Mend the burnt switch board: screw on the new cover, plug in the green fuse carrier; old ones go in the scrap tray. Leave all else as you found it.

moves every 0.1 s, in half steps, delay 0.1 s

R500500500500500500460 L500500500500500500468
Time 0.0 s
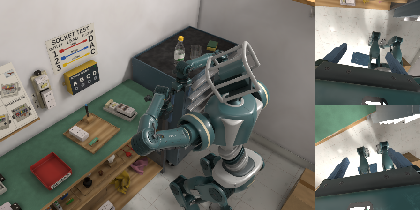C542 R539751547500600501578500563110e596709593 L508743484500600501578500563110e493686410

R526498511500500500460
R566494532500500500460 L500500500499500499500
R591492545499500501460
R597492548500500500460e609490534
R597492548500500497461e616478525
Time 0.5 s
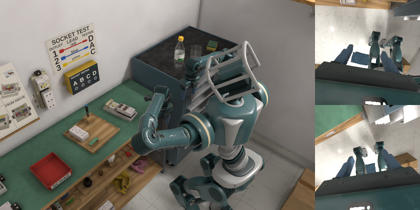C542 R553750554499600500578501563074e608710599 L508743484500600500578499563078e493686410

R595492546
R598492546
R598492546
R597492548
R597492548500500500500
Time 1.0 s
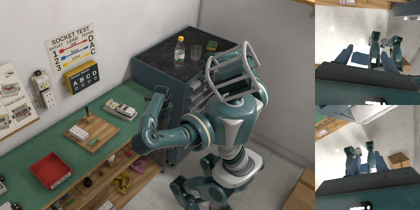C542 R580747567500600500578500563040e640710603 L508743484501600500578499563078e493686410

R597492548e624516467
R597490548
R570492534
R532498515
hold
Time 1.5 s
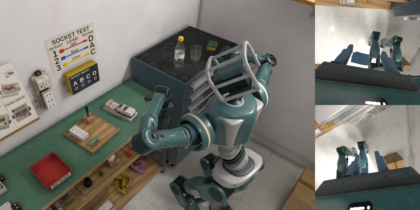C542 R602746578499600500578501562040e671715594 L508743484500600500578499563078e493686410

hold
hold
hold
L499498501501498499500
L494496505504496499500
L490494509507494496500
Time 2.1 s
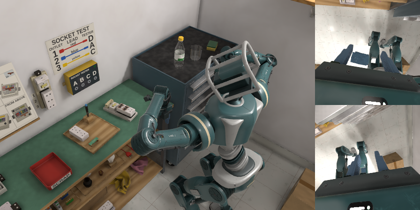C542 R602746578500600500578500562040e671715594 L508743484501600501577499564078e493686410

L485494511510492493500
L482492513512490492500
L479490516515488489500
L475488520518486487500
L472490523519486485500
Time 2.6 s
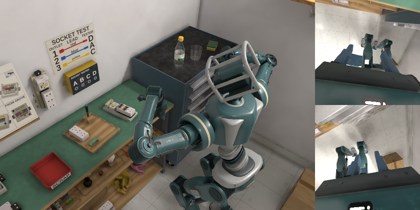C542 R602746578500600500578500562040e671715594 L503740488508599513570485570078e490695407

L469490525519486485500e482560495
L467492529519486483500e480564499
L467494532520488480500e475572509
L467498535520488477500e471578518
L468502542518490476500e471582531
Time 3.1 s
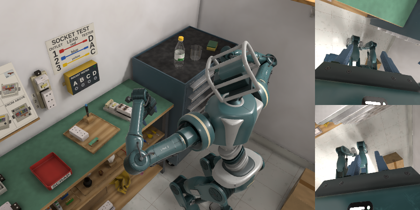C542 R602745578500600500578500562040e671715594 L494738495522592533555460573078e484713407

L473504551516494475500e466580543
L478508557513496475500
L486508566511498477500
L494510575507502478500e470560583
L504510582504506478500e473552596
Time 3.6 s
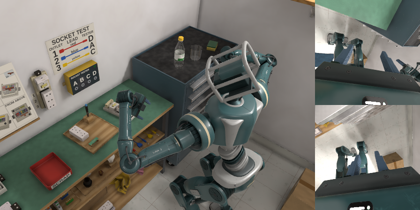C542 R602746578500600500578500562040e671716594 L488741511541579546540440569078e476735420

L516508590502510482500e477540604
L527506594498512486500e482526612
L539504594495514491500e488512618
L551502596492516497500e496502624
L560498594490518501500e503486623
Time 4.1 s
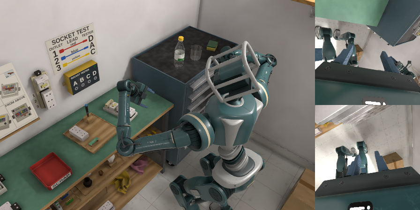C542 R602746578500600500578500562040e671716594 L495743537557573538539436566078e470744451

L567496590488518505500e510472620
L572496583487518512500e519464614
L577496576486516518500e528454612
L577496568487514522500e534450601
R500500500 L572498559487512525500e539446589
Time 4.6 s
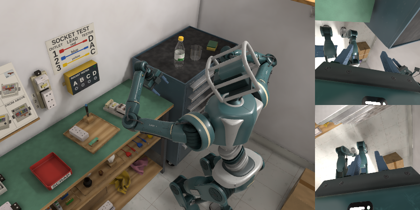C542 R602746578500600500578500562040e671716594 L515742560554582517556449566078e474736484

L568498552489510526500e546444585
L564498545491510529500e548444575
L557500537493508531500e550446562
L549498531493504531500e552444555
L542498529494504529500e553450547
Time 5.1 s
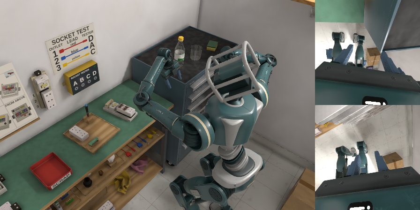C542 R602746578500600500578500562040e671716594 L533742573531595504572474564078e487721506

L537498523497504527500e549456540
L530500519499502525500e544466531
L523498514499500523500e538468522
L519498512500500518500e533470516
L512498511501500516500
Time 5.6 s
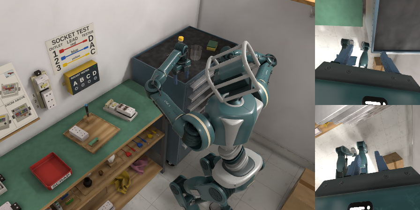C542 R602746578500600500578500562040e671716594 L541741578507600500578494563078e500709516

L509498508499500511500
L507498505500500506500
hold
hold
hold
B501502501
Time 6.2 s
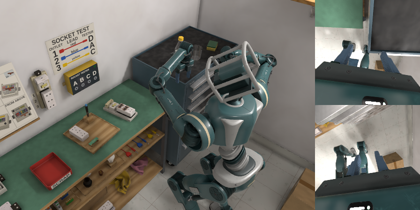C542 R602745578500600500578500562040e671716594 L543741580500600500578500563078e505706519

B503505502
B506510504
B509515506
B512519508
B514523510
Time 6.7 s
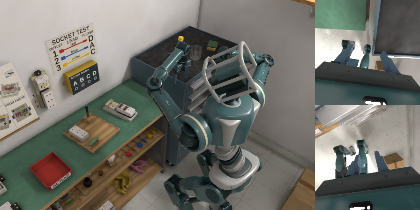C542 R597746578500600500577500563040e665716594 L538741579500600500577500564078e500706517

B516527512
B518530513
B520532514
B521534515
B521536516
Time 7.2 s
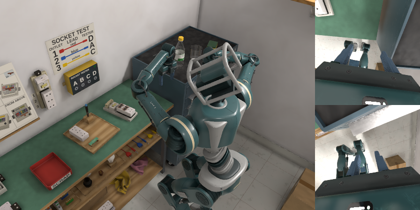C542 R575746575500600500574500567040e642716595 L516741573500600500574500567078e480706510

B522537516
B522537516
B522537516
B522536516
B521534515
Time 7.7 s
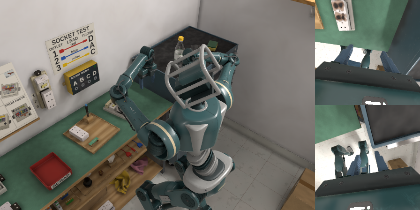C542 R545746570500600500570500571040e612716594 L487741564500600500570500572078e456706499

B519532513
B517529512
B516526511
B514523510
B511519508
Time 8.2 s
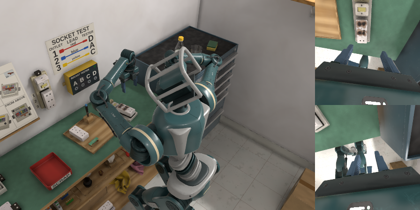C542 R521745564500600500566500575040e587716591 L463741556501600500566500575078e435706489

B508514506
B506509504
B503504503
hold
hold
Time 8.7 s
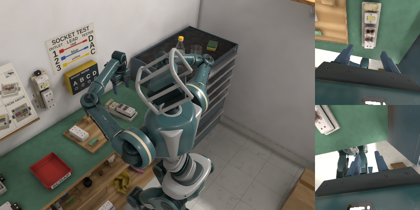C542 R511746561500600500565500576040e576716590 L453741552501600500565500576078e427706484

hold
hold
R456500483513502515473 L471530521500494500500e501498501
R413498468528502531500 L441558545500488500500e507510507
R394498463533502537500 L426570553501486499500
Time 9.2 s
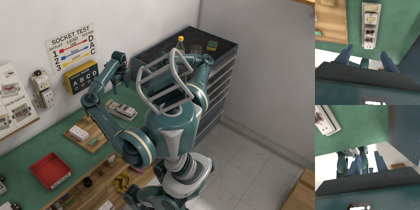C542 R508745560496600504565500576033e573715591 L451743553500600500563500578078e427706484

R396496464532502539500 L431568551501486499500
R393494464532500539500 L433570552500486500500
R390496464532500539500 L436572549501486501500
R398504467531502537500 L456576534501490501500
R411516475528502534500e404476473 L476574519501494501500
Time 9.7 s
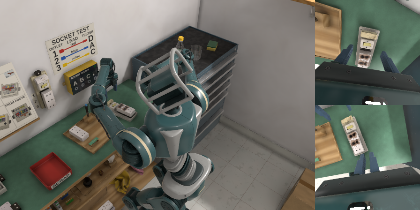C542 R479744550462586534566499575013e542708592 L432762567501600499552500585078e435714492

R422538494520500525500e437484478 L490546509
R436558512512500513500e461516492
R449572527505500506500e480540502
R459578532
R463580533 L500500500
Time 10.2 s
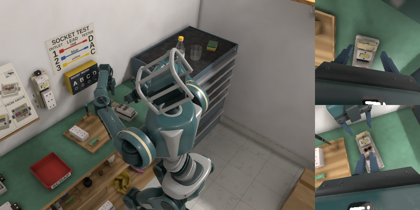C542 R459756550448571547567500574013e526710588 L429773569500600500550500587078e437720494

R467576532
R482548522
R494518508
hold
hold
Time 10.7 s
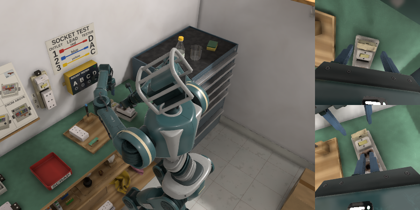C542 R452771556448571548567500574013e525718589 L429773569500600500550500587078e437720494

R501510501 L501516499
R501520501 L502530496
R500524500 L500534497
R500520500 L499530499
R501522499 L500518500500502500500
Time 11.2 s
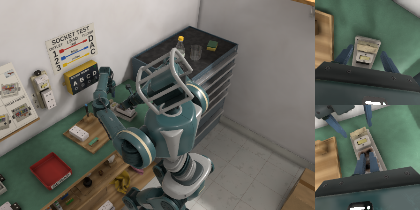C542 R452773556447570548567500574013e525720589 L429777568500600500550500587078e436722494

hold
L499502501
hold
L499502501500500500493
R503524500
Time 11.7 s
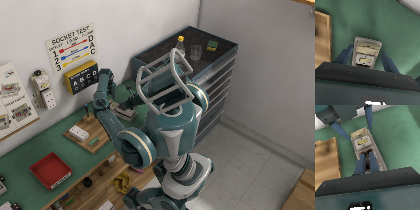C542 R451773556446569549567500574013e524720589 L429780568500600500551500586078e436723494

R503526500 L499500501499500499493
L501500501499500499493
L501502501500500500493
L499502501500500500493
L497502503
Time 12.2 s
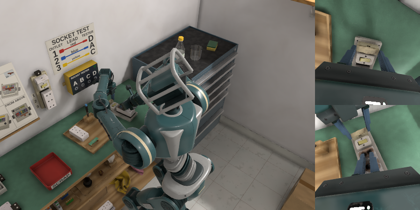C542 R451773556446569549567500574013e524720589 L429780568500600500551500586061e436723494

hold
L497502503500500500493
L497502503500500500504
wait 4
L497496503
L497490503
L497484503
L497480503
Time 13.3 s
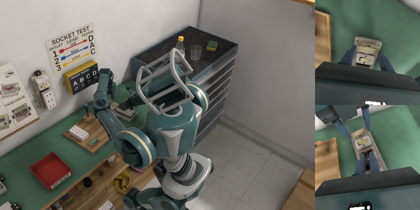C542 R451773556446569549567500574013e524720589 L429779568501600499551500586061e436723494

L497478503
L499486501
L499490501
L499490501
hold
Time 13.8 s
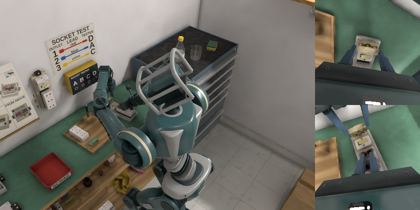C542 R451773556446569549567500574013e524720589 L429774568500600500551500586061e436721494

hold
hold
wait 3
L498504504
hold
hold
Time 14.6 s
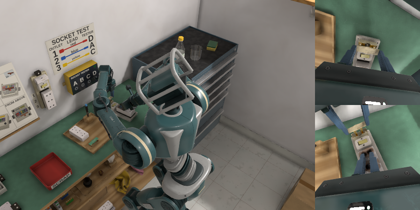C542 R451773556446569549567500574013e524720589 L429774569500600500551500586061e436720494

hold
R504510502 L499470501
R504494502 L500438500
R501476501497500497500 L500422500
R499464501 L499424496
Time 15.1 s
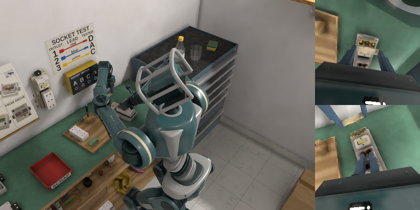C542 R452772556448571548567500574013e525720589 L429765569501600500551500586061e437717494

R500476500 L492424483
L485432465
L472450439500502500500
L463474417500504500500
L456490403499504499500
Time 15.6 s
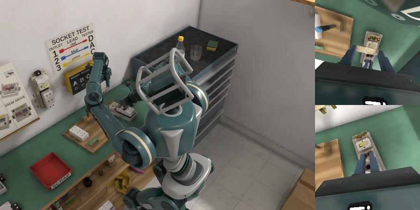C542 R452768556447571547567500574013e526717589 L425748559500600500552500586061e430707487

L455500398499504499500
L456504400499506499500
L456504400
L455502398497504500500
L455502398497504500500e466490399
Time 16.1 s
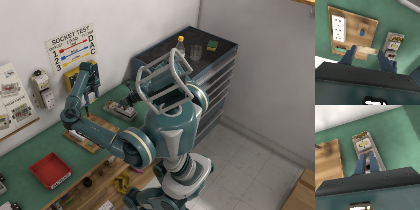C542 R452768556448571547567500574013e526717589 L412747532500600501555499583061e409708461

L454504401499504499500e474488399
L456502403499504499500
L454502401499506499500
L454502401499506499500
L456502400499504499500
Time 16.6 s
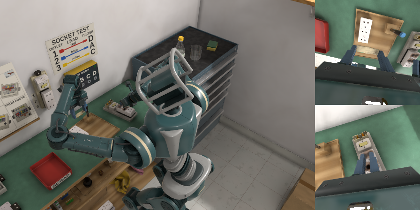C542 R452768556448571547567500574013e526717589 L400747504500600500559500581061e403709433

L456502403500504500500
L456500403500504500500
L456500403500504500500
L454500404499504501500e520510423
L454502404497504500500e524506428
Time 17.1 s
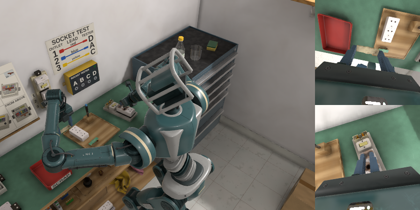C542 R452768556448571547567500574013e526717589 L388747477500600501562499578061e404713408

L456500403499504499500
L457504404500504500500
L459518413500504500500
L463536423500504500500
L476558449
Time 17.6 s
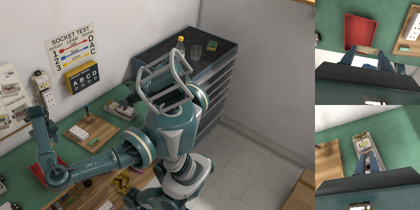C542 R452768556448571547567500574013e526717589 L376750451501600500565499576061e412717390

L487576474
L495584491
L499580499
L500548500
hold
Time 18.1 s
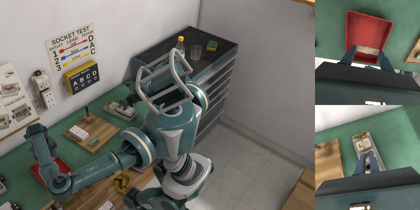C542 R452768556448571547567500574013e526717589 L374770445501600500566500575061e416722383

hold
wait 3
L500498500
hold
L500498500
hold
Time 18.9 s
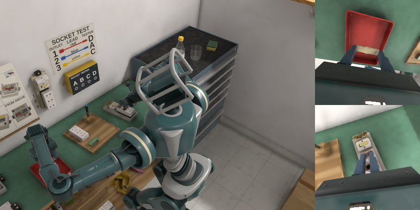C542 R452768556448571547567500574013e526717589 L374770445501600500566500575061e416722383

hold
L523508477
L545518454500498500500
L549528450
L541536458500498500500
L524548476
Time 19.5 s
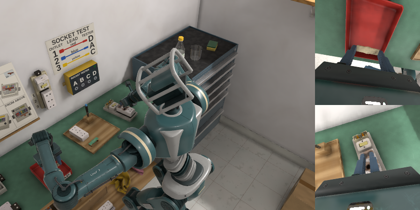C542 R452768556448571547567500574013e526717589 L381773437500600500565500576061e423723375

L509556492500498497500
L501548499
L500532500500500500500
L500514500
hold
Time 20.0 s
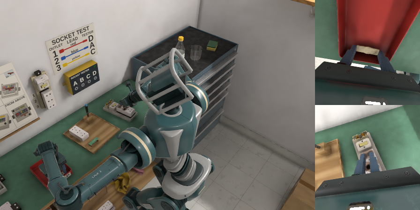C542 R452768556448571547567500574013e526717589 L384785434501600500564500576061e426724372

hold
L500508500500500500510
L500508500500500500509
hold
hold
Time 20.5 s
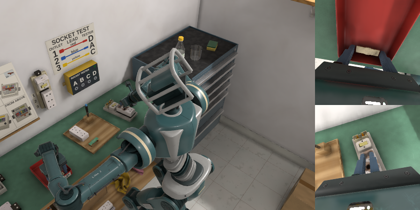C542 R452768556448571547567500574013e526717589 L384786434500600500565500576070e426724372

hold
hold
R500462500 L499470499
R497424500500500500525 L499438499
R488412495496500496500 L500422500
R471422488491500490500 L499416501500498500500
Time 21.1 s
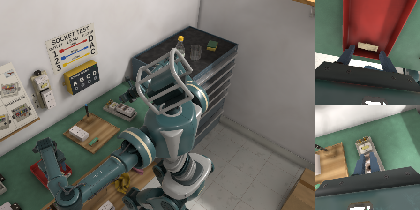C542 R451757556448571547567500574019e527712589 L384777434500600500564500576070e426724372

R447442477484500482500 L497408503499496499500
R430466466477498475500 L499404501499494499500
R416484460473498470500 L497402503500494500500
R413494460473498470500 L497410503500496500500
R414496461473498470500 L499444501
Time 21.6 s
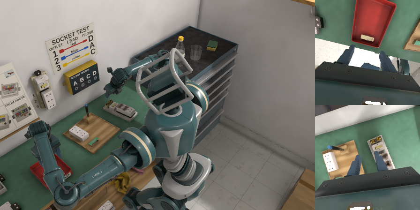C542 R434746548465589531567500575038e513704580 L384751435500600500561499579070e423722375

R417496464475500472500 L500482500
R424496466477500475500
R436498471481498479500
R445498477483500481500
R453504480485500484500
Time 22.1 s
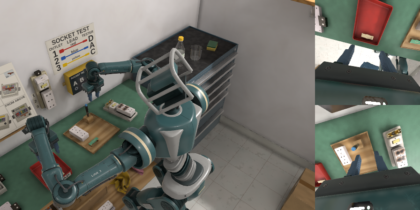C542 R414745538490599509565500576038e491705560 L383746435501600500561499580070e421721377

R461514484489500488500
R465518488492500491500
R478514493495500494500
hold
hold
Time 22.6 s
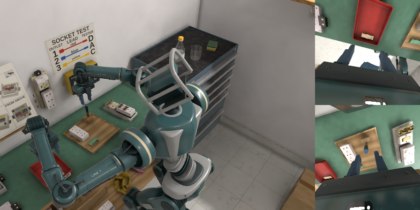C542 R406748534500600500565500576038e479708538 L383747435501600500561499580070e421721377

R499500501
hold
hold
R497516500
R492538500
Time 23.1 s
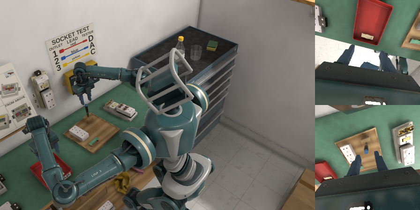C542 R405748534500600500565500576038e479708537 L383747435501600500561499579070e421721377

R490554498
R496558498
R500558500
R500558500
R500540500
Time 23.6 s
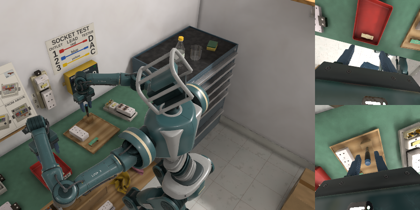C542 R404763534500600501565500576038e479715540 L384747435501600500561499579070e421721377

hold
hold
hold
hold
R500500500500500500462
hold
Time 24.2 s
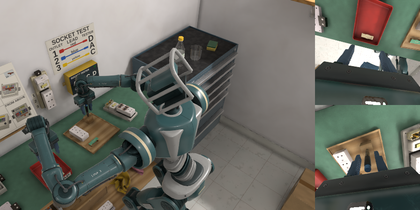C542 R404767534500600501565500576038e479718541 L383747435501600500561499580070e421721377

hold
hold
hold
hold
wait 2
R500466500
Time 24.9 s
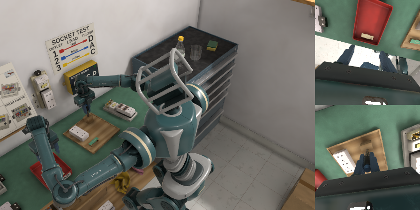C542 R404767534500600501565500576014e479718541 L383747435501600500561499580070e421721377

R500432500
R500418500
R500426500
R500456500
R500484500
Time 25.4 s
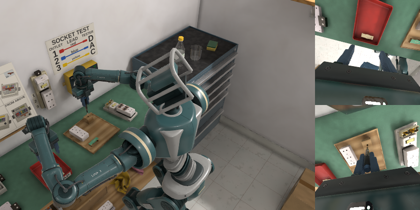C542 R404751534500600500565500576014e478709535 L383747435501600500561499580070e421721377

hold
hold
R514500506500540500500
R529500512499580499500
R536502516497596500500
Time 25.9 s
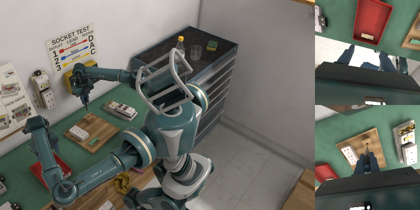C542 R405749534500600501574499567014e479708537 L383747435501600500561499580070e421721377

R537500515497602500500
R537500515499606499500
R539500516499610499500
R539500516499608499500
R539500516499606499500
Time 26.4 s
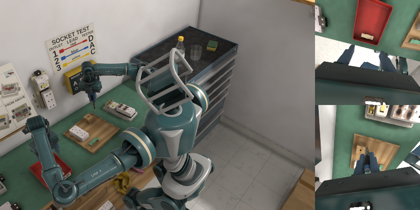C542 R415749539500600500597500477014e487708556 L383747435501600500561499579070e421721377

R537500515499608499500
R536500516500608500500
R537500518500608500500
R539500516499608499500
R537498515499608499500
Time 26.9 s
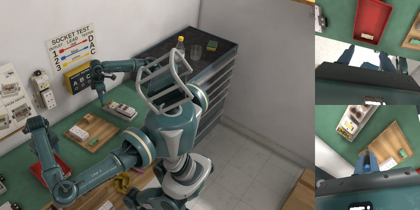C542 R426749543500600500531500405014e496708567 L383747435501600500561499580070e421721377

R536498516499608499500
R536500516499608499500
R539500516499608499500
R539500516500606497500
R536500516500608497500
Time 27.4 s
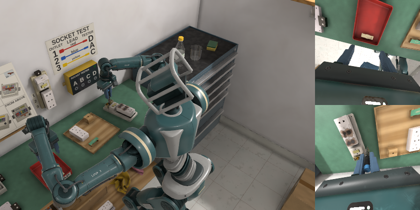C542 R436749548500600500435499424014e505706576 L383747435501600500561499580070e421721377

R536500516500608500500
R539498516500608500500
R539498516499606499500
R536500516499606499500
R532510515499598499500
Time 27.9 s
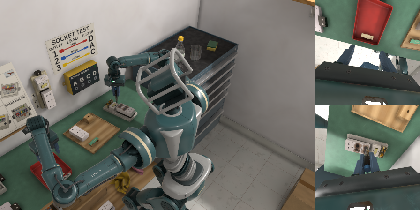C542 R446749552499600500401499516014e515704582 L383747435501600500561499579070e421721377

R529522512499586499500
R519520507500554500500
R508510503500522500500
hold
hold
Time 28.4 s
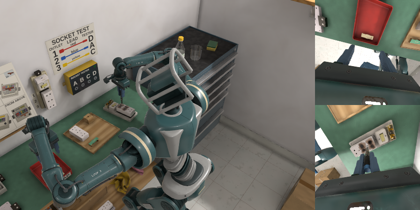C542 R453753555499600500429500571014e522704585 L383747435501600500561499580070e421721377

R505508503
R511514506
R505516503
R499512499
R497512497
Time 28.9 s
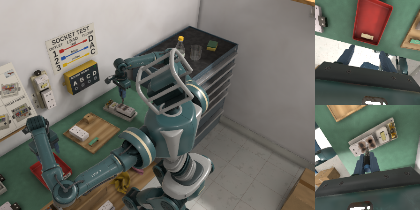C542 R454755556499600500429500571014e523705586 L384746435501600500561499579070e421721377

R497510497
R499508499
hold
hold
R499506501500450500500
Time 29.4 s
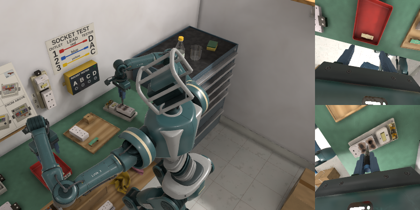C542 R454756555500600500429500571014e522705586 L384747435501600500561499579070e421721377

R500506503500400500500
R500506503500384500500
R500506503500380500500
R499506501500380500500
R500506500500382500500e499510501
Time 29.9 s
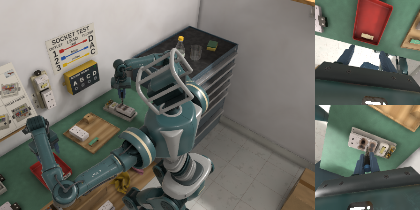C542 R453756556500600500401500486014e522708586 L384747435501600500561499580070e421721377

R500506500500380500500
R500506500500380500500
R499506499500382500500
R500506497500380500500
R501506499500382500500
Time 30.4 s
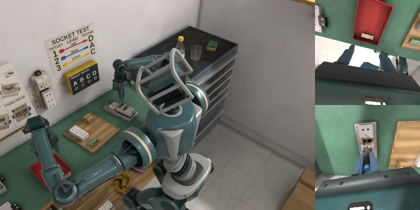C542 R453756555500600500470500405014e521711586 L384747435501600500561499580070e421721377

R501506499500382500500e497506500
R501506499500382500500
R501506499500382500500
R501506499500380500500
R501506499501380499500
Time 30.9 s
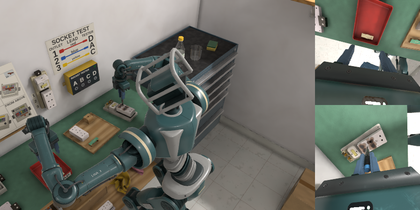C542 R453756555500600500573500432014e520713586 L384747435501600500561499579070e421721377

R503506500501382499500
R503506500500382500500
R503506500500380500500e501506501
R503506500500380500500
R501506501501380499500
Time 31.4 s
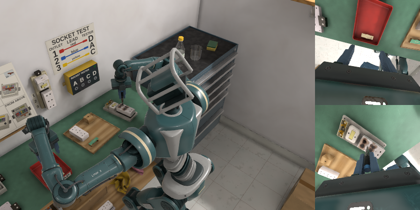C542 R454756555499600500593500536014e520716587 L384746435501600500561499579070e421721377

R501506501501382499500
R503506503500382500500
R503504503500388500500
R501496501501432499500
R500490500500484497500
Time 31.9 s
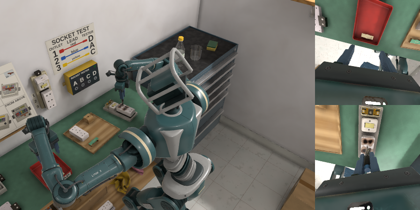C542 R454756555499600500515500599014e520718587 L384747435501600500561499580070e421721377

R500490500499544499500
R499494499500594500500e501484499
R499498499500614500500
R499500499500616500500
R499500499500616500500
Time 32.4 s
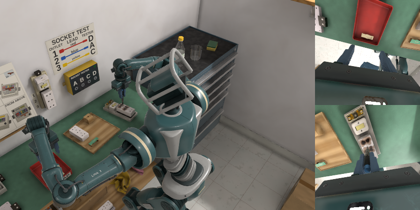C542 R454755555500600500573500569014e520715586 L383747435501600500561499580070e421721377

R499500499499618499500
R500500500499618499500
R499500501500618500500
R499500501500618500500
R499500501500618500500
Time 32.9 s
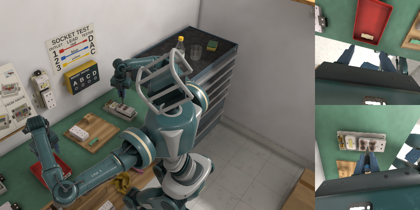C542 R453755555500600500594500465014e520714586 L383747435501600500561499579070e421721377

R499500501500618500500e501486499
R499498501500618500500
R499498501500618500500
R499500501500618500500
R500500503500618500500
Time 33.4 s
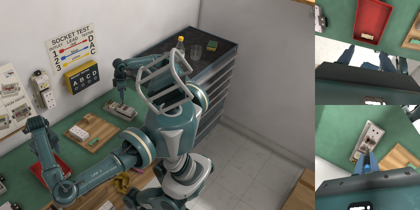C542 R453755555500600500509500400014e520711586 L383747435501600500561499579070e421721377

R501500501499618499500
R501500501499618499500e504484499
R501500501500618500500
R501500501500618500500
R503500500499616499500
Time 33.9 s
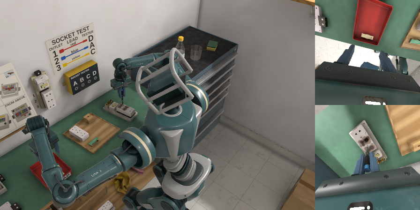C542 R453755556500600500414500449014e521708586 L383747435501600500561499580070e421721377

R503500500499618499500
R501500499500618500500
R500502500500618500500
R501504501499610499500e502484496
R501502499499568499500
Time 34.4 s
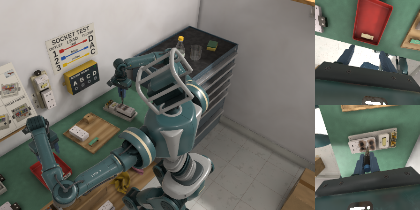C542 R454755556500600500416500554014e522705586 L383747435501600500561499580070e421721377

R501500499500524500500
hold
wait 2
R499500501
R499504501
R500508500
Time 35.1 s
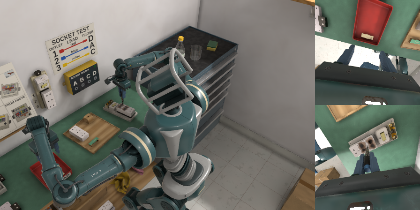C542 R454755556500600500429500570014e523703585 L383747435501600500561499580070e421721377

R500508500
R500504500
hold
hold
R499504501501452499500
R499506501500402500500
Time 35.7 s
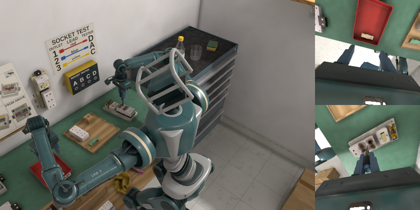C542 R454756555500600500429500570014e523704585 L383747435501600500561499579070e421721377

R499506501501382501500
R499506501501380501500
R499506501500380500500
R497506500500382500500
R499506499501380501500e499508501
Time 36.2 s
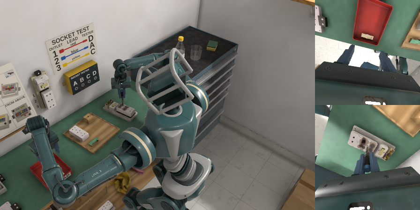C542 R453756556500600500403500475014e522708586 L384747435501600500561499579070e421721377

R499506499501380501500
R499506499500380500500
R499506499500380500500
R499506499500380500500
R500506497500380500500
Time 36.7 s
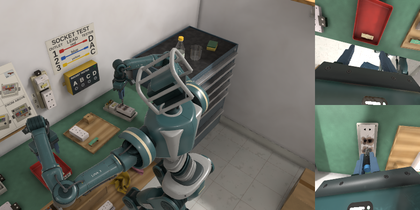C542 R453756555500600500480500402014e521710586 L383747435501600500561499580070e421721377

R501506499500380500500
R501506499499380501500
R501506499499380501500e501506501
R501506499500378500500
R501506499500380500500
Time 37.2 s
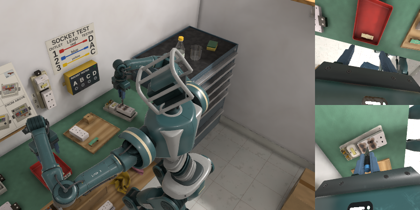C542 R453756555500600500580500440014e520713586 L384747435501600500561499580070e421721377

R501506499500382500500
R501506499500380500500
R500506500500380500500
R500506500500380500500
R501506501500380500500
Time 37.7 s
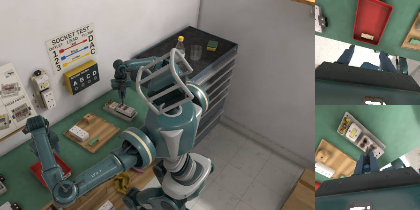C542 R454756555500600500589500546014e520715587 L384746435501600500561499580070e421721377

R501506501500378500500e500502500
R500504500500388500500
R500496500500430500500
R500490500500484500500
R500490500500546500500
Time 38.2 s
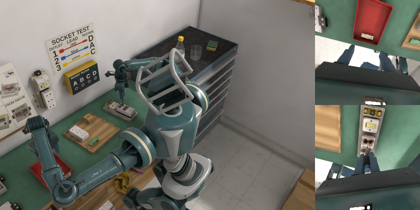C542 R454756555500600500513500599014e520716587 L383747435501600500561499580070e421721377

R499494499500594500500
R499498499500614500500
R499500499500616500500
R499500499499618499500
R499500499499618499500
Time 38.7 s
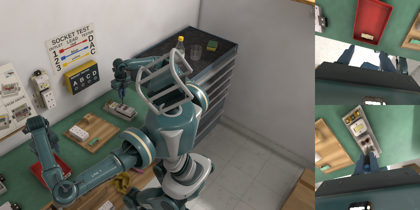C542 R453754555500600501579500561014e520714586 L383746435501600500561499580070e421721377

R500500500500618500500e501484499
R499500501500618500500
R499500501500616500500
R499500501500618500500
R499500501500618500500
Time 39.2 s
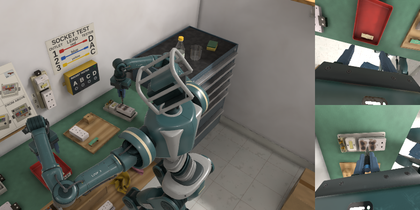C542 R453754555500600500589500455014e520712586 L383747435501600500561499579070e421721377

R499500501500618500500
R499500501500618500500
R501500501500618500500
R501500501499618499500e504484499
R501500501499618499500
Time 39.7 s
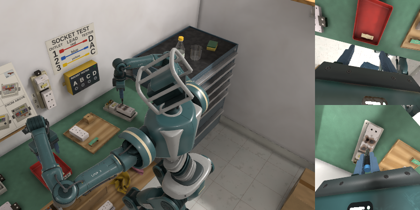C542 R453754555500600500498500400014e521710586 L383747435501600500561499580070e421721377

R500498503500618500500
R501500501500620500500
R501500501500618500500
R501500501499618499500
R503500500499618499500
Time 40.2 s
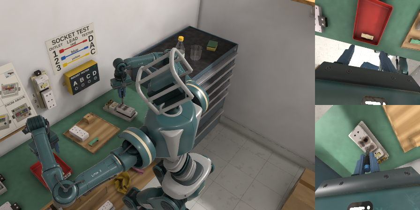C542 R453754556499600500409499459014e522706586 L383747435501600500561499579070e421721377

R503500500500618497500e504480496
R501500499500618500500
R500502500500610500500
R500502500499570499500
R500502500499524499500
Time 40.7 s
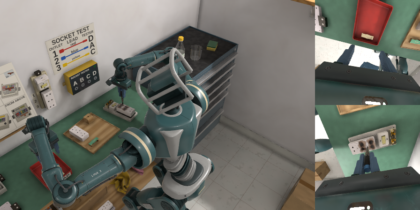C542 R454755556500600500422500562014e523702585 L383747435501600500561499580070e421721377

hold
hold
R500506500
R500510500
hold
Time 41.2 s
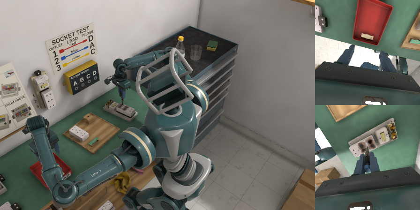C542 R454756556500600500429500570014e523702585 L383747435501600500561499580070e421721377

R500504500
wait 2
R500504500501450501500
R499506501501400501500
R499506501500384500500
R499506501500382500500
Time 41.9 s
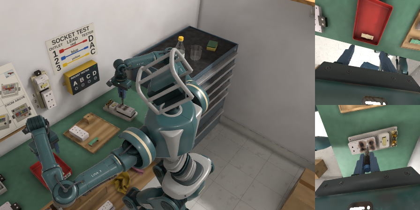C542 R454756556500600500408500540014e523704585 L384747435501600500561499579070e421721377

R497506500501380501500
R497506500501380501500e494510500
R497506500500378500500
R499506499500380500500
R499506499501380501500
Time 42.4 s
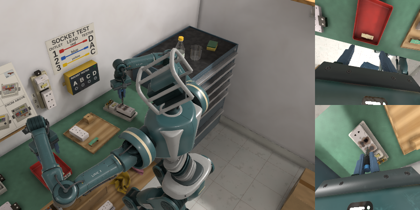C542 R453756556500600500424500436014e521707586 L384747435501600500561499580070e421721377

R499506499500380503500
R499506499500380500500
R499506499500380500500e499508501
R500506497500380500500
R500506497499380501500
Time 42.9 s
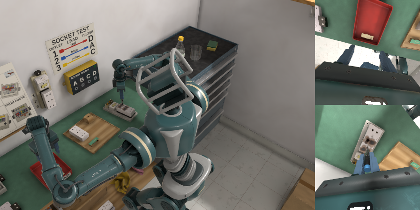C542 R453756555501600500525500403014e520710586 L383746435501600500561499579070e421721377

R501506499499380501500
R501506499499382501500
R501506499500382500500
R501506499500380500500
R501506499500380500500e501506501
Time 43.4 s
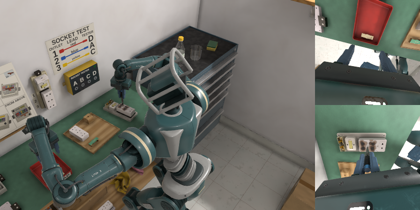C542 R453756555500600500598500481014e520713586 L384747435501600500561499579070e421721377

R500506500500378500500
R500506500500380500500
R500506500500380500500
R500506500500380500500
R500504500500388500500
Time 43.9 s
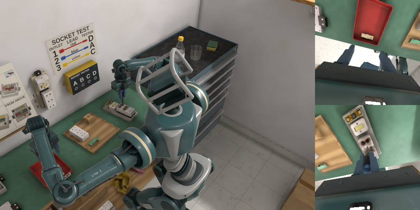C542 R454756555500600501560499580014e520715587 L384747435501600500561499579070e421721377

R500496500499430501500
R500490500499482501500
R500490500500544500500
R499494499500594500500e501486499
R499498499499614499500
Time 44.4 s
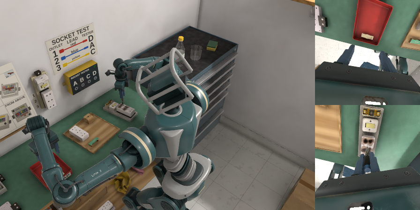C542 R454754555500600500526500596014e520715587 L383747435501600500561499580070e421721377

R499498499499616499500
R499500499500618500500
R499500499500618500500
R499500501500618500500
R499500501499618499500e500482497
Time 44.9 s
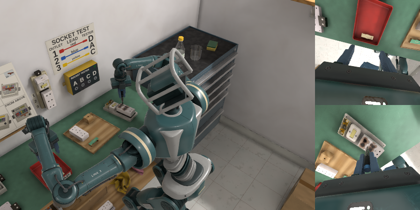C542 R453754555500600500598500520014e520713586 L383746435501600500561499580070e421721377

R499500499499618499500
R499500501500618500500
R499500501500618500500
R499500501500618500500
R500500503500618500500
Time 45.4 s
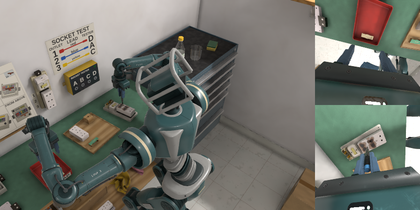C542 R453754555500600500561500420014e520710586 L383747435501600500561499579070e421721377

R500500503500616500500
R501500501500618500500
R501500501499620499500
R501500501499618499500e503482497
R501500501499618499500
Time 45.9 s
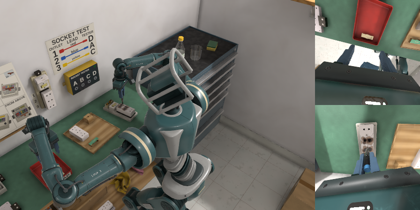C542 R453754555500600500455500411014e521707586 L383747435501600500561499579070e421721377

R500498500500618500500
R501500501501618499500
R501500501499618499500
R503500500499618499500
R503500500500618500500
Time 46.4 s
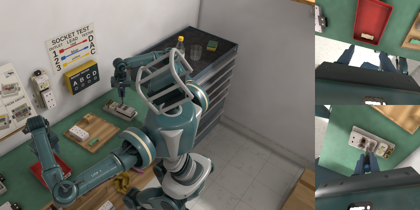C542 R453754556500600500400500502014e522703585 L383747435501600500561499580070e421721377

R501502499500610500500e503480495
R500504500499568499500
R500500500500526500500
R500500500500504500500
hold
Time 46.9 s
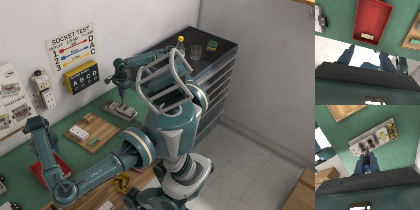C542 R454755556500600500429500570014e523700584 L383747435501600500561499580070e421721377

hold
hold
R500500497
R500506497
R500510500
hold
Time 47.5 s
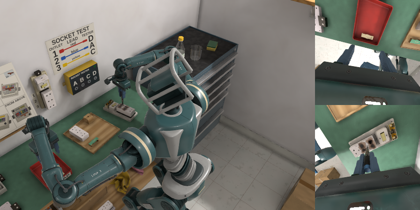C542 R454755555500600500429500570014e523700584 L383747435501600500561499579070e421721377

hold
R500504500500452500500
R499504501500402500500
R499504501500382500500
R497504500501380501500
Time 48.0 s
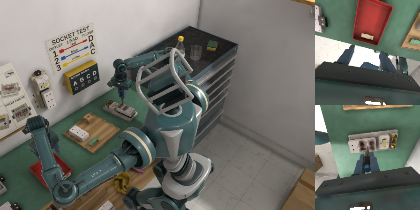C542 R453756556500600500405500530014e523702585 L384747435501600500561499579070e421721377

R499504499501380501500
R497504500500380500500
R497504500500382500500e496512501
R499504499499380501500
R499504499499380501500
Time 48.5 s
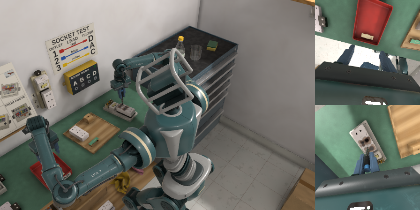C542 R453756555500600500431500427014e521706585 L384747435501600500561499580070e421721377

R499504499499380501500
R500504497500380500500e499508501
R500504497501380501500
R500504497499380501500
R500504497499382501500
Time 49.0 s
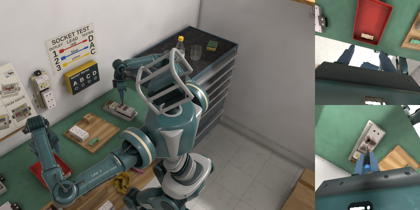C542 R453756555500600501536501407014e521709586 L384747435501600500561499580070e421721377

R500504497500380500500
R500504497500380500500
R501504499499380501500
R501504499499382501500e501506501
R501504499500380500500
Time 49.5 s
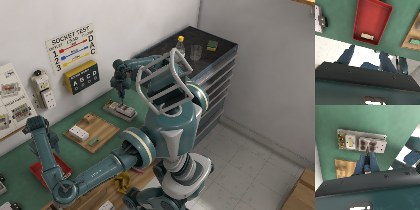C542 R453755555500600501600500492014e520712586 L384747435501600500561499579070e421721377

R501504499500380500500
R500504500499380499500
R500504500499380499500
R500504500500382500500
R501504501499390501500
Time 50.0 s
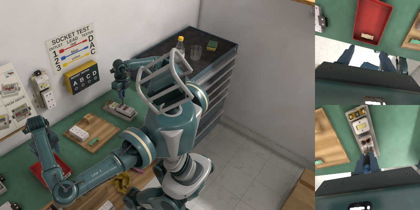C542 R454755555500600501550499586014e520714586 L383747435501600500561499580070e421721377

R500496500499430501500
R500488500500482500500
R499488499500544500500e501484499
R499496499500594500500
R500500500500616500500
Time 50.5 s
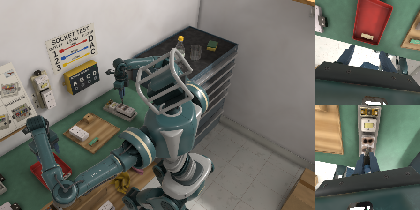C542 R453754555500600500536500593014e520714586 L383747435501600500561499580070e421721377

R499500499499618499500
R499498499499618499500
R499498499500616500500
R500500500500616500500e506486500
R499500501500618500500
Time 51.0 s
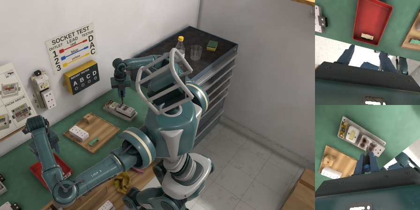C542 R453754554500600500600500509014e520712586 L383747435501600500561499579070e421721377

R499500501500618500500
R497500500500618500500
R499500501500620500500
R499500501500618500500
R500500503500618500500e504486499
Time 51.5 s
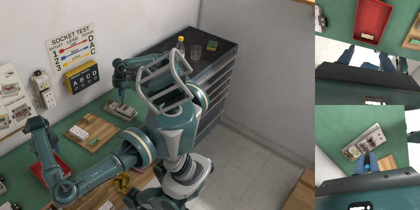C542 R453754555500600500551500414014e520709586 L383747435501600500561499579070e421721377

R500500503500618500500
R501500501499618499500
R501498501499618499500
R501498501500618500500e506482497
R501500501500616500500
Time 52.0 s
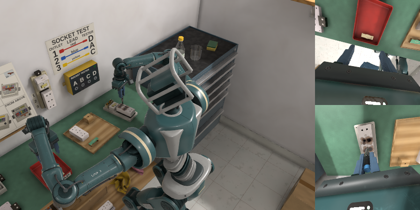C542 R453754555500600500444500417014e521706585 L383747435501600500561499580070e421721377

R501500501500618500500
R501500501500620500500
R503500500499616499500
R501500499499618499500e503480495
R500502500499618499500
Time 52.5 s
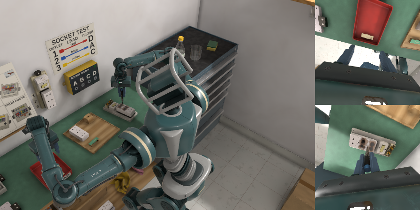C542 R453754556500600500401500513014e523702585 L383747435501600500561499580070e421721377

R500502500500610500500
R501502499500568500500
R501500499500524500500
R500500500500504500500
hold
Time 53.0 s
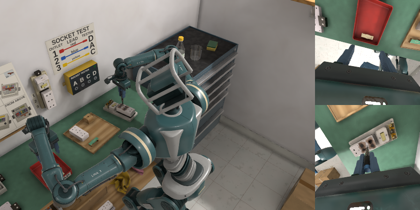C542 R454754555500600500429500570014e523699584 L383747435501600500561499580070e421721377

hold
R500506500
R500512500
hold
hold
R500504500500452500500
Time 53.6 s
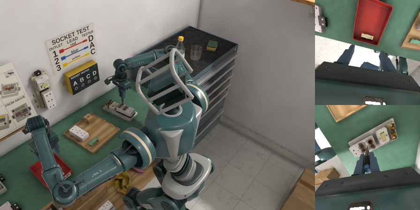C542 R454755555500600500429500570014e523699584 L384746435501600500561499579070e421721377

R499504501500404500500
R499504501500384500500
R497504500500382500500
R497504500500382500500e497512503
R499504499500384500500
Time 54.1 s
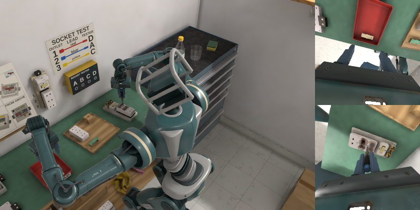C542 R453755556500600500401500487014e522703585 L384747435501600500561499580070e421721377

R499504499501384501500
R499504499499384501500
R499504499499382501500
R500504497500382500500
R500504497500382500500e499510501
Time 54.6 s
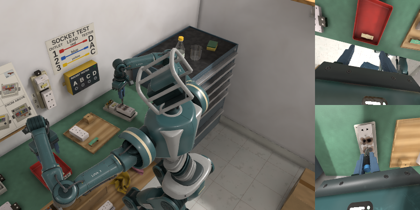C542 R453755555500600500465500406014e521706585 L384747435501600500561499579070e421721377

R500504497499382501500
R500504497499384501500
R500504497500384500500
R500504497500384500500
R501504499500382500500e499508501
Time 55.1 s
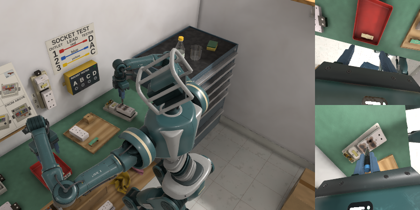C542 R453755555500600501568500427014e520709586 L384747435501600500561499580070e421721377

R501504499499382501500
R501504499497384500500
R501504499500384500500
R501504499500382500500
R503504500500382500500
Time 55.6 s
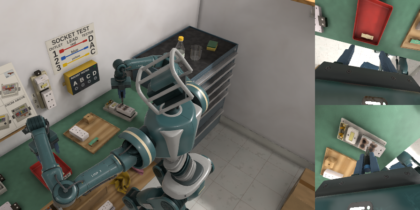C542 R453755555500600501596500527014e520712586 L383747435501600500561499579070e421721377

R501504501500384500500e501506501
R501504501500382500500
R500504500500382500500
R500504500500384500500
R500504500500392500500
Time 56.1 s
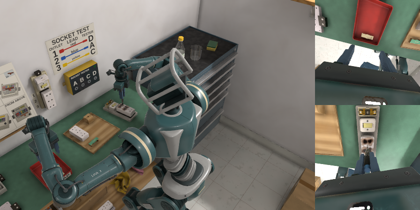C542 R454755555499600500520500598014e520714587 L384747435501600500561499580070e421721377

R500504500500430500500
R500504500500482500500
R500504497499544499500
R500504497499594499500e503490500
R500504497499614499500
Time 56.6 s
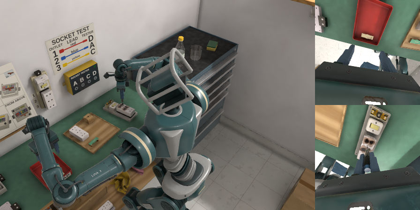C542 R454755555500600500504500600014e520716587 L384747435501600500561499580070e421721377

R500504497499610499500
R499504499499570499500
hold
R501504499
hold
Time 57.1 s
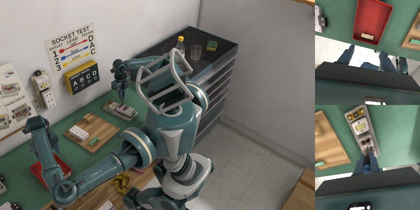C542 R453755555500600500563500578014e520713586 L384747435501600500561499579070e421721377

R501502499
R501492499
R501484499500508500500
R501486499500548500500
R504494496500590500500
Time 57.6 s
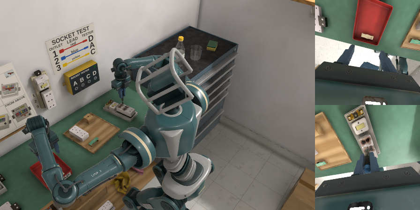C542 R454753555500600500568500573014e520713586 L383747435501600500561499580070e421721377

R507498496500608500500
R507500496500612500500e508484500
R507500496499612499500
R507500496499612499500
R506500497500612500500
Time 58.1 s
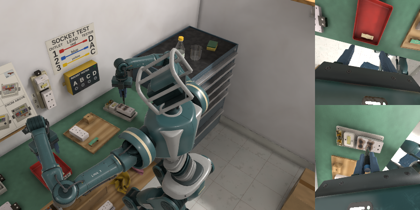C542 R456753553501600500598499480014e522710586 L383747435501600500561499580070e421721377

R506500497500614500500
R507500496500612500500
R507500496500612500500e508484500
R507500496500612500500e511482501
R507500496499614499500e507484499
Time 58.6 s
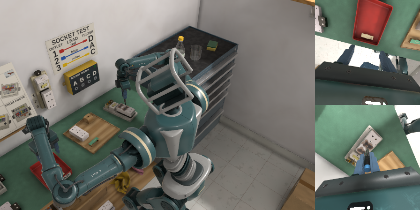C542 R457753553500600500529500404014e524707587 L383746435501600500561499579070e421721377

R507502496499614499500e507486499
R506500497500612500500
R507500496500612500500
R507500496499612499500
R507500496500612497500
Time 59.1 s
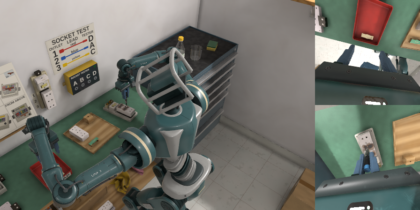C542 R459753552499600500430499429014e526703586 L383747435501600500561499579070e421721377

R506500497500612497500
R507500496500614500500e509476495
R509500498500614500500
R507498496500612500500
R506500497499604499500
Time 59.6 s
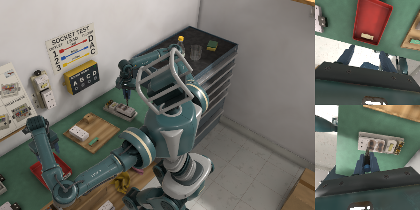C542 R461753551500600500404500527014e528698585 L384747435501600500561499580070e421721377

R503504497499566499500
R501506499500524500500
hold
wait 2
R501502501
R501506501
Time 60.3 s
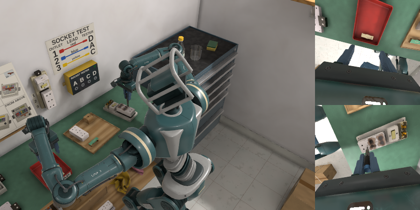C542 R462754550500600500422500562014e529696585 L383747435501600500561499579070e421721377

R500512500
R500514500
hold
R500504500
hold
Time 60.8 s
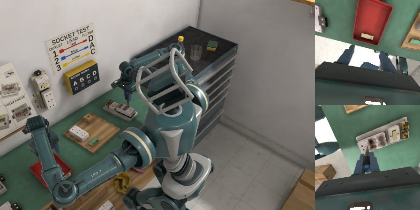C542 R462756550500600500422500562014e529697585 L384746435501600500561499579070e421721377

hold
R499504501500450500500
R499506501500400500500
R499506501500384500500e496516504
R499506501501382501500
R499506499501382501500
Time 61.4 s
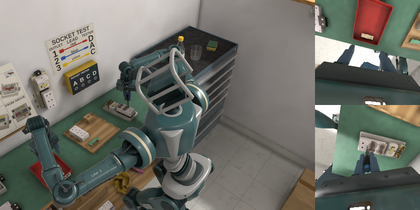C542 R462756550500600500400500497014e528699586 L384747435501600500561499579070e421721377

R499506499500382500500
R499506499500380500500
R499506499499382501500e498516504
R499506499499382501500
R499506499500380500500
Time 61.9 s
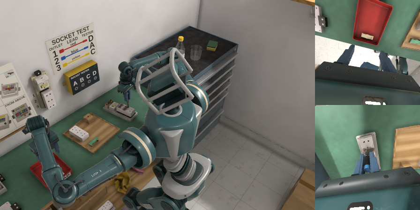C542 R461756550500600500459500409014e527704587 L384746435501600500561499579070e421721377

R500506497500380500500
R500506497499380501500
R501506499499380501500e499512501
R501506499499380501500
R501506499500382500500
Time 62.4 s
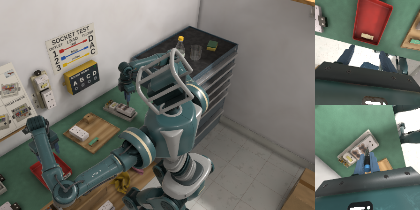C542 R462756550500600500565500424014e526708588 L384747435501600500561499580070e421721377

R501506499500382500500
R501506499500380500500
R501506499500382500500e499510501
R501506499500380500500
R501506501499380499500
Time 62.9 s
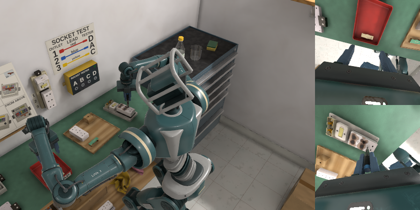C542 R462756550500600501597500525014e525711588 L384746435501600500561499579070e421721377

R501506501499380499500
R501506501500382500500
R501506501500382500500e501508501
R501504501500388500500
R500496500499432499500
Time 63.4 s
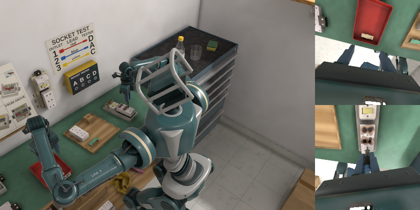C542 R462756550500600501520499598014e525714589 L384747435501600500561499579070e421721377

R500490500499484499500
R500490500500544500500
R499494499500594500500
R499500499500614500500
R499500499500618500500e500484497
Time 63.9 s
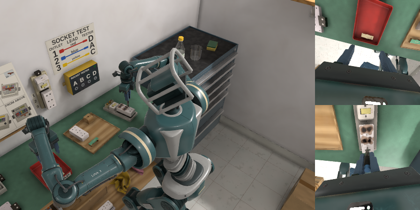C542 R462755550500600500546500589014e525714588 L383746435501600500561499580070e421721377

R499500499500618500500
R500500500499618499500
R499500499499618499500
R497498500500618500500e503482497
R499500501500618500500
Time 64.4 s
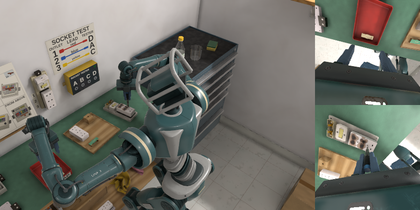C542 R462755549501600500600499497014e525710588 L383747435501600500561499580070e421721377

R499500501500616500500
R499500501500618500500
R500500500500618500500
R501500501500618500500e506480497
R500500503499618499500
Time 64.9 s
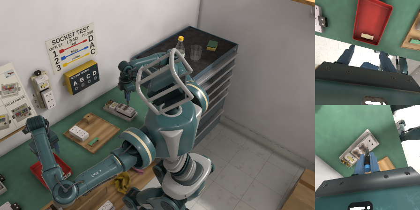C542 R461755550500600500541500409014e526707587 L383746435501600500561499580070e421721377

R500498503499618499500
R499500501500618500500
R501500501501618499500
R501500501500618497500e503478495
R501500501500620500500
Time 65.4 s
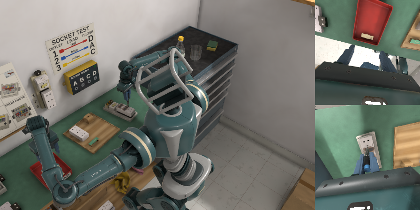C542 R462755550500600500436500423014e527702587 L383747435501600500561499579070e421721377

R501498501500618500500
R503500500500616500500
R501500501499618499500
R501502499499620499500
R501502499500610500500e503476492
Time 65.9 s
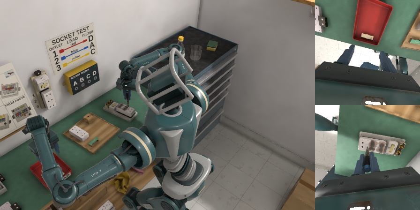C542 R462755551500600500403500526014e529697586 L383747435501600500561499579070e421721377

R501502499501566499500
R500500500500522500500
R499500501500504500500
hold
hold
R500506500
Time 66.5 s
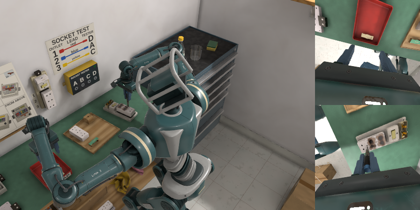C542 R462755551500600500422500562014e529694584 L383747435501600500561499579070e421721377

R500510500
hold
R500506500
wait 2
R500500500
R500496500
hold
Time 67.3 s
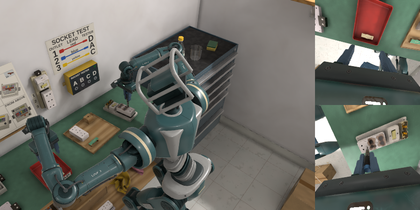C542 R462756550500600500422500562014e529694584 L383747435501600500561499580070e421721377

R500496500
hold
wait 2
R501500499
R501504499
R500508500
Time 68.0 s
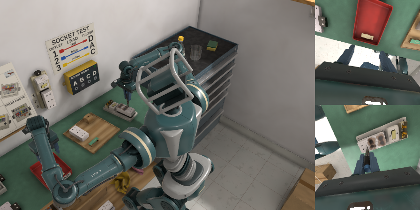C542 R462755550500600500422500562014e529694584 L383747435501600500561499580070e421721377

R500508500
hold
hold
R500504500
R500506500
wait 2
R499506501500452500500
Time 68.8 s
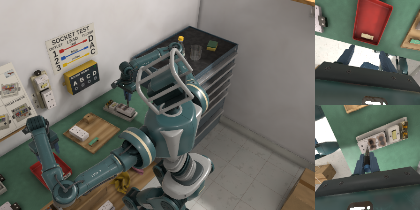C542 R462756550500600500422499562014e529694584 L384747435501600500561499579070e421721377

R499506501500402500500
R499506501500384500500
R499506501500382500500
R499506499500380500500e497518505
R499506499500380500500
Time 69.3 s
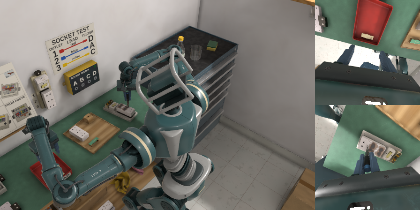C542 R462756550500600500403500476014e528699586 L384747435501600500561499580070e421721377

R499506499500378500500
R499506499500380500500
R499506499499380501500e498516504
R500506497499380501500
R500506497500380500500
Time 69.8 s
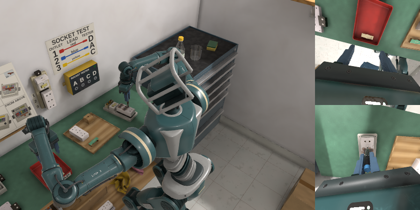C542 R462756550500600500480500402014e527703587 L384746435501600500561499579070e421721377

R500506497500380500500
R500506497499380499500
R501506499497382500500e500514503
R501506499499380501500
R503506497500380500500
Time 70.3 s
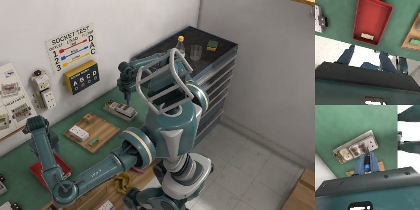C542 R462756550500600500579500439014e526707588 L384747435501600500561499580070e421721377

R501506499500380500500
R501506499499380499500
R501506499499380499500e500514503
R501506499500380500500
R501506499500380500500
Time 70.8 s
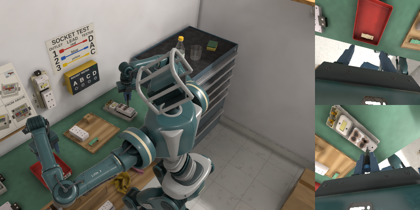C542 R462756550500600501589500546014e525711588 L384747435501600500561499580070e421721377

R501506501499380499500e503510503
R501506501499380499500
R500504500499390499500
R500498500500428500500
R500490500500482500500
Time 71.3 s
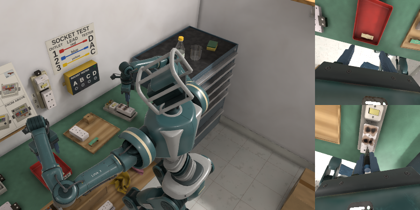C542 R462756550500600501505499600014e525714589 L383747435501600500561499580070e421721377

R501488499500546500500
R499494499499594499500
R499500499499612499500e501486499
R499500499500616500500
R499500499500616500500
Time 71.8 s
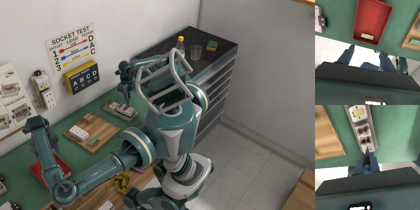C542 R462754550501600500565499576014e525712588 L383746435501600500561499579070e421721377

R499500499500618500500
R500500500500618500500e503484497
R500500500500618500500
R499500501500618500500
R497500500500616500500
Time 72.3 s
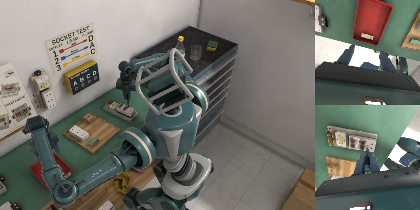C542 R462754549500600500597500475014e526708588 L383747435501600500561499580070e421721377

R499500501500618500500e502480496
R499500501500618500500
R499498501500618500500
R499500501500618500500
R501500501500620500500
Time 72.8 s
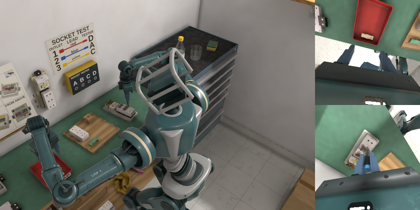C542 R461754550500600500519500402014e526704587 L383747435501600500561499579070e421721377

R501498501500618500500e507480496
R501500501499618499500
R501500501499618499500
R501500501500618500500
R501500501500618500500e505476493
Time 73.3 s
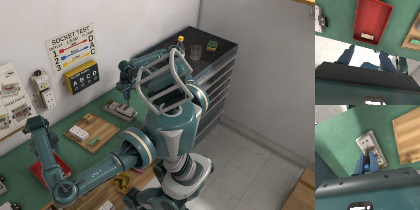C542 R462754550500600500420500440014e528700586 L383747435501600500561499580070e421721377

R501500501500618500500
R500500500500618500500
R501502499499618499500
R501502499499610499500
R500502500500568500500
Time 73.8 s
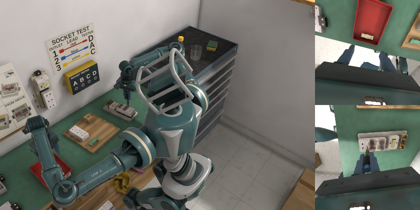C542 R462755550500600500411500546014e529694584 L383747435501600500561499579070e421721377

R500500500500524500500
hold
hold
R501506501
R501510501
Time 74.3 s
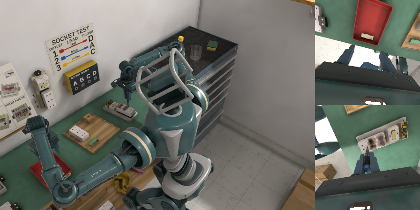C542 R462755550500600500422500562014e529693584 L383747435501600500561499580070e421721377

R500508500
hold
hold
R500504500500450500500e499504501
R500506500500400500500
R500506500500384500500
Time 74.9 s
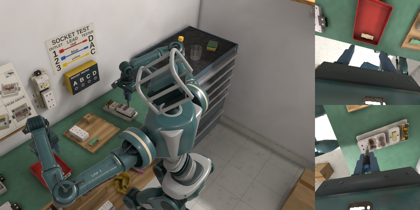C542 R462756550500600500413500550014e529694584 L383747435501600500561499579070e421721377

R500506500500382500500
R499506499500382500500
R499506499500380500500e496518504
R499506499500378500500
R499506499500380500500
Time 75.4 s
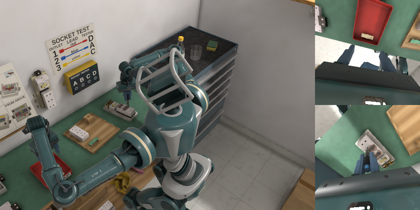C542 R462756550500600500417500445014e528699586 L384747435501600500561499580070e421721377

R500506497500382500500
R500506497499380499500
R500506497499380499500e498514504
R501506499497380500500
R501506499499380501500
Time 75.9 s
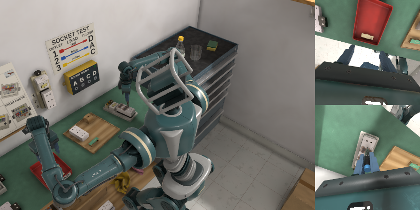C542 R462756550500600501514500401014e527704587 L383747435501600500561499580070e421721377

R503506497500380500500
R503506497500380500500
R501506499499380499500e496512501
R501506499499380499500
R501506499500382500500
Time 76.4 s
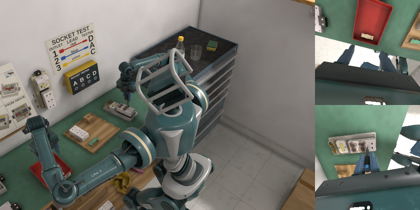C542 R462756550500600500595500470014e526708588 L384746435501600500561499579070e421721377

R501506499500380500500
R503506500499380499500e500514503
R503506500499380499500
R503506500500380500500
R500506500500380500500
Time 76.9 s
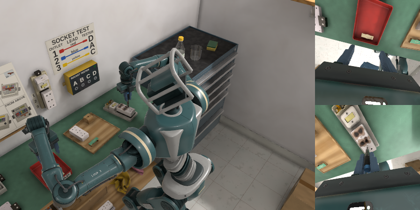C542 R462756550500600501569500572014e526711588 L383747435501600500561499580070e421721377

R500504500499388499500e497508500
R500496500499430499500
R501490499499482499500
R500490500500544500500
R499496499500594500500
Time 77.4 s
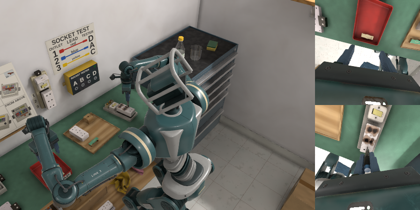C542 R462755550500600500503500600014e526712588 L383747435501600500561499580070e421721377

R499500499500614500500
R499500499500618500500
R499498499500618500500e503480497
R500500500499618499500
R500500500499618499500
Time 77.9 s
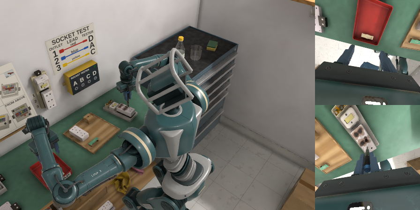C542 R462754550500600501586500551014e526709588 L383747435501600500561499580070e421721377

R497500500500618500500
R497498500500618500500
R500500500500618500500e504478496
R500500500500618500500
R499500501500618500500
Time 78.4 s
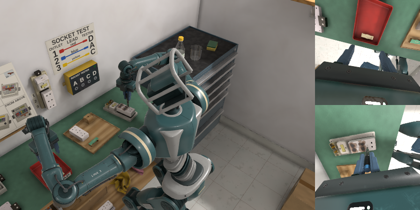C542 R462754550500600500583500444014e526705587 L383747435501600500561499579070e421721377

R499500501500616500500
R500500503500618500500
R501500501499620499500
R501500501499618499500e502478493
R500498503500618500500
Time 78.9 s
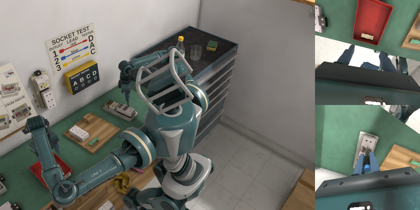C542 R462754550500600500486500401014e527702587 L383747435501600500561499579070e421721377

R500498500500618500500
R501500501499618499500
R501500501500618497500
R501500501501618499500e503476492
R501500501500616500500
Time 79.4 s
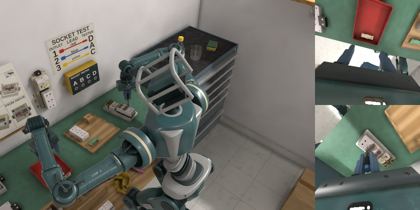C542 R462754550500600500405500470014e528696585 L383747435501600500561499580070e421721377

R501502499500618500500
R501504499499612499500
R501502499500568500500
R501500501500524500500
hold
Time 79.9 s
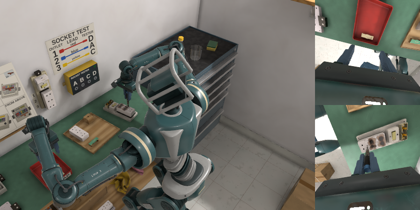C542 R462755550500600500421500561014e529691583 L383747435501600500561499580070e421721377

hold
R499506499
R499510499
R500508500e500496497
hold
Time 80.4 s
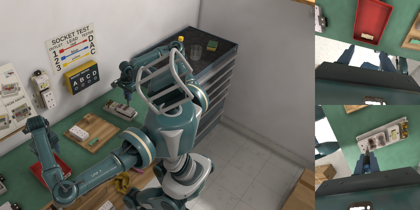C542 R462756550500600500422500562014e529692583 L383747435501600500561499580070e421721377

hold
hold
R500504500500450500500
R499506501500400500500
R499506501500384500500
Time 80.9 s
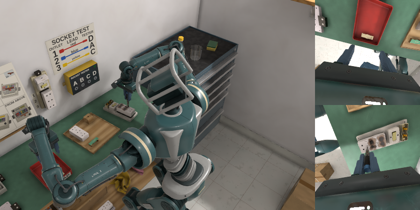C542 R462756550500600500413500550014e529692583 L384747435501600500561499580070e421721377

R499506501500382500500
R500506500500380500500e498518507
R499506499499378501500
R499506499500380500500
R499506499500382500500
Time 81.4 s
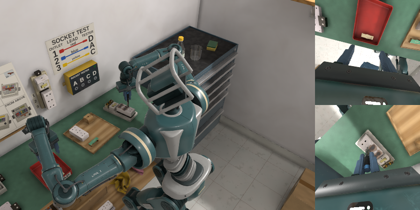C542 R462756550500600500417500444014e528698585 L384747435501600500561499579070e421721377

R499506499499380501500
R501506499499380501500e500516506
R500506497499380501500
R500506497500380500500
R501506499500380500500
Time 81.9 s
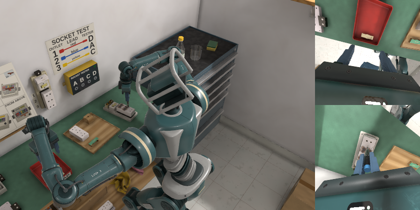C542 R462756550500600500513500401014e527702587 L384746435501600500561499579070e421721377

R501506499499380501500e497516503
R501506499499380501500
R501506499500380500500
R501506499500380500500
R501506499500380500500e500512503
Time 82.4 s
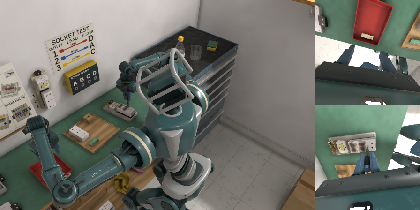C542 R462755550500600501595500470014e526707588 L384747435501600500561499579070e421721377

R501506499500380500500
R500506500499380499500
R501506501499380499500
R501506501500380500500
R501506501500380500500e503510503
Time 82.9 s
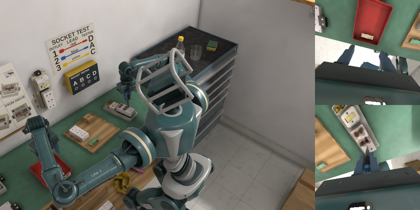C542 R462755550500600501569500572014e526710588 L383747435501600500561499580070e421721377

R500504500500388500500
R500496500499430499500
R500490500499484499500
R500490500500544500500
R500494500500592500500
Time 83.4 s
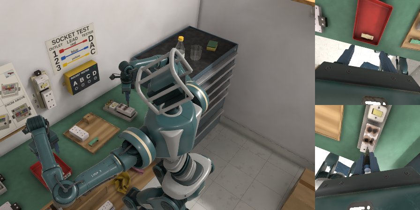C542 R462755550500600500503500600014e525712588 L383747435501600500561499580070e421721377

R499498499500614500500
R499500499500618500500e504484499
R499502499500618500500
R500500500500618500500
R499500499499618499500
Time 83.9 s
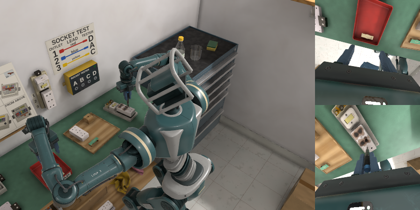C542 R462754550500600500586500551014e526708588 L383746435501600500561499580070e421721377

R499500499499618499500e503482497
R499500501500618500500
R499498501500618500500
R499500501500618500500
R499500501500618500500e503480495
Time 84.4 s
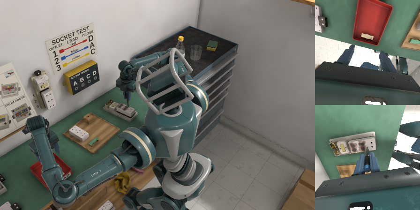C542 R462754550500600500583500445014e527705587 L383747435501600500561499579070e421721377

R500500500500620500500
R500498500500618500500
R500500503499616499500
R500500503499618499500e503480495
R500500503500618500500
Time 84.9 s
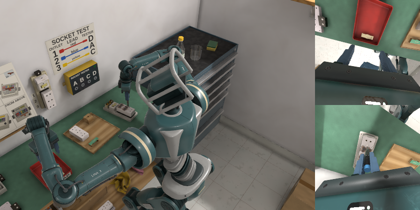C542 R462754550500600500486500401014e528700586 L383747435501600500561499580070e421721377

R501500501501618499500
R501500501499620499500
R500498500499618499500e502476490
R501498501500618500500
R503500500501618499500
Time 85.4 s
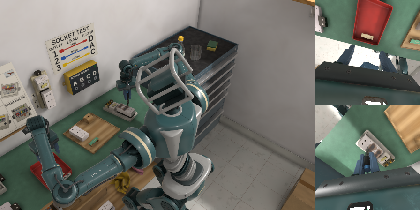C542 R462754550500600500405500469014e529694584 L383747435501600500561499579070e421721377

R503502500499618499500
R501504499499610499500
R501502499500570500500
R500500500
hold
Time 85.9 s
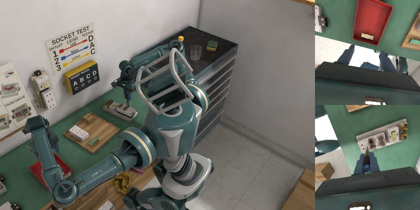C542 R462754550500600500421500561014e530690582 L383747435501600500561499580070e421721377

R500500500500500500500
hold
R500500500
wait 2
R501506499
R501512499
hold
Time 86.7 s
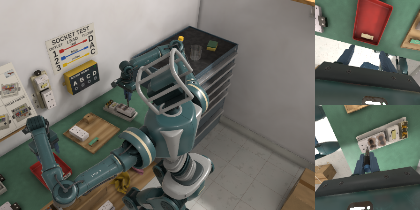C542 R462755550500600500422500562014e530690582 L383747435501600500561499579070e421721377

hold
R499506501500452500500e499504501
R499506501500404500500
R499506501500386500500
R499506501500384500500
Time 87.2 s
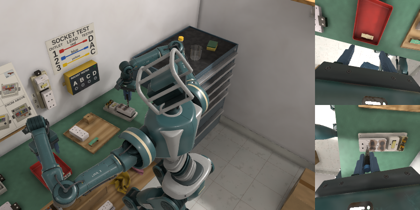C542 R462755550500600500402500521014e529691583 L384747435501600500561499579070e421721377

R499506499500382500500
R499506499500384500500
R499506499499384501500e498518507
R500506500499382501500
R499506499499382501500
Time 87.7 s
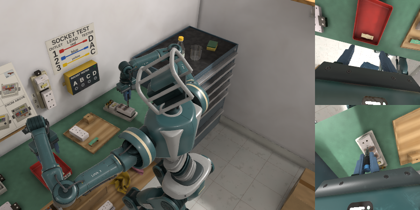C542 R462755550500600500436500423014e528697585 L384746435501600500561499579070e421721377

R499506499500382500500
R500506497500382500500
R500506497499384501500e498516504
R501506499499384501500
R501506499499384501500
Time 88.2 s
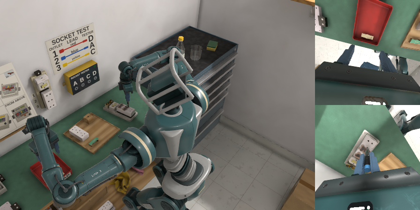C542 R462755550500600500540500408014e527702587 L384747435501600500561499580070e421721377

R501506499500382500500
R501506499500382500500e497514503
R501506499500384500500
R501506499500382500500
R501506499499382499500
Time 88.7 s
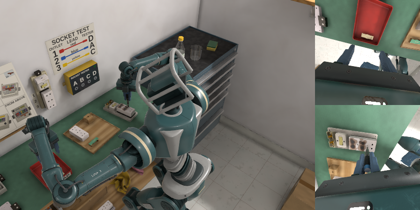C542 R462755550500600501600501494014e527706588 L384746435501600500561499579070e421721377

R500506500499382499500e500512503
R501506501499382499500
R501506501500384500500
R501506501500384500500
R501506501500382500500
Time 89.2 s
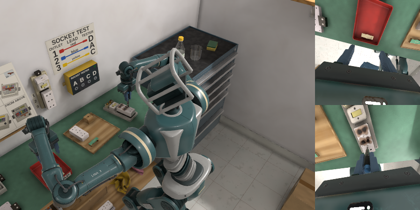C542 R462755550500600501551500586014e526710588 L384747435501600500561499580070e421721377

R501506501500384500500e499512501
R500504500500392500500
R500504500500432500500
R500504500499484499500
R500506500499544499500
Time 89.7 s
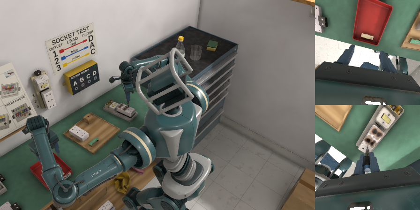C542 R462755550499600501470499595014e526713589 L383747435501600500561499579070e421721377

R500506500499594499500
R500506497499614499500e500486497
R500506497499610499500
R500506497500570500500
hold
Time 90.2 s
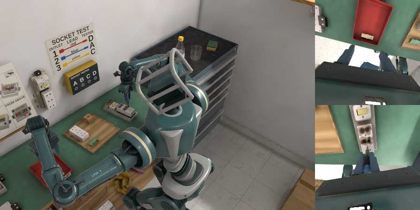C542 R462755550500600501551499586014e526710588 L384747435501600500561499580070e421721377

R500506500
hold
R503500500 L504502507500498500460
R512480505499498499500 L526508538500492500460
R528456510499492499500 L548512572499488501460
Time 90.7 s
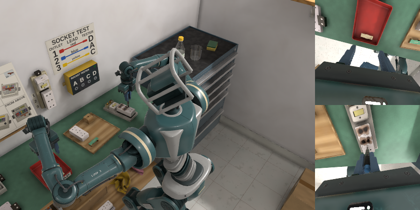C542 R463755550500600501554500584014e526710588 L384747437501600500559499581059e421721377

R554456521500484500500 L560514588499486501460
R575470530500478500500 L563516588500484500467
R583478533500476500500 L562516587501484499500
R587478532500476500500 L562516587500486497500
R586480533499476499500e592504506 L559514587500486500500e464490570
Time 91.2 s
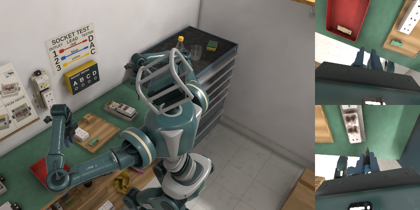C542 R480746557499600500538500592014e542709592 L401751461500600500548500588014e412720388

R587480535500476497500e594504500 L560516588500484500500e463488579
R586480533501476499500 L560516588500484500500e468492585
R586478533500476500500 L560516588500484500500e472496589
R586478533500474500500 L560516588501484499500e479496594
R579480531501476499500 L559516587500486500500e486494598
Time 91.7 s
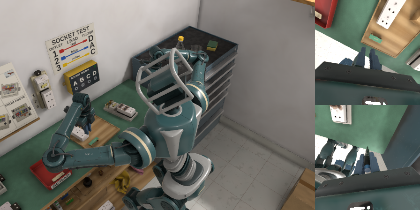C542 R504740566499600500516500599014e568711592 L418756486500600500534500594013e403718411

R549488518500486497500 L559516587501486501500
R517496507 L560516588503484500500
L559516590501484499500
L559514590500486500500
L562514590500486500500
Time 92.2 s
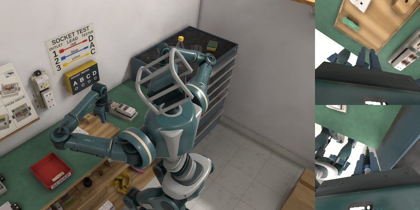C542 R513737569500600500507500600014e579713589 L434760510501600500520500598013e402717440

L560516588503484500500
L557516588503484500500
L559516590500486500500
L560516591500486500500
L559516587503486500500
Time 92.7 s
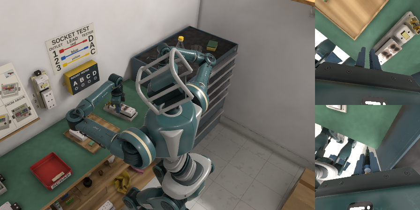C542 R513738569500600500507500600014e578713589 L451764535501600499506501600013e412717468

L548526572503488500500
L535534554503490500500
L518522529
L504506510
L499500501500500500500
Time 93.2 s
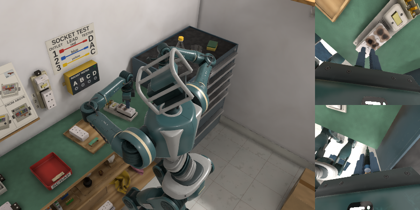C542 R513738569500600500507500600014e578713589 L461770550500600500497500600013e424720484

hold
hold
L500518500
L503532500
L503530500
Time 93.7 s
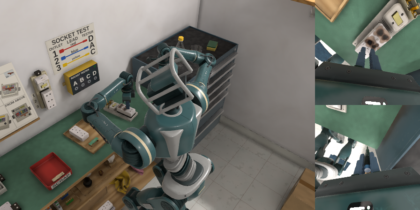C542 R513738569500600500507500600014e578713589 L461773550500600500497500600013e424720484

L501518501
hold
L500504500
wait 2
L500504500500500500497
hold
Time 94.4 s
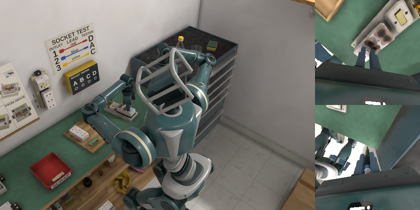C542 R513738569500600500507500600014e578713589 L462776550500600500498500600012e424723484

L500504500500500500497
hold
hold
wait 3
L500504500499548499500
L500504500499596499500
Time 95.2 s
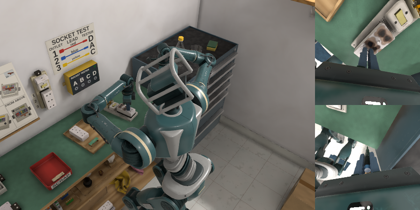C542 R513738569500600500507500600014e578713589 L462776550500600501503499600005e424723484

L500506500500614500500
L501506499500608500500
L500506497499568499500
L500506497497516500500
L499506499499456501500
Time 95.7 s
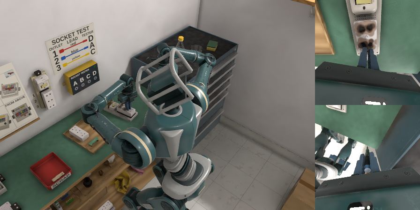C542 R513738569500600500507500600014e578713589 L462776550501600500574499567005e424723484

L499506499500412500500
L499506499500392500500
L499506499500386500500
L500506500500386500500
L500506500500386500500
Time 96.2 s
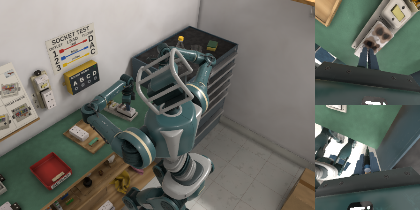C542 R513738569500600500507500600014e578713589 L462776550500600501498499600005e424722484

L500506500500384500500
L500506500500386500500
L500506500500386500500
L500506500500394500500
L500502500500434500500
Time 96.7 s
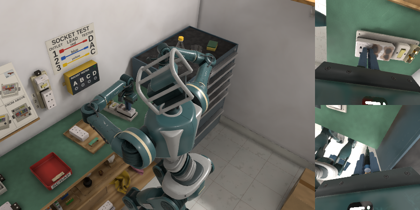C542 R513738569500600500507500600014e578713589 L462776550500600501412500547005e424722484

L499498501500476500500
L499490501
R500500500 L500484500
L500488500
hold
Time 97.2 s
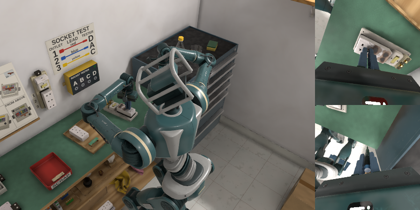C542 R513738569500600500507500600014e578713589 L462774550500600501404500528005e424721484

hold
hold
L500500500500500500497
hold
hold
L500500500500500500504
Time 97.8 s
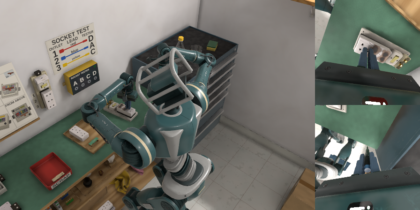C542 R513738569500600500507500600014e578713589 L462774550500600501404500528005e424721484

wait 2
L497468497500502500500
L491440492500510500500
L464452478500536500500
L438482461500562500500
L425496452500574500500
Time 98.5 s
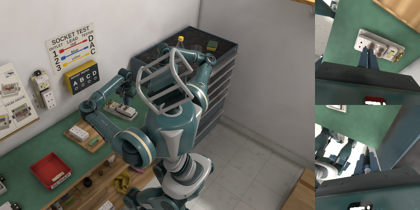C542 R513738569500600500507500600014e579713589 L458765548500600501409500541005e422717482

L423500450499576499500
L425502452497576500500
L425504452499576501500
L426504453500576500500
L425502452500576500500
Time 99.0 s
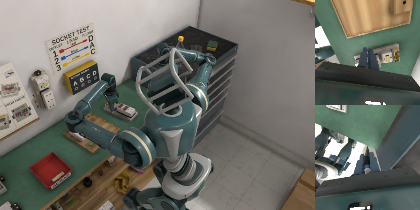C542 R513738569500600500507500600014e579713589 L437765534500600501457500590005e410718464

L425502452500576500500
L426502453499576499500
L426502453499576499500
L427506455500574500500
L440520463501560501500
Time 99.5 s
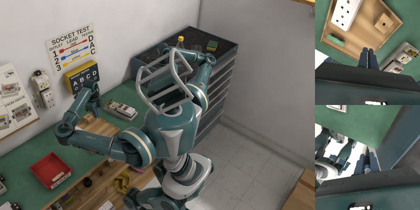C542 R513738569500600500507500600014e579713589 L416766521501600500528499596005e403721447

L456532475500542500500
L478526487499524501500
L493510495
hold
hold
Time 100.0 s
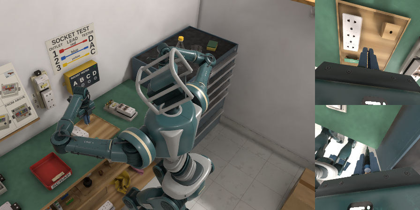C542 R513738569500600500507500600014e579713589 L406771515500600500559500581005e402723440

L483502478500476500500e497494473
L464506454500454500500
L462508448501450499500
L468514456500456500500
L480516475500474500500
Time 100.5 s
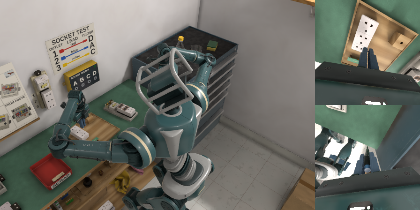C542 R513738569500600500507500600014e579713589 L401772507501600500535499594005e401723432

L493518493
L500512500
hold
hold
L500504500
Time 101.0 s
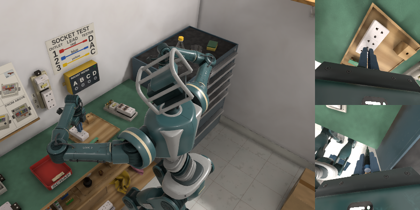C542 R513738569500600500507500600014e579713589 L398775504500600500525499597005e401725428

L500506500
hold
L500502500
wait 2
L500496500
L500492500
L500494500
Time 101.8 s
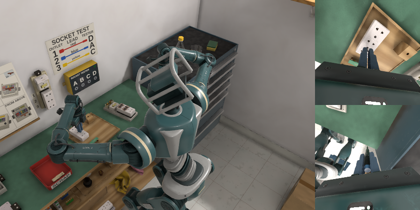C542 R513738569500600500507500600014e579713589 L398775503500600500525500597005e401725428

L500500500
hold
L500502500
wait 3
L497500500
hold
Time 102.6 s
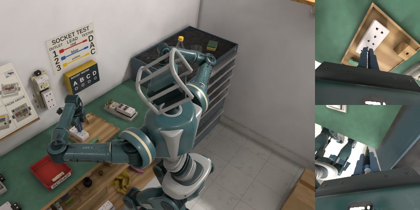C542 R513738569500600500507500600014e579713589 L398775503500600500525499597005e401725428

L500502500
hold
hold
hold
L500504500
L500506500
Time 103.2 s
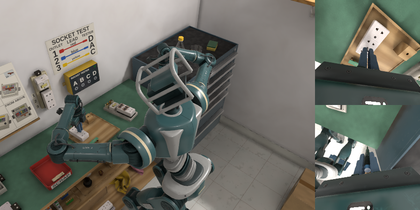C542 R513738569500600500507500600014e579713589 L398776503500600500525499597005e401725428

hold
L499502499
hold
L500500500
L500502500
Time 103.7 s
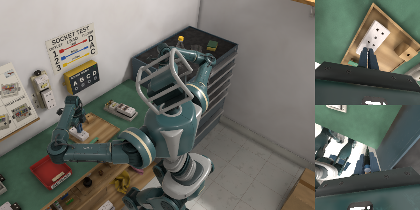C542 R513738569500600500507500600014e579713589 L398777503501600500525499597005e401725428

L500512500
L500524500
L500518500
hold
L500500500
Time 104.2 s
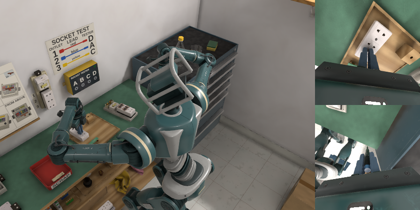C542 R513738569500600500507500600014e579713589 L398780503500600500525500597005e401727428

hold
L500500500500500500510
L500500500500500500508
hold
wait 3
L511470509500498500500
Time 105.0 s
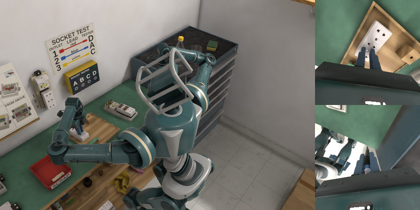C542 R513738569500600500507500600014e579713589 L398780503500600500525500597013e401727428

L524444521500496500500
L544452541500494500500
L562476557500492500500
L569490565499490501500
L571492568499488501500
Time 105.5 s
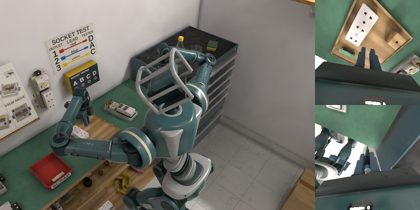C542 R513738569500600500507500600014e579713589 L409771514500600500519499598013e401723437

L573494569500488500500
L571496568501490499500
L573494566500490500500
L573494566500490500500
L574494568500490500500e540488577
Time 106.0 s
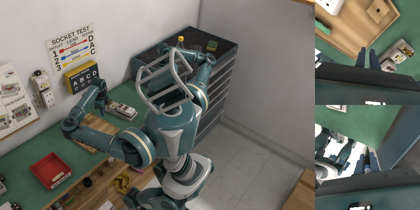C542 R513738569500600500507500600014e578713589 L429769533500600500509500600013e407722459

L573494569500488500500e545484575
L571494568503488500500e550490574
L571498565503490500500
L559508554501492499500
L543520542500494500500
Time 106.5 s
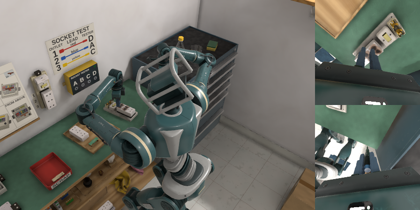C542 R513738569500600500507500600014e578713589 L449768551500600500498500600013e420719479

L523516523
hold
L500500500
hold
L500502500
L500516500
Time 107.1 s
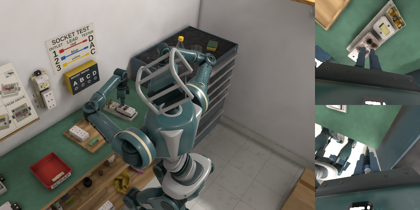C542 R513738569500600500507500600014e579713589 L453770555500600500496500600013e425720485

L499530499
L499530499
L500518500
L500508500
hold
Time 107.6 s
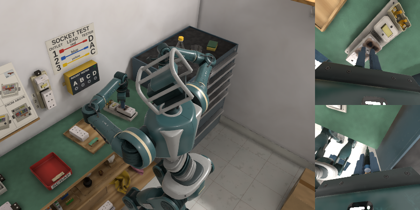C542 R513738569500600500507500600014e579713589 L453776555500600500497500600013e425723485

hold
L499502501500500500497
L499502501500500500496
L500502500
L500502500500500500497
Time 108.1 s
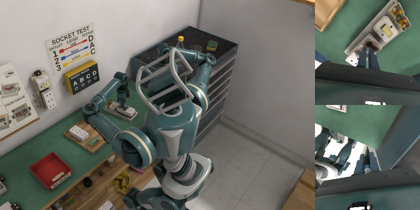C542 R513738569500600500507500600014e579713589 L453776555500600500497500600008e425723485

hold
hold
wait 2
L500504500500548500508
L500504500499596499500
L500504500499614499500
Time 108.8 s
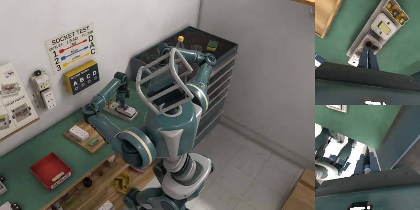C542 R513738569500600500507500600014e579713589 L453776555500600500521500598005e425723485

L500506500500608500500
L500506500500568500500
L499506499499518499500
L499506499499458499500
L499506499500410500500
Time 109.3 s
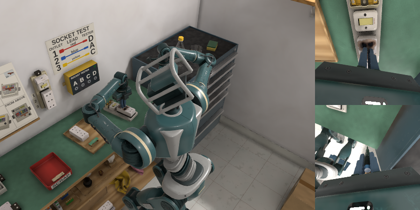C542 R513738569500600500507500600014e579713589 L453776555501600500570499572005e425723485

L500506500500390500500
L500506500500386500500
L500506500500386500500
L500506500500388500500
L500506500500386500500
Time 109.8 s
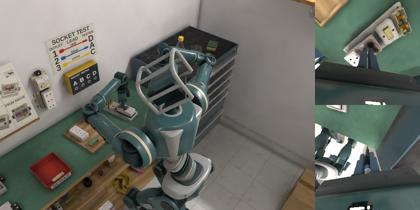C542 R513738569500600500507500600014e579713589 L453776555500600500475500597005e425723485

L500506500500386500500
L500506500500388500500
L500504500500392500500
L500502500500432500500
L500498500500476500500
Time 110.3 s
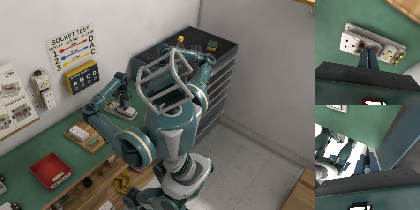C542 R513738569500600500507500600014e579713589 L453776555500600500405500531005e425723485

L500490500
L500484500
L500488500
hold
hold
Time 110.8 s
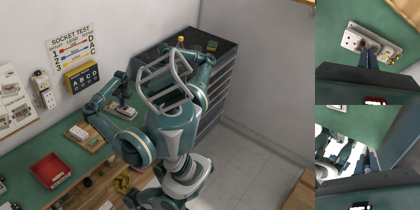C542 R513738569500600500507500600014e579713589 L453774555500600500404500527005e425722485

hold
L500500500500500500504
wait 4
L497468500500502500500
L489440494500510500500
L463452477500534500500
L437480460500560500500
L425496452500574500500
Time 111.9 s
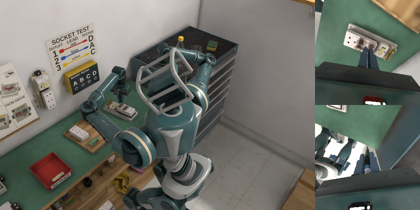C542 R513738569500600500507500600014e579713589 L449765553500600501408500539005e423717482

L425500452500576500500
L425502452500576500500
L425504452499576499500
L425504452497576500500
L423502453499574501500
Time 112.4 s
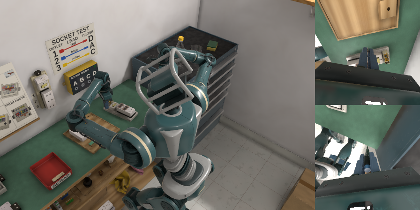C542 R513738569500600500507500600014e579713589 L428765539501600501456500590005e411719466

L423502453500576500500
L425502452500576500500
L425502452500576500500
L426506453500572500500
L440520463500558500500
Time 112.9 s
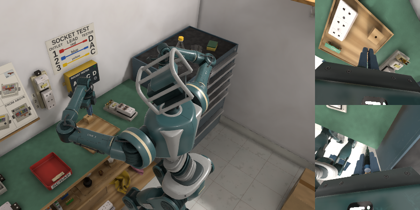C542 R513738569500600500507500600014e579713589 L407766526501600500526500597005e404720451

L456534475500544500500
L478526487499524501500
hold
L500500500
hold
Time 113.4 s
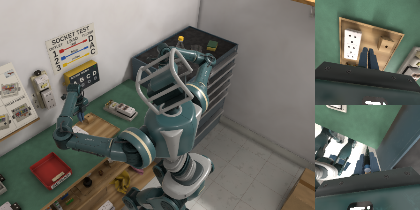C542 R513738569500600500507500600014e579713589 L397771520500600499556500583005e403723445

L497500497501496499500
L484502476501478499500
L471506456500460500500
L467512451500456500500
L471514459500462500500
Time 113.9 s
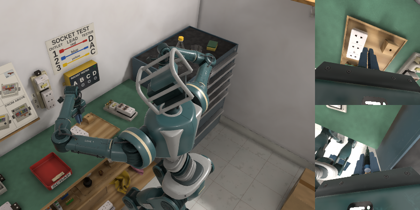C542 R513738569500600500507500600014e579713589 L394772515501600500542500591005e402723440

L483516478500478500500
L495518491
L500512500
L501504501500500500500
hold
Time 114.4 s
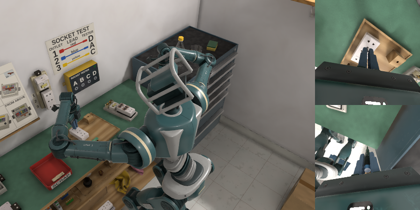C542 R513738569500600500507500600014e579713589 L390776509501600500525500597005e401725435

L500500500
hold
L499498499
hold
hold
L500502500
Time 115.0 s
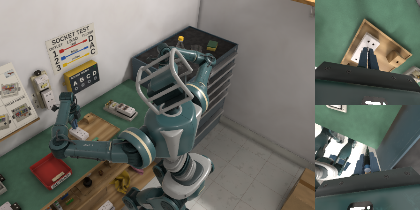C542 R513738569500600500507500600014e579713589 L390775509501600500525500597005e401725434

hold
hold
hold
L500504500
L500506500
hold
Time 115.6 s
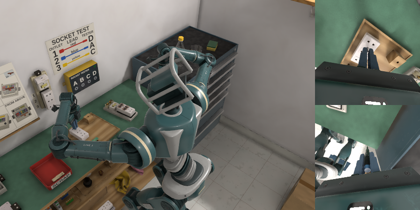C542 R513738569500600500507500600014e579713589 L390776509501600500525500597005e401725434

L500502500
hold
hold
L500512500
L500524500
L501526499
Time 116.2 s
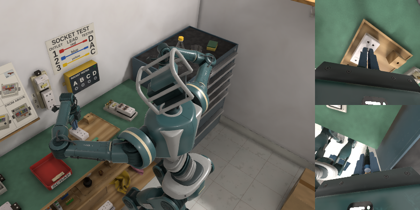C542 R513738569500600500507500600014e579713589 L390778509500600500525499597005e401726434

hold
hold
hold
L499500501500500500510
L500500500500500500508
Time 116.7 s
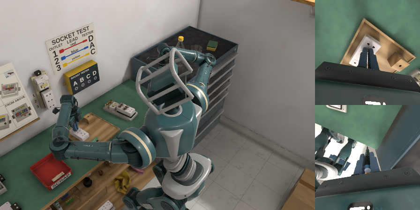C542 R513738569500600500507500600014e579713589 L390780509501600500525500597005e401727434

L500500500
hold
hold
hold
L512468508500500500540
L526440517500502500540
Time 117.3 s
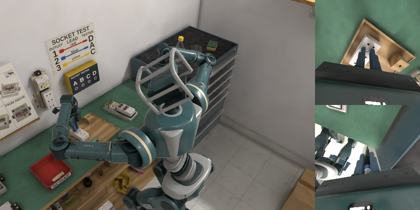C542 R513738569500600500507500600014e579713589 L390780509501600500525500597013e401727434

L551446533499506501540
L574468547499510501540
L583480554500510500535
L586482557500510500500
L589484557500510500500
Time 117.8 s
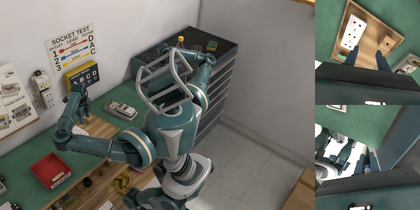C542 R513738569500600500507500600014e579713589 L405769519500600500531500595053e403723444

L589484557500510500500
L586484557500510500500
L586484557500512500500
L586484557500512500500
L586484557501510499500
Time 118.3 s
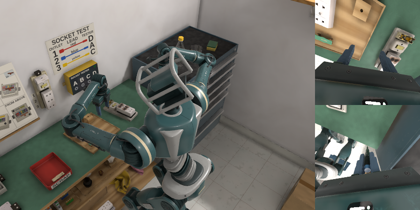C542 R513738569500600500507500600014e578713589 L429764535500600500540500592070e409720464

L587484559501510499500
L583486557500510500500
L572500548500508500500
L555514537501506499500
L529514520501504499500
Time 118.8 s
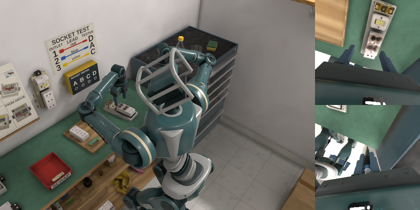C542 R513738569500600500507500600014e578713589 L452761551500600499549500587070e423717483

hold
hold
hold
L503526500
L504552499500502500500
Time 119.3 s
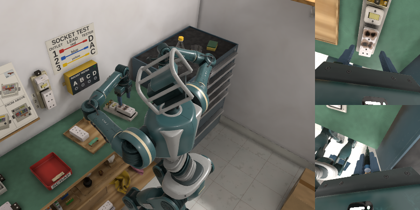C542 R513738569500600500507500600014e579713589 L456763553501600500550500587070e425718485

L501560499
L501554499
L501550499
L500544500
L500526500
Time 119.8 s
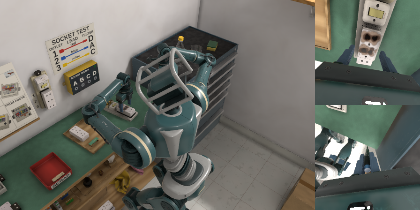C542 R513738569500600500507500600014e579713589 L457777553501600500551500586070e425725485

hold
hold
L500500500500500500493
hold
hold
L500500500500500500493
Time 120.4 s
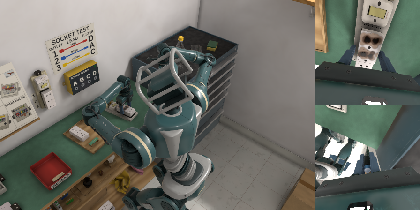C542 R513738569500600500507500600014e579713589 L457781553501600500551500586063e425727485

hold
L500500500500500500493
hold
L500500500500500500493
hold
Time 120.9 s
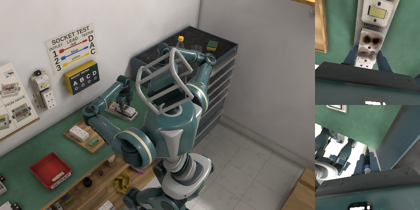C542 R513738569500600500507500600014e579713589 L457781553501600500551500586051e425727485

hold
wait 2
L497466497
L491436487
L472440463500502500500
L452462438500504500500
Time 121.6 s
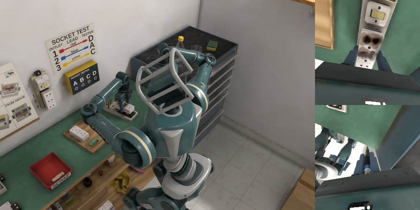C542 R513738569500600500507500600014e579713589 L455772551500600500551499586050e424723484

L439482423
L437494417499504499500
L437498414
L433500413497504500500
L434500414499504501500
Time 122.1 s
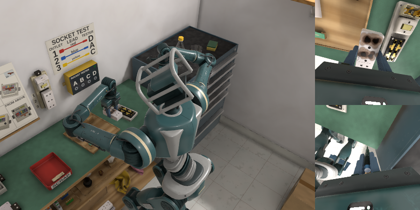C542 R513738569500600500507500600014e579713589 L438768529501600501554499584050e409722463

L434500414499504501500
L434498414499504499500
L435498416499504499500
L435498416
L435498416500504500500
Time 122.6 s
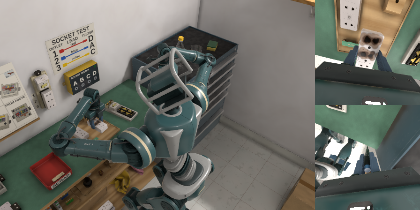C542 R513738569500600500507500600014e579713589 L420768505501600500557499582050e401723436

L435498416
L434498417499504501500e509498408
L434500417497504500500e515496414
L435500416499504499500e524496416
L435498416500504500500
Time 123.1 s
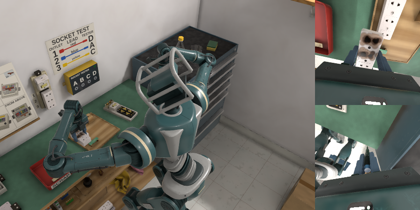C542 R513738569500600500507500600014e579713589 L402767482501600500560500580050e403723410

L434496417
L434498417500502500500
L434498417500504500500
L434498417
L436500420499504501500
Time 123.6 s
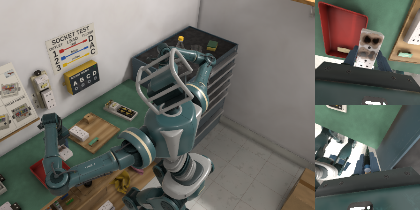C542 R513738569500600500507500600014e579713589 L384767458501600500563499578050e411723391

L444512432
L458522447500502500500
L476518470
hold
hold
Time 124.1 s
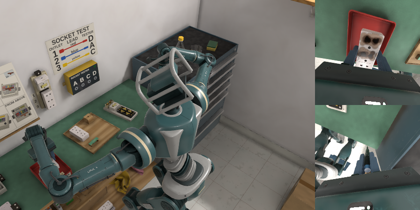C542 R513738569500600500507500600014e579713589 L373770444501600500564499576050e416724383

hold
L485524511
L472548520
L478560517
L493558507501500501500
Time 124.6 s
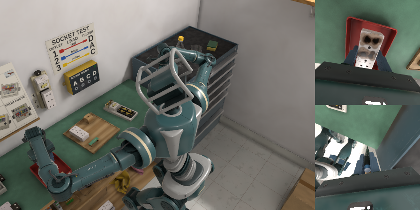C542 R513738569500600500507500600014e579713589 L369777446501600500564499576050e414725386

L500546500
L500532500
L500516500
hold
hold
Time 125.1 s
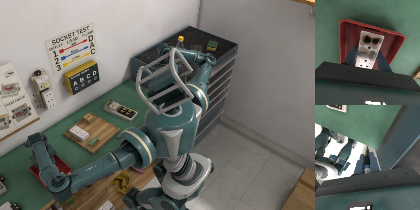C542 R513738569500600500507500600014e579713589 L369786447500600500565500576050e414727387

L500502500500500500510
L500502500500500500509
hold
hold
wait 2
L500470500
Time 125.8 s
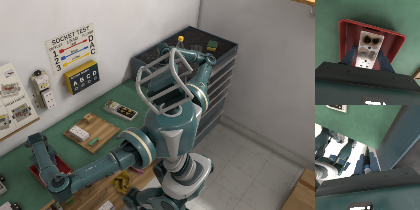C542 R513738569500600500507500600014e579713589 L369786447500600500565500576059e414727387

L501442501500500500511
L508432515e493482507
L515442532500498500500
L525464558
L535488581499496499500
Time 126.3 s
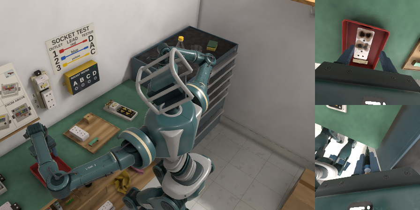C542 R513738569500600500507500600014e579713589 L371772452500600500564500577070e413724388

L539498589499496499500
L539500589500496500500
L539500589500496500500
L540500590500496500500
L538500590500494500500e479494572
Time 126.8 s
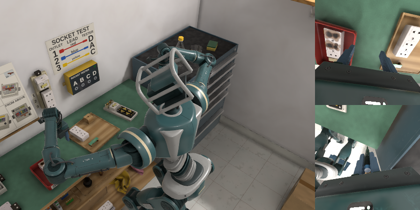C542 R513738569500600500507500600014e579713589 L381771476501600500561500579070e405725404

L538500590
L539500589500496500500
L538502587500496500500
L530514572500496500500
L523524552
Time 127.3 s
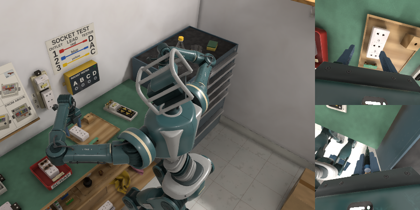C542 R513738569500600500507500600014e578714589 L392772501501600499557500582070e401725425

L513520526503498500500
L502506509
L500500500
hold
hold
hold
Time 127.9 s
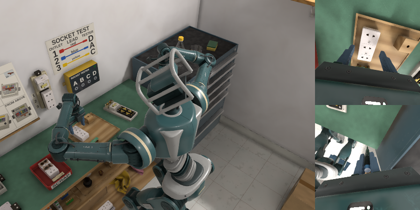C542 R513738569500600500507500600014e578714589 L394775506501600500556500583070e401726431

L501518499500500500494
L503536500
L501544501
L500540500500502500500
L500526500
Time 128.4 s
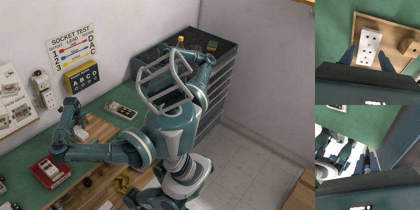C542 R513738569500600500507500600014e578714589 L394783506501600500556500583064e401729431

hold
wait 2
L500500500500500500493
hold
hold
L500500500500500500493
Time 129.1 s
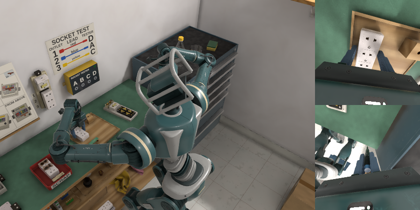C542 R513738569500600500507500600014e578714589 L394785506501600500557500582057e401730431

hold
L500500500500500500493
hold
hold
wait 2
L503468500
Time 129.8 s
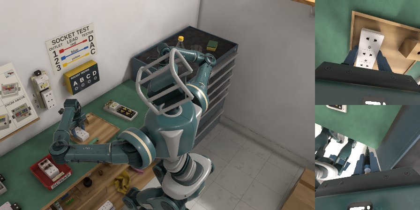C542 R513738569500600500507500600014e578714589 L394785506501600500557500582050e401730431

L505438503
L521430511500498500500
L540440521
L562460536499498501500
L577480544
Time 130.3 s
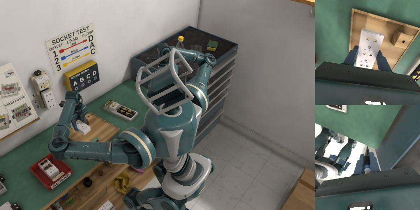C542 R513738569500600500507500600014e578714589 L399771509501600500556499583050e401725434

L584494549500498500500
L585500550500496500500
L587502549
L587500549500498500500e518494562
L588500550501496499500e523492565
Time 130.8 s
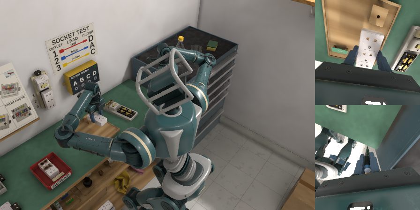C542 R513738569500600500507500600014e578714589 L422769522500600500554500584050e404724450

L585500550
L585500550500498500500
L580500547500498500500
L549502528
hold
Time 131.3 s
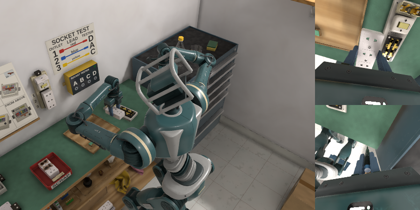C542 R513738569500600500507500600014e578714589 L445769536500600500552500586050e412722469

L500500500
hold
hold
L518502532500498500500
L536506561500496500500
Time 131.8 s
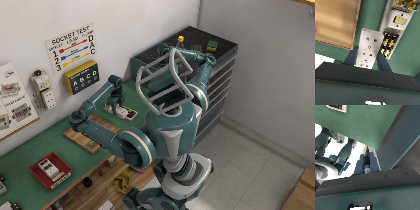C542 R513738569500600500507500600014e578714589 L448769537500600500552500586050e413722471

L543512569
L536518561
L523528538501498499500
L512536519
L503526506
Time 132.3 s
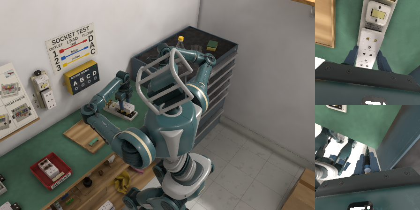C542 R513738569500600500507500600014e578714589 L457773552501600500550500587050e424724484

hold
hold
hold
L501506499
L503514497
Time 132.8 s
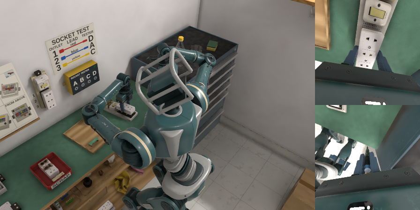C542 R513738569500600500507500600014e578714589 L457777553501600500549499587050e425725485

L501518499
L500516500
L500510500
hold
L500500500500502500500
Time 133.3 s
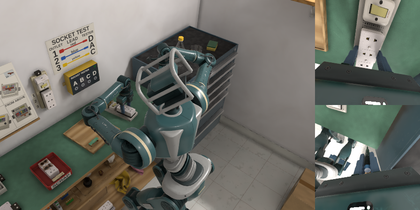C542 R513738569500600500507500600014e578714589 L457780553501600500549499587050e425727485

hold
hold
L500500500500500500516
hold
hold
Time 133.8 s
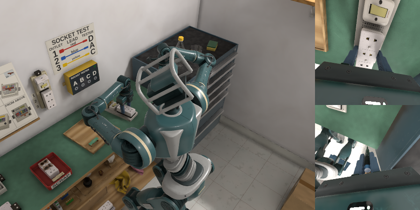C542 R513738569500600500507500600014e578714589 L457780553501600500550499587055e425727485

hold
hold
hold
L497468497
R493502498 L491436490
R458508484500494500500 L472432466500504500500
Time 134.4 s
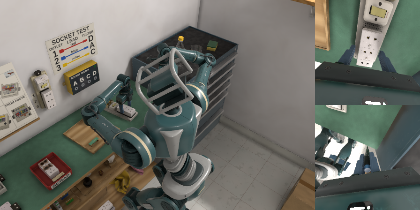C542 R513738569500600500507500600014e578714589 L457776552501600500550499587066e424726484

R418518469500486500500 L452446441500508500500
R399522462500484500500 L439454426500510500500
R399520462501484501500e395482511 L438454421499510501500
R400520463500484503500 L440456424497510500500
R400520463500484503500 L439456423497510500500e461464417
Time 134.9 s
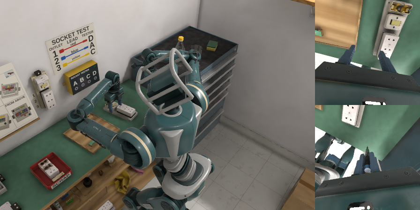C542 R490743561501600500494500600014e556710593 L443761535500600500556500583066e413719469

R400522463499484501500 L439456423499510499500e466462415
R403522463501484501500 L439454423500510500500e472462409
R417530470501486501500 L438456424500510500500e481464413
R437536478500490503500 L442460429497508500500e486478421
R467524490500494503500 L466476456497504500500e493492453
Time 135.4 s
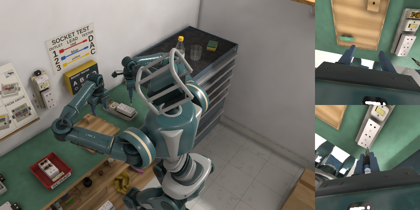C542 R465750551501600500481500598014e529710589 L426749514500600501564499577066e404709445

R490508498 L489490485e498498486
Le500498500
hold
R500500500 L499502501500500500500
R501508499
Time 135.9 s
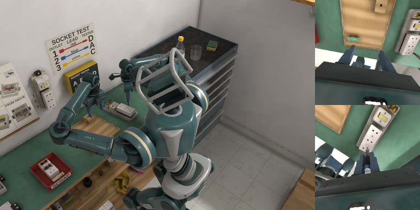C542 R462752550499600500479500598014e526711588 L423746510501600500565500576066e403708439

R503514500
R503516500
R501514501
R501510501
R500504500499500499500
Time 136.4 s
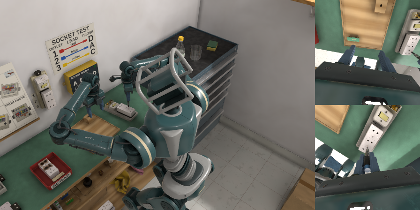C542 R463755550499600500479500598014e526713589 L423747510501600500565500576066e403708439

hold
hold
R501504499500550500500
R501506499499600499500
R501506499499616499500
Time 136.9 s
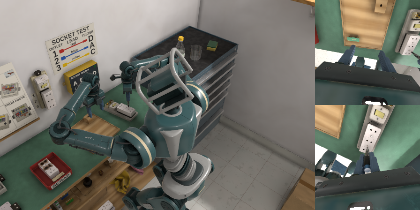C542 R463755550499600500504500600014e526713589 L423747510501600500565500576066e403708439

R501506499499620499500e500488497
R501506499500620497500
R500506500499618499500
R500506500499618499500e500486497
R500506500499620499500
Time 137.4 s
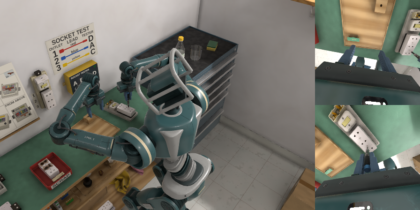C542 R463755550499600500592501540014e527710588 L423747510501600500565500576066e403708439

R500506500500620497500
R500506500499620499500
R499506501499620499500e503484497
R499506501499618499500
R500506503500618497500 L500500500
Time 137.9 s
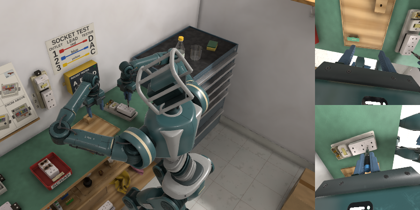C542 R462755550500600500576500435014e527706588 L423747510501600500565500576066e403708439

R501506501499620499500
R501506501499620499500e506484497
R501506501500620497500
R501506501500620497500
R501506501500620497500
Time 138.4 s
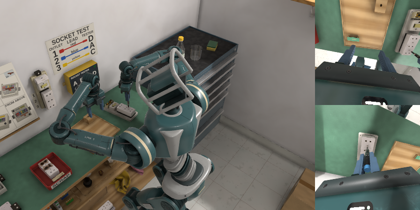C542 R462755550500600500474500403014e528701587 L423747510501600500565500576066e403708439

R503506503499620499500e503480495
R503506503500618497500
R501506501500618497500
R503506500500620497500
R503506500501620499500
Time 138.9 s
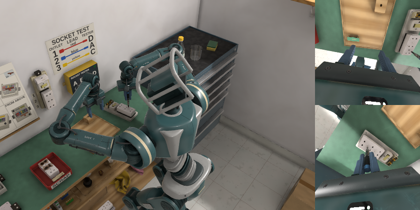C542 R462755551500600499402499481014e529697585 L423747510501600500565500576066e403708439

R503504500501612499500e502476490
R501498501500570497500
R501490501500518497500
R500490500500456500500
R500494500501406501500
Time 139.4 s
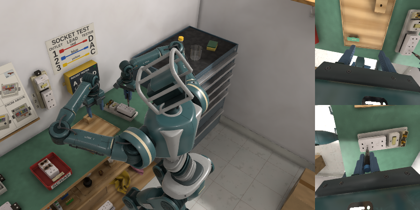C542 R463754551500600500408500538014e530692584 L423747510501600500565500576066e403708439

R499500501501386501500
R497500500500382500500
R497500500500382500500e496516504
R499500499500382500500
R500500497499382501500
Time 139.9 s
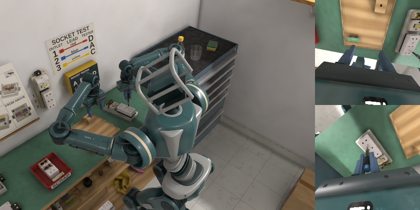C542 R462754551500600500423500437014e529697586 L423747510501600500565500576066e403708439

R499500499499382501500
R499500499501384501500e496516504
R500500497501382501500
R500500497500382500500
R501500499500382500500e497512503
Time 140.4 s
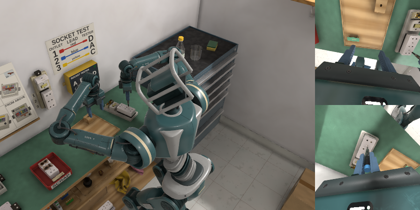C542 R462754550500600500524500403014e528703587 L423747510501600500565500576066e403708439

R501500499500382500500
R501500499500382500500
R500500500500382500500
R501500499499382501500e499510501
R503500500500382500500
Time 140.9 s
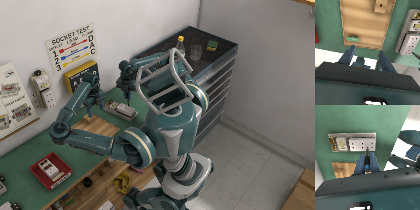C542 R462754550500600500598500479014e526707588 L423747510501600500565500576066e403708439

R501500501501382501500
R500500500500382500500
R501500501500382500500
R501500501500380500500e501506501
R501500501500382500500
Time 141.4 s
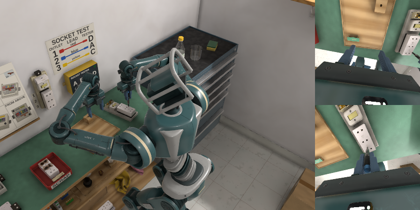C542 R463754550500600500561500579014e526711588 L423747510501600500565500576066e403708439

R500500500500382500500
R500504500501392501500
R500504500501432501500
R500500500500476500500
hold
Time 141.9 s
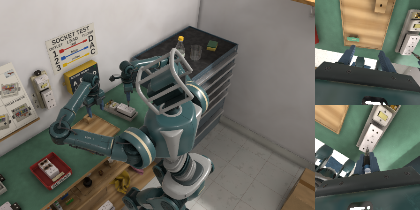C542 R463754550500600501480499598014e526714589 L423747510501600500565500576066e403708439

hold
R500506500
R500510500
R500508500
hold
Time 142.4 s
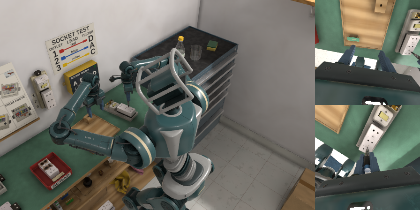C542 R463755550500600501479499598014e526714589 L423746510501600500565500576066e403708440

hold
R499500501
R499496501
R500494500
hold
hold
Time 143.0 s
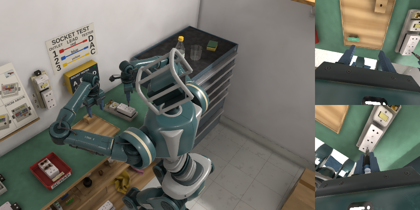C542 R463754550500600500479500598014e526714589 L423747510501600500565500576066e403708439

hold
hold
R500500503
R500506503
R500510500
R500508500
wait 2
R500504500500548500500
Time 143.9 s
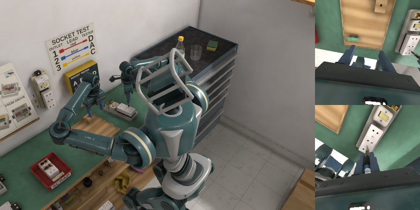C542 R463756550500600500479500598014e526714589 L423747510501600500565500576066e403708439

R501506499500598500500e506486500
R501506499500618500500
R500506500499620499500
R500506500499618499500
R500506500499620499500
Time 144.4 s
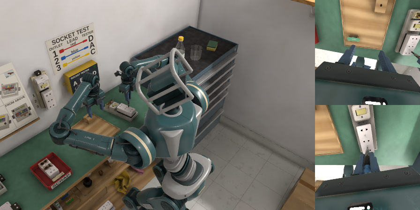C542 R463756550500600500556500583014e526712589 L423747510501600500565500576066e403708439

R500506500499620499500
R500506500499620499500e499484496
R500506500500618497500
R500506500500620497500
R500506500499620499500
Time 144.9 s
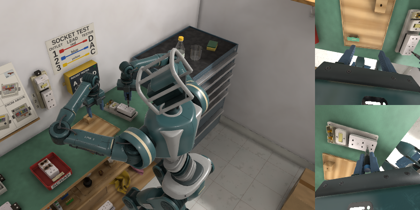C542 R462756550500600500599500485014e527708588 L423747510501600500565500576066e403708439

R500506500499618499500
R499506501499618499500e503484497
R499506501500620497500
R500506500501620499500
R501506501500620500500
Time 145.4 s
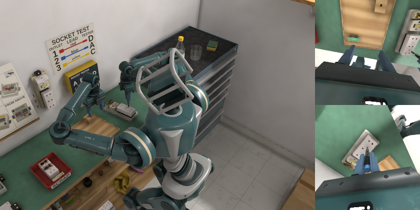C542 R462756550500600500529500404014e527705587 L423746510500600500565500576066e403708439

R501506501500620500500
R501506501499620499500e504482496
R501506501499618499500
R501506501499618499500
R501506501500620497500
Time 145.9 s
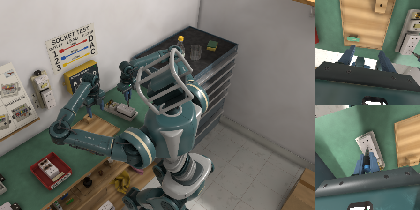C542 R462756551500600500427499432014e529701587 L423747510501600500565500576066e403708439

R501506501501620499500e502478493
R501506501501620499500
R501506501500612500500
R501498501500572500500
R500490500501518499500
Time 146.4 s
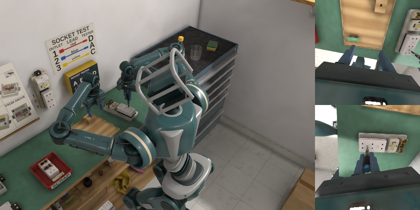C542 R463756551499600500406500535014e530696585 L423747510501600500565500576066e403708439

R500490500501454499500
R499494499500406500500
R497500500499386501500e497516505
R497500500500382500500
R499500499501382501500
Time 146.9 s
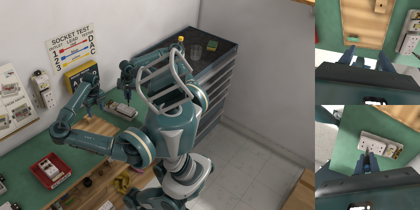C542 R462754551500600500401500487014e529697586 L423747510501600500565500576066e403708439

R499500499501382501500
R500500500500382500500
R499500499500384500500e497514503
R499500499499382501500
R500500497499380501500
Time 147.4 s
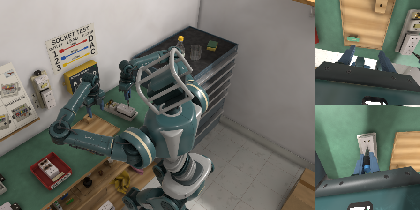C542 R462754551500600500468500405014e528702587 L423747510501600500565500576066e403708439

R501500499500382500500
R501500499501382501500e496510501
R501500499501382501500
R501500499500384500500
R501500499500382500500
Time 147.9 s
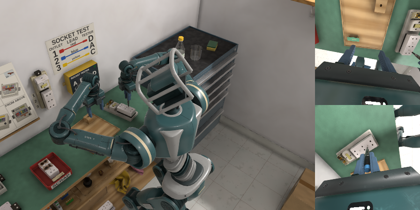C542 R462754550500600500572500430014e527707588 L423746510501600500565500576066e403708440

R501500501500382500500e499510501
R501500501500382500500
R501500501500382500500
R501500499500380500500
R501500499500382500500e499508501
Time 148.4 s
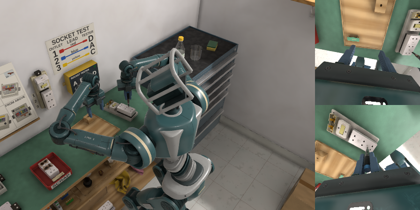C542 R463754550500600500594500534014e526711588 L423747510501600500565500576066e403708439

R501500501501382501500
R500500503501382501500
R500502503500382500500
R500504500500390500500
R500504500500430500500
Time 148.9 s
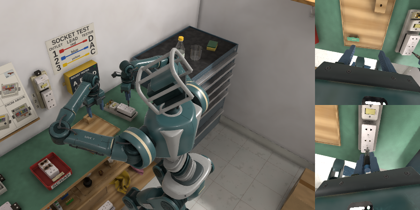C542 R463754550500600500510500599014e526714589 L423747510501600500565500576066e403708439

hold
hold
R500500500500500500500
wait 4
R501504501
R501510501e503496500
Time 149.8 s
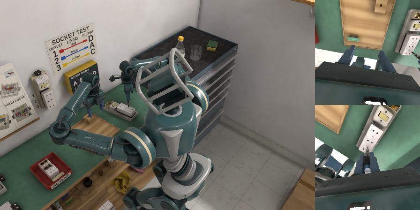C542 R463755550500600500479500598014e526715589 L423747510501600500565500576066e403708439

R500508500
hold
hold
R500504500500548500500
R500506500500598500500
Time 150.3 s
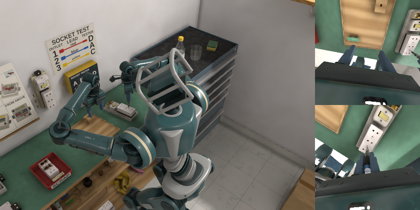C542 R463756551500600500479500598014e526715589 L423747510501600500565500576066e403708439

R499506499499618499500
R499506499499620499500
R499506499500620500500e501488499
R499506499500620500500
R500506500499620499500
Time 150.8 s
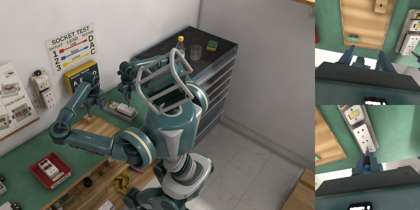C542 R463756550500600500573500568014e526713589 L423747510501600500565500576066e403708439

R500506500499620499500
R500506500499620499500
R500506500499620499500e503482497
R499506501499620499500
R500506500500620497500
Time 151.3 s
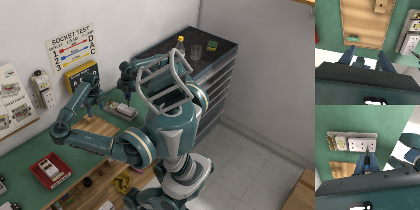C542 R463756550500600500593500463014e527709588 L423747510501600500565500576066e403708439

R500506500500620497500
R500506500500620500500
R500506500500618500500
R499506501499620499500
R500506503499620499500e503484497
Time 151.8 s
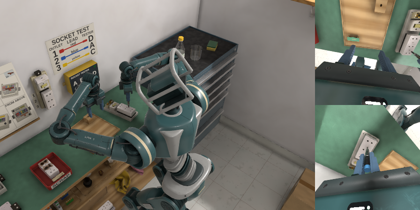C542 R462756550500600500507500400014e527706588 L423747510501600500565500576066e403708439

R501506501499620499500
R501506501500620500500
R500506500501620499500
R500506500500618497500e504482496
R501506501499618499500
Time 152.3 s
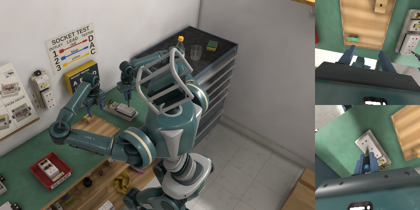C542 R462756551500600500413500451014e528702587 L423747510501600500565500576066e403708439

R501506501500620500500
R501504501500610500500
R500498500500570500500
R500490500501518499500
R500490500501454499500
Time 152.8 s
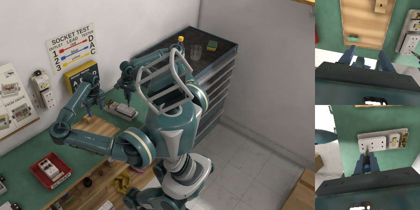C542 R463756551499600500410500543014e530698586 L423747510501600500565500576066e403708439

R499494501500406500500e497508503
R497500500499388501500
R499500499501384501500
R499500499501382501500
R499500499500382500500
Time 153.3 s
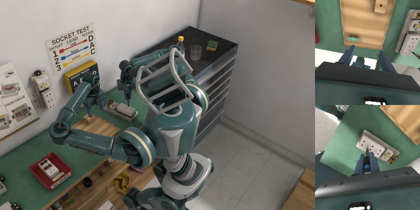C542 R462754551500600500406500466014e528700587 L423747510501600500565500576066e403708439

R500500500500382500500e497514503
R499500499500382500500
R500500497500382500500
R500500497499382501500
R501500499499382501500e500512503
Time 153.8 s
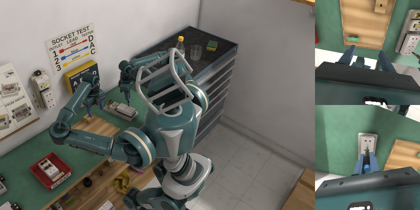C542 R462754550500600500490500400014e527705588 L423747510501600500565500576066e403708439

R501500499501382501500
R501500499501382501500
R500500500500382500500
R500500500500382500500e499510501
R501500499500382500500
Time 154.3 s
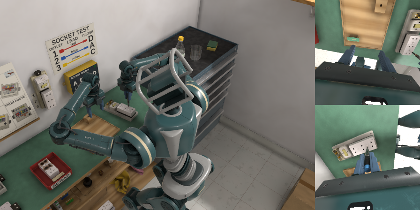C542 R462754550500600500585500448014e526709588 L423747510501600500565500576066e403708439

R503500500500382500500
R501500501500382500500
R501500501500382500500e499508501
R500500500500382500500
R500500500500382500500
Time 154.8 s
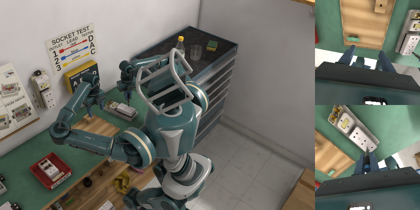C542 R463754550500600500584500554014e526712589 L423746510501600500565500576066e403708440

R500500500501382501500
R501502501501382501500
R501504501500388500500e501508501
R499502501500430500500
R499500501500476500500
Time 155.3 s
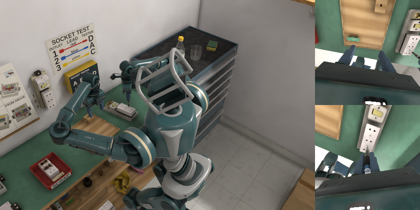C542 R463755550500600500490500599014e526716589 L423747510501600500565500576066e403708439

R500500500
hold
hold
R500506500
R500510500
R500508500
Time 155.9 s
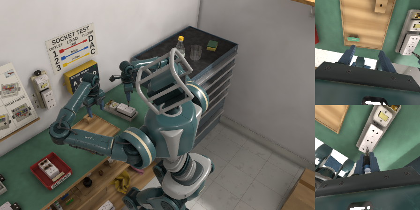C542 R463755551500600500479500598014e526716589 L423747510501600500565500576066e403708439

hold
hold
R501504499500550500500
R501506499500600500500
R500506500499618499500
R500506500499618499500e503492500
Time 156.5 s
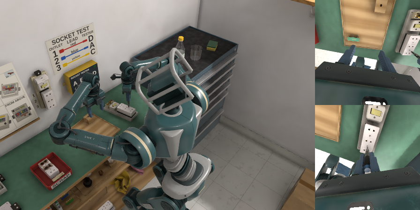C542 R463756550499600501516499599014e526716589 L423747510501600500565500576066e403708439

R500506500499620499500
R500506500500620500500
R499506499499620499500e501488499
R499506499499618499500
R500506500499618499500
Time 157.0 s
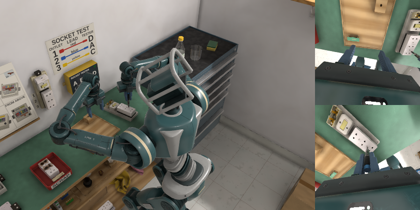C542 R463756550500600500596500529014e526713589 L423747510501600500565500576066e403708439

R500506500499620499500
R500506500499620499500
R500506500499620499500e500486497
R499506501499620499500
R499506501499620499500
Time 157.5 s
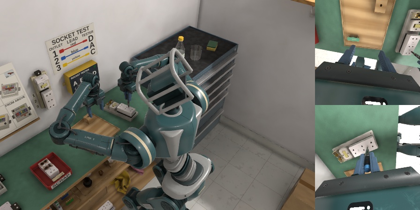C542 R462756550500600500568500427014e527710588 L423746510501600500565500576066e403708440

R500506500499620499500
R500506500501620499500
R501506501501618499500e503484497
R501506501499620499500
R501506501499620499500
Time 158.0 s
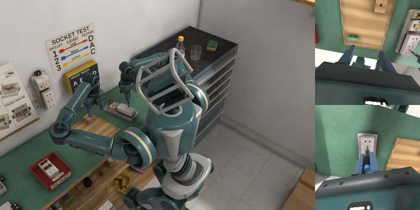C542 R462756551500600500463500407014e527706588 L423747510501600500565500576066e403708439

R501506501499620499500
R501506501500618500500e504482496
R501506501501618499500
R501506501500618497500
R501506501499612499500
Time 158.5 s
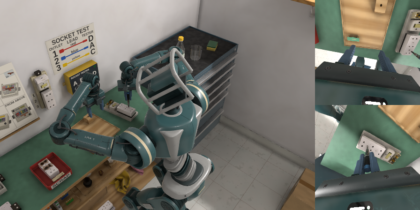C542 R463756551499600500400499492014e529702587 L423747510501600500565500576066e403708439

R501498501500572500500
R500490500501518499500
R500490500501456499500
R499494499500406500500
R499500501499386501500e497512503
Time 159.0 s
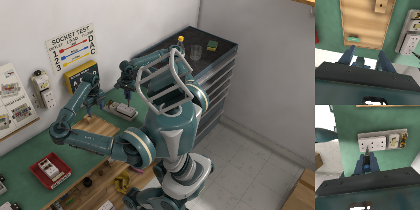C542 R463755551500600500405500530014e529700587 L423747510501600500565500576066e403708439

R499500501501382501500
R499500499501382501500
R499500499500382500500
R499500499500382500500
R499500499500382503500
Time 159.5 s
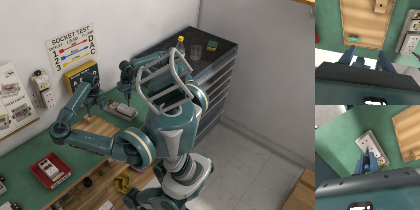C542 R462755551500600500430500429014e528704587 L423747510501600500565500576066e403708439

R500500497500382500500e500510503
R501500499500382500500
R499500499500382500500
R501500499500382500500
R501500499500382500500
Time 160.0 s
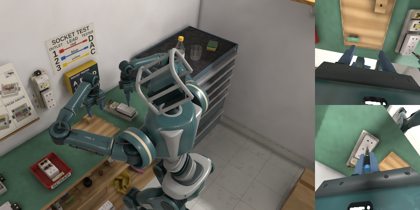C542 R462755550500600500534500406014e527708588 L423747510501600500565500576066e403708439

R501500499499382501500e503508503
R501500499499382501500
R500500500501380501500
R500500500501382501500
R501500501500382500500
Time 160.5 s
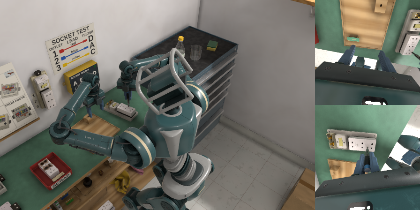C542 R463755550500600500600500490014e526712589 L423747510501600500565500576066e403708439

R503500500500382500500e501506501
R500500500500382500500
R501500501500382500500
R501500501500384500500
R501502501501382501500
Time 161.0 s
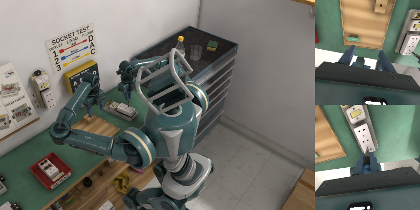C542 R463755550500600500552500585014e526715589 L423747510501600500565500576066e403708439

R500504500501390501500
R500502500500430500500
R499500501
R500500500500496500500
hold
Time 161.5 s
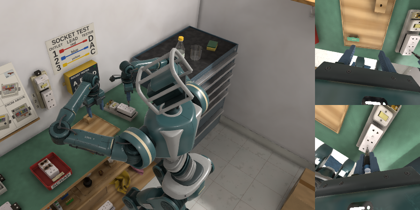C542 R463755551500600500479500598014e525718589 L423747510501600500565500576066e403708439

R500502500
R499506501e504496502
R499510501
R500506500
hold
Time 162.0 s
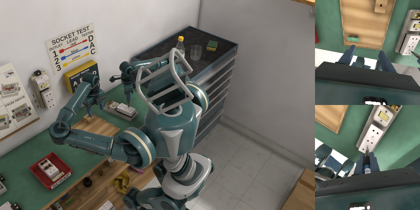C542 R463756551500600500479500598014e525717589 L423747510501600500565500576066e403708439

hold
R500506500500548500500
R500506500500598500500
R500506500499616499500
R500506500499616499500
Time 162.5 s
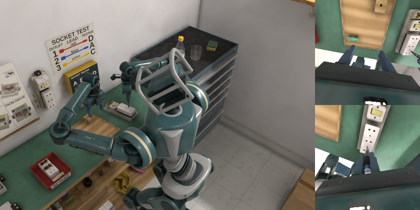C542 R463756550500600500514500599014e526717589 L423747510501600500565500576066e403708439

R499508499500616500500
R499508499500616500500e501486499
R500508500499616499500
R500508500499616499500
R500508500499618499500
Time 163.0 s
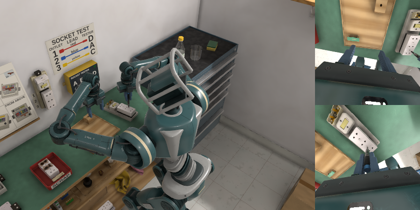C542 R463756550500600500594500534014e526714589 L423747510501600500565500576066e403708439

R500508500499618499500
R499508501499616499500
R499508501499616499500
R499508501501616499500e501488499
R500508500501616499500e504484499
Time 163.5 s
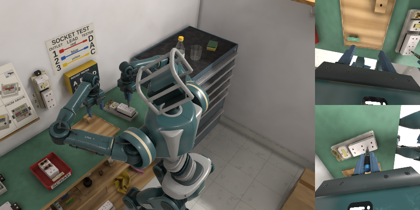C542 R462756550500600500573500432014e526712589 L423747510501600500565500576066e403708439

R499508501500616500500e504486499
R500508503499616499500
R500508503499618499500
R501508501500616500500
R501508501500616500500
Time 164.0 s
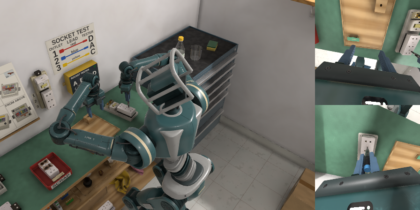C542 R462756551500600499473500404014e527708588 L423747510501600500565500576066e403708439

R501508501500616500500
R500510500500616497500
R500510500500608497500e503484497
R500508500499568499500
R500508500500526500500
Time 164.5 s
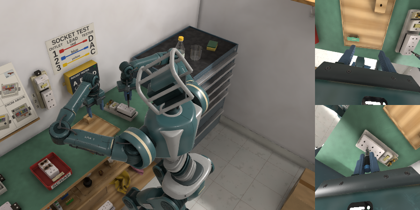C542 R462756551500600500403500477014e528705588 L423747510501600500565500576066e403708439

R500508500
hold
R500506500
R500500500
R500490500
R500482500
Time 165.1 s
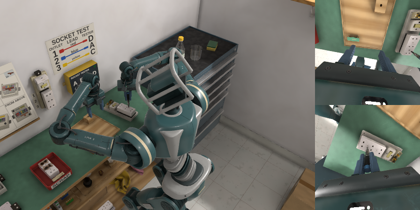C542 R463756551500600500401500488013e528704588 L423747510501600500565500576066e403708439

R500480500500492500500
R499488501500452500500
R494496503500412500500
R493502504500394500500
R493502504500390500500
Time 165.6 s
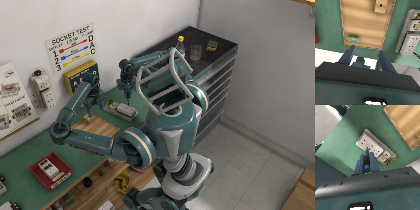C542 R462753551500600500411500454013e528704587 L423746510501600500565500576066e403708439

R493500504501388501500
R493500504501388501500e494508500
R493500504500388500500e494508500
R493500504500388500500e492512500
R493500504499386501500e492512500
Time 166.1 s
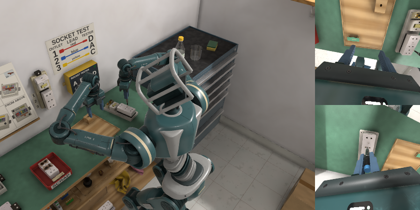C542 R460753552500600500496500400013e525708588 L423747510501600500565500576066e403708440

R493502504500388500500
R493500504501388501500
R493500504500388500500
R494500505500388500500
R493500504500388500500
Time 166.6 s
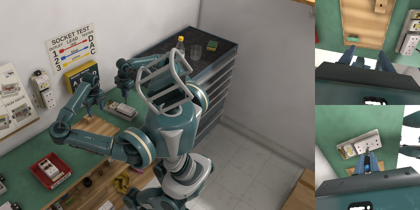C542 R458753554500600500585500448013e523712587 L423747510501600500565500576066e403708439

R493502504500388500500
R493500504500386500500e496502498
R493500504500386500500
R493500504501388501500
R493502504500388503500
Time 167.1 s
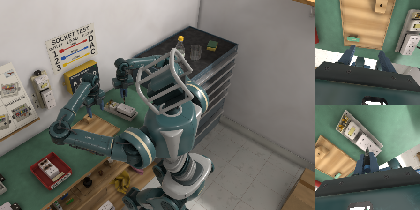C542 R456753555500600500586499550013e522714587 L423747510501600500565500576066e403708439

R493502504500388500500
R493500504500388500500
R494500503500396500500
R497502503500434500500
R499504501501476501500
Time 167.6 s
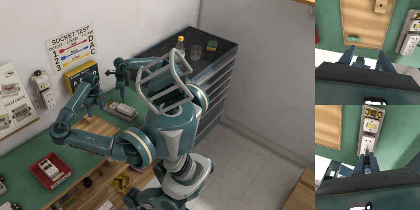C542 R454754556500600500501500600013e520717587 L423747510501600500565500576066e403708439

hold
R500502500
hold
hold
R503500497
R506500497
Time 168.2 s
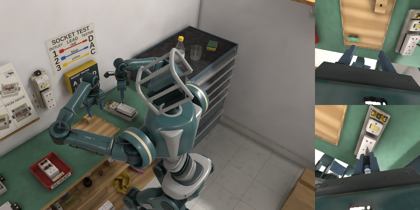C542 R454754556499600500490500600013e520717587 L423747510501600500565500576066e403708440

R504506499
R500512500
hold
R500504500
hold
hold
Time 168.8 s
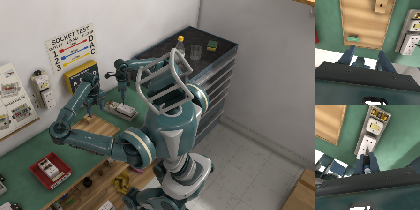C542 R455755556499600500490499600013e521718587 L423747510501600500565500576066e403708440

R500504500499550499500
R501506499499600499500e503490500
R500506497499616499500
R500506497499620499500
R499506499499620499500
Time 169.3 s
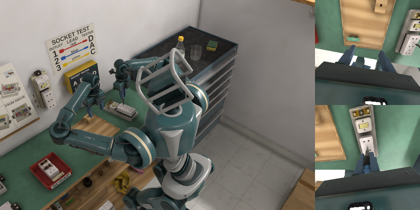C542 R455755555499600500557500582013e521716587 L423747510501600500565500576066e403708439

R500506500499618499500
R500506500499618499500
R500506500499620499500
R500506500499622499500
R499506501499620499500e497486497
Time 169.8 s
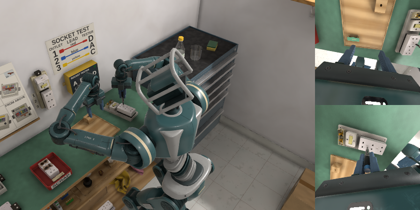C542 R454756555499600500599501485013e521715587 L423747510501600500565500576066e403708439

R499506501499620499500
R499506501499620499500
R499506501499618499500
R501506501499620499500
R501506501499620499500
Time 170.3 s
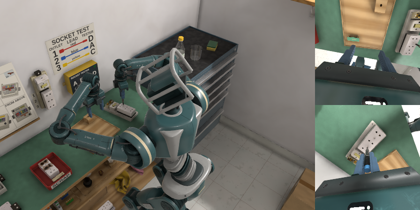C542 R454756555500600500529500404013e521712587 L423747510501600500565500576066e403708439

R501506501499620499500
R501506501499618499500
R501506501499618499500
R501506501499620499500e500486497
R501506501499620499500
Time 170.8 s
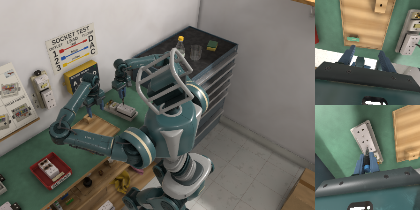C542 R454756556499600500427499432013e522710587 L423747510501600500565500576066e403708439

R501506501499620499500
R503506500499620499500
R503506500499620499500
R503504500499610499500
R503498500499570499500
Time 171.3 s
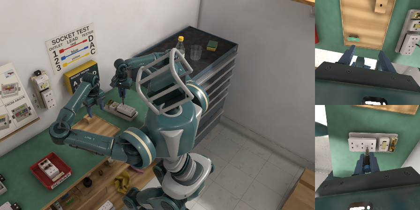C542 R454756556499600500407499536013e523707586 L423747510501600500565500576066e403708439

R500490500501518499500
R499490501501456499500
R497494500500406500500e497502500
R497500500500384500500
R499500499501382501500
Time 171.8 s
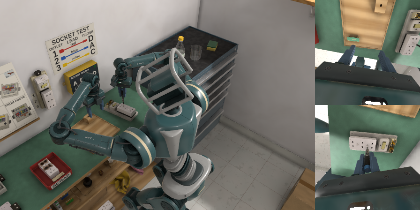C542 R454754556500600500400500510013e523706586 L423746510501600500565500576066e403708439

R499500499501382501500
R499500499500382500500
R499500499500384500500
R499500499500382500500
R499500499500382500500
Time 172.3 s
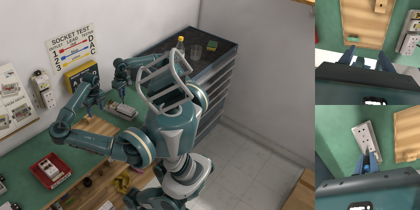C542 R454754556500600500448500415013e521710586 L423747510501600500565500576066e403708439

R499500499499382501500e500502500
R500500497499382501500
R501498499501382501500
R501500499501382501500
R501500499500380500500
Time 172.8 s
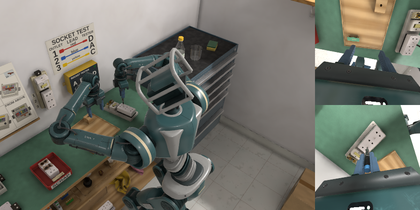C542 R454754555500600500554500416013e521712586 L423747510501600500565500576066e403708439

R501500499500380500500
R501500499500382500500
R503500500500382500500
R503500500500382500500
R503500500501382501500
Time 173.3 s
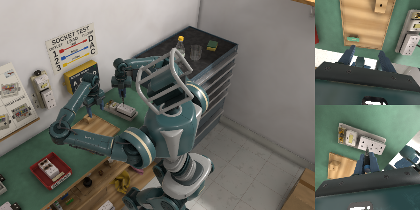C542 R454754555500600500599500513013e520715587 L423747510501600500565500576066e403708439

R501500501501382501500e500500500
R501500501500382500500
R501500501500384500500e503492500
R501502501500382500500e506484500
R500502503500390500500
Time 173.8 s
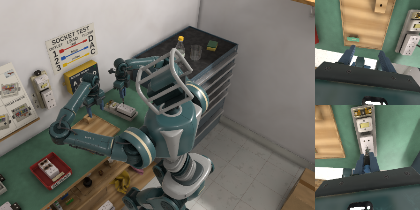C542 R455754555500600500532500595013e521715587 L423747510501600500565500576066e403708439

R500502503500432500500
R500502500500476500500
hold
hold
R500506500
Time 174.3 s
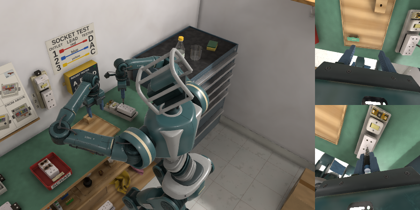C542 R455755556500600500490500600013e521715587 L423747510501600500565500576066e403708439

R500510500
R499508501
R500504500
hold
hold
R500506500500550500500
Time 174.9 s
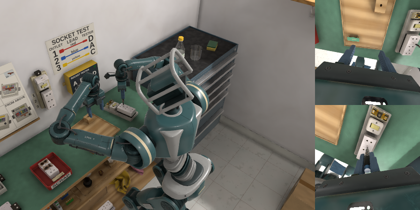C542 R455756556500600500490500600013e521715587 L423747510501600500565500576066e403708439

R500506500500600500500
R499506499500618500500
R499506499499618499500
R499506499499618499500e501486499
R499506499500620500500
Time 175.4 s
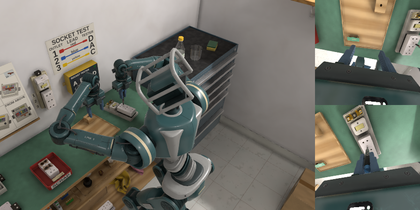C542 R454756555500600500574500568013e521714587 L423747510501600500565500576066e403708439

R499506499500620500500
R497506500499618499500
R499506501499618499500
R499506501499620499500
R499506501500622500500
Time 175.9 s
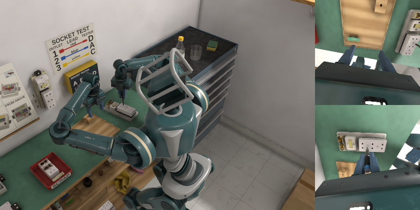C542 R454756555500600500593500464013e521711587 L423747510501600500565500576066e403708439

R499506501500622500500
R499506501499620499500e500486497
R499506501499618499500
R499506501500620500500
R500506503500620500500
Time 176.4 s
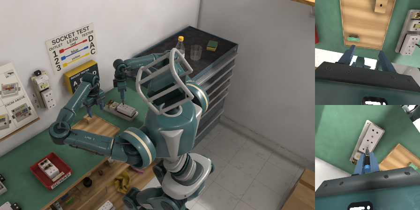C542 R454756555500600500507500400013e522708586 L423747510501600500565500576066e403708439

R500506503499620499500
R500506503499620499500
R501506501500620500500
R501506501500620500500e507484499
R501506501500620500500
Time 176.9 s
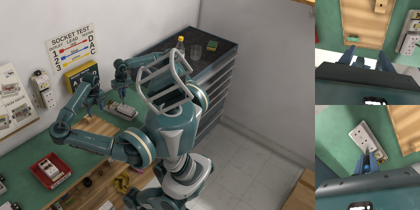C542 R454756556500600500413500450013e523706586 L423746510501600500565500576066e403708439

R501506501499620499500
R501506501499620499500
R501506501501612499500
R500498500501572499500
R500490500500518500500
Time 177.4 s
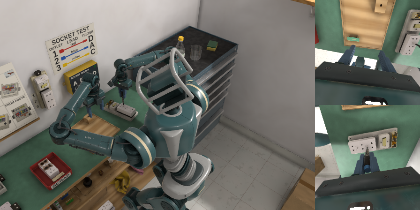C542 R454756556500600500414500550013e524702585 L423747510501600500565500576066e403708439

R499490501500454500500
R499494501501406501500e499506501
R497500500501386501500
R499500499500384500500
R499500499500384500500
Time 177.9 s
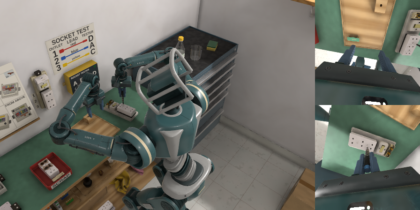C542 R454754556500600500401500487013e523703585 L423747510501600500565500576066e403708439

R497500500500382500500
R499500499500382500500e494508500
R499500499501382501500
R500500497500382503500
R500500497500382500500
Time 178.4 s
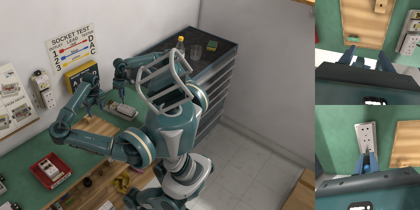C542 R454754556500600500468500405013e522706586 L423747510501600500565500576066e403708439

R500500497500382500500
R500500497500384500500
R501500499500382500500e497506500
R501500499500380500500
R501500499500380500500
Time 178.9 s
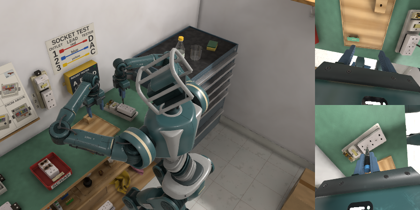C542 R454754555500600500571500430013e521710586 L423747510501600500565500576066e403708439

R501500499500382500500
R501500499499382501500
R503500500500382500500
R503500503501382501500e501504501
R501500501501382501500
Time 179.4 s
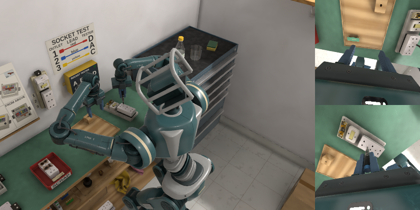C542 R454754555500600500594500534013e521713587 L423747510501600500565500576066e403708439

R501500501500382500500
R501500501500380500500
R501502501500382500500
R501504501500392500500
R499502501500432500500
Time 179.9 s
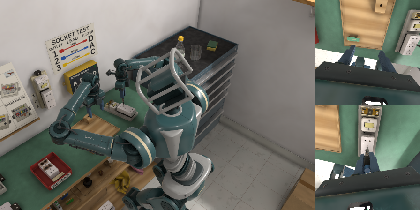C542 R455755556500600500511500599013e521715587 L423747510501600500565500576066e403708439

hold
R500500500
hold
hold
R500506500
R500510500500498500500
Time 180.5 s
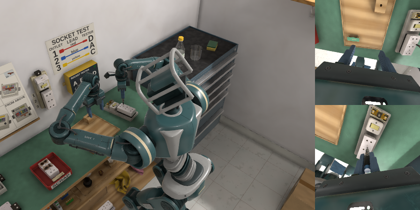C542 R455755556500600500491500600013e521716587 L423747510501600500565500576066e403708439

R500508500
hold
hold
R500506500500550500500e503492500
R500506497500600500500
R499506499500618500500
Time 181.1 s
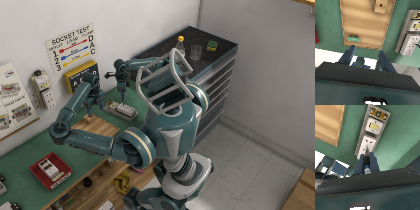C542 R455756556500600500504500600013e521716587 L423747510501600500565500576066e403708439

R499506499499620499500
R499506499499620499500
R499506499500620500500
R499506499500620500500
R497506500500620500500e503490500
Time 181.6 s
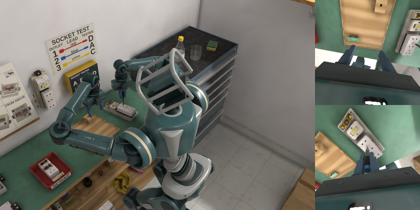C542 R454756555500600500592500540013e521714587 L423747510501600500565500576066e403708440

R499506501499622499500
R499506501499620499500
R499506501500618500500
R499506501500620500500
R499506501500620500500e501490499
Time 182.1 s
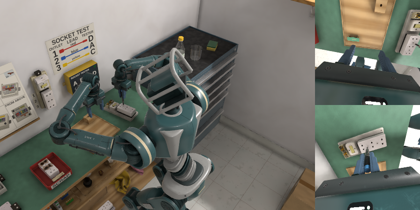C542 R454756555500600500576500434013e521712587 L423747510501600500565500576066e403708439

R499506501499620499500
R500508503499620499500
R500508503500618500500
R501506501500618500500e504486499
R500506503499620499500
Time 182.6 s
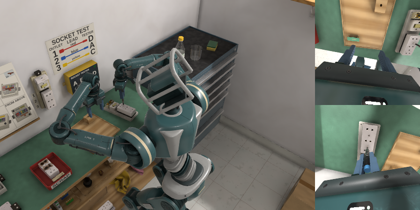C542 R454756556500600500474500404013e522709586 L423746510501600500565500576066e403708439

R501506501499620499500
R501506501500620500500
R501508501500620500500
R501508501499620499500
R501508501499620499500
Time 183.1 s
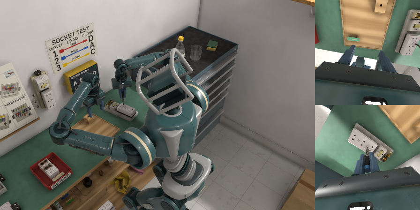C542 R454756556500600500402500481013e523706586 L423746510500600500565500576066e403708439

R500506500500612500500e502482496
R500498500501570499500
R500492500500518500500
R500490500500456500500
R500494500500406500500
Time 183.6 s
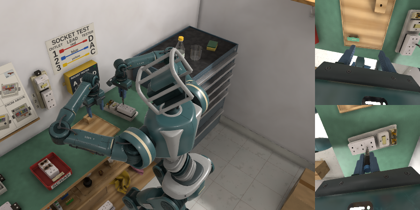C542 R454755556500600500415500552013e524702585 L423747510501600500565500576066e403708439

R497500500500386500500
R497500500501382501500
R497500500501384501500
R499500499500382500500
R499500499500382500500e499508501
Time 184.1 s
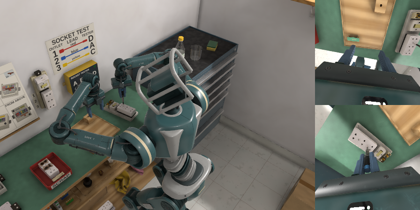C542 R454755556500600500410500455013e522706586 L423747510501600500565500576066e403708439

R499500499499382501500
R500500497500382500500
R500500497501384501500
R499500499501382501500
R501500499500380500500
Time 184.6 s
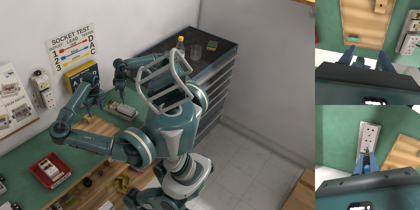C542 R454755555500600500501500400013e521709586 L423747510501600500565500576066e403708439

R501500499500382500500e501506501
R501500499500384500500
R501500499500382500500
R501500499500382500500
R501500499500382500500
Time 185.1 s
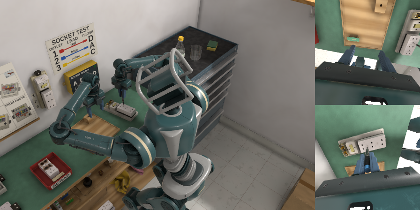C542 R454755555500600500591500458013e521712586 L423747510501600500565500576066e403708439

R501500499500382500500
R503500500500380500500e501504501
R501500501500384500500
R501500501500382500500
R501500501500382500500
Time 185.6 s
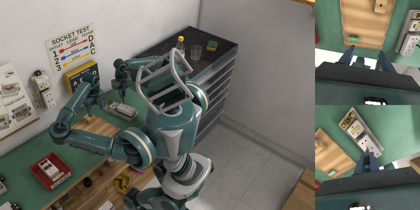C542 R454755555500600500577500564013e521714587 L423746510501600500565500576066e403708439

R500502503501382501500
R500504503501390501500
R501502501500432500500
R500500500500478500500
R500500500500496500500
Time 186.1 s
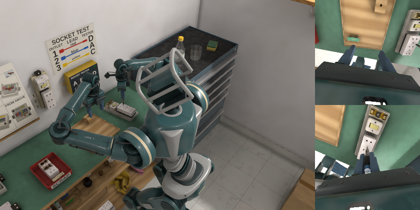C542 R455755556500600500492500600013e521717587 L423747510501600500565500576066e403708439

hold
hold
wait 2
R500504500
R500508500
R501508499
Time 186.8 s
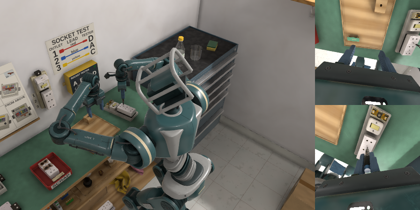C542 R455756556500600500490500600013e521717587 L423747510501600500565500576066e403708439

hold
hold
R500504500
R500504500499508499500
R500504500499550499500e503492500
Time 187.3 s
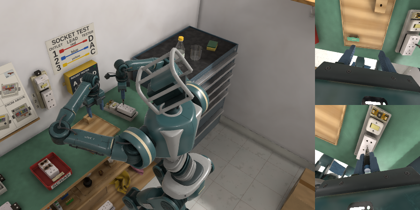C542 R455756556500600500491500600013e521717587 L423747510501600500565500576066e403708439

R501506499499594499500
R500506497499614499500
R500506497499618499500
R499506499499620499500
R499506499499620499500
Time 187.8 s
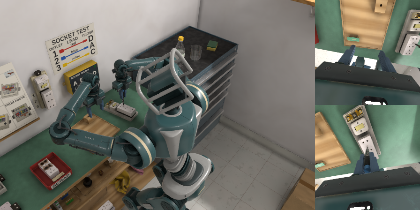C542 R455756555500600500573500568013e521716587 L423747510501600500565500576066e403708439

R499506499499618499500
R499506499499620499500
R499506499499620499500e503490500
R500506500499618499500
R500506500499620499500
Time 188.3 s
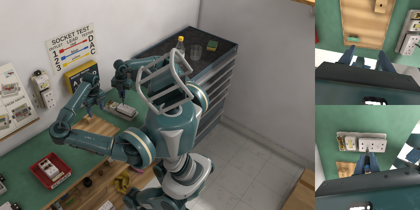C542 R454756555500600500593500463013e521714587 L423746510501600500565500576066e403708440

R499506501499620499500
R499506501499620499500
R500506500499618499500
R500506500499620499500
R501506501499620499500e504484499
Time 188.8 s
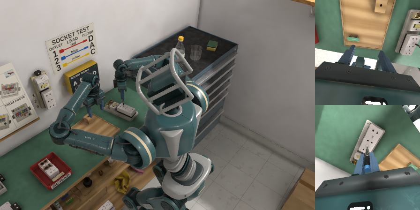C542 R454756555500600500507500400013e521712587 L423747510501600500565500576066e403708439

R501506501499620499500
R501506501499620499500
R501506501499620499500
R501506501499620499500
R503506500500620497500
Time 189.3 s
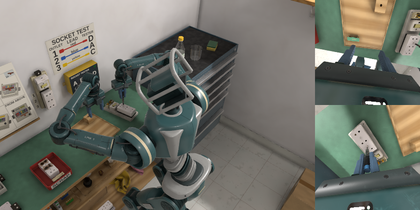C542 R454756556499600500413499451013e523708586 L423747510501600500565500576066e403708439

R503506500500620497500
R503506500500620500500
R503504500500610500500
R500498500499568499500
R500490500500518497500
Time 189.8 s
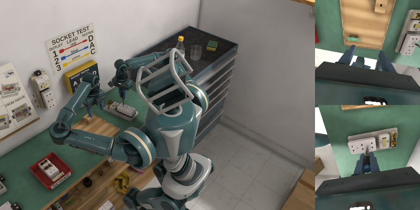C542 R455756556499600500414499550013e524706586 L423747510501600500565500576066e403708439

R500490500501456499500
R499494499501406501500
R497500500499384501500e499508501
R499500501500384500500
R499500499501384501500
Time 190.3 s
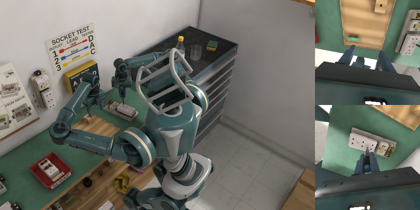C542 R454755556500600500401500487013e523706586 L423747510501600500565500576066e403708439

R499500499501382501500
R499500499500380500500
R499500499500382500500
R499500499501382501500
R500500497500380500500e497506500
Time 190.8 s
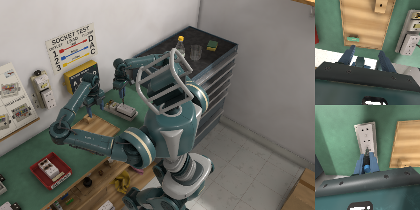C542 R454755556500600500468500405013e522710586 L423747510501600500565500576066e403708439

R500500497500382500500
R499500499500384500500
R501500499500384500500
R501500499500382500500
R501500499499382501500
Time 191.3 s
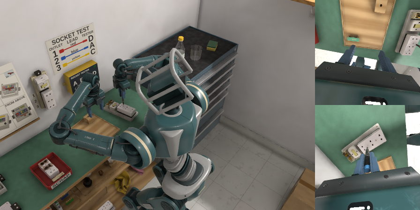C542 R454755555500600500572500430013e521712586 L423747510501600500565500576066e403708439

R501500499499382501500e501504501
R503500500501380501500
R503500500501382501500
R503500500500382500500
R501500501500382500500
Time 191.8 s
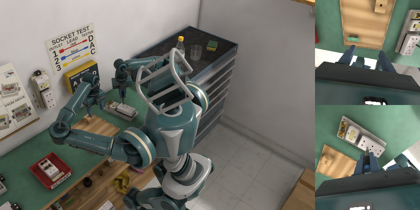C542 R455755555500600500594500534013e521715587 L423747510501600500565500576066e403708439

R501500501500382500500
R501500501500382500500
R500502503501382501500e500502500
R500504503501390501500
R500502500500432500500
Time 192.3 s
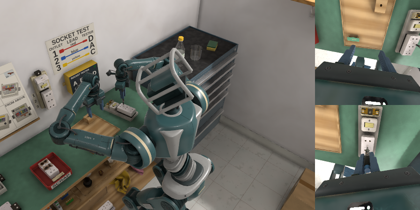C542 R455755555500600500510500599013e521717587 L423747510501600500565500576066e403708439

R500500500500476500500
hold
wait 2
R499500501
R499506501
R500510500
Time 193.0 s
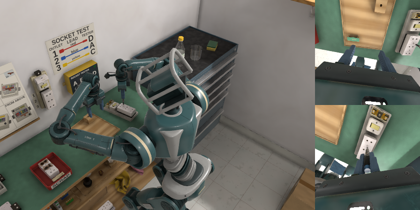C542 R455755556500600500490500600013e521717587 L423747510501600500565500576066e403708439

hold
R500504500
hold
hold
R500506500500548500500
R500506500500596500500
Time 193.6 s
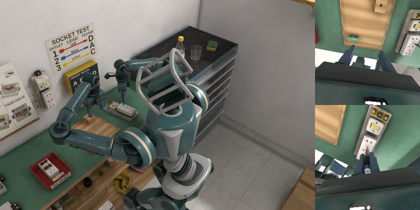C542 R455756556500600500495500600013e521718587 L423747510501600500565500576066e403708440

R499506499499614499500
R499508499499616499500
R499508499501618499500
R499508499500618500500e499490499
R500508500499616499500
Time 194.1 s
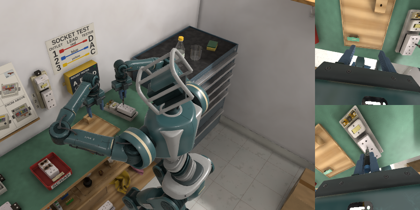C542 R454756555500600501585500553013e521717587 L423747510501600500565500576066e403708439

R499508501499616499500
R499508501499616499500
R499508501499616499500
R499508501500616500500
R499508501501616499500
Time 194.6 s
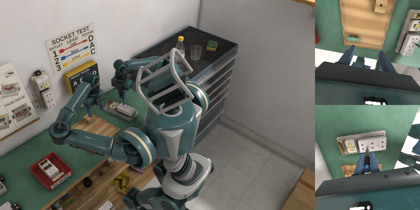C542 R454756555500600500586500449013e521715587 L423747510501600500565500576066e403708439

R499508501500616497500
R500508503499616499500e503492500
R500508503500616500500e506488500
R501508501500616500500
R501508501501616499500
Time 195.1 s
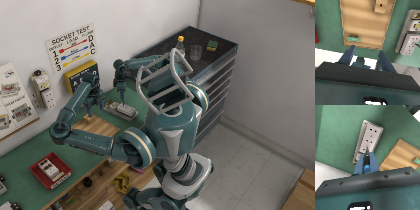C542 R454756556500600500495500400013e521712587 L423747510500600500565500576066e403708439

R500508503499616499500
R500508503499616499500
R501508501499618499500
R501510501501616499500
R501510501500608500500
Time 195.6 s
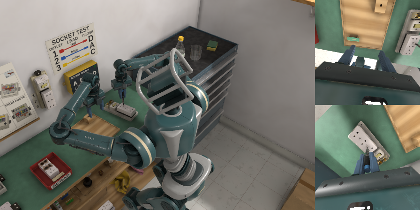C542 R454756556500600500409500459013e522710587 L423746510500600500565500576066e403708439

R501510501500570500500
hold
hold
hold
R488484495500476500500 L469500466
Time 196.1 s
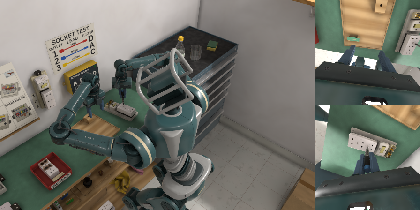C542 R454756556499600500400499498013e523709587 L423747510501600500565500576066e403708440

R475464490500444500500 L439500431
R461462481501416499500e462482478 L427500415
R454482479503398500500e453494475 L428500417
R452492479501390501500e452502473 L429500418
R450494477499388501500e456502472 L429500418500500500500
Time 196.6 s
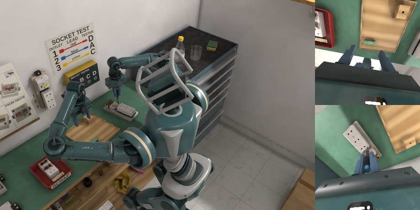C542 R445750552500600500424500435013e515707582 L407747491500600500565500576066e402711421

R450494477500386503500 L429500418
R452494479501386501500 L428500420
R452494479501386501500 L428500420
R449492479500386503500 L427500418500500500500e522502443
R450492477500386503500 L428500420e520504453
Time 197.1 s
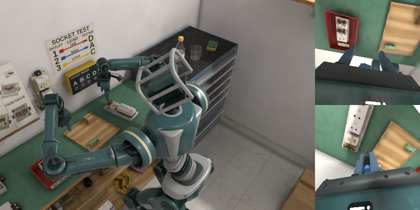C542 R432749546500600500521500402013e502708573 L387747468501600500565500576066e406716401

R452494479501386501500 L435500424e516506464
R452494479501386501500 L460502452
R452494479499386501500 L487500485
R450494480499386501500
R450494480501388501500
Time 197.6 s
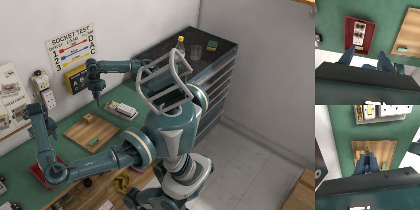C542 R418747540501600498596499472013e490708561 L376747455501600500565500576066e410716393

R453492478503392503500 L500500500
R456492481501398501500
R463500485501414501500
R474512489501434501500
R479518492501444501500
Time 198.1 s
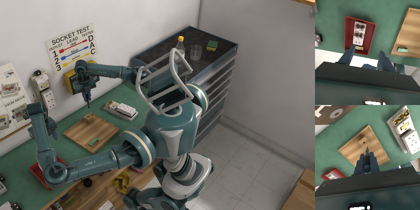C542 R407746535501600499581500559013e480707540 L376747455500600500565500576066e410716393

R486514494500462500500
R495506497500484500500
hold
hold
hold
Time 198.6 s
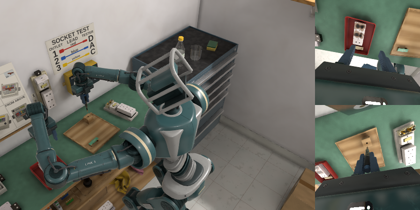C542 R405748534501600499565500576013e478708532 L376747455500600500565500576066e410716393

hold
R499516499
R496532498
R496538498
R497538497
R497534500e502510511
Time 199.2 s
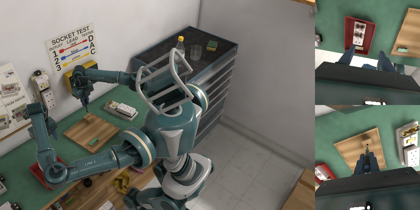C542 R404754534501600499566500576013e478711534 L376747455500600500565500576066e410716393

R499532501
R500524500
R501518499
R500510500
R500506500
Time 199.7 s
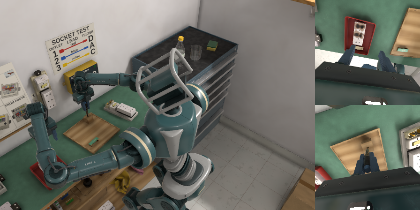C542 R404762534501600499566500575013e478714537 L376747455500600500565500576066e410716393

hold
hold
R500500500
R500496500
hold
R503496500
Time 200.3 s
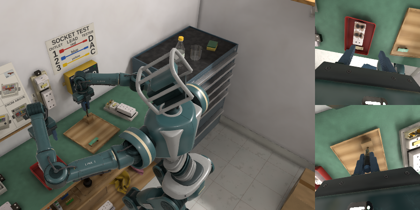C542 R404761534501600499566500575013e478714537 L376747455500600500565500576066e410716393

R503502500
R501508501
R500508500
hold
hold
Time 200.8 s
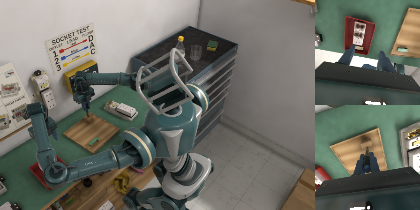C542 R404762534501600499566500576013e478714538 L376746455500600500565500576066e410716393

R500500500
R500496500
R500494500
R501496499
R501504499
R500510500
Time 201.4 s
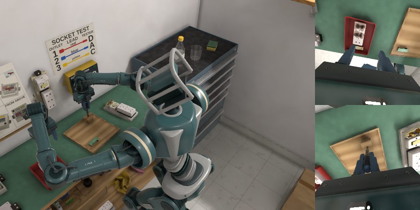C542 R404761534501600499566500576013e479713538 L376747455500600500565500576066e410716393

R500508500
hold
hold
R499506501499486499500
R499506501500472500500
R499506501500468500500
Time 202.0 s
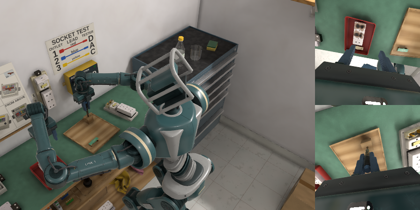C542 R404762534501600499562500578013e478714538 L376746455500600500565500576066e410716393

R497506500500472500500
R499506499501494499500
R500506497500518500500
R501506499500530500500
R501506499499532499500
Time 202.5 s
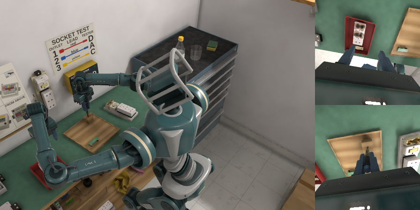C542 R404762534501600500554500584013e478714538 L376747455500600500565500576066e410716393

R503506500499532499500
R501506501500532500500
R501506501499532499500
R500506503499530499500
R499506501500506500500
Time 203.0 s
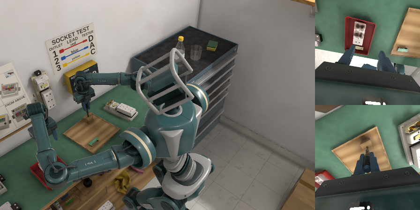C542 R404762534501600499576500565013e479714539 L376746455500600500565500576066e410716393

R499506501500482500500
R499506501500470500500
R499506499501470499500
R499506499501480499500
hold
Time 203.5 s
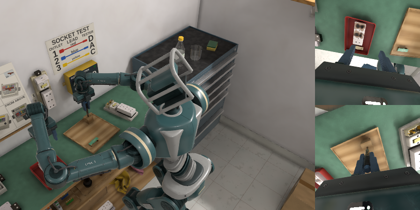C542 R404762534501600499568500573013e478714538 L376746455500600500565500576066e410716393

R500506500
hold
R500504500500498500500
R500504500500486500500
R500504500500474500500
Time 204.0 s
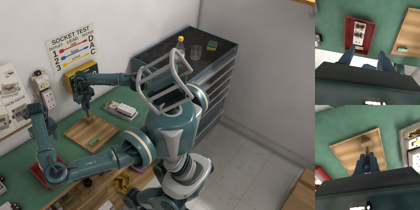C542 R404762534501600500565500576013e478714537 L376747455500600500565500576066e410716393

R500504500500470500500
R500504500500472500500
R500504500500494500500
R500504500499518499500
R500504500499530499500
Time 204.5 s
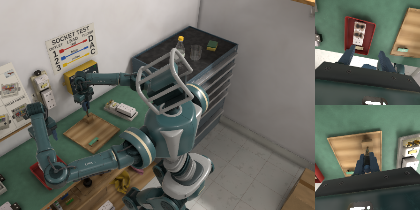C542 R404762534501600500550500587013e478714538 L376747455500600500565500576066e410716393

R501504499500532500500
R501504499500532500500
R501504501499532499500
R501504501499532499500
R500504500500528500500
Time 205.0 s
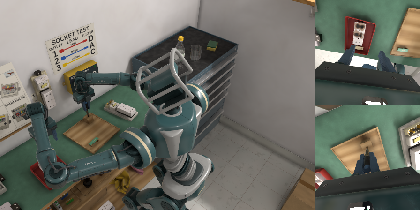C542 R404762534501600499572500569013e478714538 L376747455500600500565500576066e410716393

R499504501500506500500
R499504501500482500500
R500504500500470500500
R500504500500470500500
R500504500500482500500
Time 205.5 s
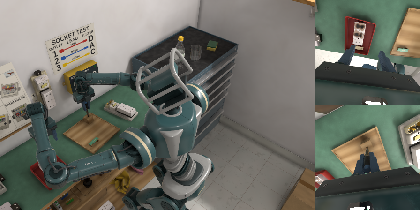C542 R404762534501600499572500570013e479714538 L376747455500600500565500576066e410716393

hold
R500504500500498500500
hold
R500504500500496500500
R499504501501486499500
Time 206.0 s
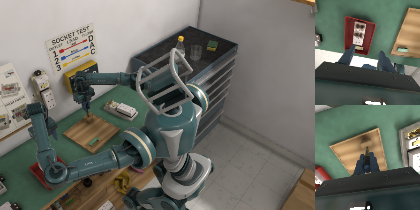C542 R404762534501600499565500576013e479714539 L376747455500600500565500576066e410716393

R497504503501474499500
R497506500500468500500
R499506499500472500500
R500500497500496500500
R502498496500520500500
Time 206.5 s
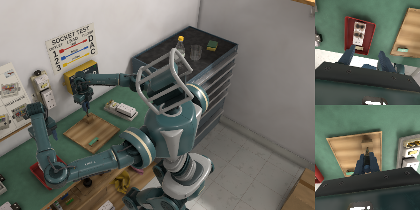C542 R404762534502600500548500588013e478714537 L376747455500600500565500576066e410716393

R503500497499530501500
R504500499499532501500
R503500500499532499500
R503500503499532499500
R501500501499532499500
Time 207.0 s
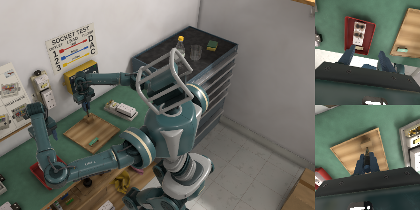C542 R404762533501600499571500571013e479714539 L376747455500600500565500576066e410716393

R500500503499526499500
R497500503500504500500
R497500503503480500500
R500500500503470500500
R501500499501470501500
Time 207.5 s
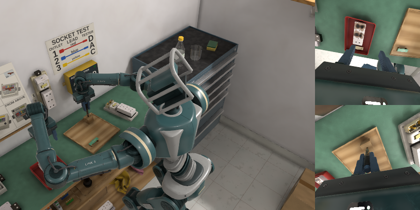C542 R404762534501600499574500568013e478714538 L376747455500600500565500576066e410716393

R501500499500482500500
hold
R499500499500498500500
hold
R500500500
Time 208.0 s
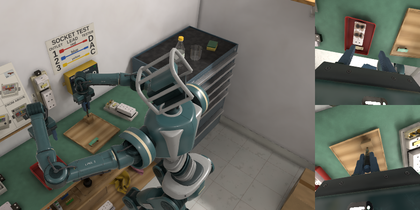C542 R404762534501600499565500576013e478714538 L376747455500600500565500576066e410716393

R500502500
R500516500
R500530500
R500522500
R500506500
hold
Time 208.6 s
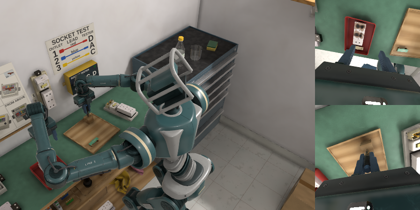C542 R404767534501600499565500576013e479716539 L376747455500600500565500576066e410716393

hold
R501500501500500500522
hold
R500500500
hold
hold
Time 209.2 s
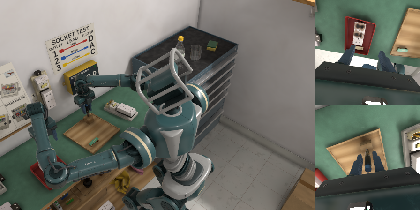C542 R404767534501600499565500576033e479716540 L376747455500600500565500576066e410716393

hold
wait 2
R500470500
R500440500
R500430500
R502434496500500500540
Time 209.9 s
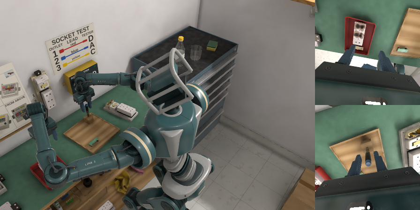C542 R404760534501600499565500576035e479713538 L376747455500600500565500576066e410716393

R509446474500498500540
R517460447500498500536
R524480428500496500500
R529496412500496500500
R531504405500494500500
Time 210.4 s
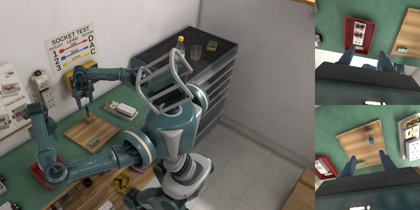C542 R408747523500600500564500577068e480706538 L376747455500600500565500576066e410716393

R531506405500494500500
R532512410500496500500
R529522415500496500500
R522544435499496499500
R514564458499496499500
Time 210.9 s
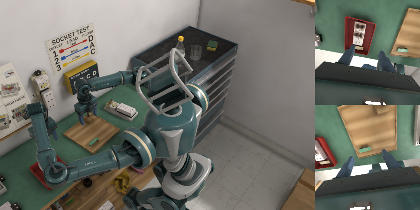C542 R416750498500600501560500580077e480706537 L376747455500600500565500576066e410716393

R507574481
R503576495
R500578500
R500572500
R500544500
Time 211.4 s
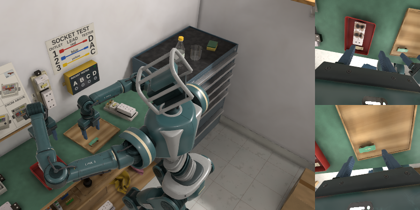C542 R418770493500600500559500581077e478715537 L376747455500600500565500576066e410716393

hold
hold
hold
hold
R502516496
R503532495500498500500
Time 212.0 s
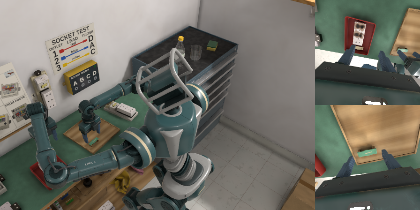C542 R418775493500600500559500581077e478718538 L376747455500600500565500576066e410716393

R503534495
R500528497500498500500
R500516500
hold
hold
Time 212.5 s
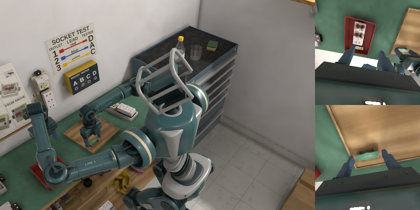C542 R418783492500600500558500582077e478722537 L376747455500600500565500576066e410716393

hold
R500500500500500500493
hold
hold
R500500500500500500493
hold
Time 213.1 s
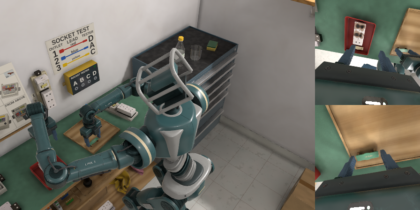C542 R418783492500600500558500582070e478722537 L376747455500600500565500576066e410716393

R500500500500500500493
hold
hold
hold
R500500500500500500493
R500500500500500500504
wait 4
R500468500
R500436500
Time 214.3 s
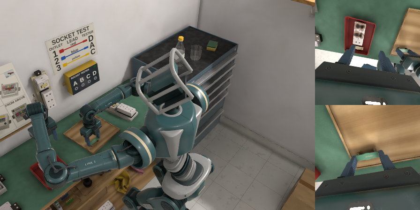C542 R418783492500600500558500582061e478722537 L376747455500600500565500576066e410716393

R500424500
R500424500
R500426500
R500426500
R502424509
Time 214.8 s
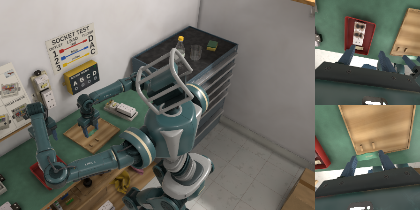C542 R418763492500600500558500582061e478712537 L376747455500600500565500576066e410716393

R503426524
R508442554
R513462580500498500500
R514482597
R517494603500496500500
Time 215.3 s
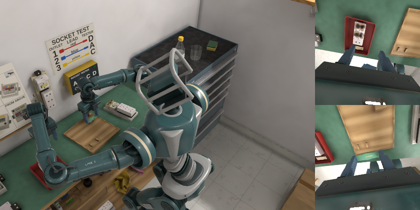C542 R420746503500600500557500582061e482704543 L376747455500600500565500576066e410716393

R518500607
R517500609
R517500609501498499500
R517500606500496500500
R515500604
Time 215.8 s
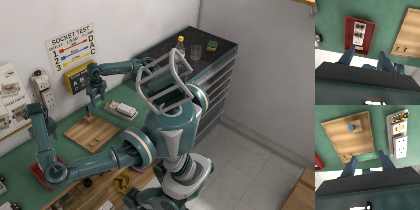C542 R425745532500600500555500583061e492705562 L376747455500600500565500576066e410716393

R517502606501498499500
R517504606501498499500
R516510601500498500500
R512534583
R509558561501498501500
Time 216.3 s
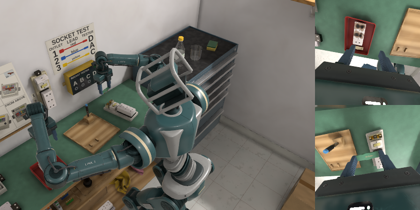C542 R429746561500600499553500585061e502707573 L376747455500600500565500576066e410716393

R505574533e515528519
R502580514
R500584503
R500578500
R500548500
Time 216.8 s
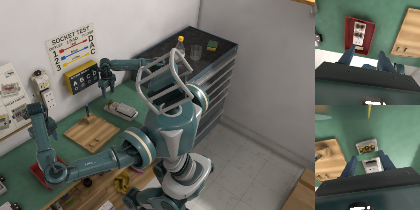C542 R431766570500600500552500585061e505716578 L376747455500600500565500576066e410716393

R500514500500500500500
hold
hold
R500500494500496500500
R500502492500494500500
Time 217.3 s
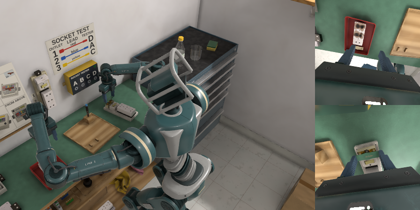C542 R431773570500600500552500585061e505719578 L376747455500600500565500576066e410716393

R500506494
R499510499
hold
R500502500
hold
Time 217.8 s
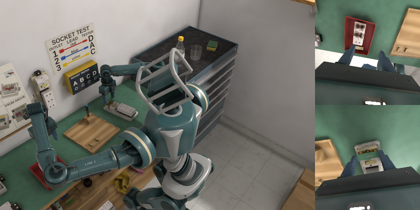C542 R431774569500600500550500587061e505720578 L376747455500600500565500576066e410716393

hold
R500502500
R501504501
R501510501
R500514500
R500516500
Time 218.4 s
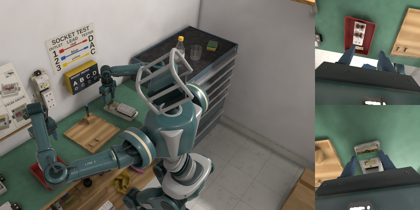C542 R431776569500600500550500587061e505720578 L376747455500600500565500576066e410716393

R500516500
R500520500
R500522500
R500526500
R500530500
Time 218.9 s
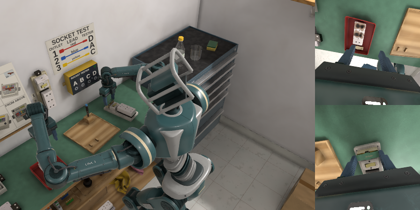C542 R431778569499600500550500587061e505722578 L376746455500600500565500576066e410716393

hold
hold
R500514500
R500508500
R500500500
R500494500
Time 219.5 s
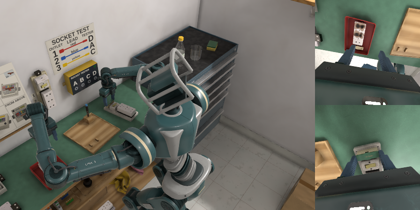C542 R431779569500600501550499587061e505722578 L376747455500600500565500576066e410716393

R500492500
hold
hold
hold
R500504500500500500490
R500508500500500500510
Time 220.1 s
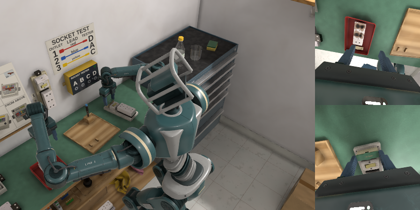C542 R431778569500600500550500587061e505722578 L376747455500600500565500576066e410716393

R500508500500500500508
hold
hold
hold
hold
R500488500
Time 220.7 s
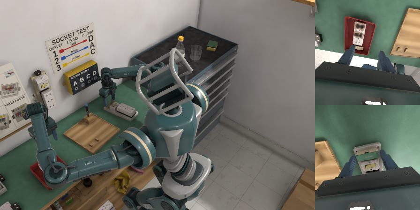C542 R431779569500600500550500587069e505722578 L376747455500600500565500576066e410716393

R500480500500500500475
R500484500
hold
hold
hold
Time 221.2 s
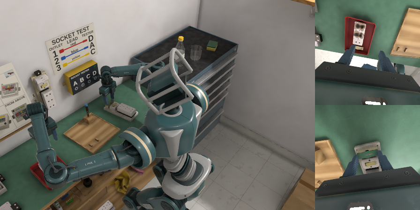C542 R431776569500600500550500587048e505721578 L376747455500600500565500576066e410716393

hold
R500502500
R500510500
R500516500
R500520500
R500520500
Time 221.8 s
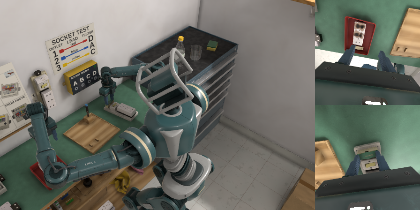C542 R431778569500600500550500587044e505722578 L376747455500600500565500576066e410716393

R500522500499500499500
hold
hold
hold
R501482499
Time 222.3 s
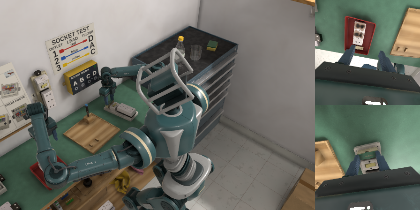C542 R431778569500600501550500587044e505722578 L376746455500600500565500576066e410716393

R503444497499500499526
R512418489
R525418477
R540432467
R552444456
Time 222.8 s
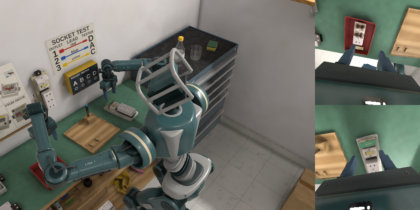C542 R435762566500600500550500587067e507715579 L376746455500600500565500576066e410716393

R558452451
R561456448
R561460448
R555462451
R534476469
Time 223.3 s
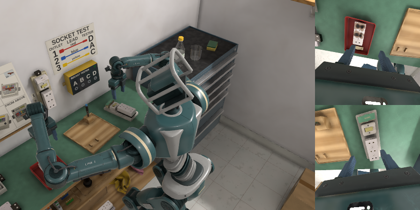C542 R451749552500600500550500587070e516708584 L376747455500600500565500576066e410716393

R512492489
hold
hold
hold
hold
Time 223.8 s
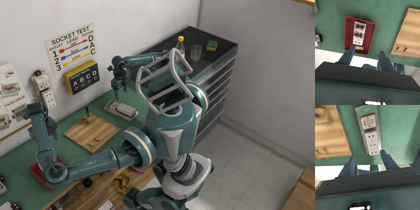C542 R453747549500600500550500587070e518707584 L376747455500600500565500576066e410716393

hold
hold
hold
hold
hold
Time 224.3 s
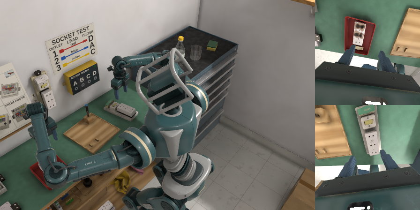C542 R453747549500600500550500587070e518707584 L376747455500600500565500576066e410716393

done
